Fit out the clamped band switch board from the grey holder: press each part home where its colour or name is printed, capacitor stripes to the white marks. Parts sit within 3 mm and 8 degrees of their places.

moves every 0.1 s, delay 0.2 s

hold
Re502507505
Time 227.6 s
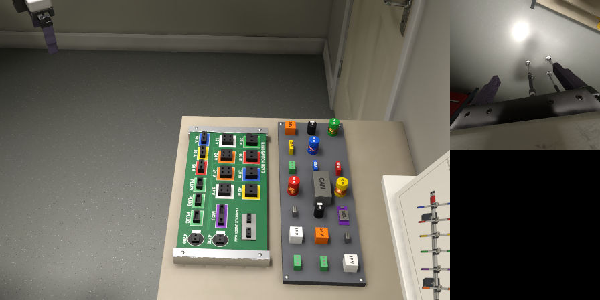C546 R398688526500600499549500413110e310649534

Re506516511
Re509524516
Re508521514
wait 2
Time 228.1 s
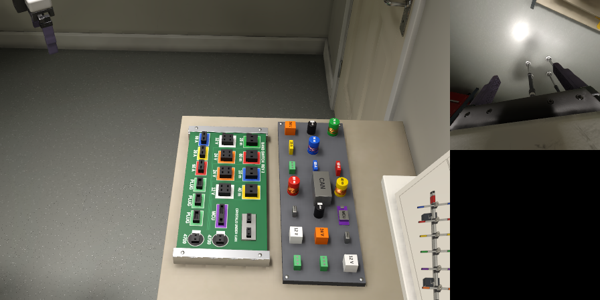C546 R398688526500600499549499413110e313657539

hold
B501500499
B505502493
B514506481
B525510466
B536514452
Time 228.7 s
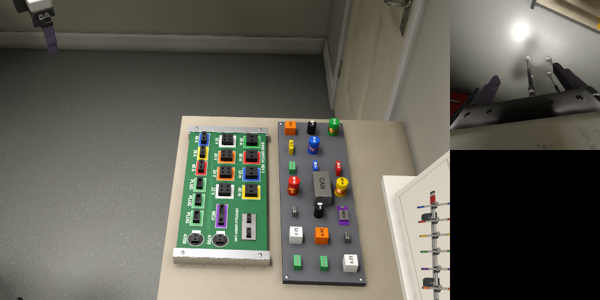C546 R401687526500600500547500412110e317657541

B544517441
B551519432
B556520426
B558520423
B558520423
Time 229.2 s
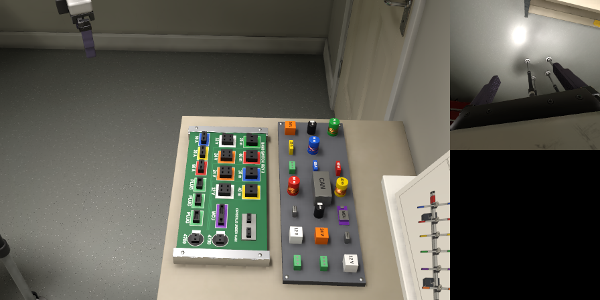C546 R434688521500600500528500404110e354657553

B555519426
B551518431
B544516440
B536513451
B526510464
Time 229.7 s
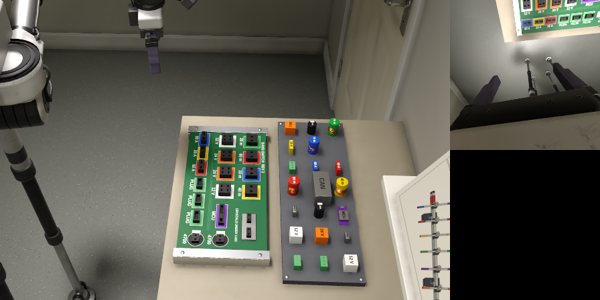C546 R468688507500600500505500400110e402657556

B515506479
hold
hold
hold
hold
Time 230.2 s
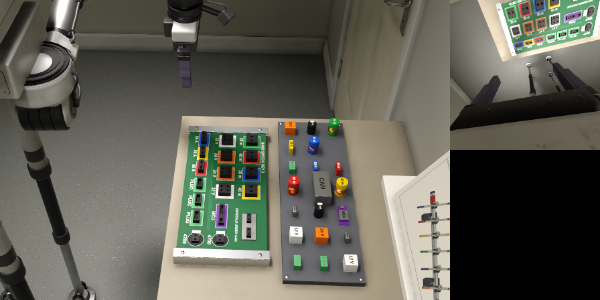C546 R481688500500600500496500400110e415657555

hold
hold
hold
R507502498500496500460
R515504496500491500460
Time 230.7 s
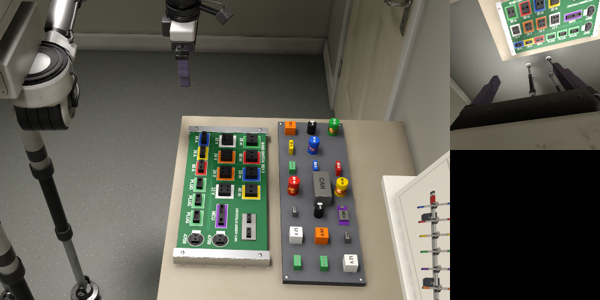C546 R480688500500600500497500400110e415657555

R524506494500486500460
R530508493500482500500
R537511491500480500460e527484489
R542513490500480500460e532485487
R545515489500480499460e536491488
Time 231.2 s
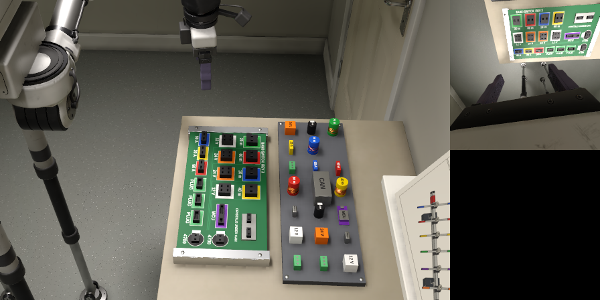C546 R495692496499600499525500403071e424652552

R545517489500480499460e542506491
R544518489500480499463e542511491
R543520489500479499500e539509488
R543521490500479499500e535503485
R542522490500480499500
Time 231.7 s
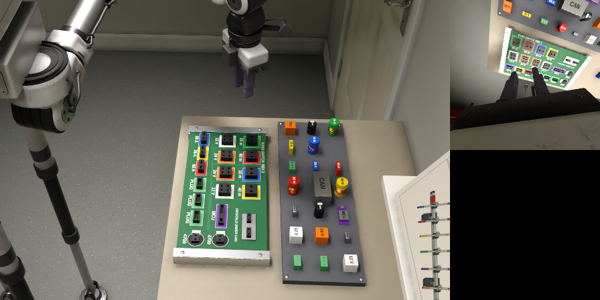C546 R515700491499600499554500416022e444652546

R541524490500480500500
R540526490500480500500
R538528490500479499500
R537530491500479499500
R535533492500480499500
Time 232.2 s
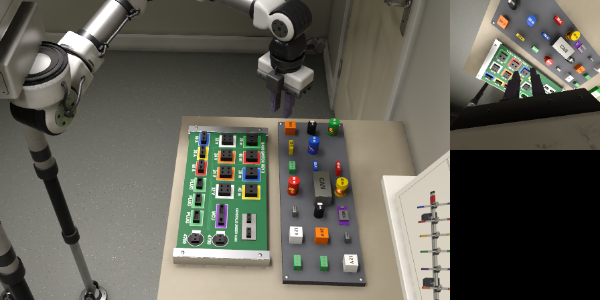C546 R535712487499600499580500440022e461656538

R533536492500480499500
R528539493500480499500
R523540494500480500500
R516538496500480500500
R510534497500480499500
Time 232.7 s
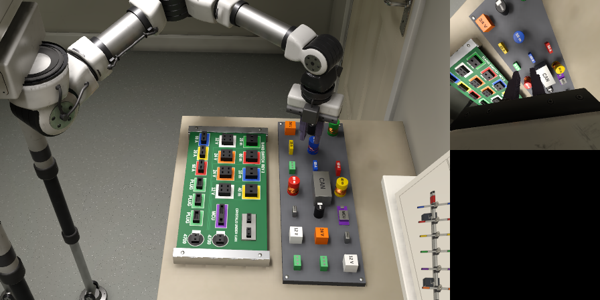C546 R551732483499600499597501475022e474664530

R505527499500483499500
R503519500500488499500
R501510500500494500500
hold
hold
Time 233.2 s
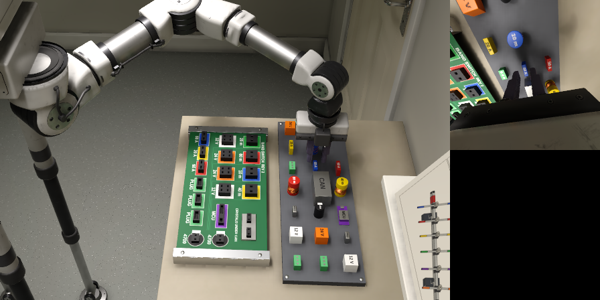C546 R553742482500600500600500496022e477670529

R500500500
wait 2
R500507499
R500514499
R500517499
R500514500
R500508500
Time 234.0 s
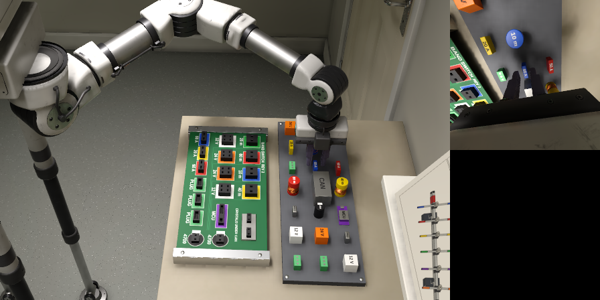C546 R553746482499600500600501496022e478672528

hold
hold
R500500500500500500478
hold
hold
hold
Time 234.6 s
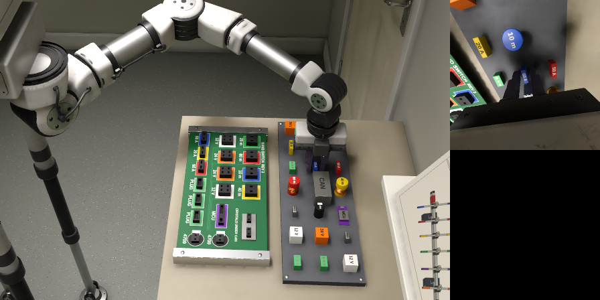C546 R553749482499600500600501496021e478673528

hold
hold
R500499500
R500493500
R498486501
R490480503
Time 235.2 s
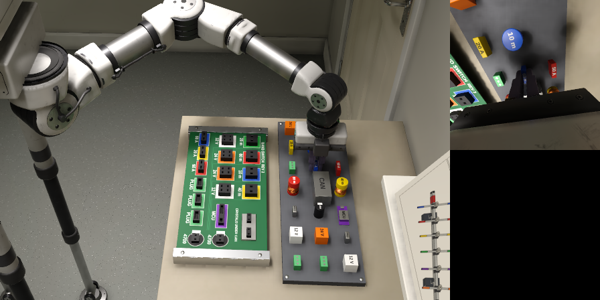C546 R553748482499600500600501496008e478673528

R480479507
R468482511
R458486515
R452489517
R449492518
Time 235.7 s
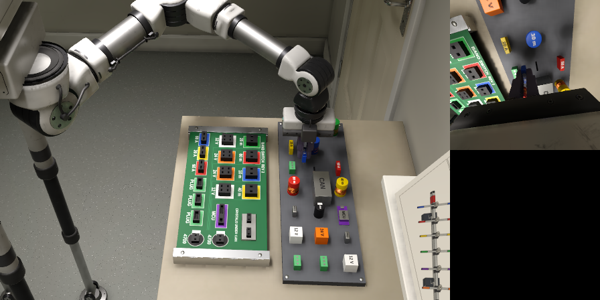C546 R539738487500600500600500496008e468665536

R449494518
R449496518
R449497518
R448499518
R449500518e450507521
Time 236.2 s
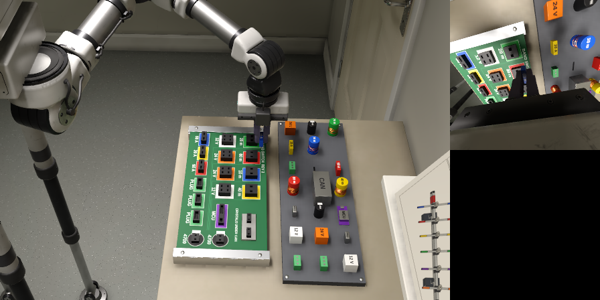C546 R516736495500600500600500496008e446659548

R450501518e450513519
R454502517
R460503515
R470505510
R479507507
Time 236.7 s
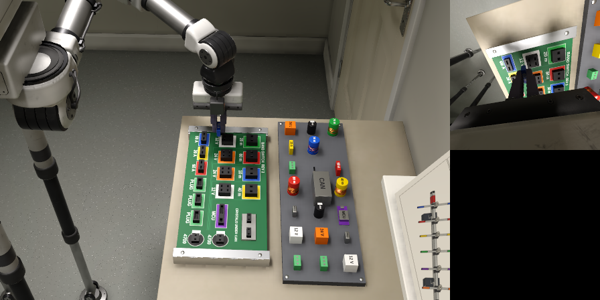C546 R493736503500600500600500496008e421662556

R489505504
hold
hold
hold
hold
R501502500
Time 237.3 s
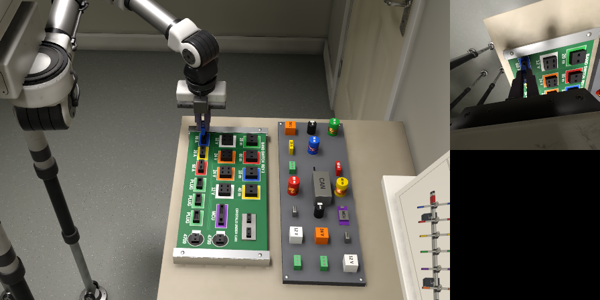C546 R487738505500600500600500496008e415662557

R501504500
R501506500
R501508500
R500511500
R500514500
R500517500
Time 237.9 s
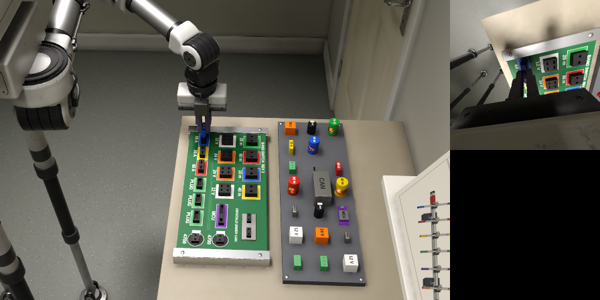C546 R487741505500600500600500496008e416663557

R500519500
R500517500
R500514500
R500507500
R500500500
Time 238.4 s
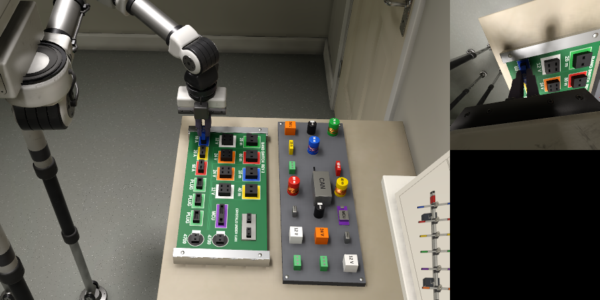C546 R487742505500600500600500496008e417664557

R500498500
hold
hold
hold
hold
R500498500499500500514
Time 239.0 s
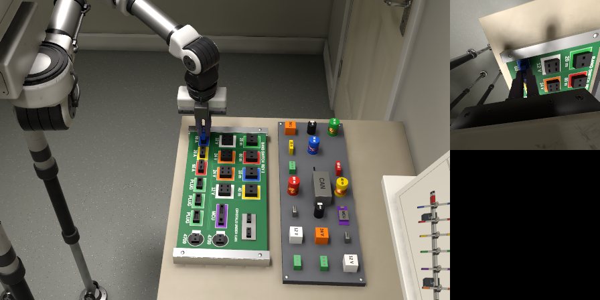C546 R487742505500600500600500496008e416664557

hold
hold
R500498500500500500500
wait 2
R500496500
R500488500
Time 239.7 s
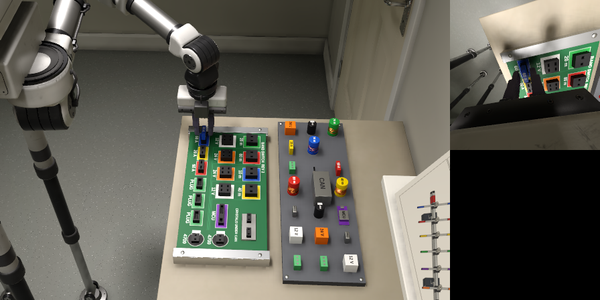C546 R487742505500600500600500497022e416664557

R507482499
R518481498
R533486496
R545494494
R554501493
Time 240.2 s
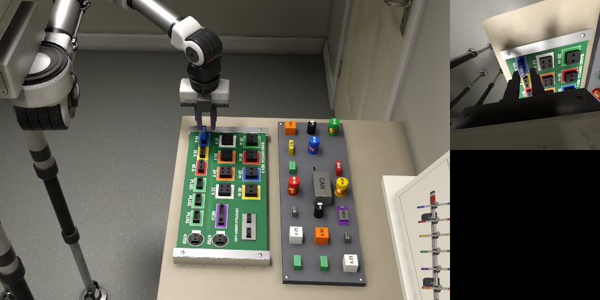C546 R492735505500600499600500497022e421661556

R557506493
R557509493
R556511493
R554511493
R550512494
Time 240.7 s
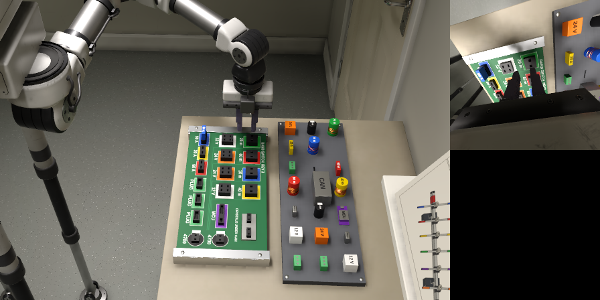C546 R519736501499600499600501497022e447665550

R541512495
R531511497
R519508498
hold
hold
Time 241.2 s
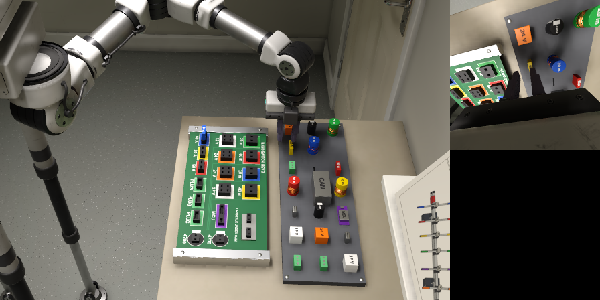C546 R540742499499600499600501496022e462670542

hold
hold
hold
R500507501
R500513501
R500516500
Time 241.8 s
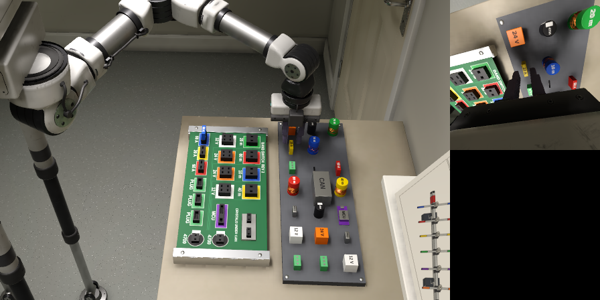C546 R540743499500600499600500497022e462671542

R500514499
R500509500
hold
hold
R500499500500500500478
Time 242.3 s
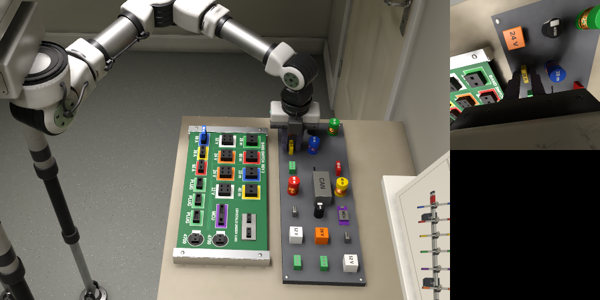C546 R540749499500600499600500497022e463674542

hold
hold
hold
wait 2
R500499500
R500493500
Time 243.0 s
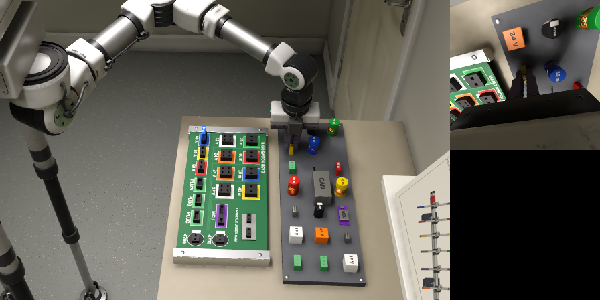C546 R540748499500600499600500497008e463674542

R498486500
R489479499
R477477498
R462480496
R451484495
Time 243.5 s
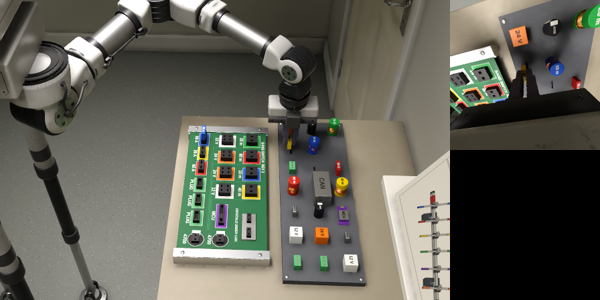C546 R534740498500600500600500496008e459669544

R444489494
R442492494
R442496494
R442498494
R445501494
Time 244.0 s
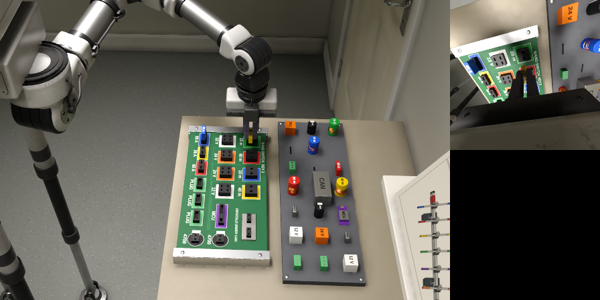C546 R507736495500600500600500496008e440662552

R451503495
R463506496
R475507497
R487505498
hold
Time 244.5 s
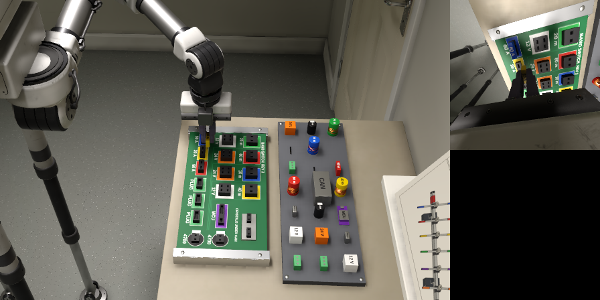C546 R488737493500600500600500497008e425660555

hold
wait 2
R500503501
R500505501
R500507501
R500508501
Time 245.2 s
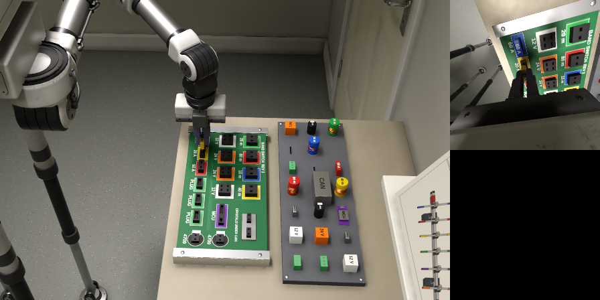C546 R487738493500600500600500497008e424661555

R500511500
R500514500
R500518500
R500520500
R500519500
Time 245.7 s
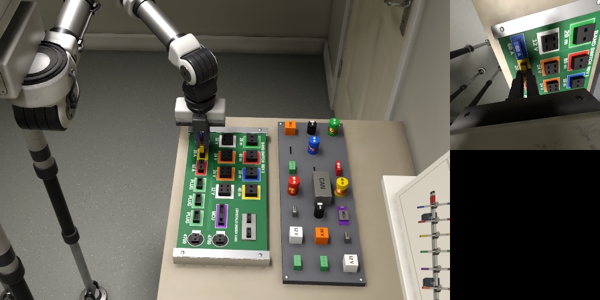C546 R487741493500600500600500497008e425662556

R500515500
R500508501
R500501500
R500499500
hold
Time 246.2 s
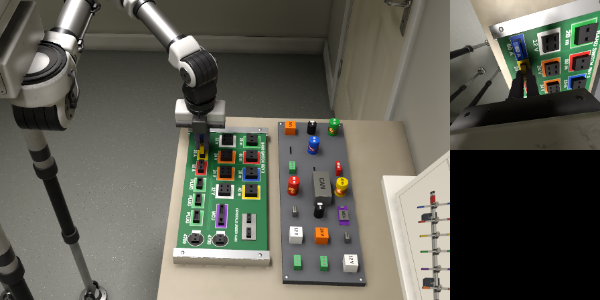C546 R487742493500600500600500497008e425662556

hold
hold
hold
R500499500500500500514
hold
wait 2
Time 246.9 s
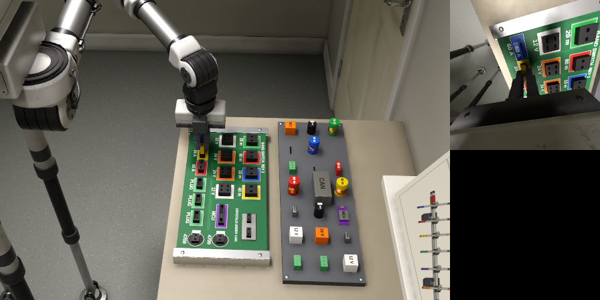C546 R487742493500600500600500497009e425662556

hold
hold
R500496500
R500488500
R507482499
R520482497
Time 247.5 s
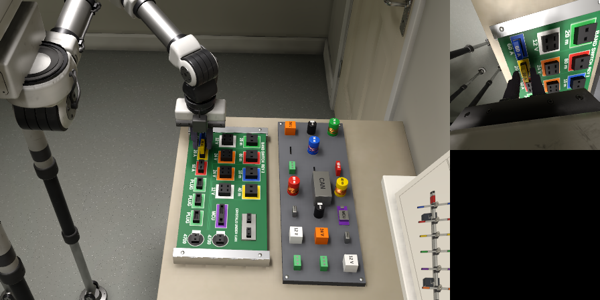C546 R487740493500600500600500497022e424661555

R536486495
R548492493
R556498491
R559502490
R560504490
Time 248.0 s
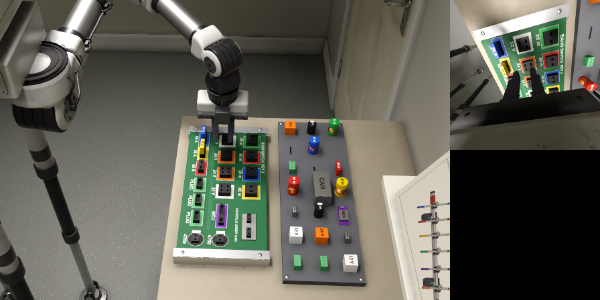C546 R508734490499600500600501497022e440660551

R559505491
R559506491
R559507491
R560508491
R560509491
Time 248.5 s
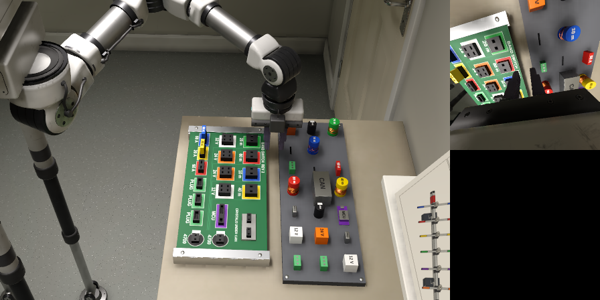C546 R537737486499600499600501497022e464665540

R557510491
R553510492
R544509494
R533508496
R520506498
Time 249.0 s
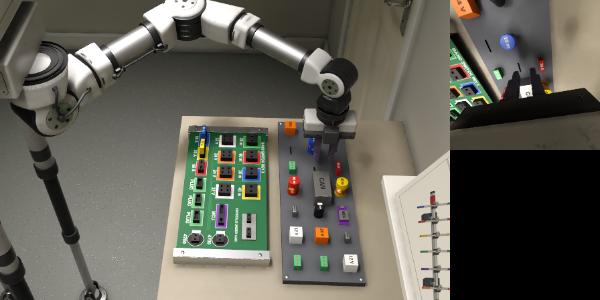C546 R561741482499600499600501497022e482673523

R509503500
hold
hold
hold
hold
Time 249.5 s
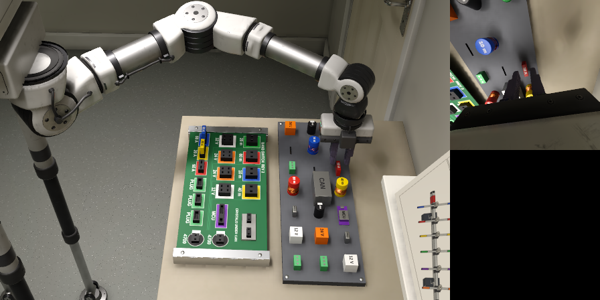C546 R567742481499600499600501497022e485675519

R501507500
R501514500
R500517500
R500514500
R500508500
R500504500
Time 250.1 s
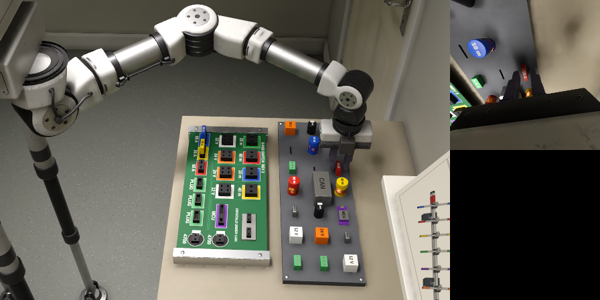C546 R567748481499600499600501497022e486678519

hold
R500500500500500500478
hold
hold
hold
hold
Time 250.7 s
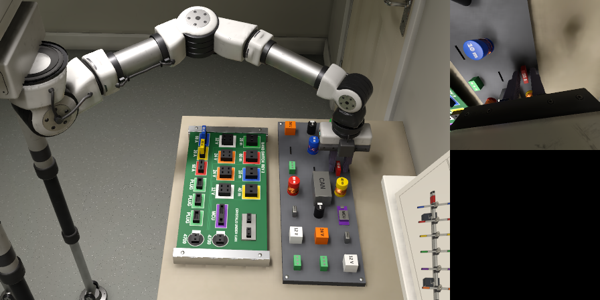C546 R567749481499600499600501497017e486678519

hold
R500496500
R500489500
R492484500
R479483500
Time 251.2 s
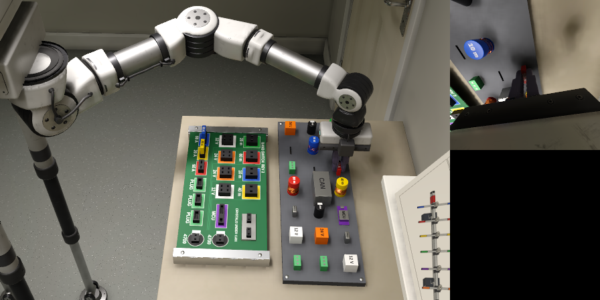C546 R567746481500600499600500497008e486677519

R464485501
R452487500
R444490500
R441492500
R440493500
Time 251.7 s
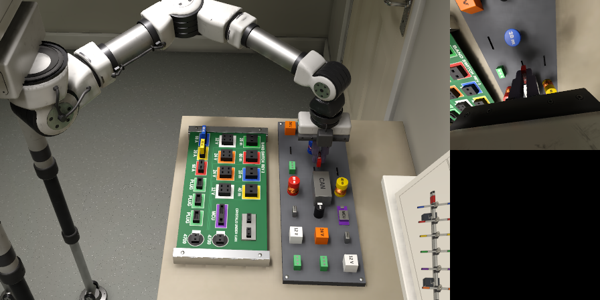C546 R549740481500600500600500497008e474669531

R440494500
R440495500
R440496500
R440497500
R440498500
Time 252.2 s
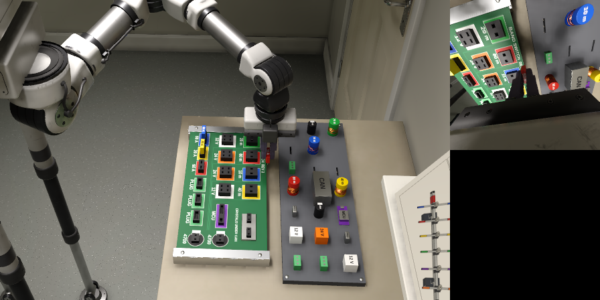C546 R519737481500600500600500497008e456662544

R442499500
R446500500
R456502500
R468505500
R481505500
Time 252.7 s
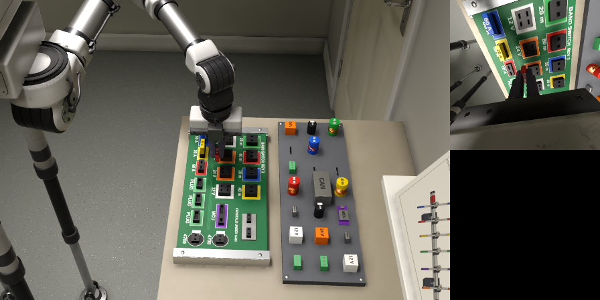C546 R490737481500600500600500497008e438658551

R491503500
hold
hold
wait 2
R500503500
R500505501
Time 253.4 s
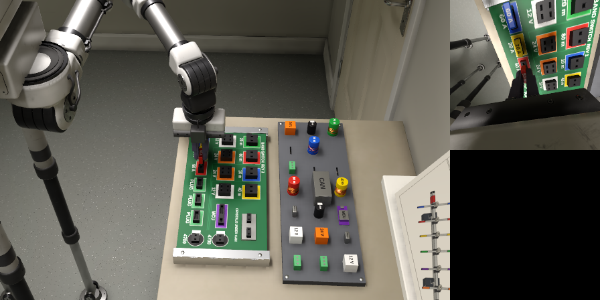C546 R486738481500600500600500497008e435658552

R500507501
R500507500
R500511500
R500514500
R500517500
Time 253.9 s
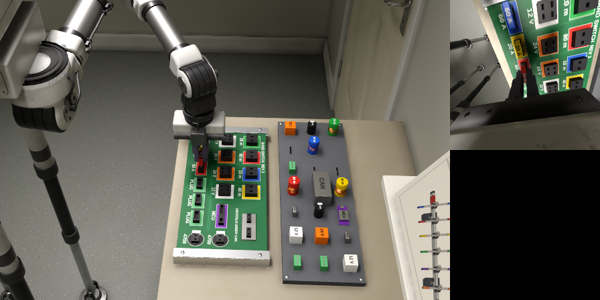C546 R486740481499600500600501497008e436660552

R500519500
R500516500
R500515500
R500508500
R500500500
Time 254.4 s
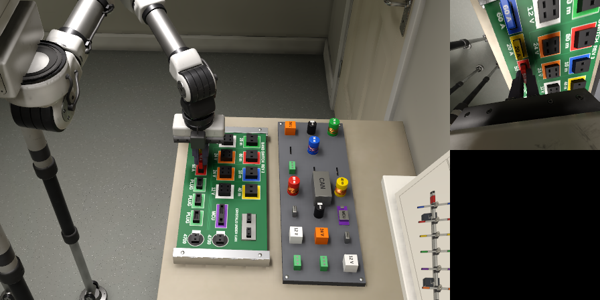C546 R486742481500600500600500497008e436660553

R500499500
hold
hold
hold
hold
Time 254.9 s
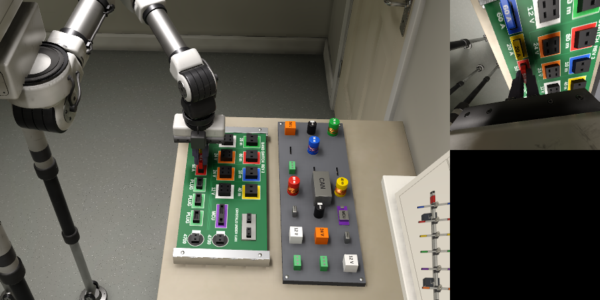C546 R486742481499600500600501497008e436660552

R500499500499500500517
hold
hold
hold
R500499500500500500500
hold
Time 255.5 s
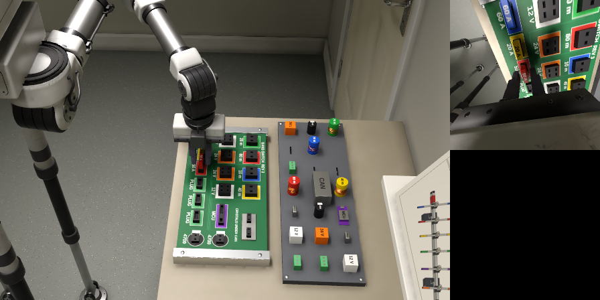C546 R486742481500600499600500497025e435660553

R500496500
R500488500
R506482500
R518481500
R533487500
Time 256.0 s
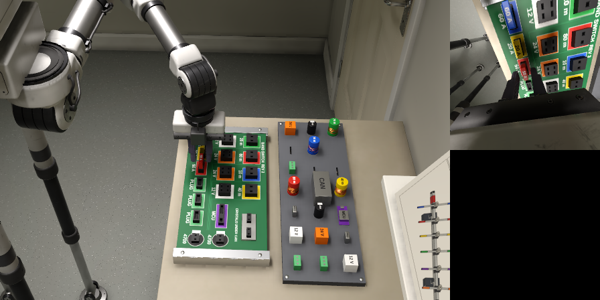C546 R488737481500600499600500497025e435658552

R547495501
R554502501
R557506501
R557509501
R557512501
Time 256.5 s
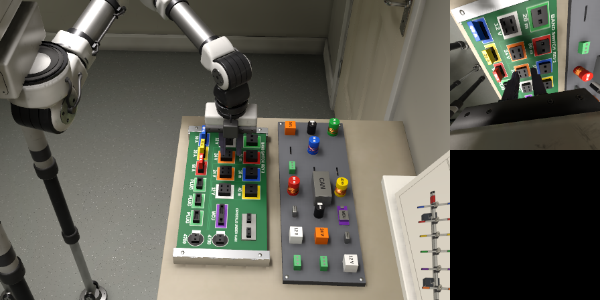C546 R512736482499600499600501497025e449660547

R555513501
R551514501
R542513501
R530511501
R518508501
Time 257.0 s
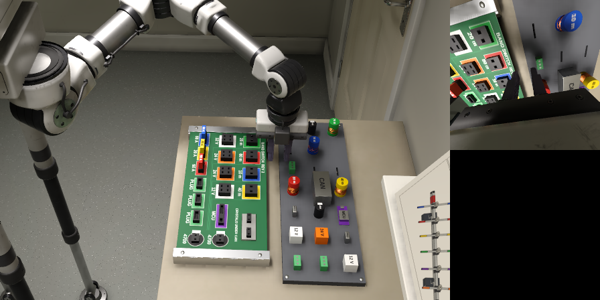C546 R537742482499600499600501497025e466667538

R508504500
hold
R500500500
hold
hold
hold
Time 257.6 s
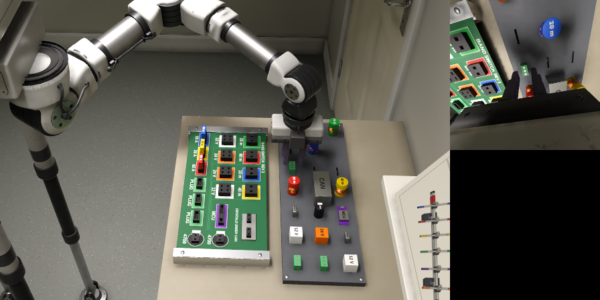C546 R540743482500600499600500497025e469669536

R500506500
R500512500
R500515500
R500513500
hold
R500503500
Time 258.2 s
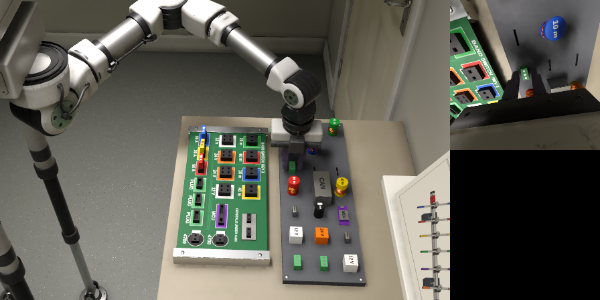C546 R540749482499600499600501497025e470672537

hold
R500500500500500500475
R500500500
hold
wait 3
R500497500
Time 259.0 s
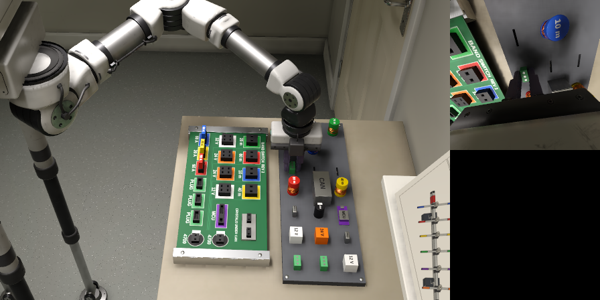C546 R540749482500600499600500497013e470672537

R500491500
R494484499
R484478496
R469478492
R455482488
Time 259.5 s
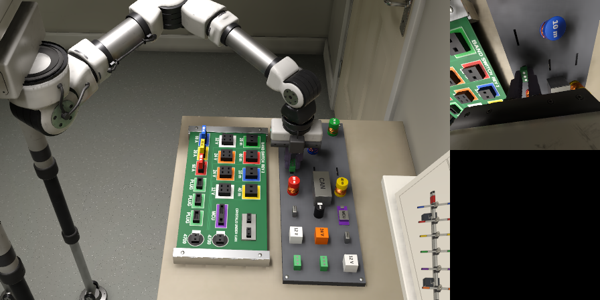C546 R537744482500600499600500497013e468669538

R446487486
R443491485
R442494485
R441497484
R443500485
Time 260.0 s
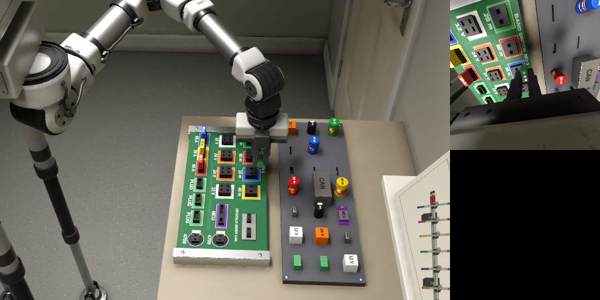C546 R512737475500600500600500497013e455661544

R447502486
R456505489
R468507492
R481507495
hold
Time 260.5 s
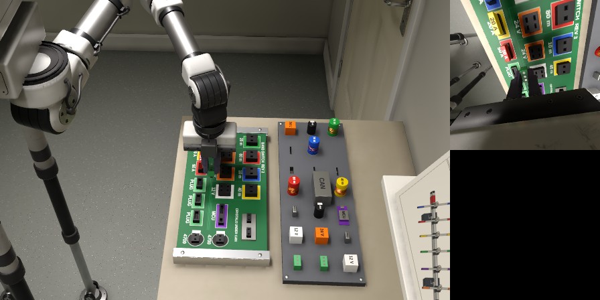C546 R489738469500600500600500497013e448657547

R498501499
hold
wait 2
R501502500
R501505500
R500507500
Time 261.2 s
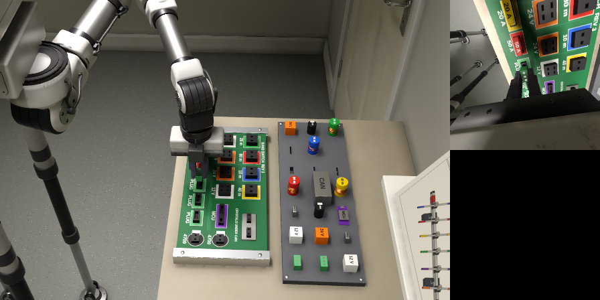C546 R486740468499600499600501497013e448658547

R500508501
R499510501
R500513500
R500517500
R500519500
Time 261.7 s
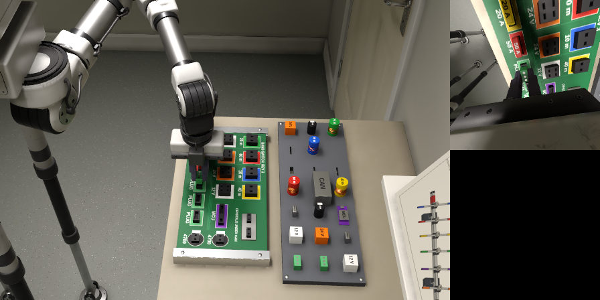C546 R486742468500600499600500497013e449659547

R500518500
R500515500
R500508500
R500500500
R500499500
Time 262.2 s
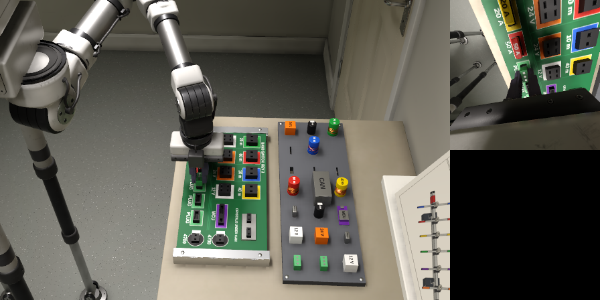C546 R486743468500600500600500497013e449659547

R500498500
hold
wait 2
R500498500500500500513
hold
hold
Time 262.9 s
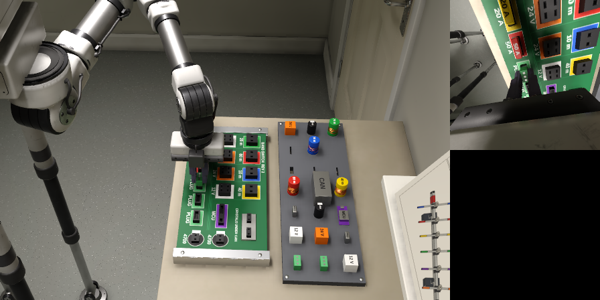C546 R486743468499600500600501497013e449659547

hold
hold
hold
R500497500
R500490500
R505484496
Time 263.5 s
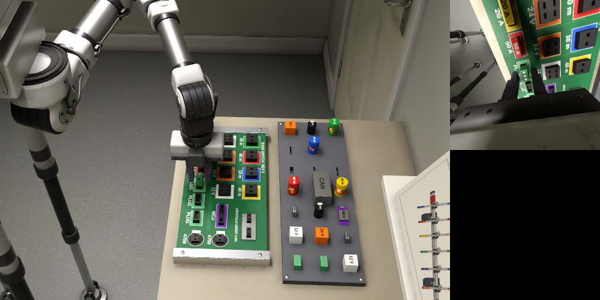C546 R486743468500600500600500497026e449659547

R514483489e513508497
R525487480e529517491
R534492473e540514481
R540497468
R541500466
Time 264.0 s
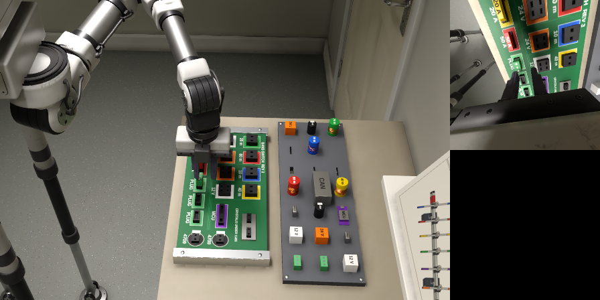C546 R495736462499600499600501497026e458662543

R542502465
R543503465
R543504465
R543505466
R543506466
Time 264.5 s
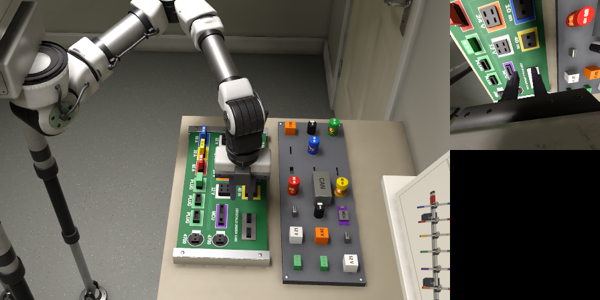C546 R516736444499600500600501497026e478664525

R542507466
R542507466
R543507466
R541508467
R537508470
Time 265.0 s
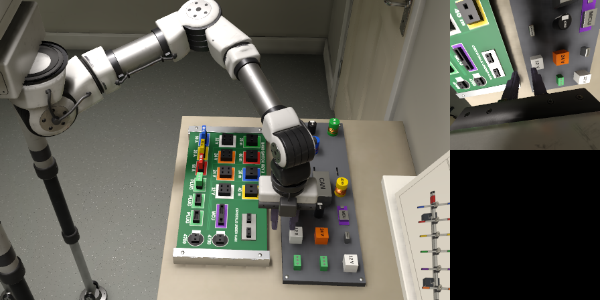C546 R537740427499600500600501497026e492670504

R530508477
R522507483
R514505490
hold
hold
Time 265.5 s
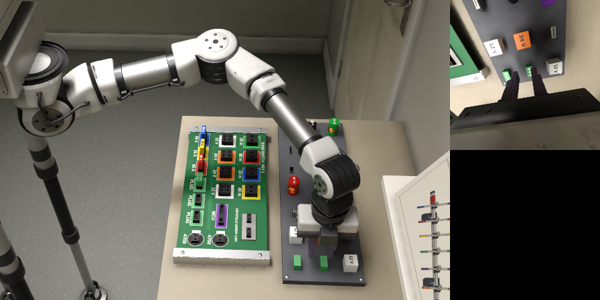C546 R550743416499600500600501496026e498675489

R500500501500500499500
hold
hold
R500506500
R500512500
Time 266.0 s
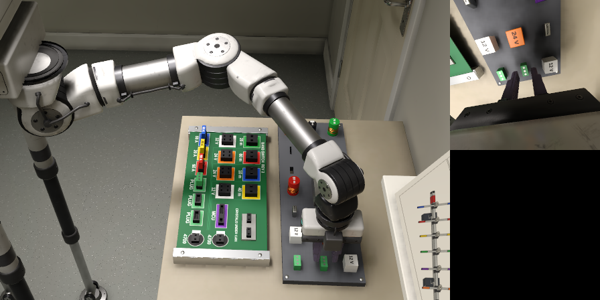C546 R551743416500600500600500496026e498675489

R500515500
R500513500
hold
R500503500
hold
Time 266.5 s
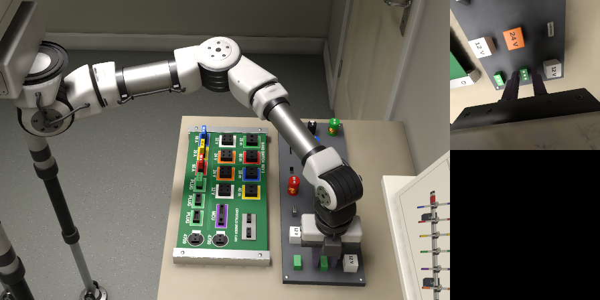C546 R551749416500600500600500497026e498677489

R500500500500500500474
R500500500
hold
hold
hold
hold
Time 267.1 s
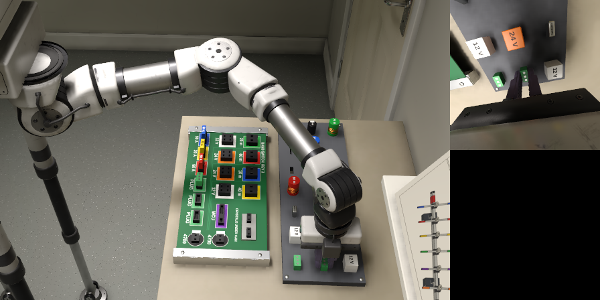C546 R551749416500600500600500497013e498678489

R500497500
R500491500
R495483503
R487477508
R475477515
R463482522
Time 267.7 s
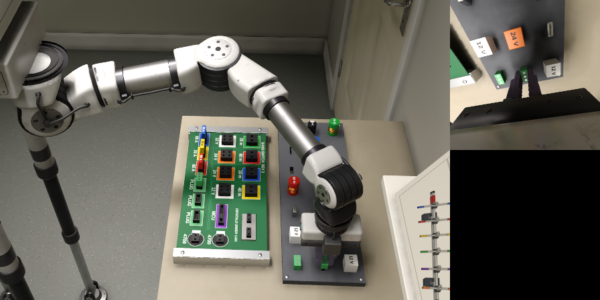C546 R550745417500600500600500497013e497674491

R455487528
R452492531
R450495531
R450498531
R450499531
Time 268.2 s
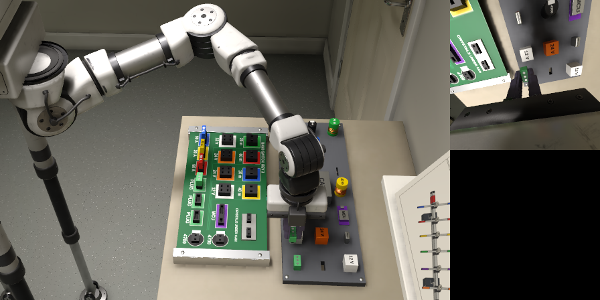C546 R527737431501600500600499497013e488666511

R450500531
R450501530
R449502531
R451503530
R455504528
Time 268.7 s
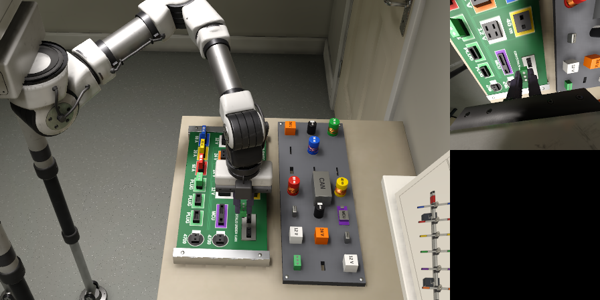C546 R505737444501600500600499496013e473662530

R464505522
R473505516500500501500
R483504510
hold
R498501501
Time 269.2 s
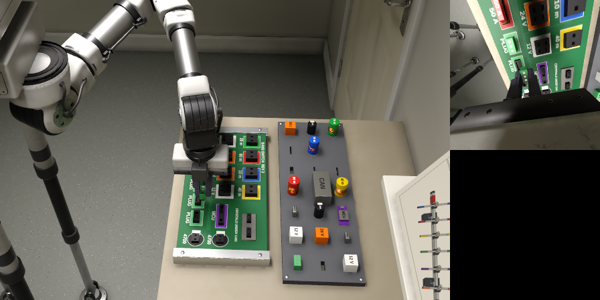C546 R486739456500600500600500497013e460661541

hold
hold
hold
R501503501
R500506501
R500508501
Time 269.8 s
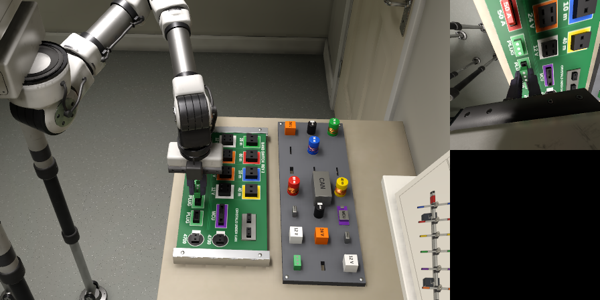C546 R485740456500600500600500497013e460661541

R500508500
R500510500
R500513500
R500517501
R500520501
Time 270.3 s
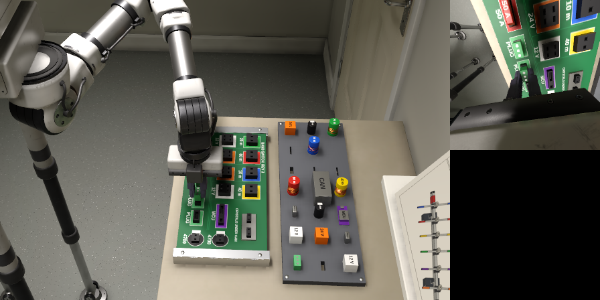C546 R485742457500600500600500497013e461662541

R500517501
R500516501
R500509501
R500501501
R500500500
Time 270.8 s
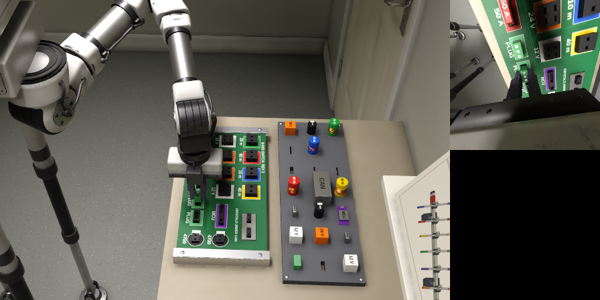C546 R485743457500600499600500497013e461663541

R500499500
hold
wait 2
R500499501500500500513
hold
hold
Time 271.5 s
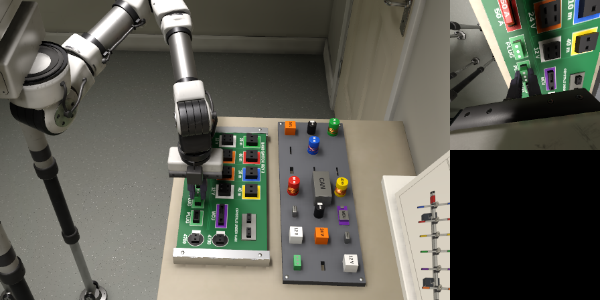C546 R485743457500600499600500497013e461663541

hold
hold
hold
R500497499
R500490499
R505484496
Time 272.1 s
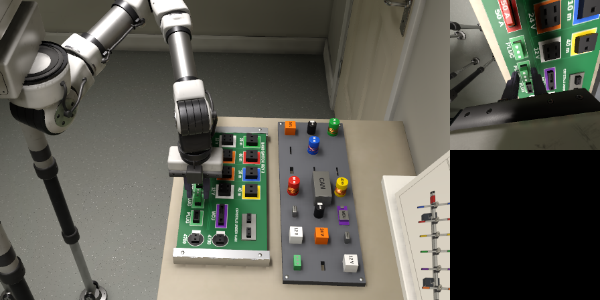C546 R485743457500600499600500497026e461662541

R514482489
R526486480
R537492471
R543498466
R546502464
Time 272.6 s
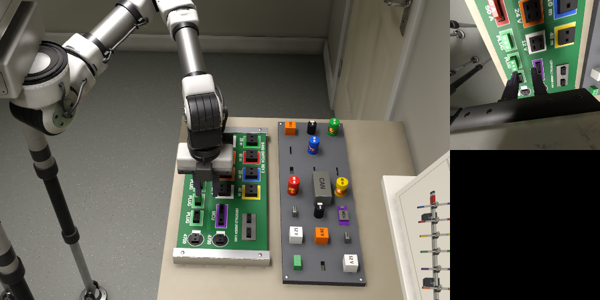C546 R497735448499600500600501496026e468660534

R546505465
R546507465
R546508465
R546509465
R544510466
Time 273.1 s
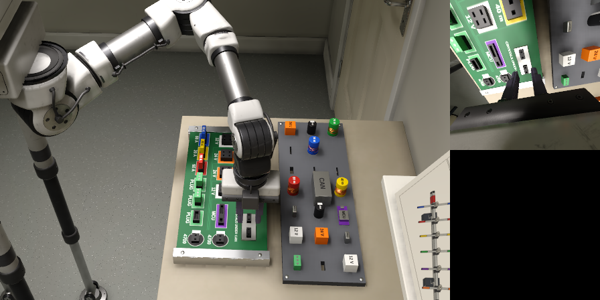C546 R517738432499600500600501497026e485664515

R540511469
R533510474
R525509482
R515506489
R507503495
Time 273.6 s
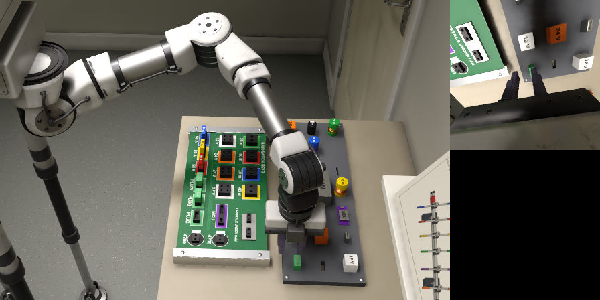C546 R536743417499600500600501497026e495671497

hold
hold
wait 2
R500507501
R500513501
R500516500
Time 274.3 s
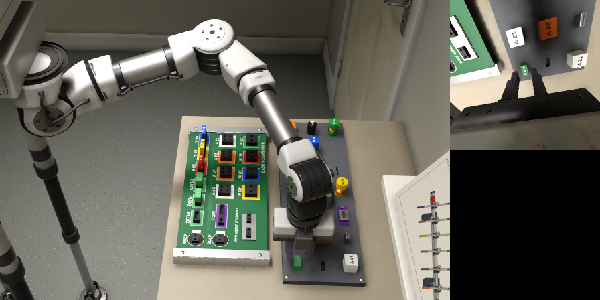C546 R537743417499600499600501497026e496672496

R500512499
R500507500
hold
hold
R500500500500500500474
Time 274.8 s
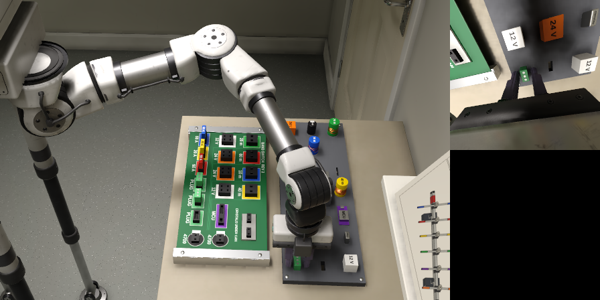C546 R537749417499600499600501497026e496674496

hold
hold
hold
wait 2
R500499500
R500494500
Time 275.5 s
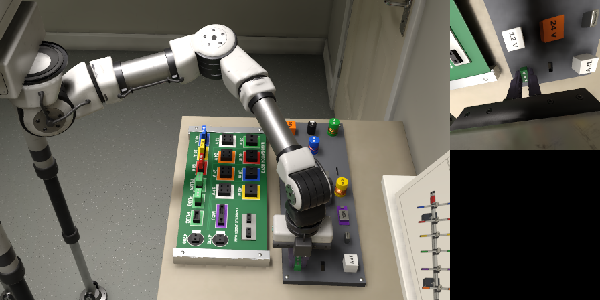C546 R537749417499600499600501497013e496674496

R498487501
R491482504
R482480509
R470483516
R461487522
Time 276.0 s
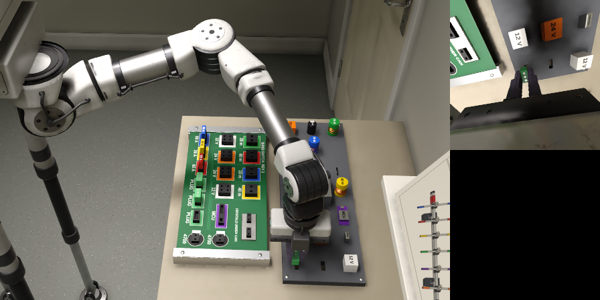C546 R534743418500600499600500497013e495670499

R455491524
R453494525e481491534
R452496525e480493532
R452498526
R452499526
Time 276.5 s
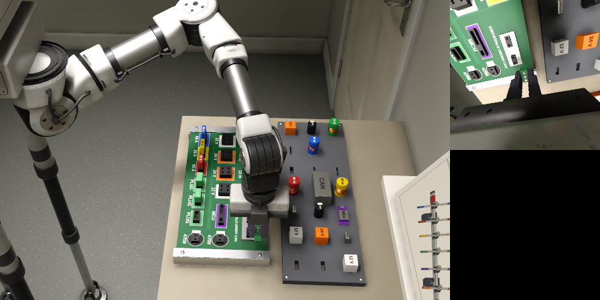C546 R510738431500600499600500497013e485664515

R453501525
R457502523
R463502520
R471503516
R480504511
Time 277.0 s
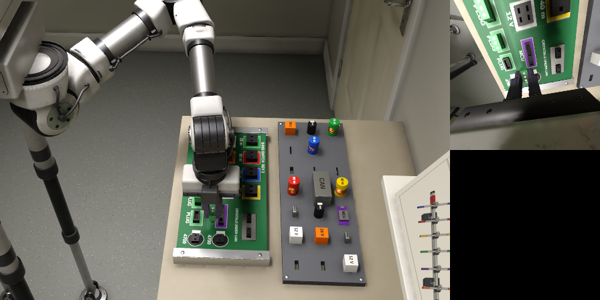C546 R489739443500600499600500497013e474661529

R490503505
hold
R499500500
hold
hold
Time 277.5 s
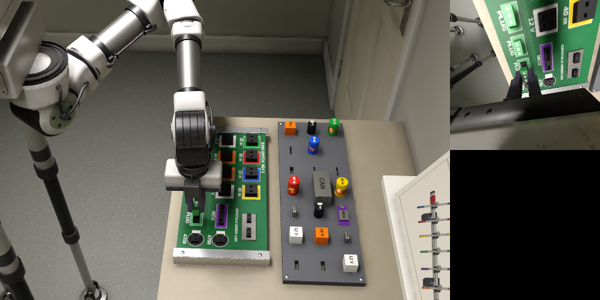C546 R485740445500600500600500497013e471661532

hold
R501502500
R500504501
R500506501
R499507501
R500510500
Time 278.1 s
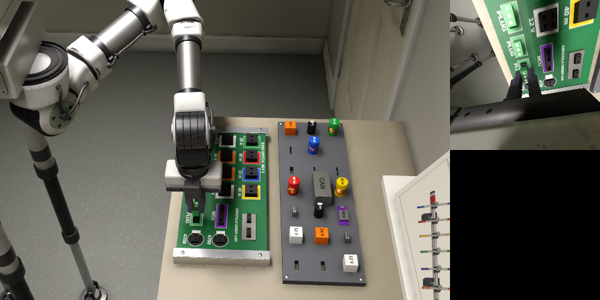C546 R485741445500600499600500497013e471661532

R500513500
R500516500
R500517500
R500516500
R500514500
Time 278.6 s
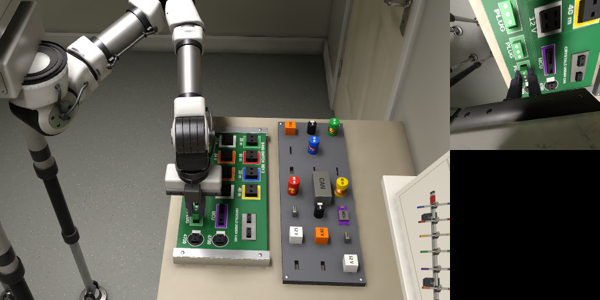C546 R485743445500600499600500497013e472662531

R500507500
R500500500
R500498500
hold
hold
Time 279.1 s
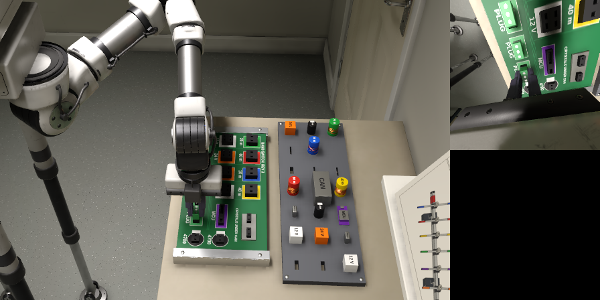C546 R485743445500600499600500497013e472662532

hold
hold
R500498500500500500516
hold
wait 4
R499497500
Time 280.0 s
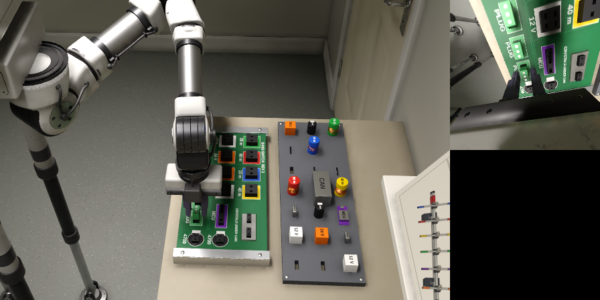C546 R485743445500600499600500497029e472662532

R499490500
R504484505500500500505
R514482513
R524485523
R532490532
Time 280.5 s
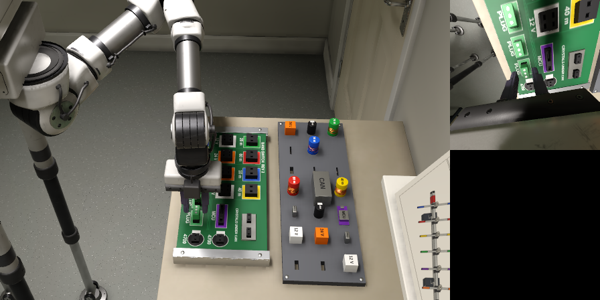C546 R486738446500600500600500497029e469660534

R537495538
R539498540
R540499541
R541500541
R540501540
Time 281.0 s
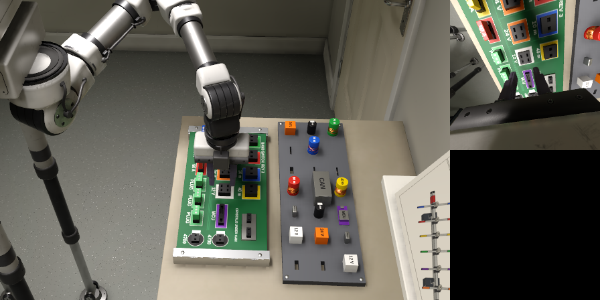C546 R503734463499600499600501497034e459662542

R540502540
R540502540
R540503540
R540504540
R540504540
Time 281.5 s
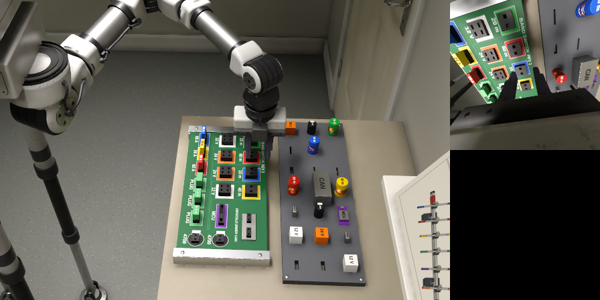C546 R523735483499600499600501497034e457667545

R540504540
R540505540
R539505538
R535505534
R529506528
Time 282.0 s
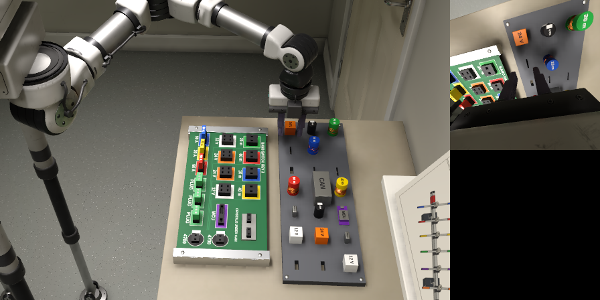C546 R545738505499600498600501497034e463672542

R522505521501499499500
R514504512
R506502505
hold
hold
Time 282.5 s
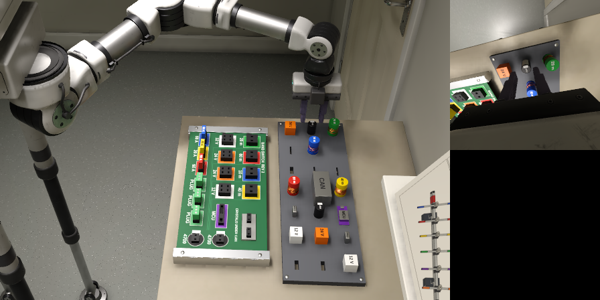C546 R554740515500600499600500497034e468675539

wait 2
R500508500
R501517500
R501522500
R501518500
R500511500
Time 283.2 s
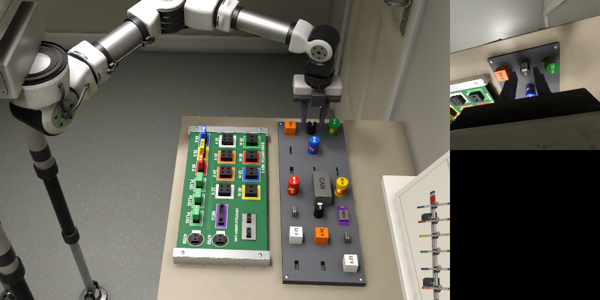C546 R555744515500600499600500497034e468677539

hold
hold
R500499500500500500466
hold
hold
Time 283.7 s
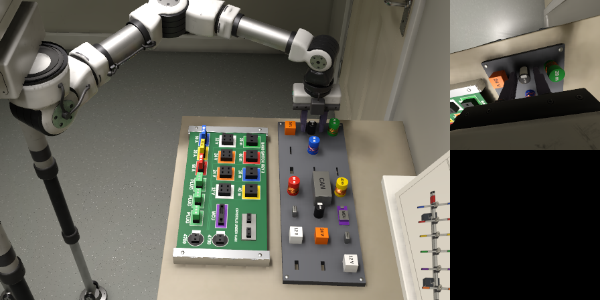C546 R555748515500600499600500497034e468679539

hold
hold
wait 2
R500495500
R499488500
R496477497
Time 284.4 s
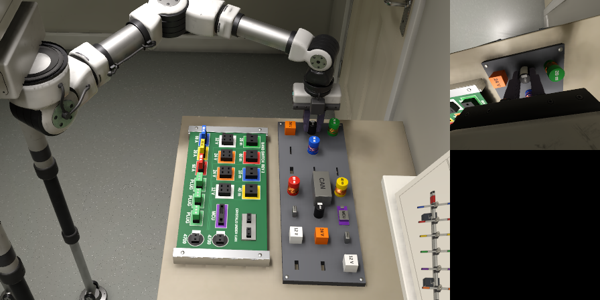C546 R555747515500600499600500497020e468678539

R492469491
R483466479
R474469468
R467476461
R464484457
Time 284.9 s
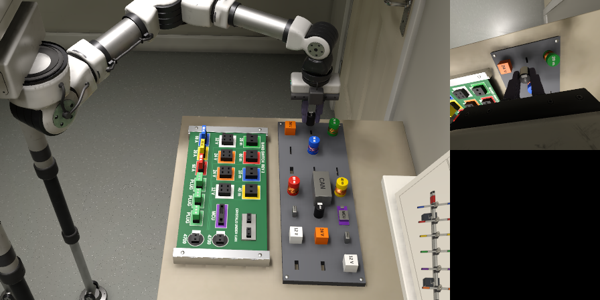C546 R550735509500600499600500497020e464670541

R462492455
R462496453
R462499453
R462501453
R462503454
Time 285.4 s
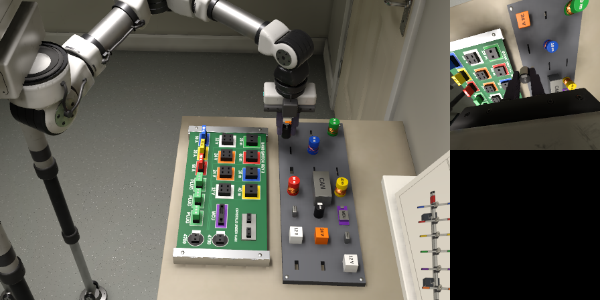C546 R532729487500600500600500497020e460663542

R462505454
R462506454
R462507454
R462508454
R462509455
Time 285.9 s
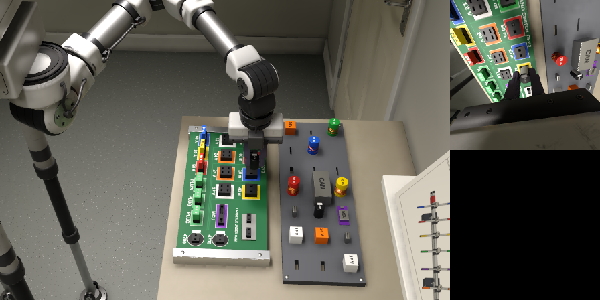C546 R513731464500600500600500497020e464660538

R462510455
R463511456
R465511458
R469511462
R476510471
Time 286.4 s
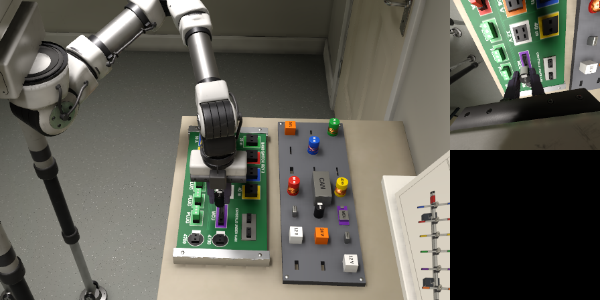C546 R494736442500600500600500497020e475658526

R483508480
R491504490
hold
hold
hold
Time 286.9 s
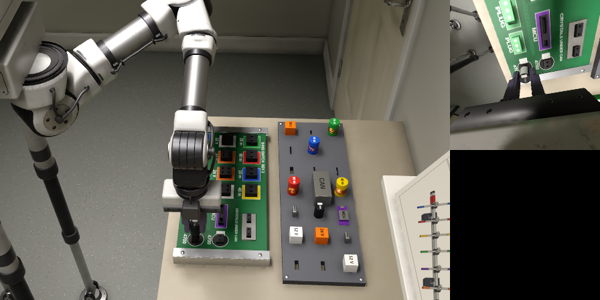C546 R484739431500600500600500497020e481658518

hold
R501503499
R501505499
R501507499
R500507500
R500509500
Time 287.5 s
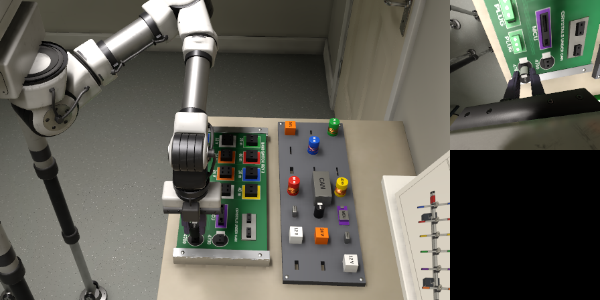C546 R485741430500600500600500497020e482659518

R500512501
R500516501
R500520501
R500521501
R500519501
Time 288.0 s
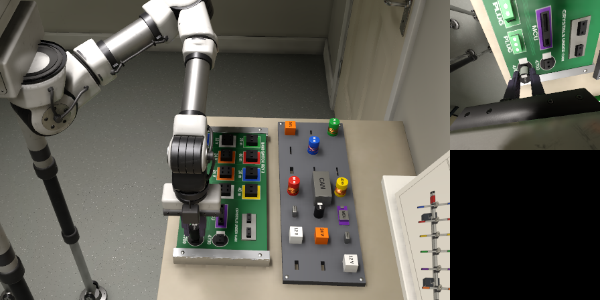C546 R485741430501600500600499497020e482659517

R500505500
R500497500
R500496500
hold
hold
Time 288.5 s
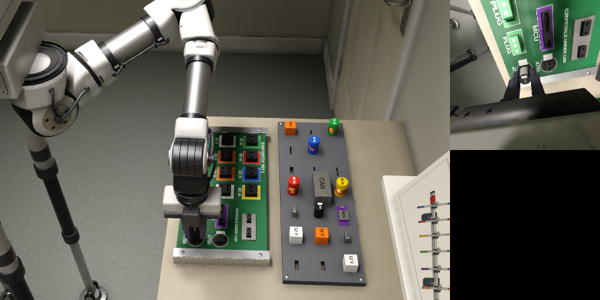C546 R485743431499600500600501497020e482660518

hold
hold
R500496500500500500514
hold
hold
hold
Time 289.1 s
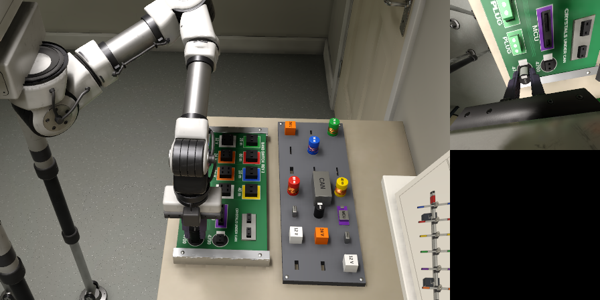C546 R485743430499600500600501497021e482660517

R500494500
R500483500
R507477502
R520481506
R536488510
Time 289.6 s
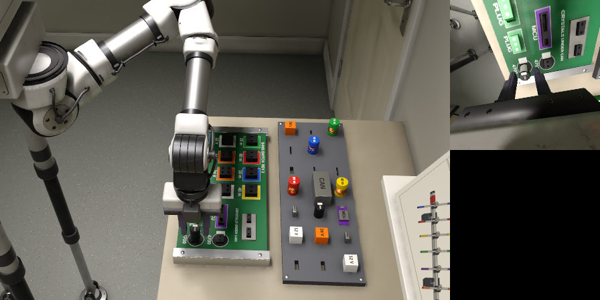C546 R485738430500600500600500497034e481657518

R549494514
R556498515
R558501516
R558503516
R558504516
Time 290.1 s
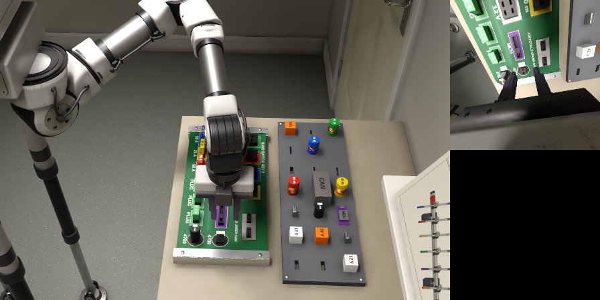C546 R509733437499600500600501497034e480660521

R559505516
R559506516
R556507515
R552508513
R543509511
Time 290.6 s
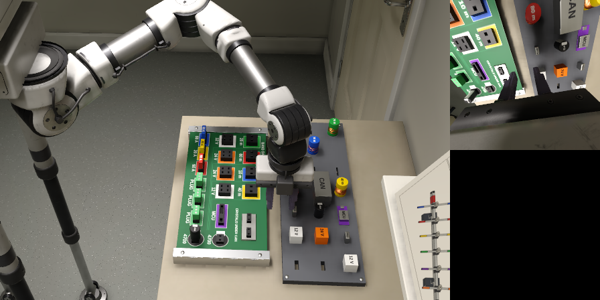C546 R538736445499600499600501497034e485666517

R532509509
R519508505
hold
hold
hold
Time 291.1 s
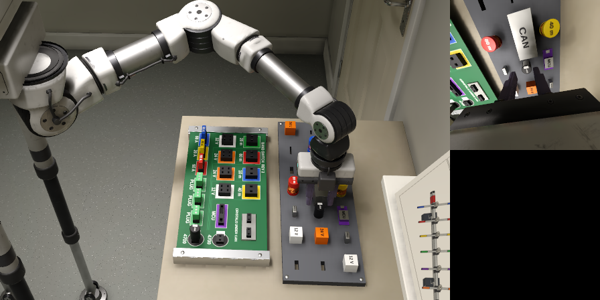C546 R552740449499600499600501497034e489671512

hold
hold
R500509500
R500517500
R500521500
R501518500
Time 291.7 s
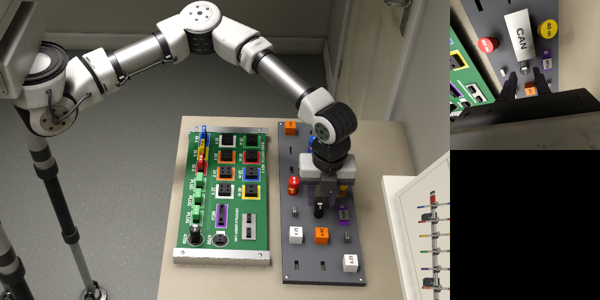C546 R552742449500600500600500497034e489672512

R500511500
R500504500
hold
R500500500500500500466
R500500500
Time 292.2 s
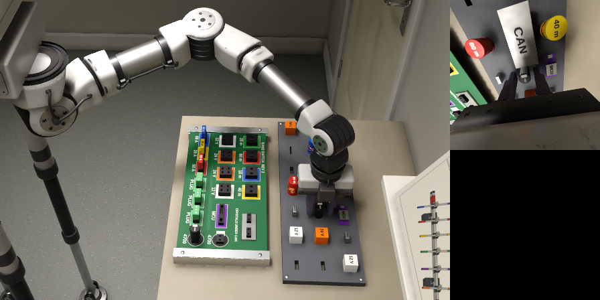C546 R552748449500600499600500497034e489675512

hold
hold
hold
hold
R500499500
R500495500
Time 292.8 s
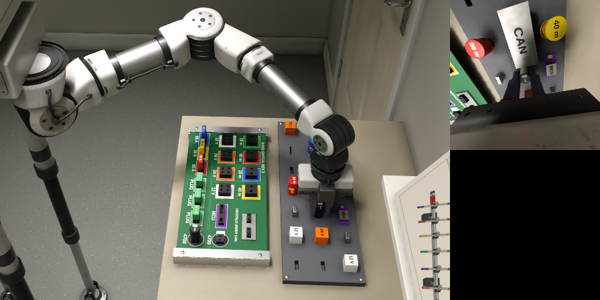C546 R552748449499600499600501497020e489675512

R499489500
R493482497
R484477494
R471479490
R460484486
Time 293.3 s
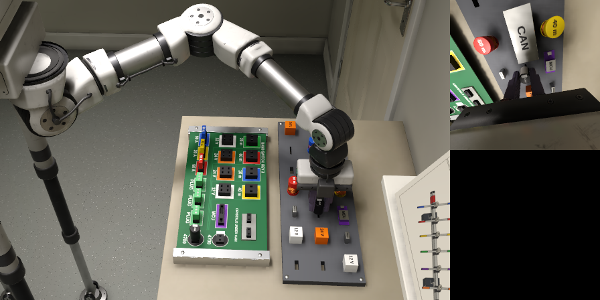C546 R549741448500600499600500497020e488671513

R452490484
R450494483
R450497483
R450500482
R449502482
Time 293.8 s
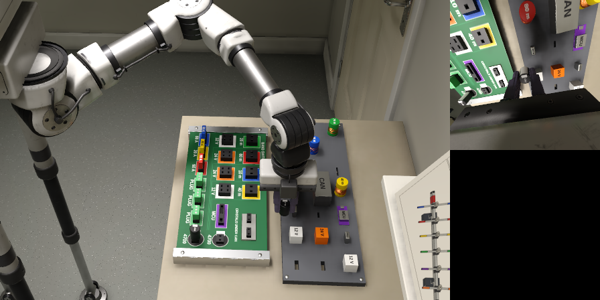C546 R527736440500600500600500497020e483664518

R450503482
R455504484
R461505486
R470505490
R479505493
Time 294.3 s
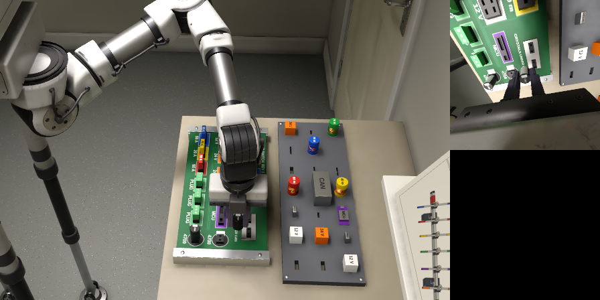C546 R503738432500600500600500497020e483661518

R489503496
hold
hold
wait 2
R500503500
R500506500
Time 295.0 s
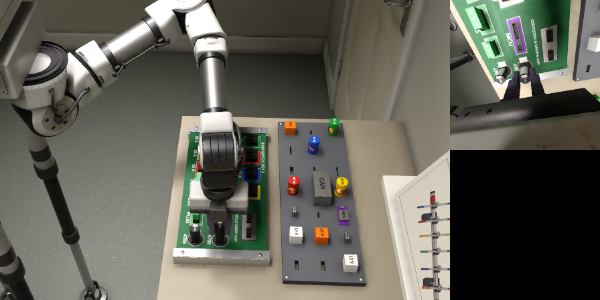C546 R498739430499600500600501497020e483661517

R500508500
R500507500
R500509500
R500512501
R500516501
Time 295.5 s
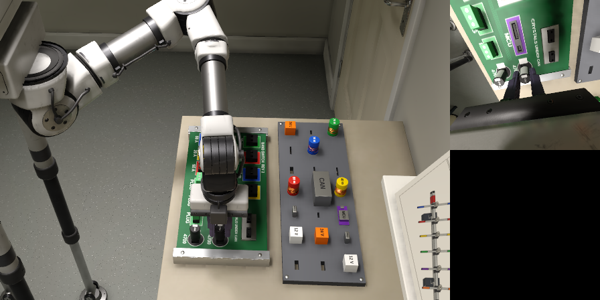C546 R498741430500600500600500497020e484662517

R500521501
hold
R500520501
R500511501
R500503501
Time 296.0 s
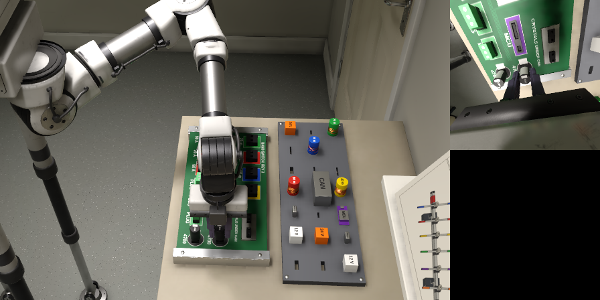C546 R498742430500600499600500497020e484662517

R500502501
hold
hold
R500501501500500500500
hold
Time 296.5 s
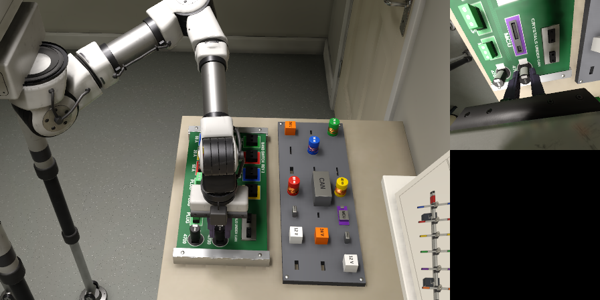C546 R498742430500600500600500497020e484662517

hold
R500497501
R500493501
R500493500
R500496500
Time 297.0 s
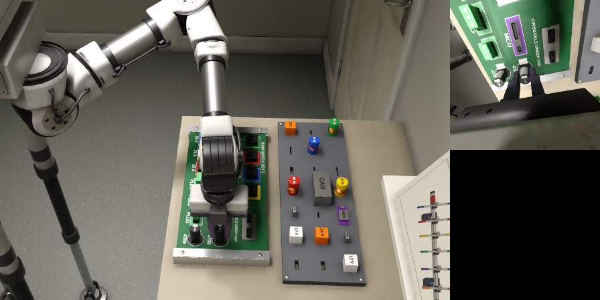C546 R498740430500600500600500497020e483662517

hold
R500500500
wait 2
R500502500
R500504500
R500506499
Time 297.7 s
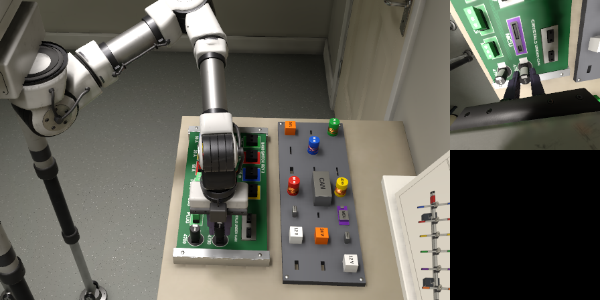C546 R498740430500600500600500497020e483661517

R500507499
R500508500
R500508501
R500508501
hold
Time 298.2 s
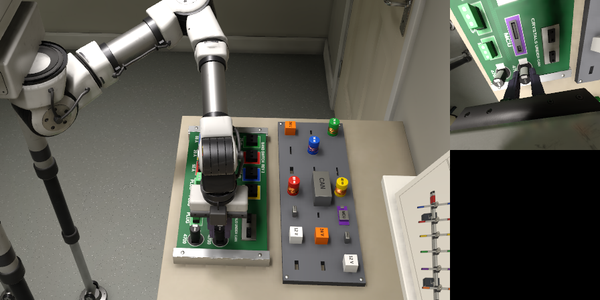C546 R498742430500600499600500497020e484662517

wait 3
R500513501
R500518501
R500519501
R500517501
R500510501
R500503501
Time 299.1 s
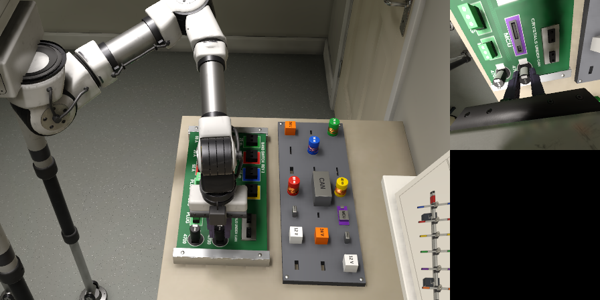C546 R498742430501600499600499497020e484662517

R500501500
hold
hold
hold
hold
R500495500
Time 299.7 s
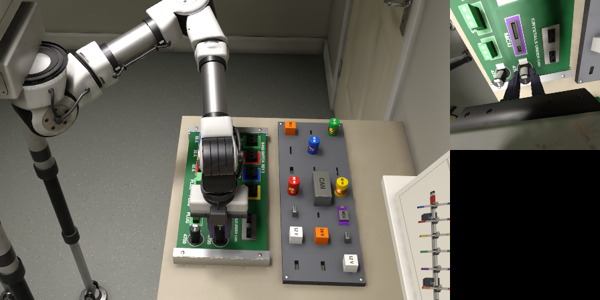C546 R498742430500600500600500497020e484662517

R500490500
R500490500
hold
R500500500
hold
hold
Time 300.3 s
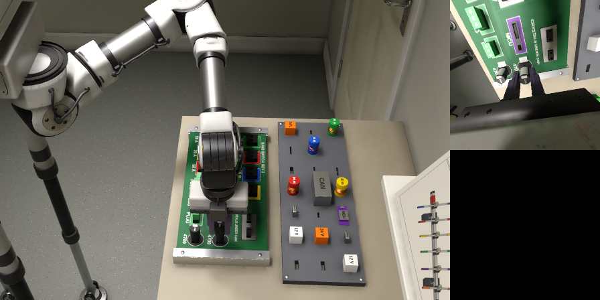C546 R498739430500600500600500497020e483661517

hold
R500503500501500501500
R500506500502500501500
R500508500
R500508500
R500508500
R500508500
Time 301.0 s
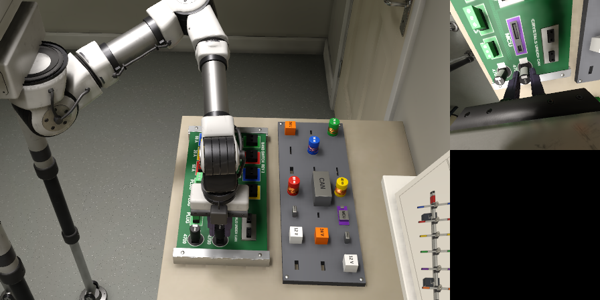C546 R498742430499600501600501497020e484662516

hold
hold
hold
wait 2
R500515500
R500522500
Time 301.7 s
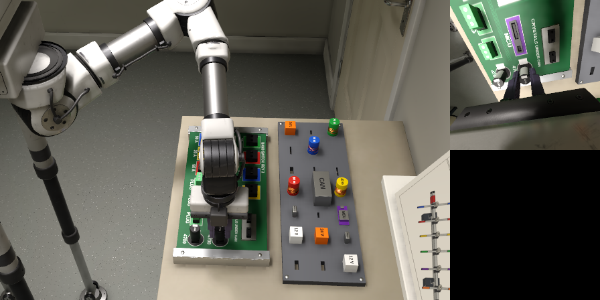C546 R498742430499600501600501497020e484662515

R500521500
R500516500
R500508500
R500499500
R500497500
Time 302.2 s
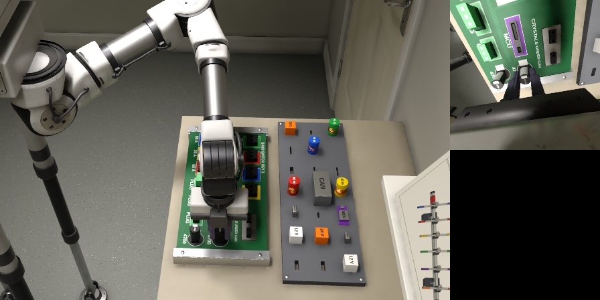C546 R498744430499600501600501497020e485662516

hold
hold
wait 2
R500496499500500500513
hold
hold
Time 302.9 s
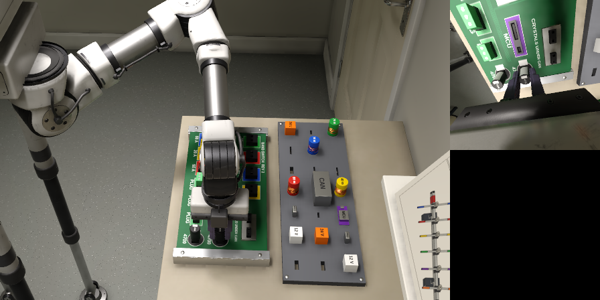C546 R498744430499600501600501497020e484662516

R499497500
hold
hold
R500494500
R500483500
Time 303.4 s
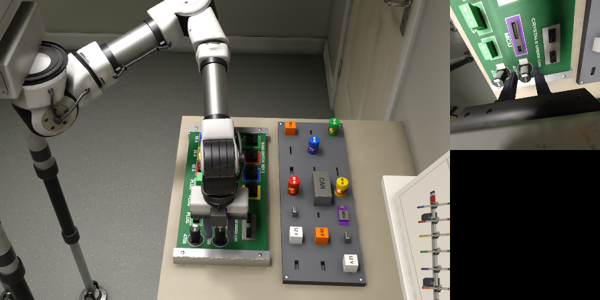C546 R498742430499600501600501497033e484662516

R506477502
R516479505
R529487508
R541495511
R548501513
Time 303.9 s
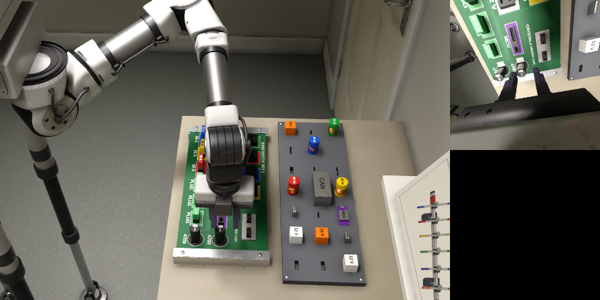C546 R503734432499600501600501497033e482659517

R552504514
R552507514500500499500
R552509515
R551509514499500499500
R551510514
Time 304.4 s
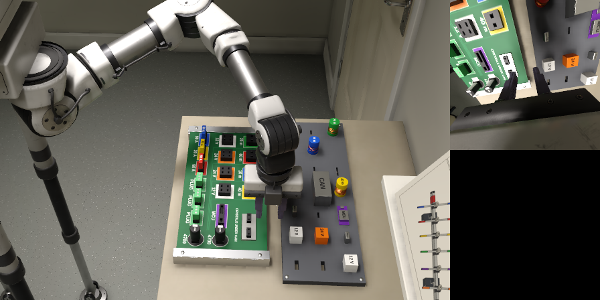C546 R531736439499600501600501497033e485664515

R551511513
R551512514
R548512513
R543511512
R535510509
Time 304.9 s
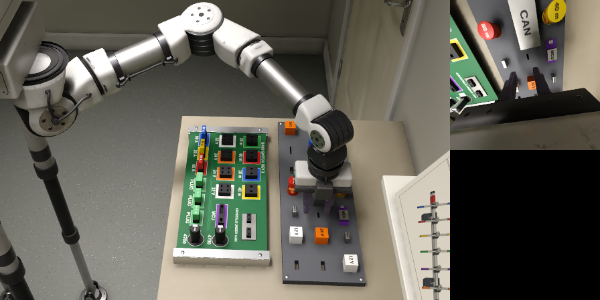C546 R554741446499600500600501497033e491672509

R526509507500500498500
R516507504
hold
hold
R500499499500500500500
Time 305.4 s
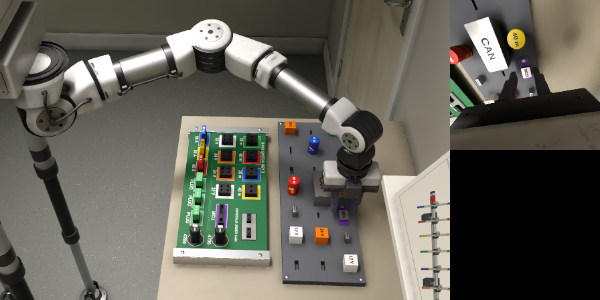C546 R565745449500600499600500497033e494676503

hold
hold
hold
R501509500
R501516500500500500467
R500514500
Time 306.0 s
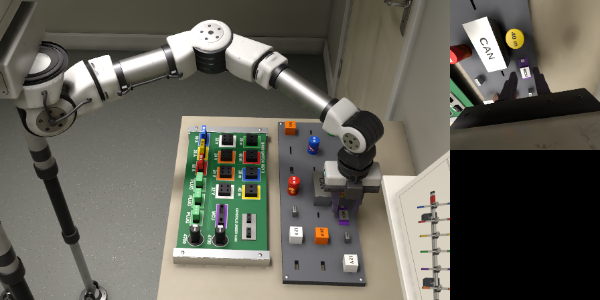C546 R566746449500600499600500497033e494677503

hold
R500500500
hold
hold
R500499500
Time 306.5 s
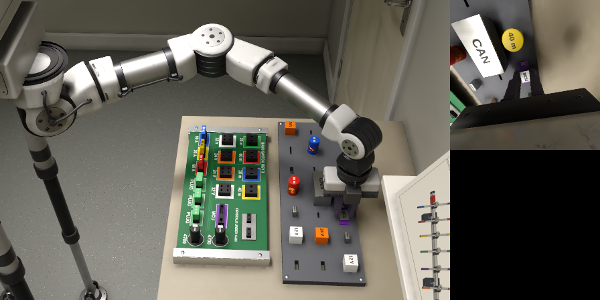C546 R566750449500600499600500497019e494679503

R500489500
R500478500
R499468500
R499465500
R500469500
R498477500
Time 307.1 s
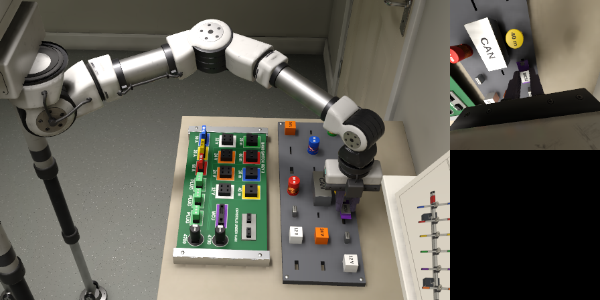C546 R566740449500600499600500497019e493673503

R488488499
R476496499
R463500499
R453501499
R447501498
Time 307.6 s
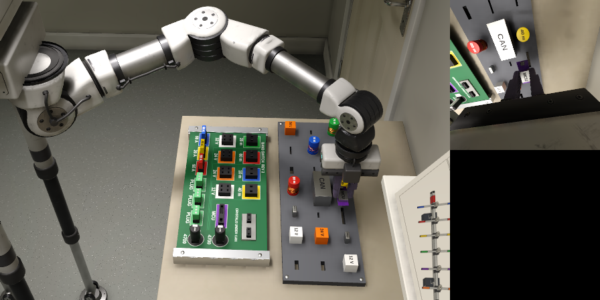C546 R557732448500600500600500497019e490668509

R444500498
R444500498
R443500499
R443500498
R443501498
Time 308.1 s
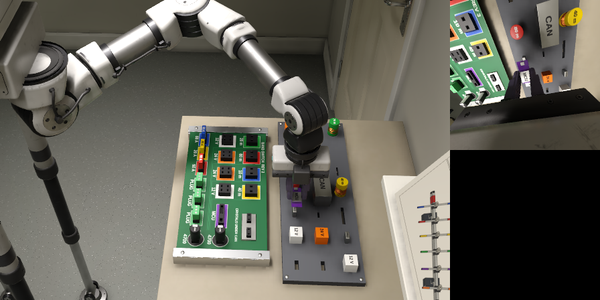C546 R533733448501600500600499497019e480662522

R444501498
R446501498
R455507498499500501500
R467513499
R483519499
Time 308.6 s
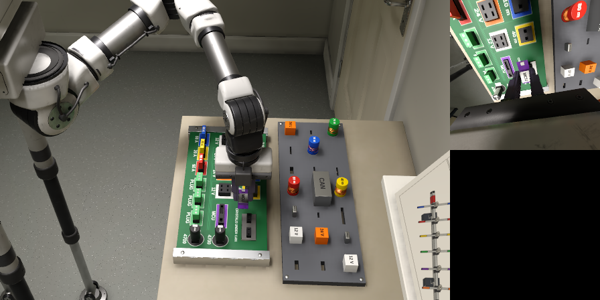C546 R503733447500600500600500497019e472658530

R493519499
R499513499
R500505500
hold
hold
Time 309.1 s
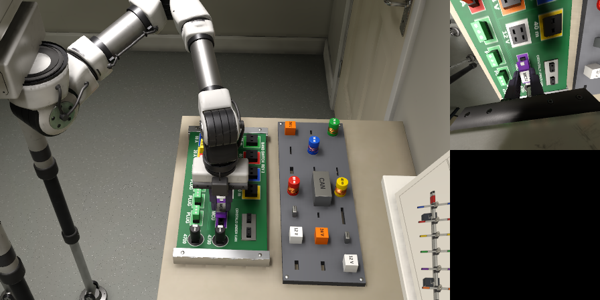C546 R498740446499600499600500497019e472661531

hold
R501502500
R501504500
R501506500
R500507500
R500509500
R500513500
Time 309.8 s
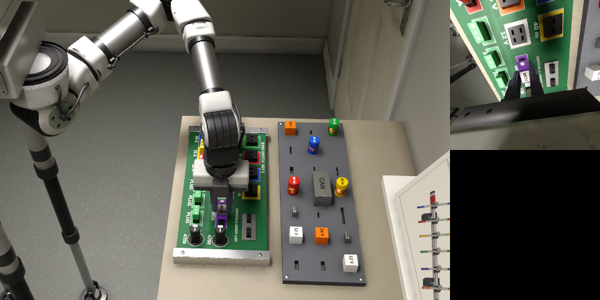C546 R498742446499600499600501497019e473662530

R501516501
R501519501500500500500
hold
R501515501
R501507501
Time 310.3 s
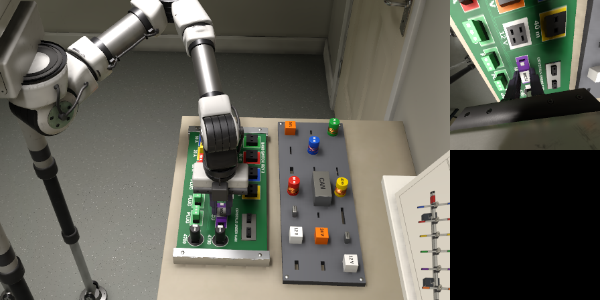C546 R498744446500600499600500497019e473663530

R501500501
R501498501
hold
hold
hold
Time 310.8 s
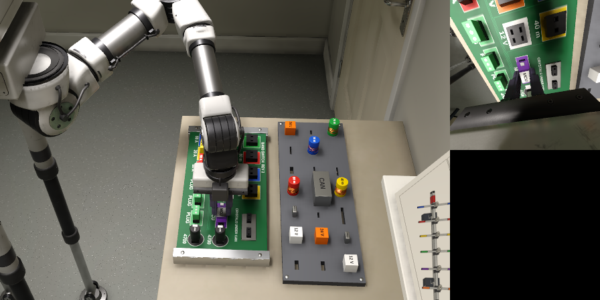C546 R498744446499600499600500497019e473663531

hold
R501498501501500499517
hold
hold
R501498501500500500500
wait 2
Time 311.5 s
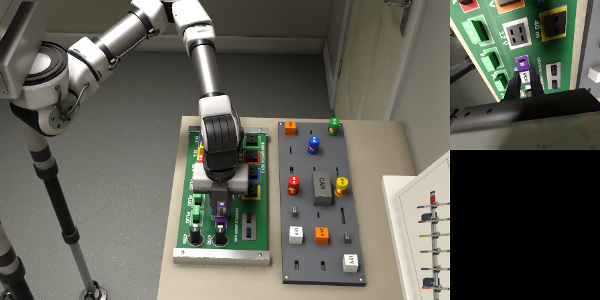C546 R499744446500600499600500497033e473662531

R500498500
R500494500
R506489498
R517487494
R531489489
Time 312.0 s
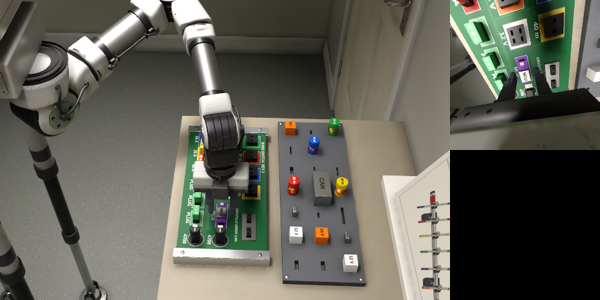C546 R499741446500600499600500497036e473661530

R543493485
R550498482
R553502482
R552504482
R547506484
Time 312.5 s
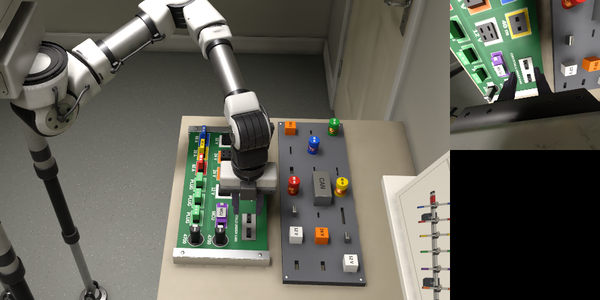C546 R517738440499600499600501497036e482664520

R539506487
R528507491
R517505494
R508502497
hold
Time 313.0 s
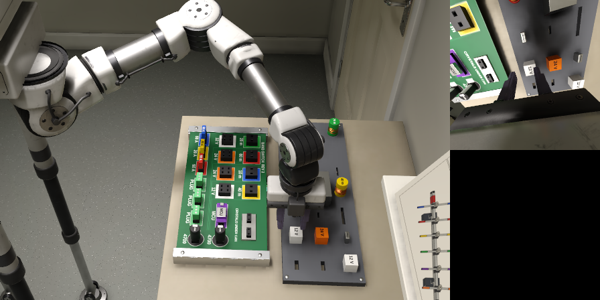C546 R537741433499600499600501497036e490669509

hold
hold
hold
R500508500
R500515500
R499518500
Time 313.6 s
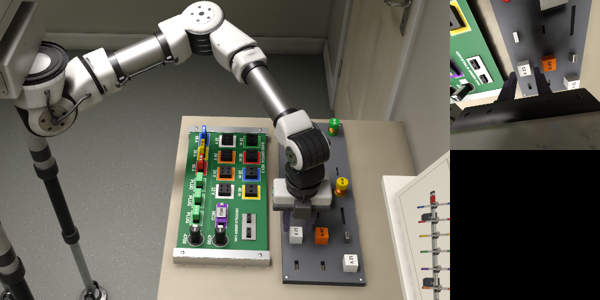C546 R538742433500600499600500497036e490669509

R499515500
R500509500
hold
hold
R500500500500500500464
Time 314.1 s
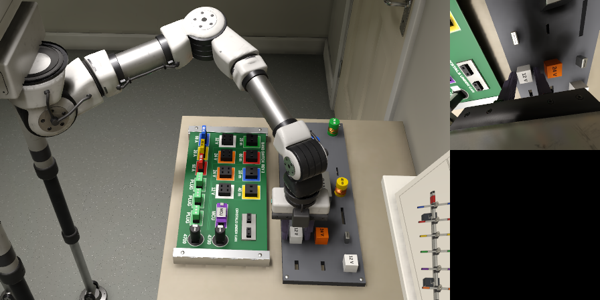C546 R538748433500600499600500497036e491672509

hold
hold
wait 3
R500499500
R500493500
R498486501
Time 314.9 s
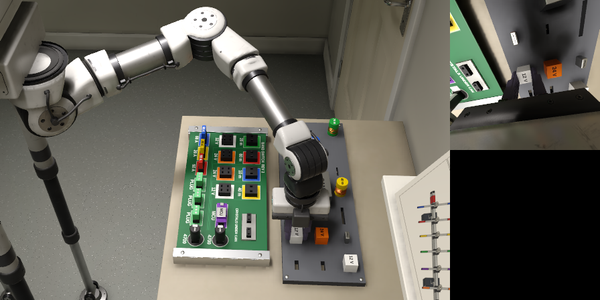C546 R538748433500600499600500497025e491672509

R491482507
R483482514
R473484523
R465486528
R460489532
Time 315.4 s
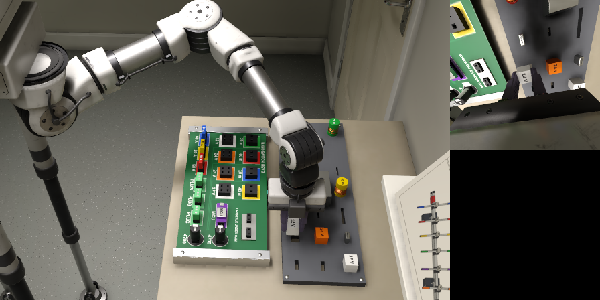C546 R532741438500600499600500497025e486667515

R459491533
R459494534e466493536
R459496534e464495535
R462498531e465496531
R467499527
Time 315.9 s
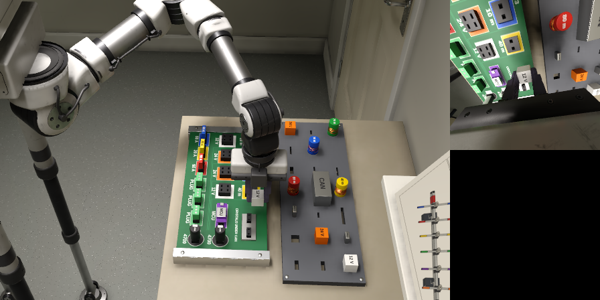C546 R514737453501600499600499497025e470662533

R475503520
R483506514
R492505507
hold
R500500500
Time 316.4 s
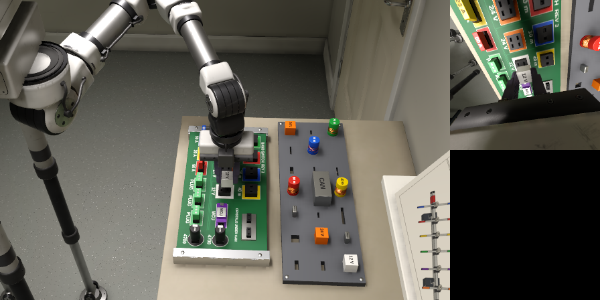C546 R500738463500600499600500497025e458661542

hold
hold
R500503500
R500506499
R500507499
R500507500
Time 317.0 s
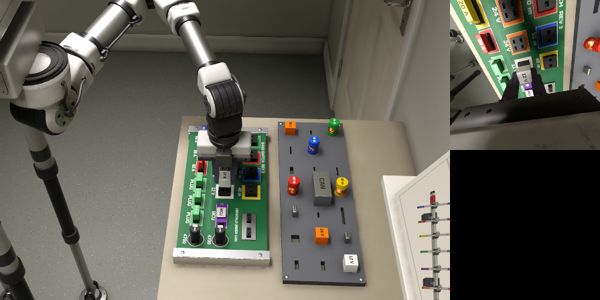C546 R500739463500600499600500497025e459661542

R500510500
R500514500
R500517500
R500519500
R500517500
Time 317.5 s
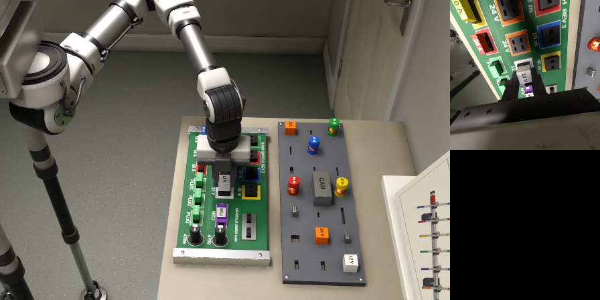C546 R500742463501600499600499497025e460663542

R500515500
R500508500
R500501500
R500499500
hold
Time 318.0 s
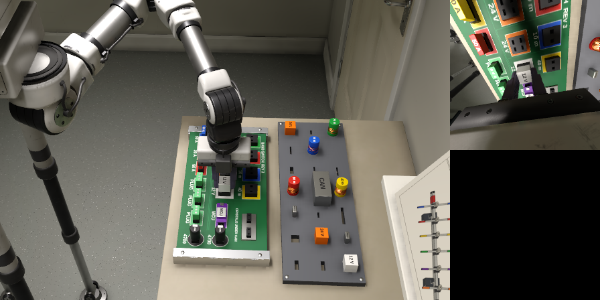C546 R500742463500600499600500497025e459663542

hold
hold
hold
R500499500500500500513
hold
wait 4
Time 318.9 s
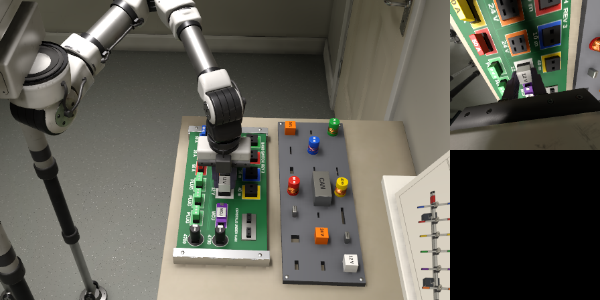C546 R500742463500600499600500497037e459663542

R500495500
R500486500
R505480497
R514480492
R525486484
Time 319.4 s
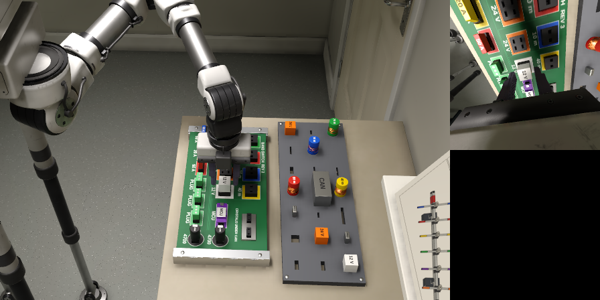C546 R500737463500600499600500497038e459661542

R536493478
R543499474
R546503472
R546505472
R546507472
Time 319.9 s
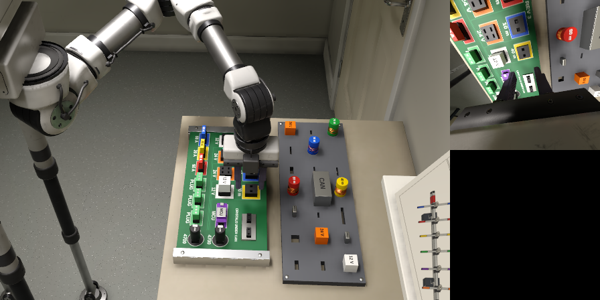C546 R520734451499600499600501497038e473661530

R546508472
R546510472
R544510474
R539511477
R532510481
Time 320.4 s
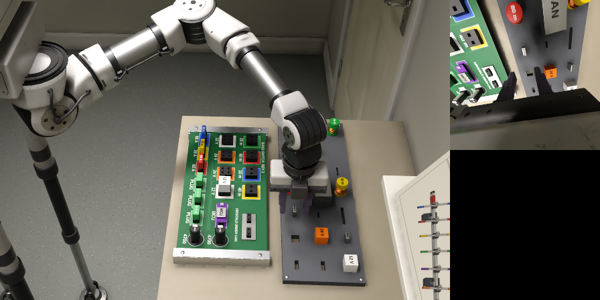C546 R541738439499600499600501497038e488668511

R524509486
R515506492
R506503497
hold
R500500500
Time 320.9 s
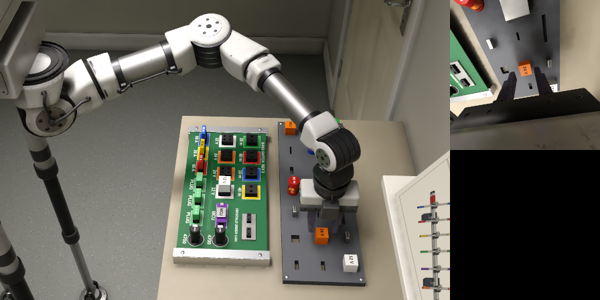C546 R551741432499600499600501497038e494672501

hold
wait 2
R500507500
R500515500
R500519500
R500515500
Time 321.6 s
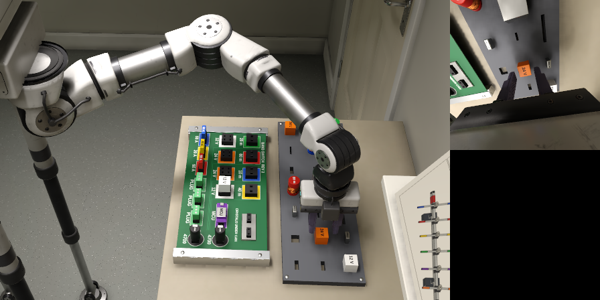C546 R551745432500600499600500497038e494673501

R500508500
hold
hold
R500500500500500500462
hold
hold
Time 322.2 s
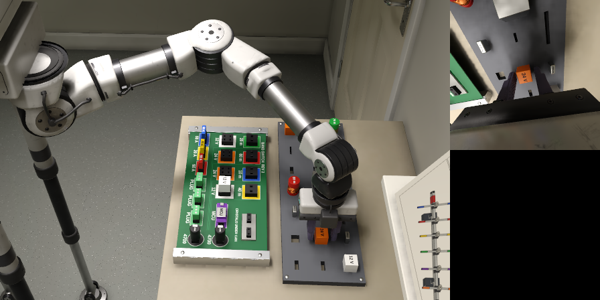C546 R552748432500600499600500497038e494675501

hold
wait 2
R500499500
R500493500
R499486501
R493480506
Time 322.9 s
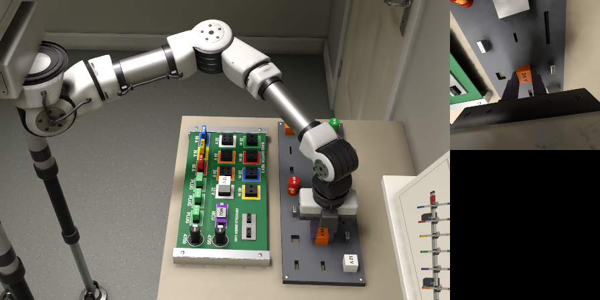C546 R552748432500600499600500497025e494675501

R485477513
R475477523
R467479529
R462482533
R461485535
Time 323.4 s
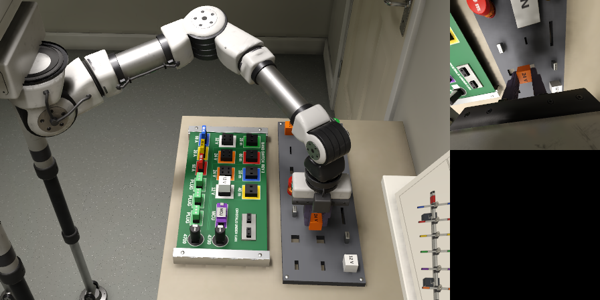C546 R542737440500600499600500497025e488667512

R460488536
R459490536
R458492536
R459495536
R459499537
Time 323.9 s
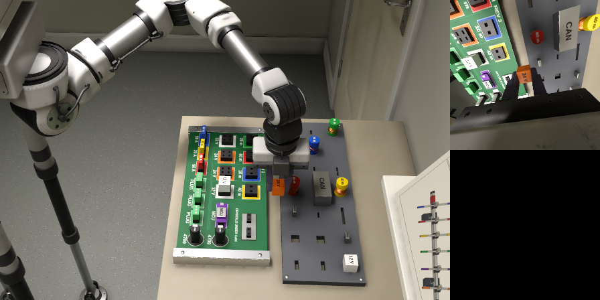C546 R522731458501600499600499497025e471660532

R459503536
R463508532
R470513526
R480517518
R489517510
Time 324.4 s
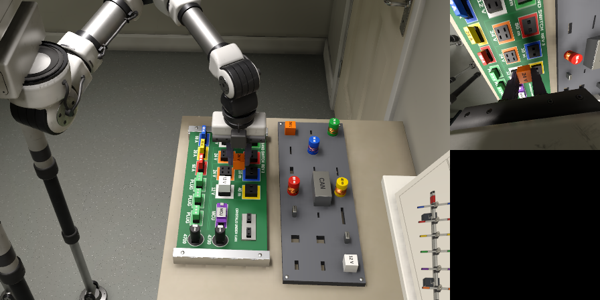C546 R505732473501600499600499497025e450660546

R496511504
hold
hold
R500500500
hold
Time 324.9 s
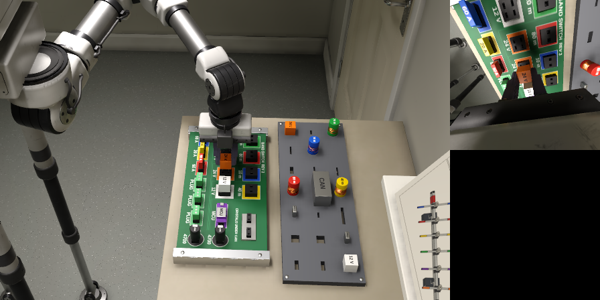C546 R501738477500600499600500497025e448662548

hold
R500502500
R500505500
R500507499
R500508500
R500510500
R500514500
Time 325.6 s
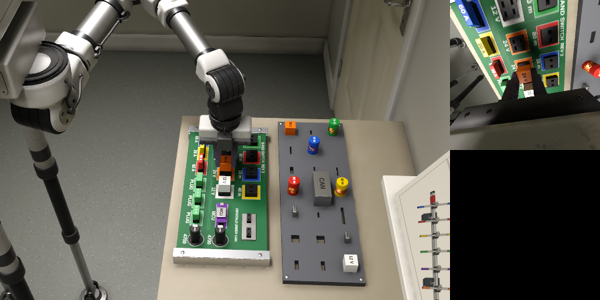C546 R500740477500600499600500497025e448663548

R500517500
R500519500
R500517500
R500515500
R500508500
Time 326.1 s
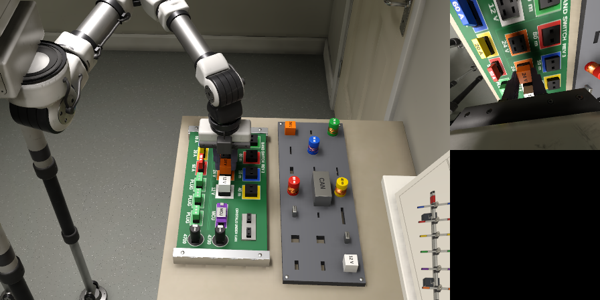C546 R500742477500600499600500497025e449664548

R500501500
R500499500
hold
hold
hold
hold
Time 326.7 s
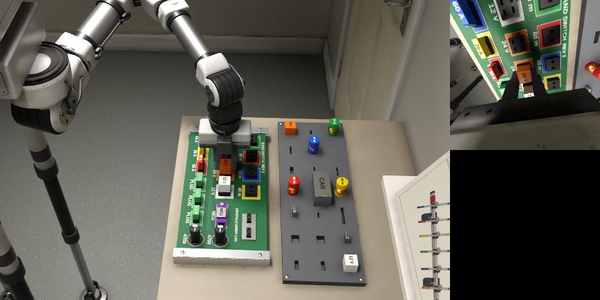C546 R500742477500600499600500497025e449664548

R500499500500500500513
hold
hold
hold
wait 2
R500495500
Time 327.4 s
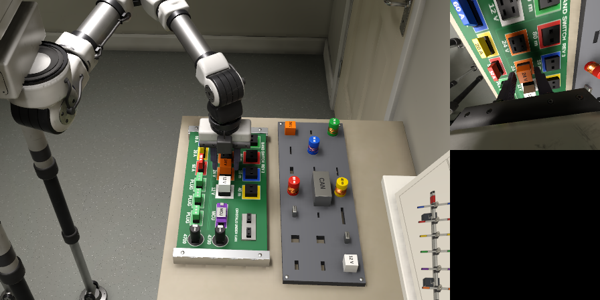C546 R500741477500600499600500497038e449663548

R500486500
R505480505
R514480513
R525486524
R535494533
R541501539
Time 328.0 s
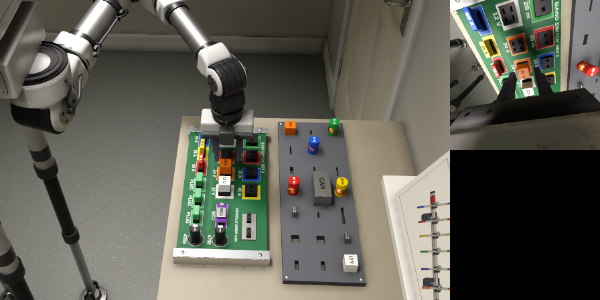C546 R506734481500600499600500497038e446661549

R543505540
R543508540
R543511540501500500500
R541512539
R538512536
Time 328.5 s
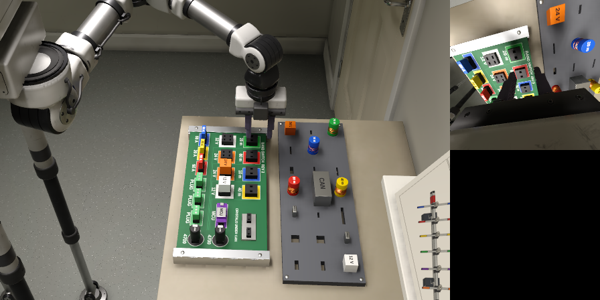C546 R527736501500600499600500497038e450666549

R532511530
R524511522
R515508513
hold
hold
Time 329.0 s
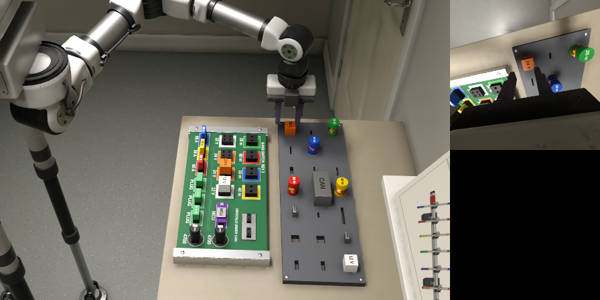C546 R540741514500600499600500497038e457672546

R500500500
hold
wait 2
R500507500
R500514501
R500518501
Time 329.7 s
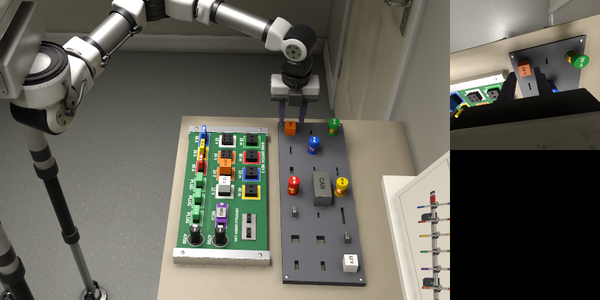C546 R541742515500600499600500497038e457672546

R500515500
R499509500
hold
R500500500
R500500500500500500462
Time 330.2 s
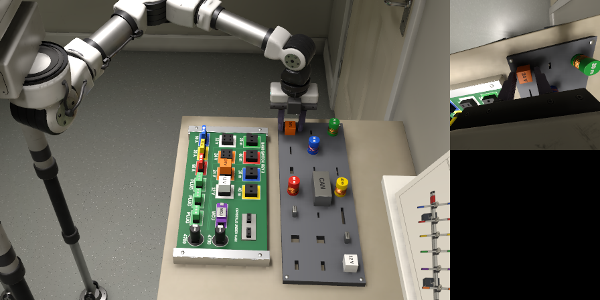C546 R541748515500600499600500497038e457675546

hold
R500500500
hold
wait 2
R500499500
R500493500
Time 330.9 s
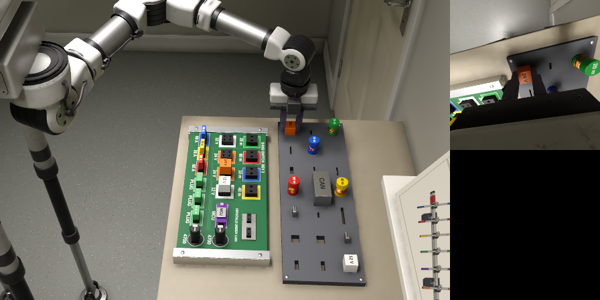C546 R541748515500600499600500497025e457675546

R499486499
R493480496
R484479491
R473481483
R463486476
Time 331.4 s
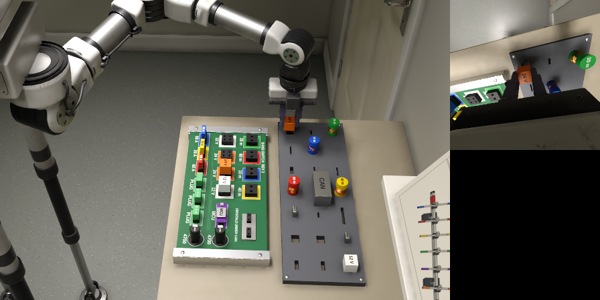C546 R538741514500600499600500497025e455671547

R458490473
R456494473
R455496472
R455498472
R459500474
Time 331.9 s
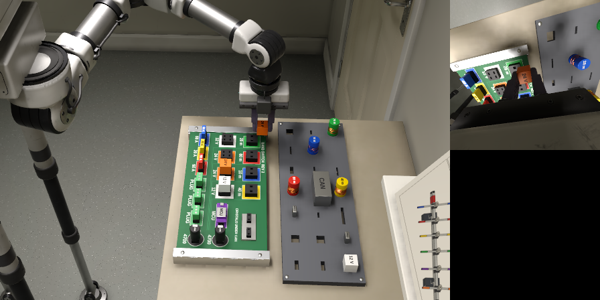C546 R516736499500600500600500497025e444665551

R465502478
R473503483
R481504488
R490503494
hold
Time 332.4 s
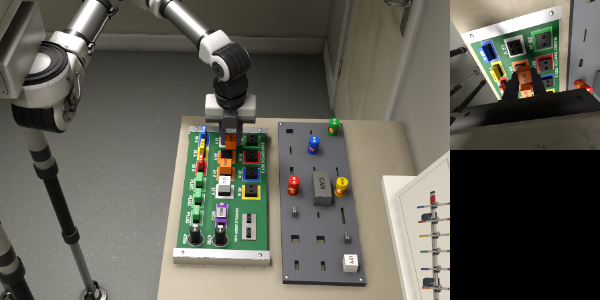C546 R501737490500600500600500497025e438662552

hold
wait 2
R500502500
R500505500
R500507500
R501507500
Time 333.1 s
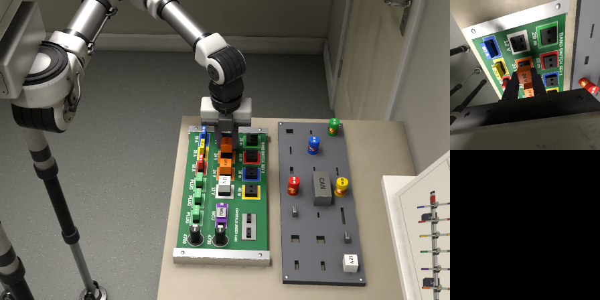C546 R501739490500600499600500497025e438663553

R500510500
R500513500
R500517500
R500519500
R500518500
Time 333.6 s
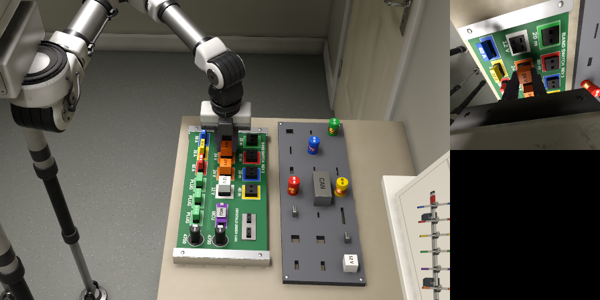C546 R501742490500600500600500497025e439664553

R500514500
R500507500
R500500500
R500498500
hold
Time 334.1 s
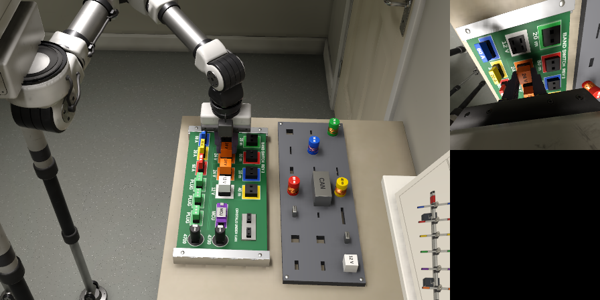C546 R501742490500600500600500497025e439664553

hold
hold
hold
R500498500499500500513
hold
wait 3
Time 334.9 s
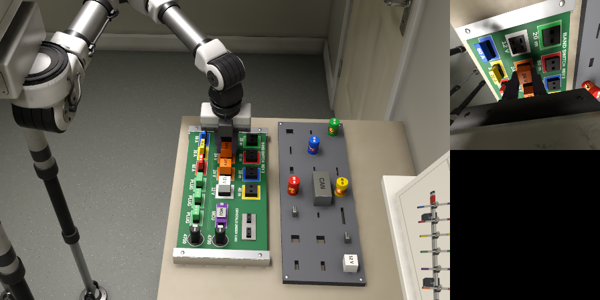C546 R501742490500600499600500497025e438664553

hold
R500496500
R500487500
R504481495
R512481486
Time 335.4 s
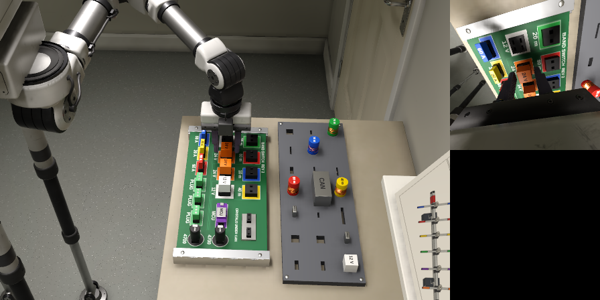C546 R501739490500600499600500497038e438663553

R521486474
R529492465
R534496459
R536499457
R537501456
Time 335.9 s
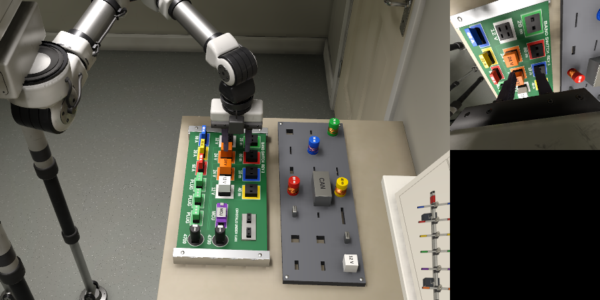C546 R510733479500600499600500497038e453661545

R536503457
R536504457
R536504457
R537505457
R537505457
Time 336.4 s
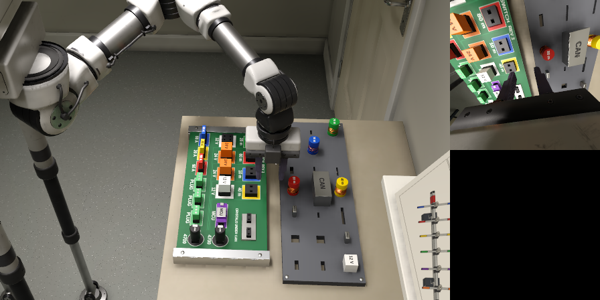C546 R530734456499600499600501497038e476663527

R536506457
R536506457
R536507457
R536507457
R534508459
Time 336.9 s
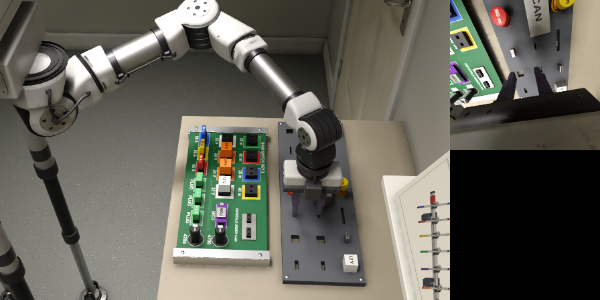C546 R547737436499600499600501497038e492669504

R531507463
R526507470
R520506478500500499500
R513505487
hold
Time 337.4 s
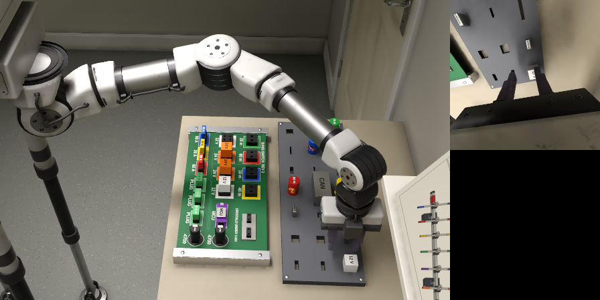C546 R563741417499600499600501497038e499675481

hold
hold
hold
hold
R501507500
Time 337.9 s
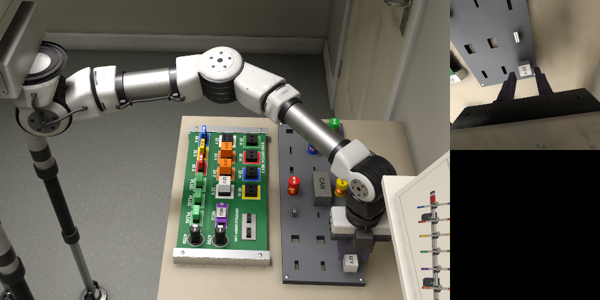C546 R564741416500600499600500497038e500676479

R501515500
R500519500
R500516500
R499509500
R500503500
hold
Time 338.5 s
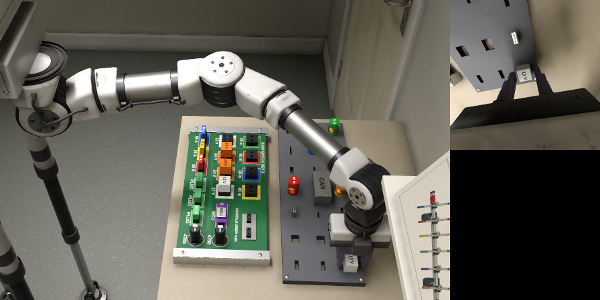C546 R564748416500600499600500497038e500679479

R500500500500500500462
R500500500
hold
hold
hold
hold
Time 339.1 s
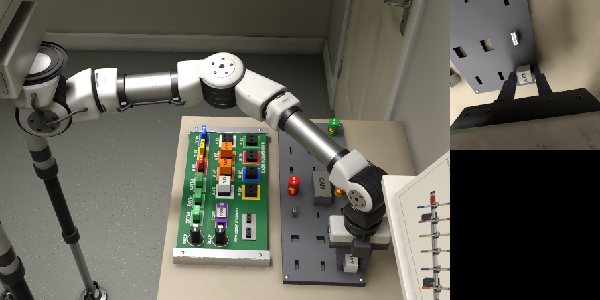C546 R564748416500600499600500497025e500679478

R500499500
R500493500
R499486502
R492483511
R484484523
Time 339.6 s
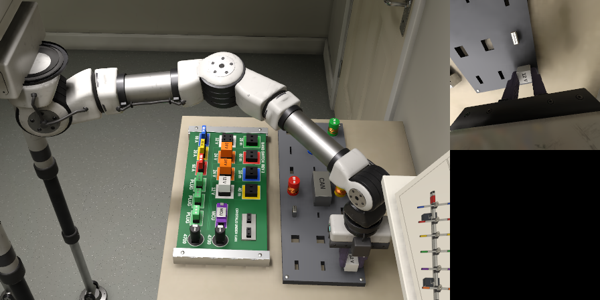C546 R564745416500600499600500497025e500678479

R476485535
R471485541
R468486545
R467487546
R467487547
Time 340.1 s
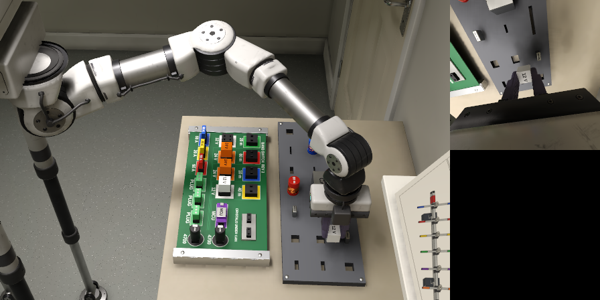C546 R551737435501600499600499497025e494670501

R467488547
R467489547
R467490547
R467491547
R467492547
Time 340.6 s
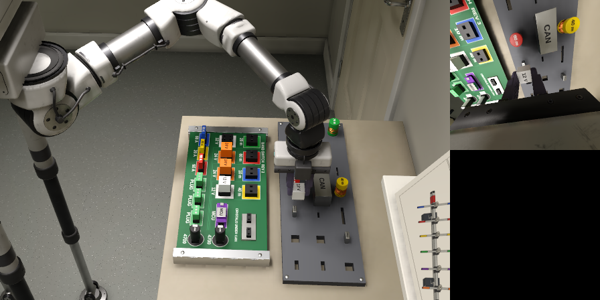C546 R534732458501600499600499497025e478663525

R467493547
R467494548
R467496548
R467498548
R466501547
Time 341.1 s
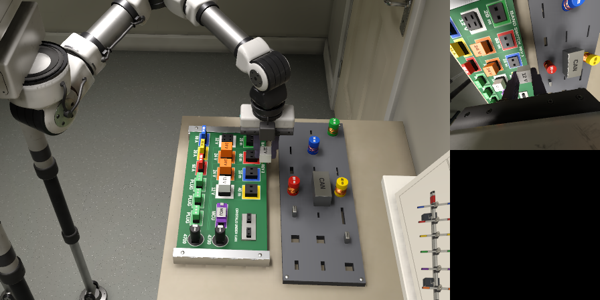C546 R519729479501600499600499497025e456660543

R467505546
R470511542
R475517535
R484520523
R492519512
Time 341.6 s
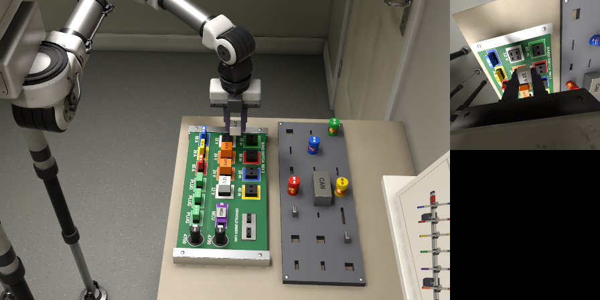C546 R504733501501600499600499497025e432662554

R497512505
hold
hold
hold
hold
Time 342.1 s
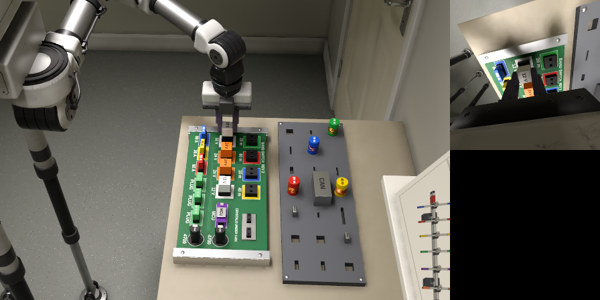C546 R502738504500600499600500497025e429665556

R500502500
R500504500
R500506500
R500508500
R500511500
R500513500
R500517500
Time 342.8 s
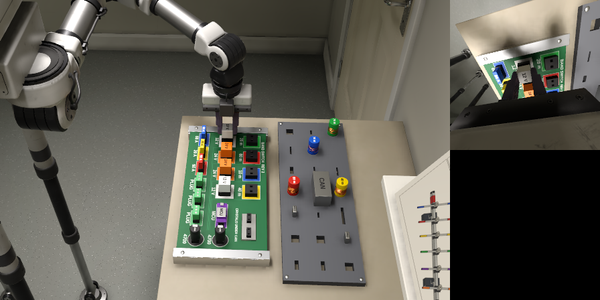C546 R502740504500600499600500497025e429666556

R500520500
R500519500500500501500
R500515500
R500507500
R500500500
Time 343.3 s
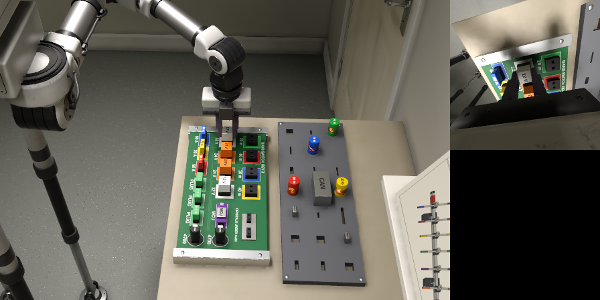C546 R502742504500600499600500497025e430667556

R500498500
hold
hold
hold
hold
R500498500500500500513
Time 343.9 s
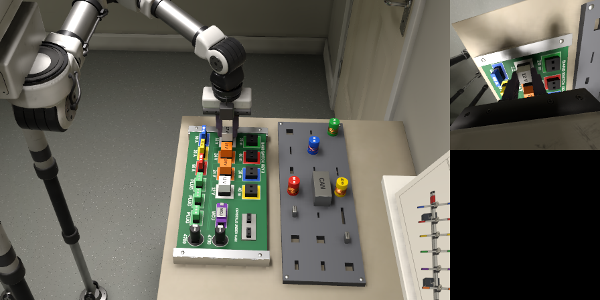C546 R502742504500600499600500497025e429666556

hold
hold
hold
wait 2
R500496500
R500487500
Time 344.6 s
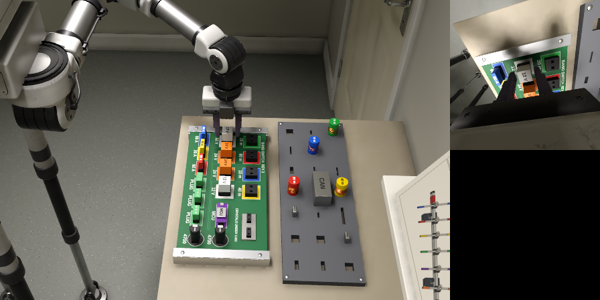C546 R502741504500600499600500497038e429666556

R507482502
R520483503
R536489505
R548494507
R554498509
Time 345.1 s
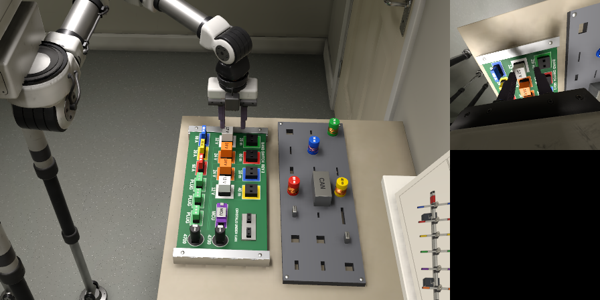C546 R511734505500600499600500497038e434664554

R557500509
R558502508
R558503508
R558504509
R558504510
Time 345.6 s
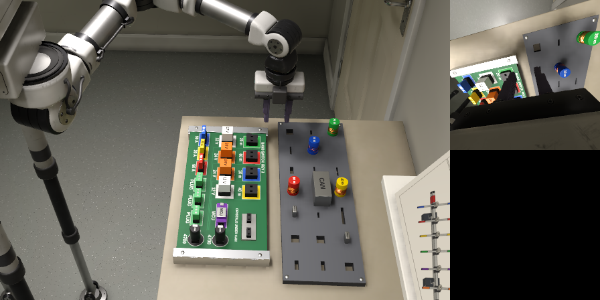C546 R537734509499600499600500497038e455668546

R555505509
R551506508
R543506506
R532506505
R519505504
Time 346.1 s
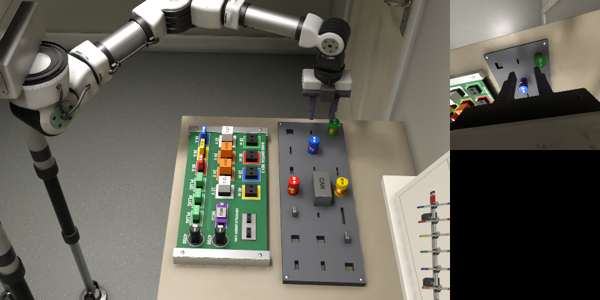C546 R565737513500600498600500497038e475674532

R509503502
hold
hold
hold
hold
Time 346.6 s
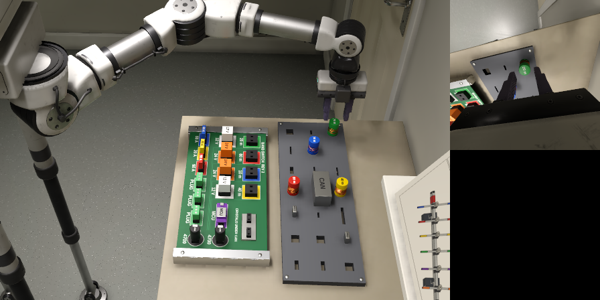C546 R568738514500600499600500497038e479676528

R500509501
R500518501
R499523501
R500520500
R500512500
hold
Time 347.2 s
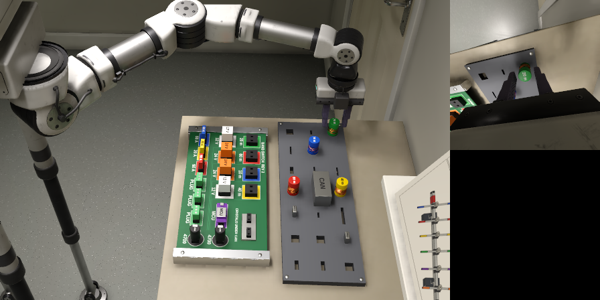C546 R568745514500600499600500497038e479679528

hold
R500500500500500500462
hold
hold
hold
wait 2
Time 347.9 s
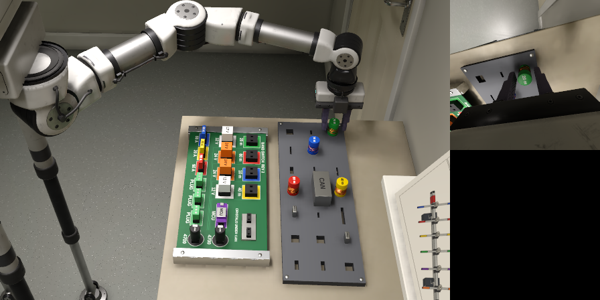C546 R568747514500600499600500497028e479680528

R500499500
R500493500
R498486499
R488481497
R475482495
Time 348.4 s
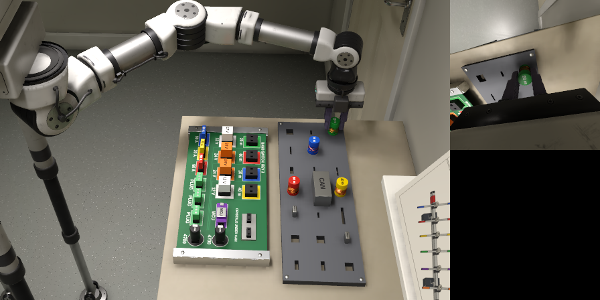C546 R568744514500600499600500497024e479679529

R462485493
R452488490
R447491489
R445493489
R445495488
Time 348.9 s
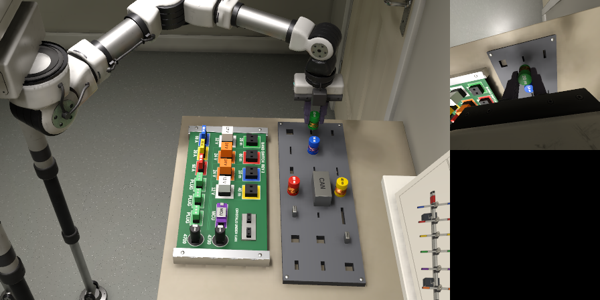C546 R546737510501600499600499497024e464671541

R445496488
R448498489
R454499491
R465501493
R476502494
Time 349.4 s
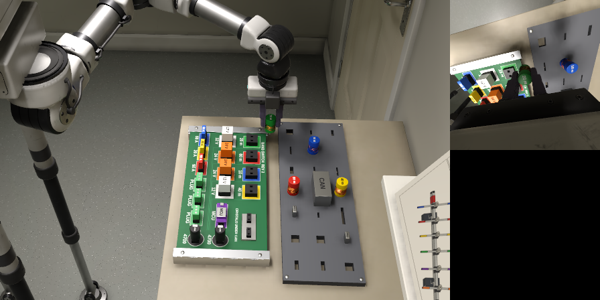C546 R521735504501600500600499497024e445665551

R487502497
hold
hold
hold
hold
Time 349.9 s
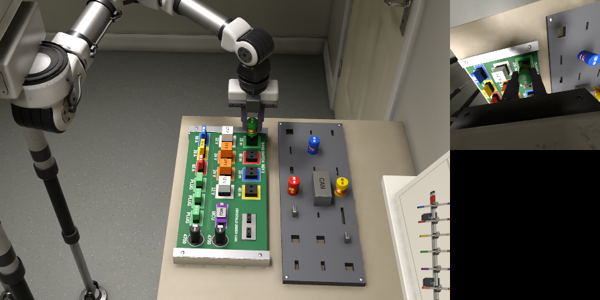C546 R516736503500600499600500497024e441665552

R500502500
R500504500
R500506500
R500507500
R500511500
R500514500
R500516500
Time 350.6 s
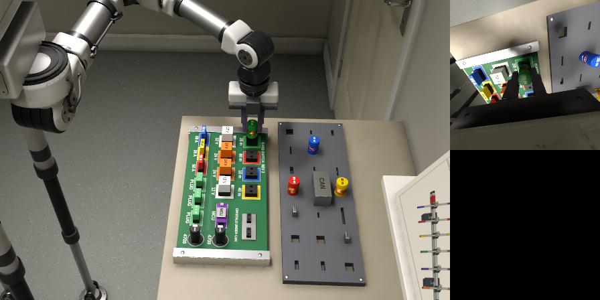C546 R516739503500600499600500497024e442666552

R500515500
R500515500
R500514500
R500507500
R500500500
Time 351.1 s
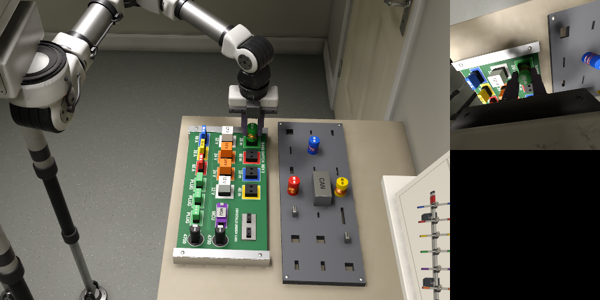C546 R517740503500600500600500497024e442667552

R500498500
hold
hold
hold
hold
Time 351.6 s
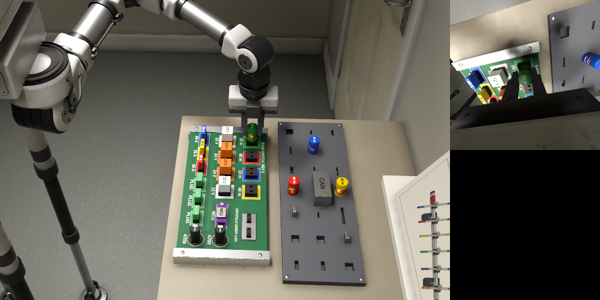C546 R517740503500600500600500497024e442667552

R500498500500500500514
hold
hold
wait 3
R500494500
R500481500
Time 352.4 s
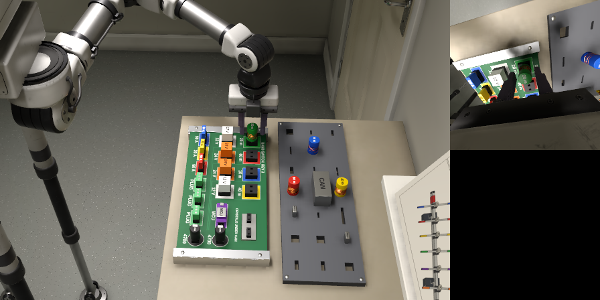C546 R517739503500600500600500497038e442666552

R503474495
R509476484
R518485471
R525495458
R529505452
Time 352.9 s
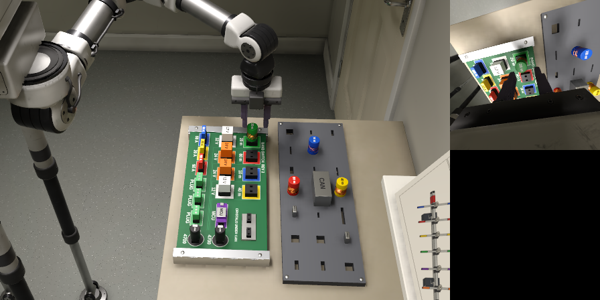C546 R520730497500600499600500497038e446662549

R530510449
R529513451
R527514455
R522514463
R516512473
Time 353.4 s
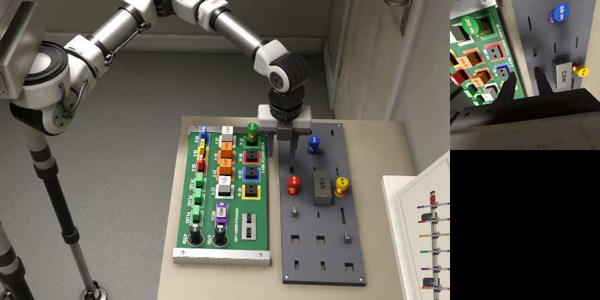C546 R536735472499600500600501497038e469665535

R510509484
R504504493
hold
R500499500
hold
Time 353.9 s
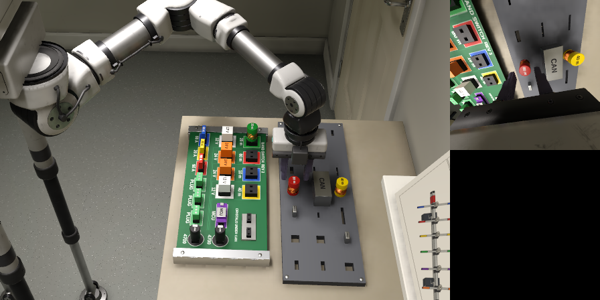C546 R539738466500600500600500497038e476667529

hold
R500509500
R500518501
R500523500
R500519500
R500511500
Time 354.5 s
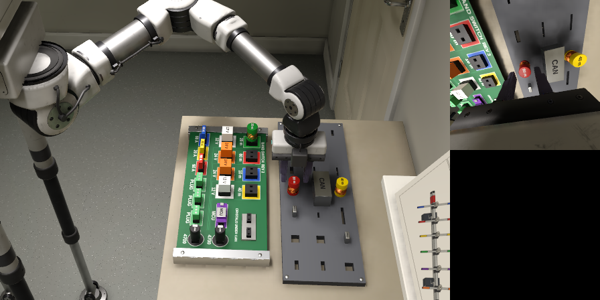C546 R539743466500600500600500497038e477670529

hold
R500501500
R500500500500500500462
hold
R500500500
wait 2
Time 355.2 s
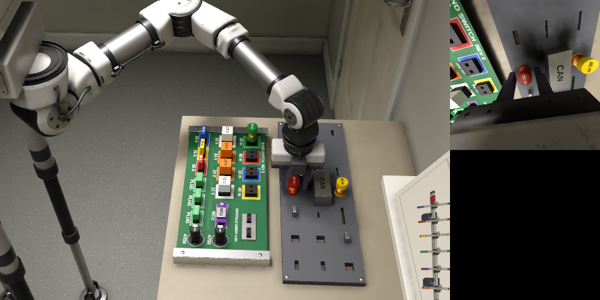C546 R539746466500600500600500497038e477671529

hold
R500499500
R500493500
R498486502
R490481510
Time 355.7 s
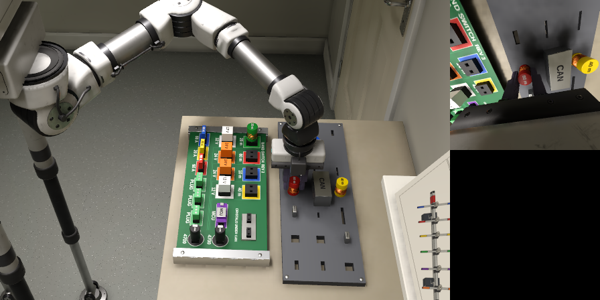C546 R539746466500600500600500497024e477671529

R481480520
R470481531
R463484538
R461488540
R465492537
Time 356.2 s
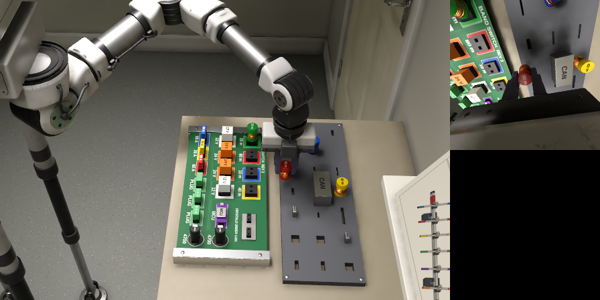C546 R528736477500600500600500497024e464664539

R473499528
R481504519
R490504509
hold
R500500500
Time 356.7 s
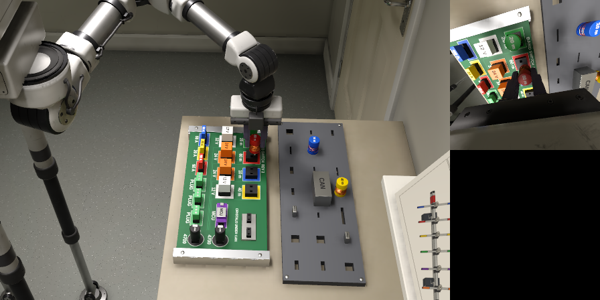C546 R516735489500600500600500497024e449663548

hold
hold
R500503501
R500505501
R500507501
R500507500
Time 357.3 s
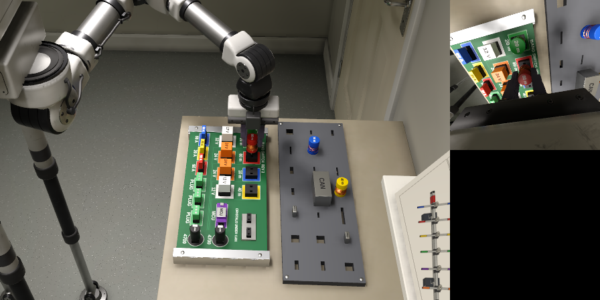C546 R516737490500600500600500497024e449663548

R500511500
R500514500
R500515500
R500515500
R500516500
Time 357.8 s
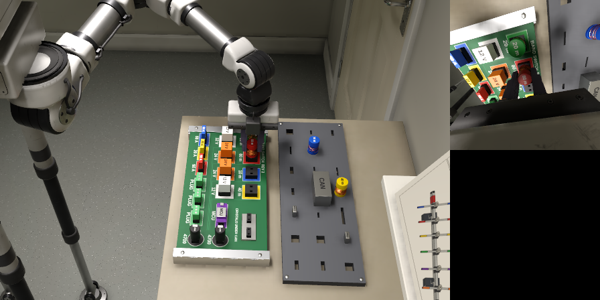C546 R516740490500600500600500497024e450665548

R500515500
R500508500
R500500500
R500499500
R500498500
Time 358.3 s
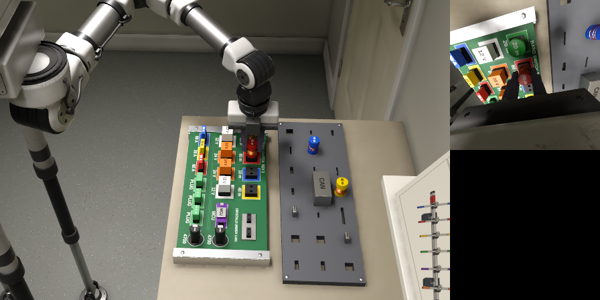C546 R516740490500600500600500497024e449665548

hold
hold
hold
R500498500499500500514
hold
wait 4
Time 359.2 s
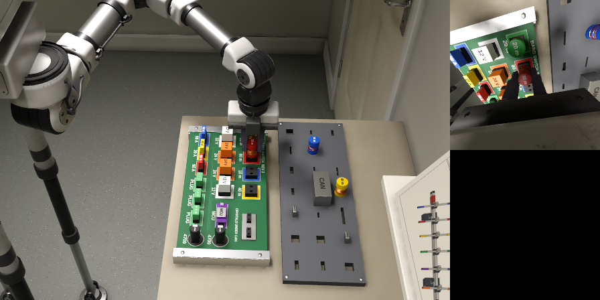C546 R516740490500600499600500497034e449665549

R500494500
R500482500
R506476502
R517480504
R531489506
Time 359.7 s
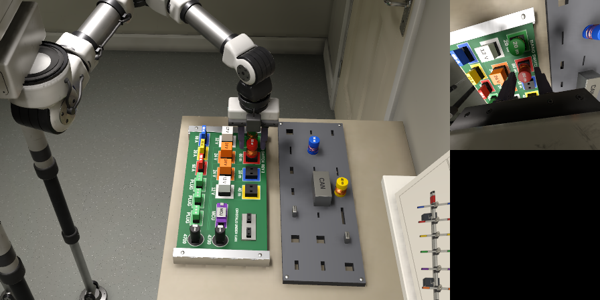C546 R517734490500600499600500497038e448662548

R543497509
R550503511
R552507512
R550509511
R545511510501500499500
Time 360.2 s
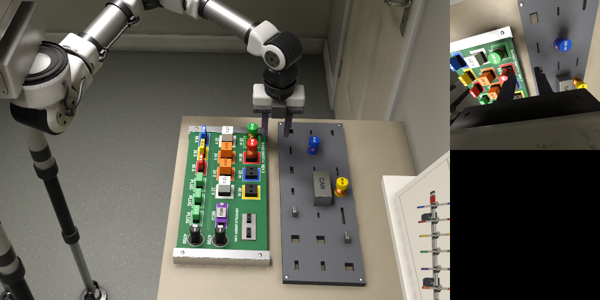C546 R537732495499600498600501497038e461665542

R536512508
R526513505
R515511503
hold
hold
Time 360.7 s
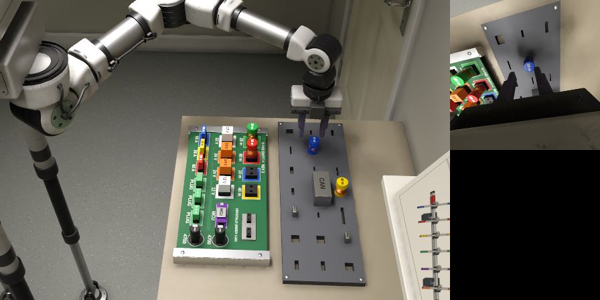C546 R553737498500600499600500497038e471671535

R500500500
hold
hold
R500509500
R500518500
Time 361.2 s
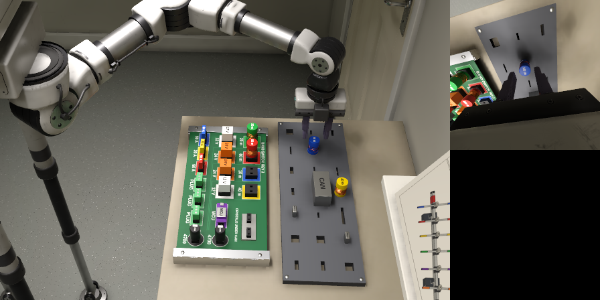C546 R554738498500600499600500497038e472671535

R500523500
R500519500
R500511500
hold
hold
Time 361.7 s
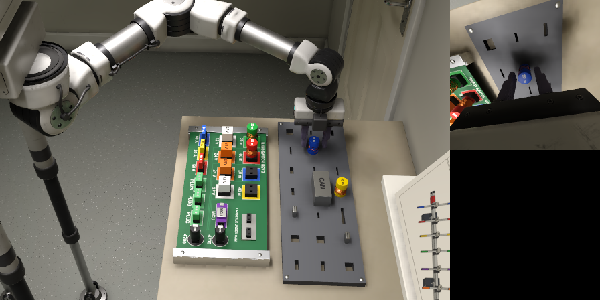C546 R554746498500600499600500497038e472675535

R500500500500500500462
hold
hold
hold
hold
hold
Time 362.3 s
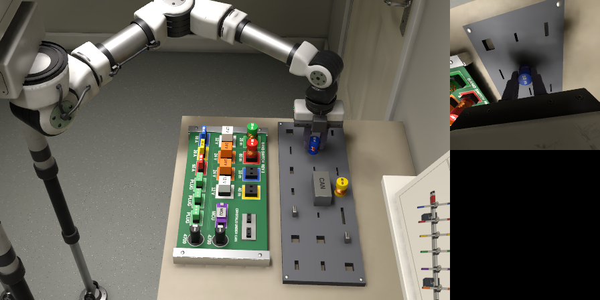C546 R554747498500600499600500497024e472675535

R500498500
R500492500
R498486499
R489482494
R477481487
R464483480
R455487475
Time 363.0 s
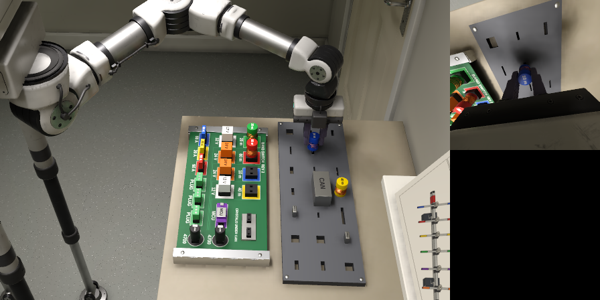C546 R550740496500600499600500497024e469671537

R450491472
R449493470
R451496472
R456498475
R466500481
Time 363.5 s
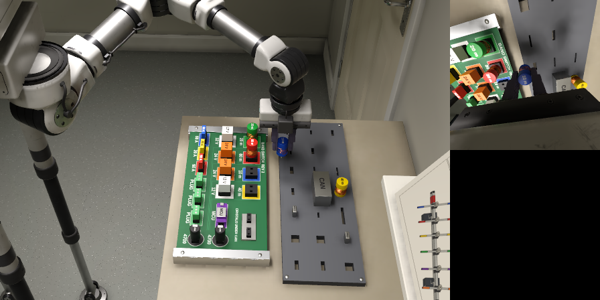C546 R526735482501600500600499497024e459664542

R477502486
R488502492
hold
hold
hold
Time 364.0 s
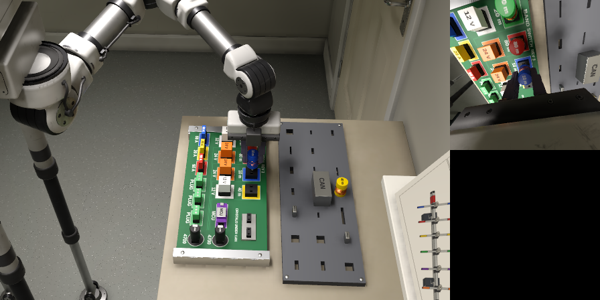C546 R515736476500600499600500497024e457662544

hold
R500502500
R500504500
R500507500
R501508500
R500511500
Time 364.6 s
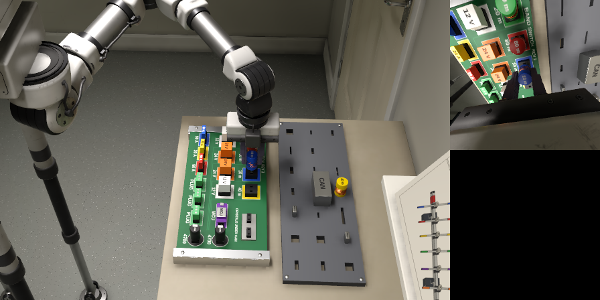C546 R515737476500600499600500497024e457663544

R500514500
R500515500
R500515500
R500515500
R500514500
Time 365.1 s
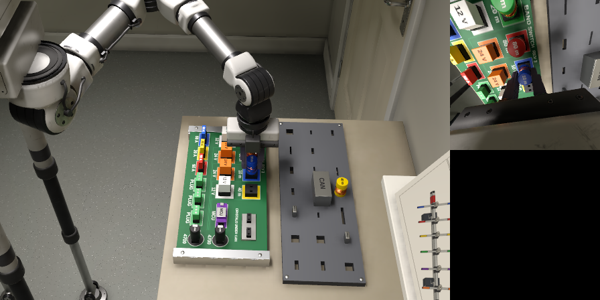C546 R515740476500600500600500497024e458664543

R500507500
R500500500
R500498500
hold
hold
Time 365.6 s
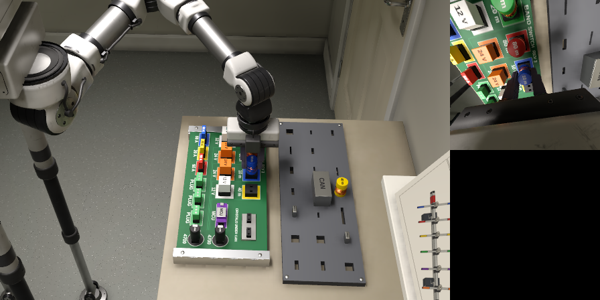C546 R515740476500600500600500497024e458664544

hold
hold
R500498500500500500514
hold
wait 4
R500494500
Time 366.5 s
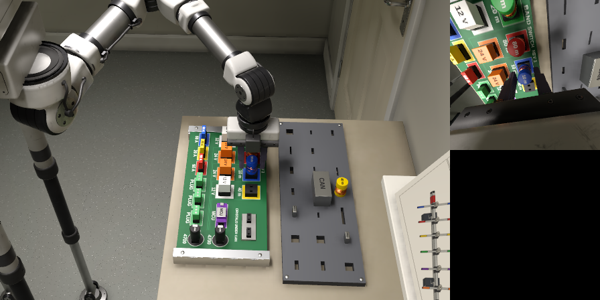C546 R515739476500600500600500497038e458664544

R500481500
R504475499500502500500
R511478497500506500500
R520486495500511500500
R526492494500515500500
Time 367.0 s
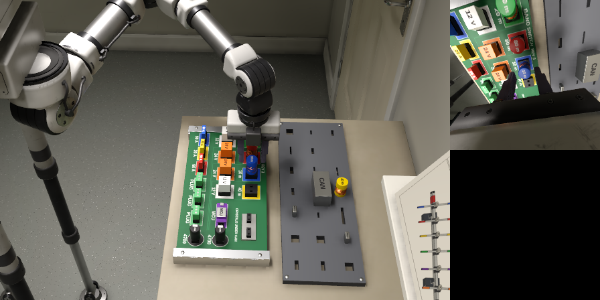C546 R516732476500600500600500495038e458661543

R528497494500517500500
R528499494500518500500
R528500494500519500500
R528500493500519500500
R528501494500519500500
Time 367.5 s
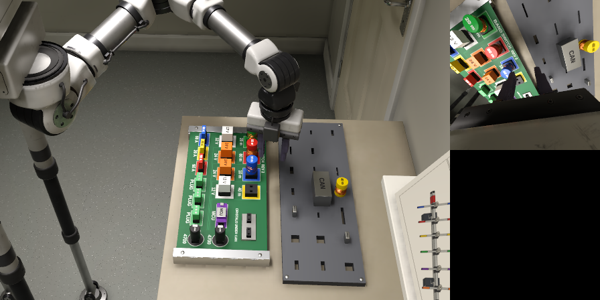C546 R531729473500600499594500465038e467664537

R528502494500519500500
R528503494500519500500
R527503493500519499500
R527504493501519499500
R528505494501519499500
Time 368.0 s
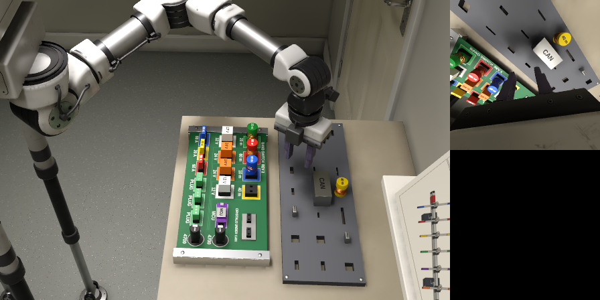C546 R545730470499600499577500436038e477668529

R528505494500519500500
R528506494500518500500
R527507493500518500500
R526509494500516499500
R522510495500513499500
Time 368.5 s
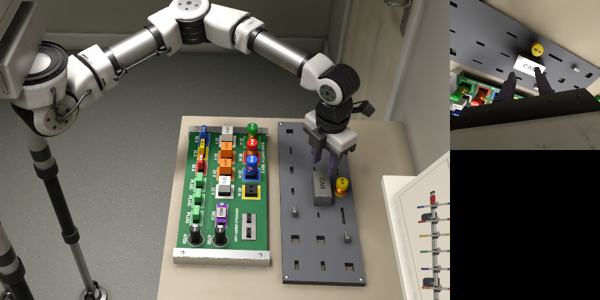C546 R557733467499600499555500417038e485673518

R517512497500509500500
R511510498500505500500
hold
R501501500
hold
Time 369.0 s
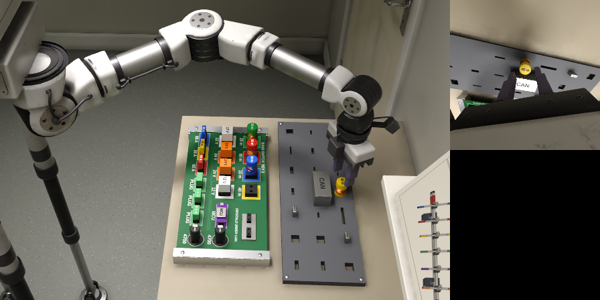C546 R566738465499600499540499408038e490677512

hold
hold
R499509500
R499518500
R500523500
R500520500
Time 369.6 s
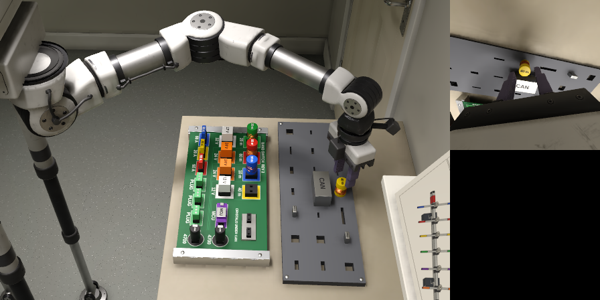C546 R566741465499600499540499408038e490678513

R500512500
hold
hold
R500499500500500500462
hold
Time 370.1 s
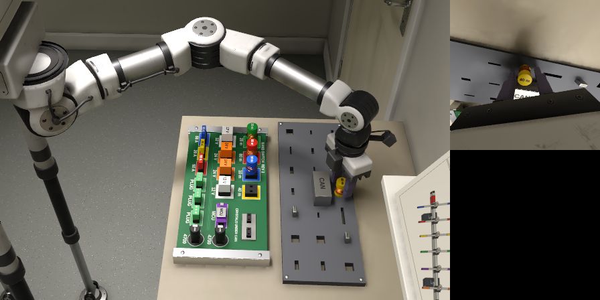C546 R566747465499600499540499408038e490681513

R500500500
hold
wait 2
R500499500
R500493500
R499485500
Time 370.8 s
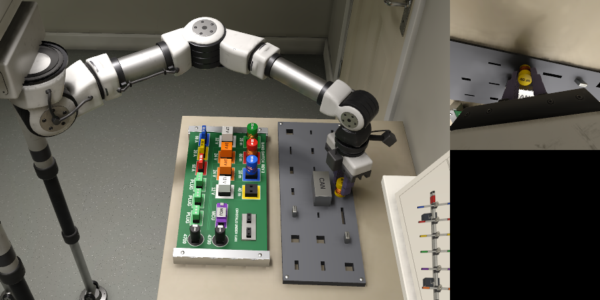C546 R566746465499600499540499408024e490681513

R496474500
R490467500
R478462499
R466463498
R455468499
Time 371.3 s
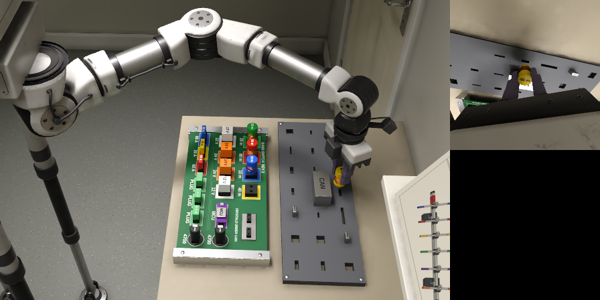C546 R560732465500600499540499408024e487674516

R449475498
R445484498
R443492498
R442501498
R444510498
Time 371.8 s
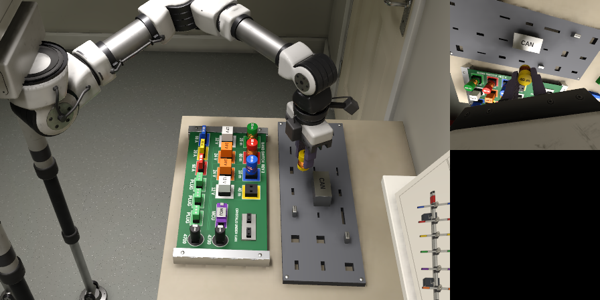C546 R537722464500600499540499408024e475665530

R452521498
R463529498
R478530499
R490524500
R497514500
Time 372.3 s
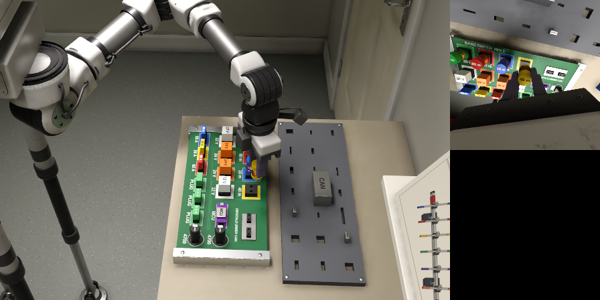C546 R516733463500600499540500408024e466667538

hold
hold
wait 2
R500502500
R499505499
R499507499
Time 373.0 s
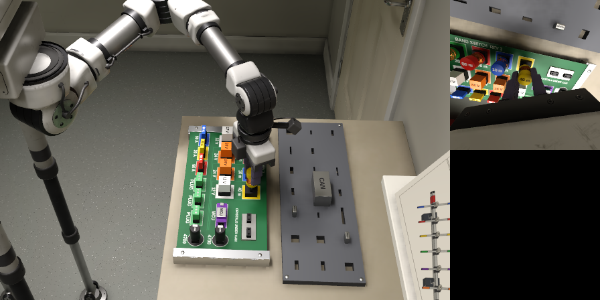C546 R515736463499600499540500408024e466669539

R500508500
R501509500
R500510500
R500507500
hold
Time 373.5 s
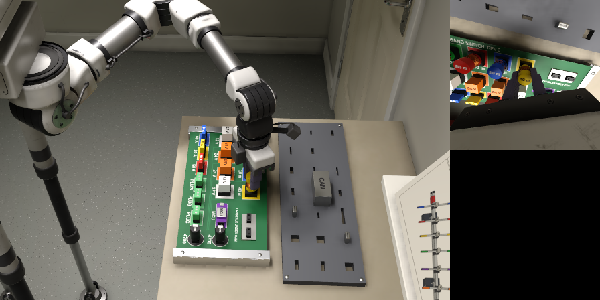C546 R515740463499600499540500408024e467671539

hold
R500505500
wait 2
R500511500
R500516500
R500517500
R501515500
R500508500
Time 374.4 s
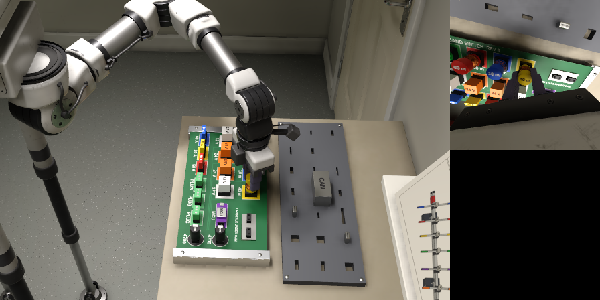C546 R515740463500600499540500408024e467671539

R500501500
R500499500
hold
hold
hold
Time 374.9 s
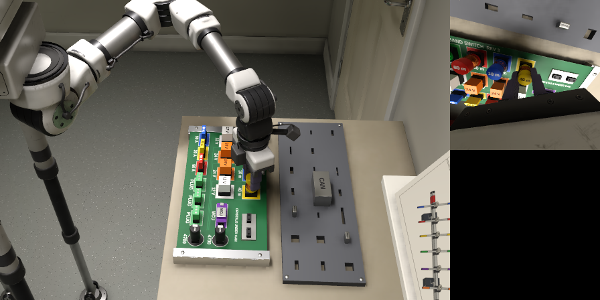C546 R515740463499600499540500408024e467671539

hold
R500499500500501500510
R500499500500501500508
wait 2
R500499500500500500500
hold
R500494500
R500482500
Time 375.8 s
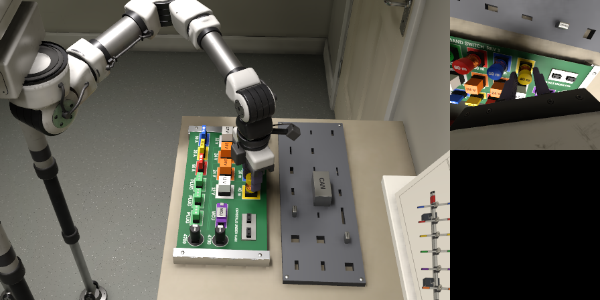C546 R515740463500600499540500408032e467671539

R502475499500498500500
R506479497500494500500
R510488495500489500490
R512495493500485500500
R513498493500482500500
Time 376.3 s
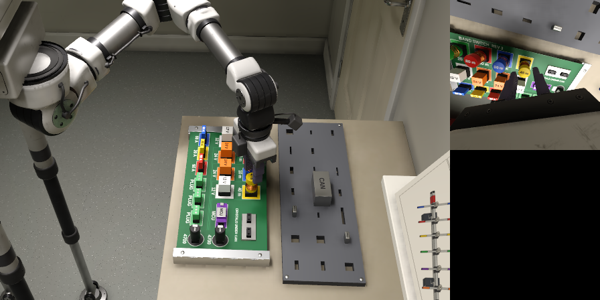C546 R517731462499600499547500412032e467666537

R513501493500481500500
R513502493500481500500
R513503493500481500500
R513504493500482500500
R513505493500482500500
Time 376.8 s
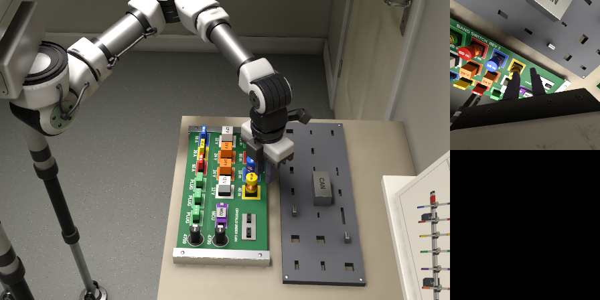C546 R524731458499600499572500431022e472665532

R513505493500481499500
R513506493500481499500
R513507494500481500500
R513507493500481500500
R513508493500481500500
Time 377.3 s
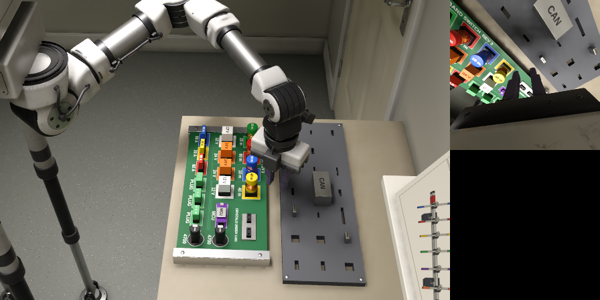C546 R529734455500600500589500455022e477665527

R513509493500482499500
R512510493500483499500
R512511493500484500500
R510512494500487500500
R508514496499491500500
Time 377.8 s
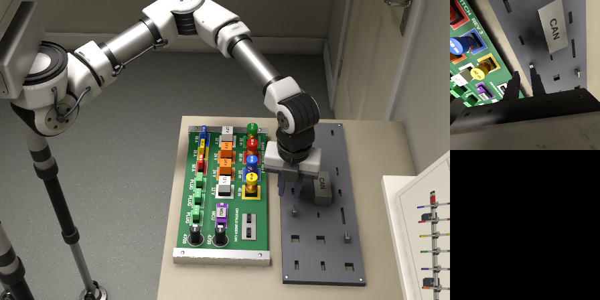C546 R536738452500600500599500485022e482667522

R505511498500495500500
R502506499500498500500
hold
hold
hold
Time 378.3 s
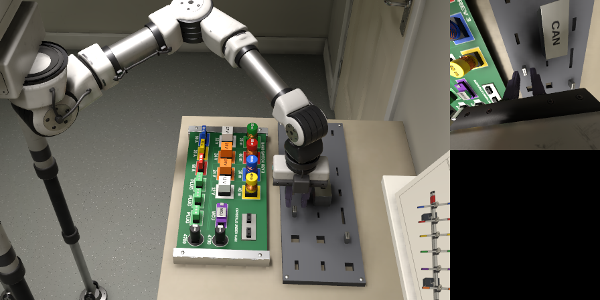C546 R539743450499600500600501497022e484669520

hold
R500507500
R499513500
R499516500
R500513500
R500507500
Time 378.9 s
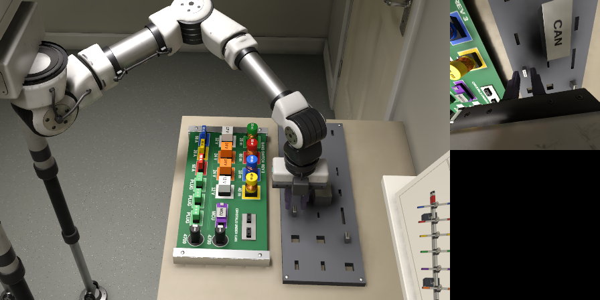C546 R538747450499600500600501497022e484671520

R500503500
hold
R500500500500500500478
hold
R500500500
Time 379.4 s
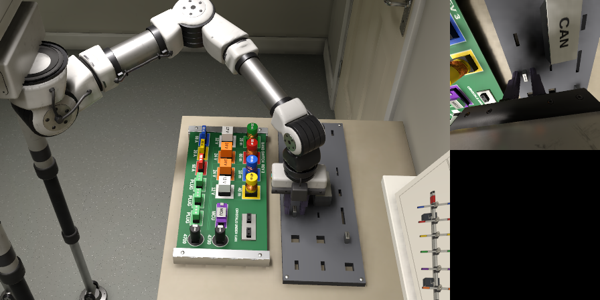C546 R539749450499600499600501497022e484672520

hold
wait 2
R500499500
R500495500
R498489499
R490485497
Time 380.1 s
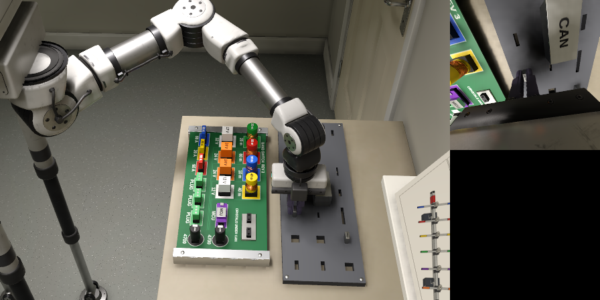C546 R539749450499600499600501497008e484672520

R479484495
R467485492
R459487490
R458490489
R462493491
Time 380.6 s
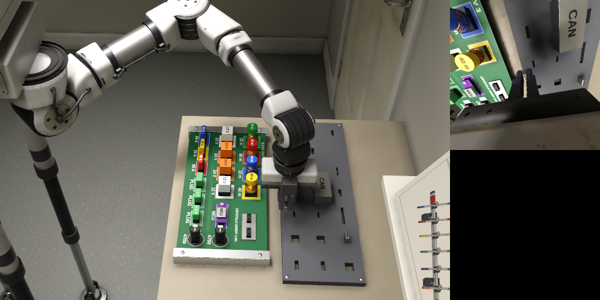C546 R529742448500600500600500497008e480665523

R471497492
R480500494
R490501497
hold
R499500500
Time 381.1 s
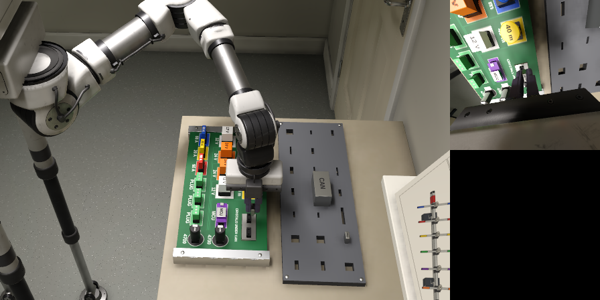C546 R513739444500600500600500497008e478662525

hold
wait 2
R500503500
R500505500
R500507500
R500507500
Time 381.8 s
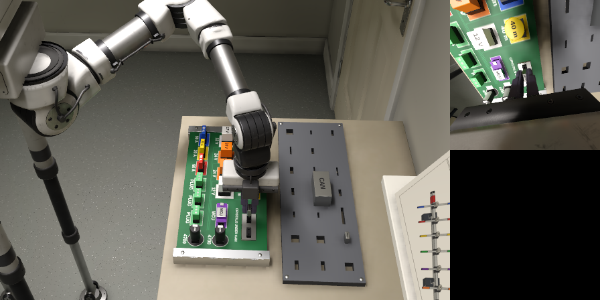C546 R513740444499600500600501497008e478663525

R500509500
R500510500
R500512500
R500515500
R500516500
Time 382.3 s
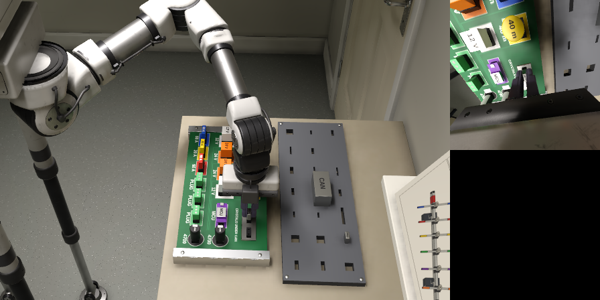C546 R513743444500600500600500497008e479664525

R499515500
R499508500
R499501500
R499499500
hold
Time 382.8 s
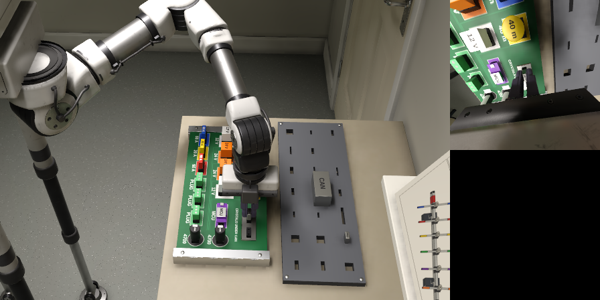C546 R513743444500600500600500497008e479664525

hold
hold
hold
R499499500500500500514
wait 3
R500499500
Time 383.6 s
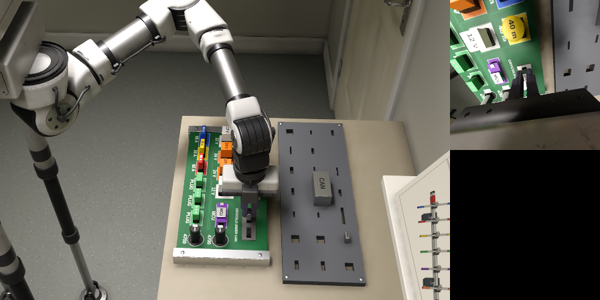C546 R513743444500600500600500497008e478664525

hold
R501496500
R500488500
R507483499
R519484496
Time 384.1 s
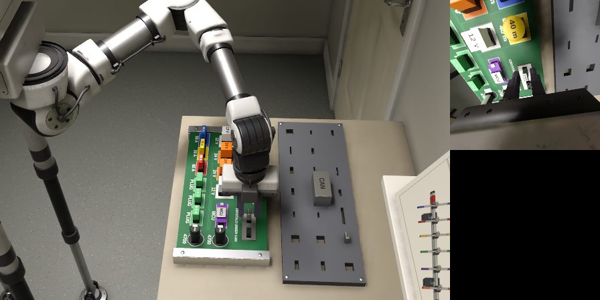C546 R513741444500600500600500497022e478663525

R533490492
R546495489
R552500489
R555503488
R555506488
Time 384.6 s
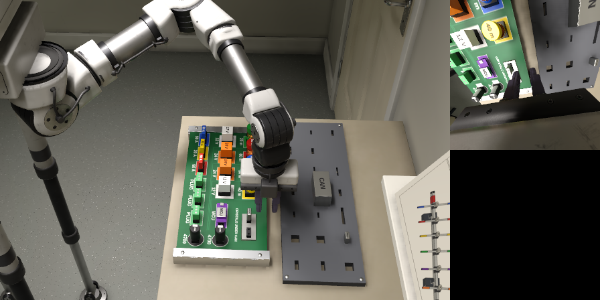C546 R530736440499600499600501497022e484664517

R556507488
R553509489
R549510490
R539511492
R528511494
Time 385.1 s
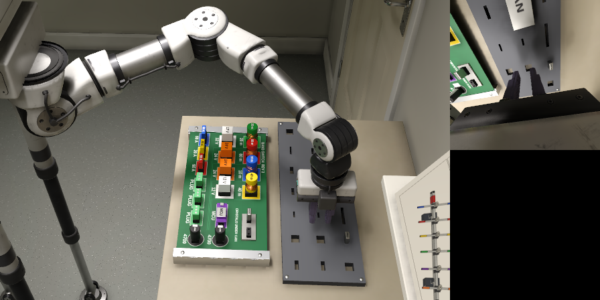C546 R557739434499600499600501497022e495672499

R517509496
hold
hold
R500500501
hold
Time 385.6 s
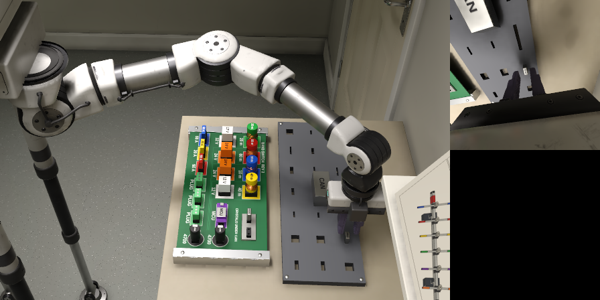C546 R565743433499600499600501497022e497675492

hold
hold
R501507500
R501513500
R501517500
R500513500
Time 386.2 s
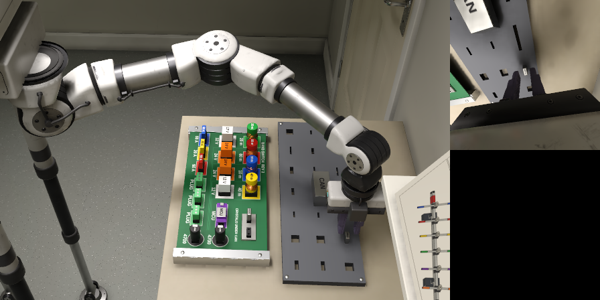C546 R565745433500600499600500497022e498677492

R500508500
R500503500
hold
R500500500500500500478
hold
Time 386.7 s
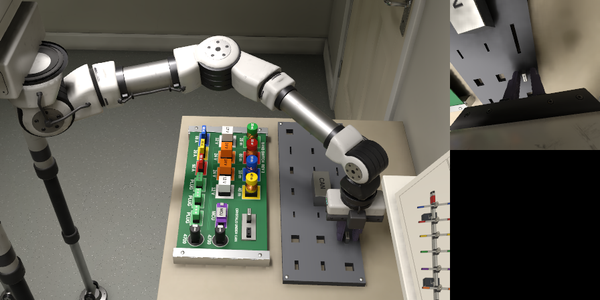C546 R565749433500600499600500497022e498679492

hold
hold
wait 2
R500499500
R500494500
R498489500
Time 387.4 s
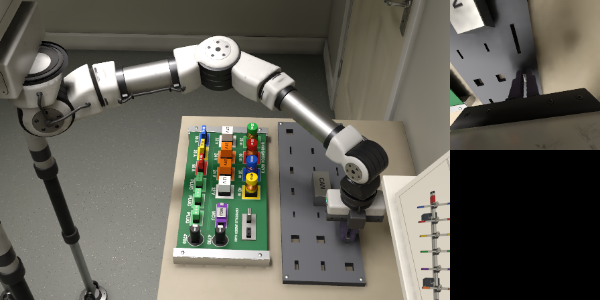C546 R565749433500600499600500497008e498679492

R487487501
R474488501
R460489501
R451490501
R446491502
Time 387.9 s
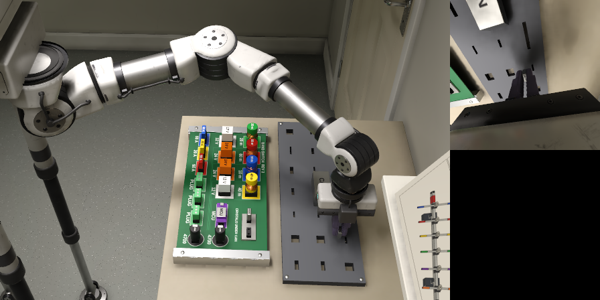C546 R554743433500600500600500497008e495673499

R445493502
R444494502
R445495501
R449496501
R455498501
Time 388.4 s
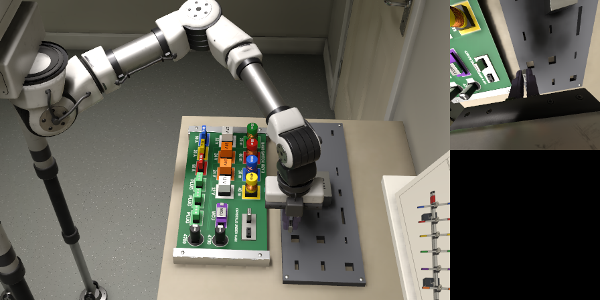C546 R529740434500600500600500497008e487666513

R465500501
R475501500
R487501500
hold
hold
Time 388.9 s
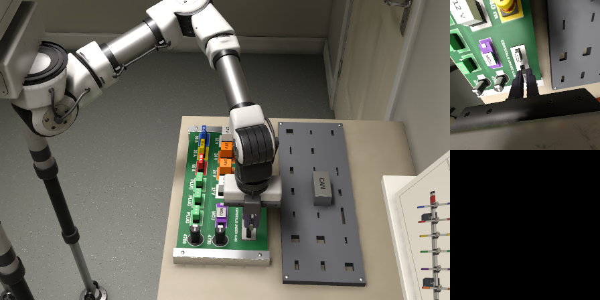C546 R513739434500600500600500497008e483663518

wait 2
R500503500
R500505500
R500507500
R500507500
R500509500
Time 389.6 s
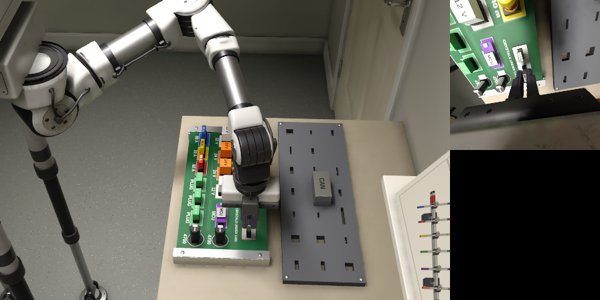C546 R513741434500600500600500497008e484663518

R500510500
R500512500
R500515500
R500516500
R500515500
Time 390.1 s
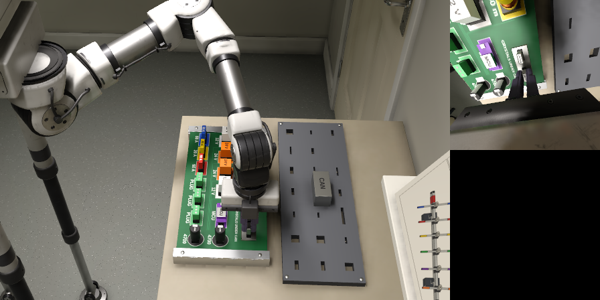C546 R513743434500600499600500497008e484665517

R500507500
R500500500
R500499500
R500498500
hold
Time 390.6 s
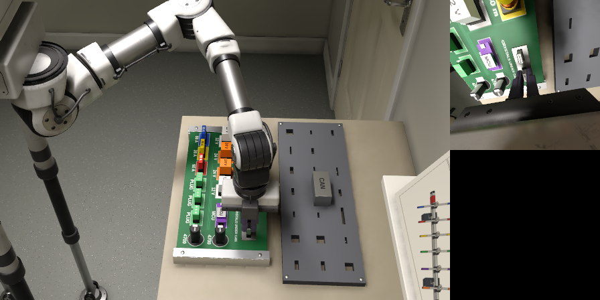C546 R513743434500600500600500497008e484664517

hold
hold
R500498500499500500517
hold
hold
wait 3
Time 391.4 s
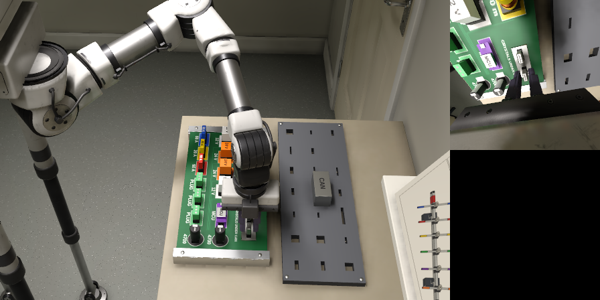C546 R513742434500600499600500497025e484664518

R500497500
R500489500
R506485504500500500524
R516486511
R527492520501499500500
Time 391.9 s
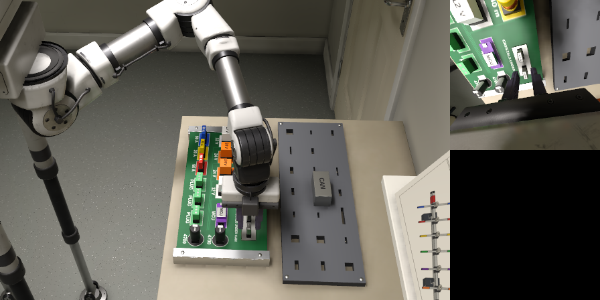C546 R514739435500600499600500497025e483663518

R537496526
R542499530
R544500532
R544501532
R544502532
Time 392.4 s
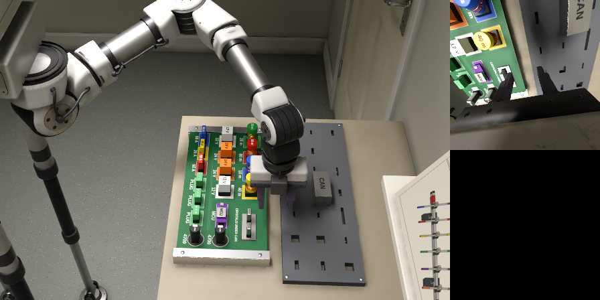C546 R534736449499600499600501498049e481664521

R542503530500499500500
R539503527
R532504522
R523504517
R514504510
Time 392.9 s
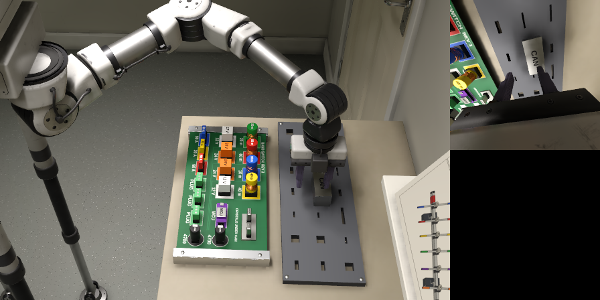C546 R551738462499600499600501498049e483669520

hold
hold
hold
hold
hold
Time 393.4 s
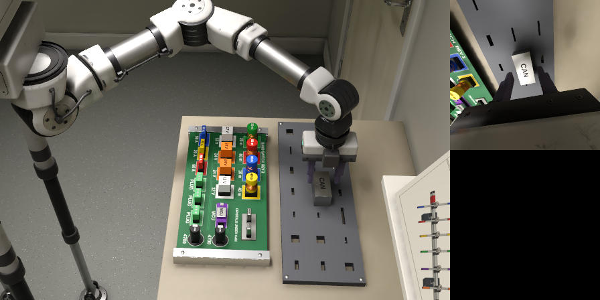C546 R555739464499600499600501498049e484670520

R500509500
R500517501
R500522500
R500518500
R500511500
hold
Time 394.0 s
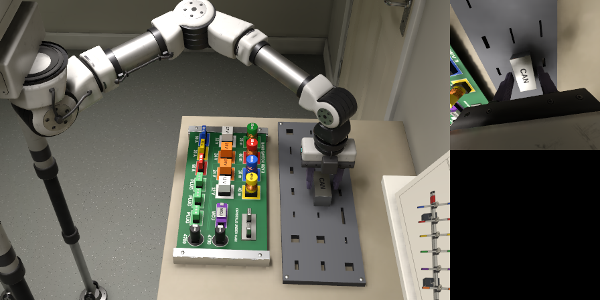C546 R555746464499600499600501498049e485674520

hold
R500500500500500500460
R500500500500500500460
R500500500500500500460
hold
R500500500500500500464
hold
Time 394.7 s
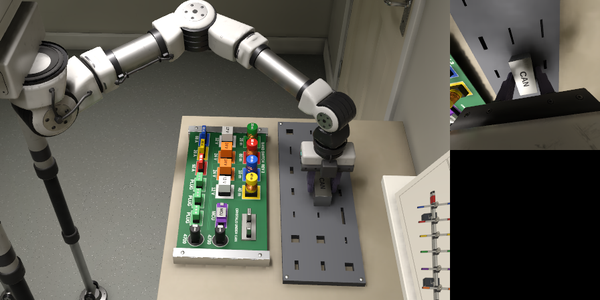C546 R555747464499600499600501498036e485674520

hold
R500497500
R498494499
R490489494
R480486487
R469483480
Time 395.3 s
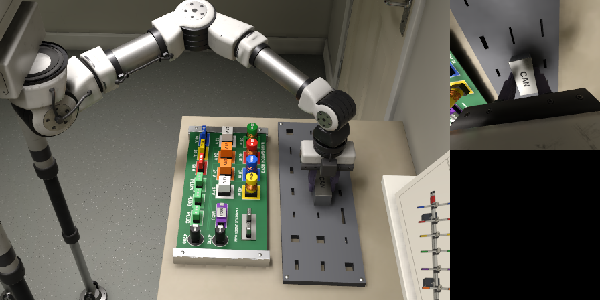C546 R552744463500600499600500498035e484673520

R461483476
R456484474
R455486472
R455488472
R456489472500501500500
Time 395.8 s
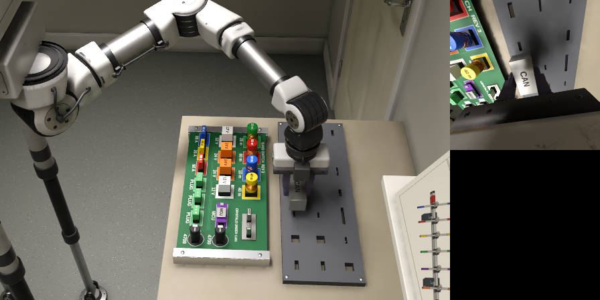C546 R535737452500600499600500498035e480665523

R458491474
R463494477
R472499483499500501500
R481502488
R491502494
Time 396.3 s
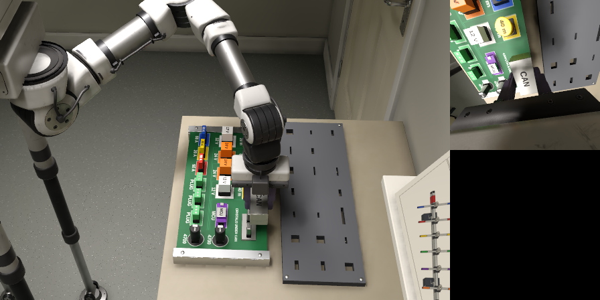C546 R514733439500600499600500498035e479660522

R497501497
hold
hold
hold
R500505500
R500510500
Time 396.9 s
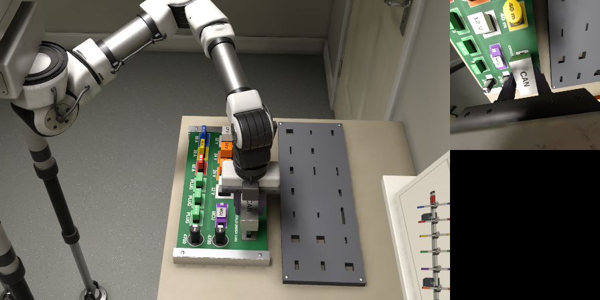C546 R513734438500600499600500498035e480660521

R500516500
R500518500
R500515500
R500511500
R500508500
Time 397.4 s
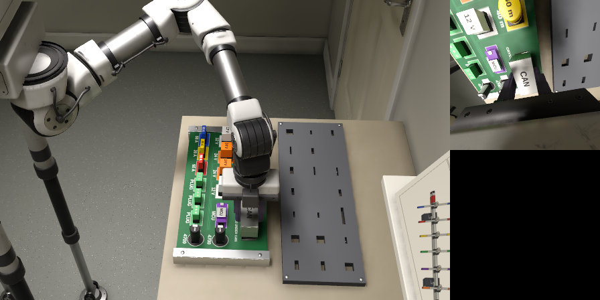C546 R513741438499600499600501498035e481663521

R500508500
R500508501
R500509500
R500512500500500500500
R500516500
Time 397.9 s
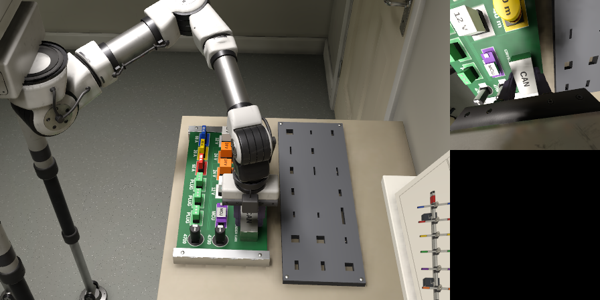C546 R513744438500600499600500497035e482665521

R500517500
R500515500
R500508500
R500501500
R500499500
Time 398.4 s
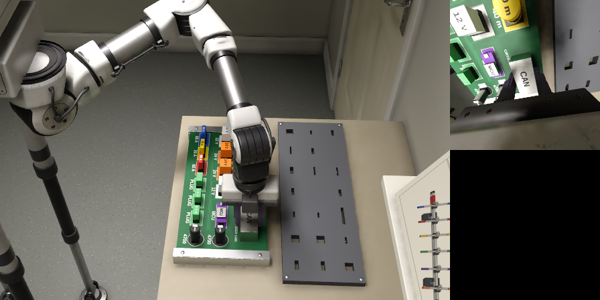C546 R513744438500600499600500497035e482665521

hold
hold
hold
hold
R500499500500500500513
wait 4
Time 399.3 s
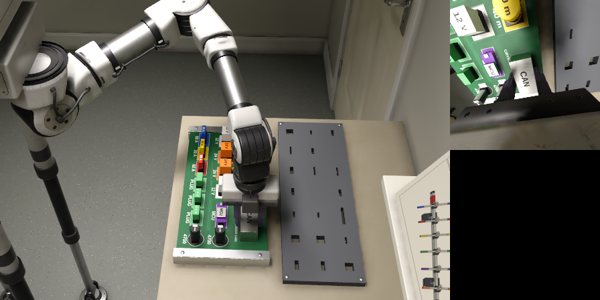C546 R513744438500600499600500497038e482665521

R500500500
R500494500
R500483500
R500471500
R499465500
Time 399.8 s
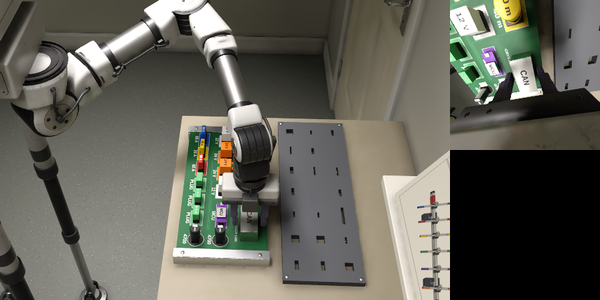C546 R513739438500600499600500497048e481663521

R498459500500500500540e494490503
R497451501500500500540e494495505
R495446503500500500540e492490504
R492444504500500500540e493491504
R489444505500500501540e494493504
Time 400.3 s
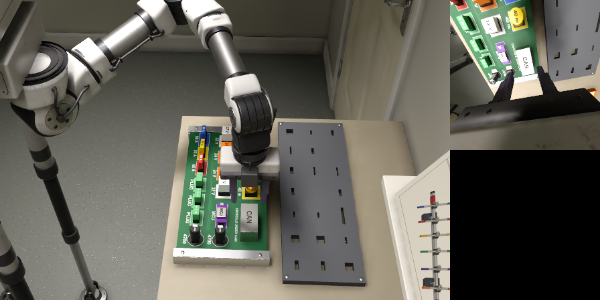C546 R512719439500600499600500497054e477657523

R486445508500500501540e491490505
R483449510501500500527e486483506
R479455511
R479465511
R483476510500500501500
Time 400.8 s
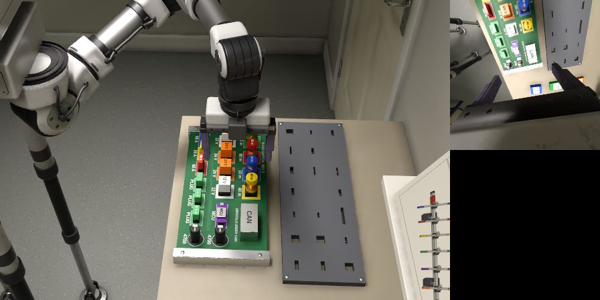C546 R504692443500600499600500497110e472651526

R488486507
R494494503
hold
hold
hold
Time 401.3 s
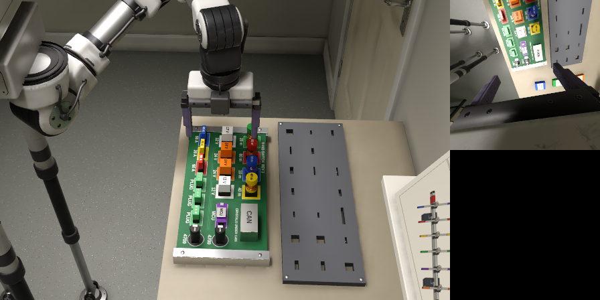C546 R499685446500600499600500497110e468648528

hold
hold
hold
hold
hold
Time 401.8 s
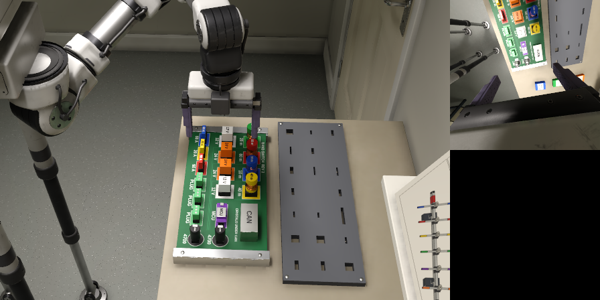C546 R499685446500600499600500497110e468648528

hold
hold
hold
hold
hold
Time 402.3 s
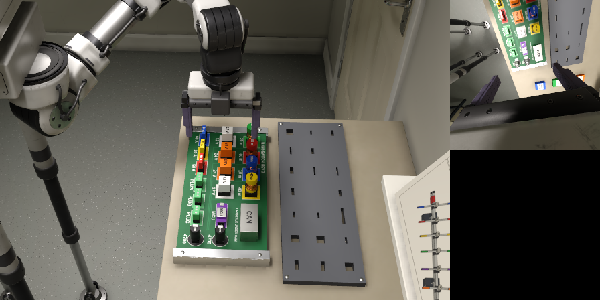C546 R499685446500600499600500497110e468648528

done
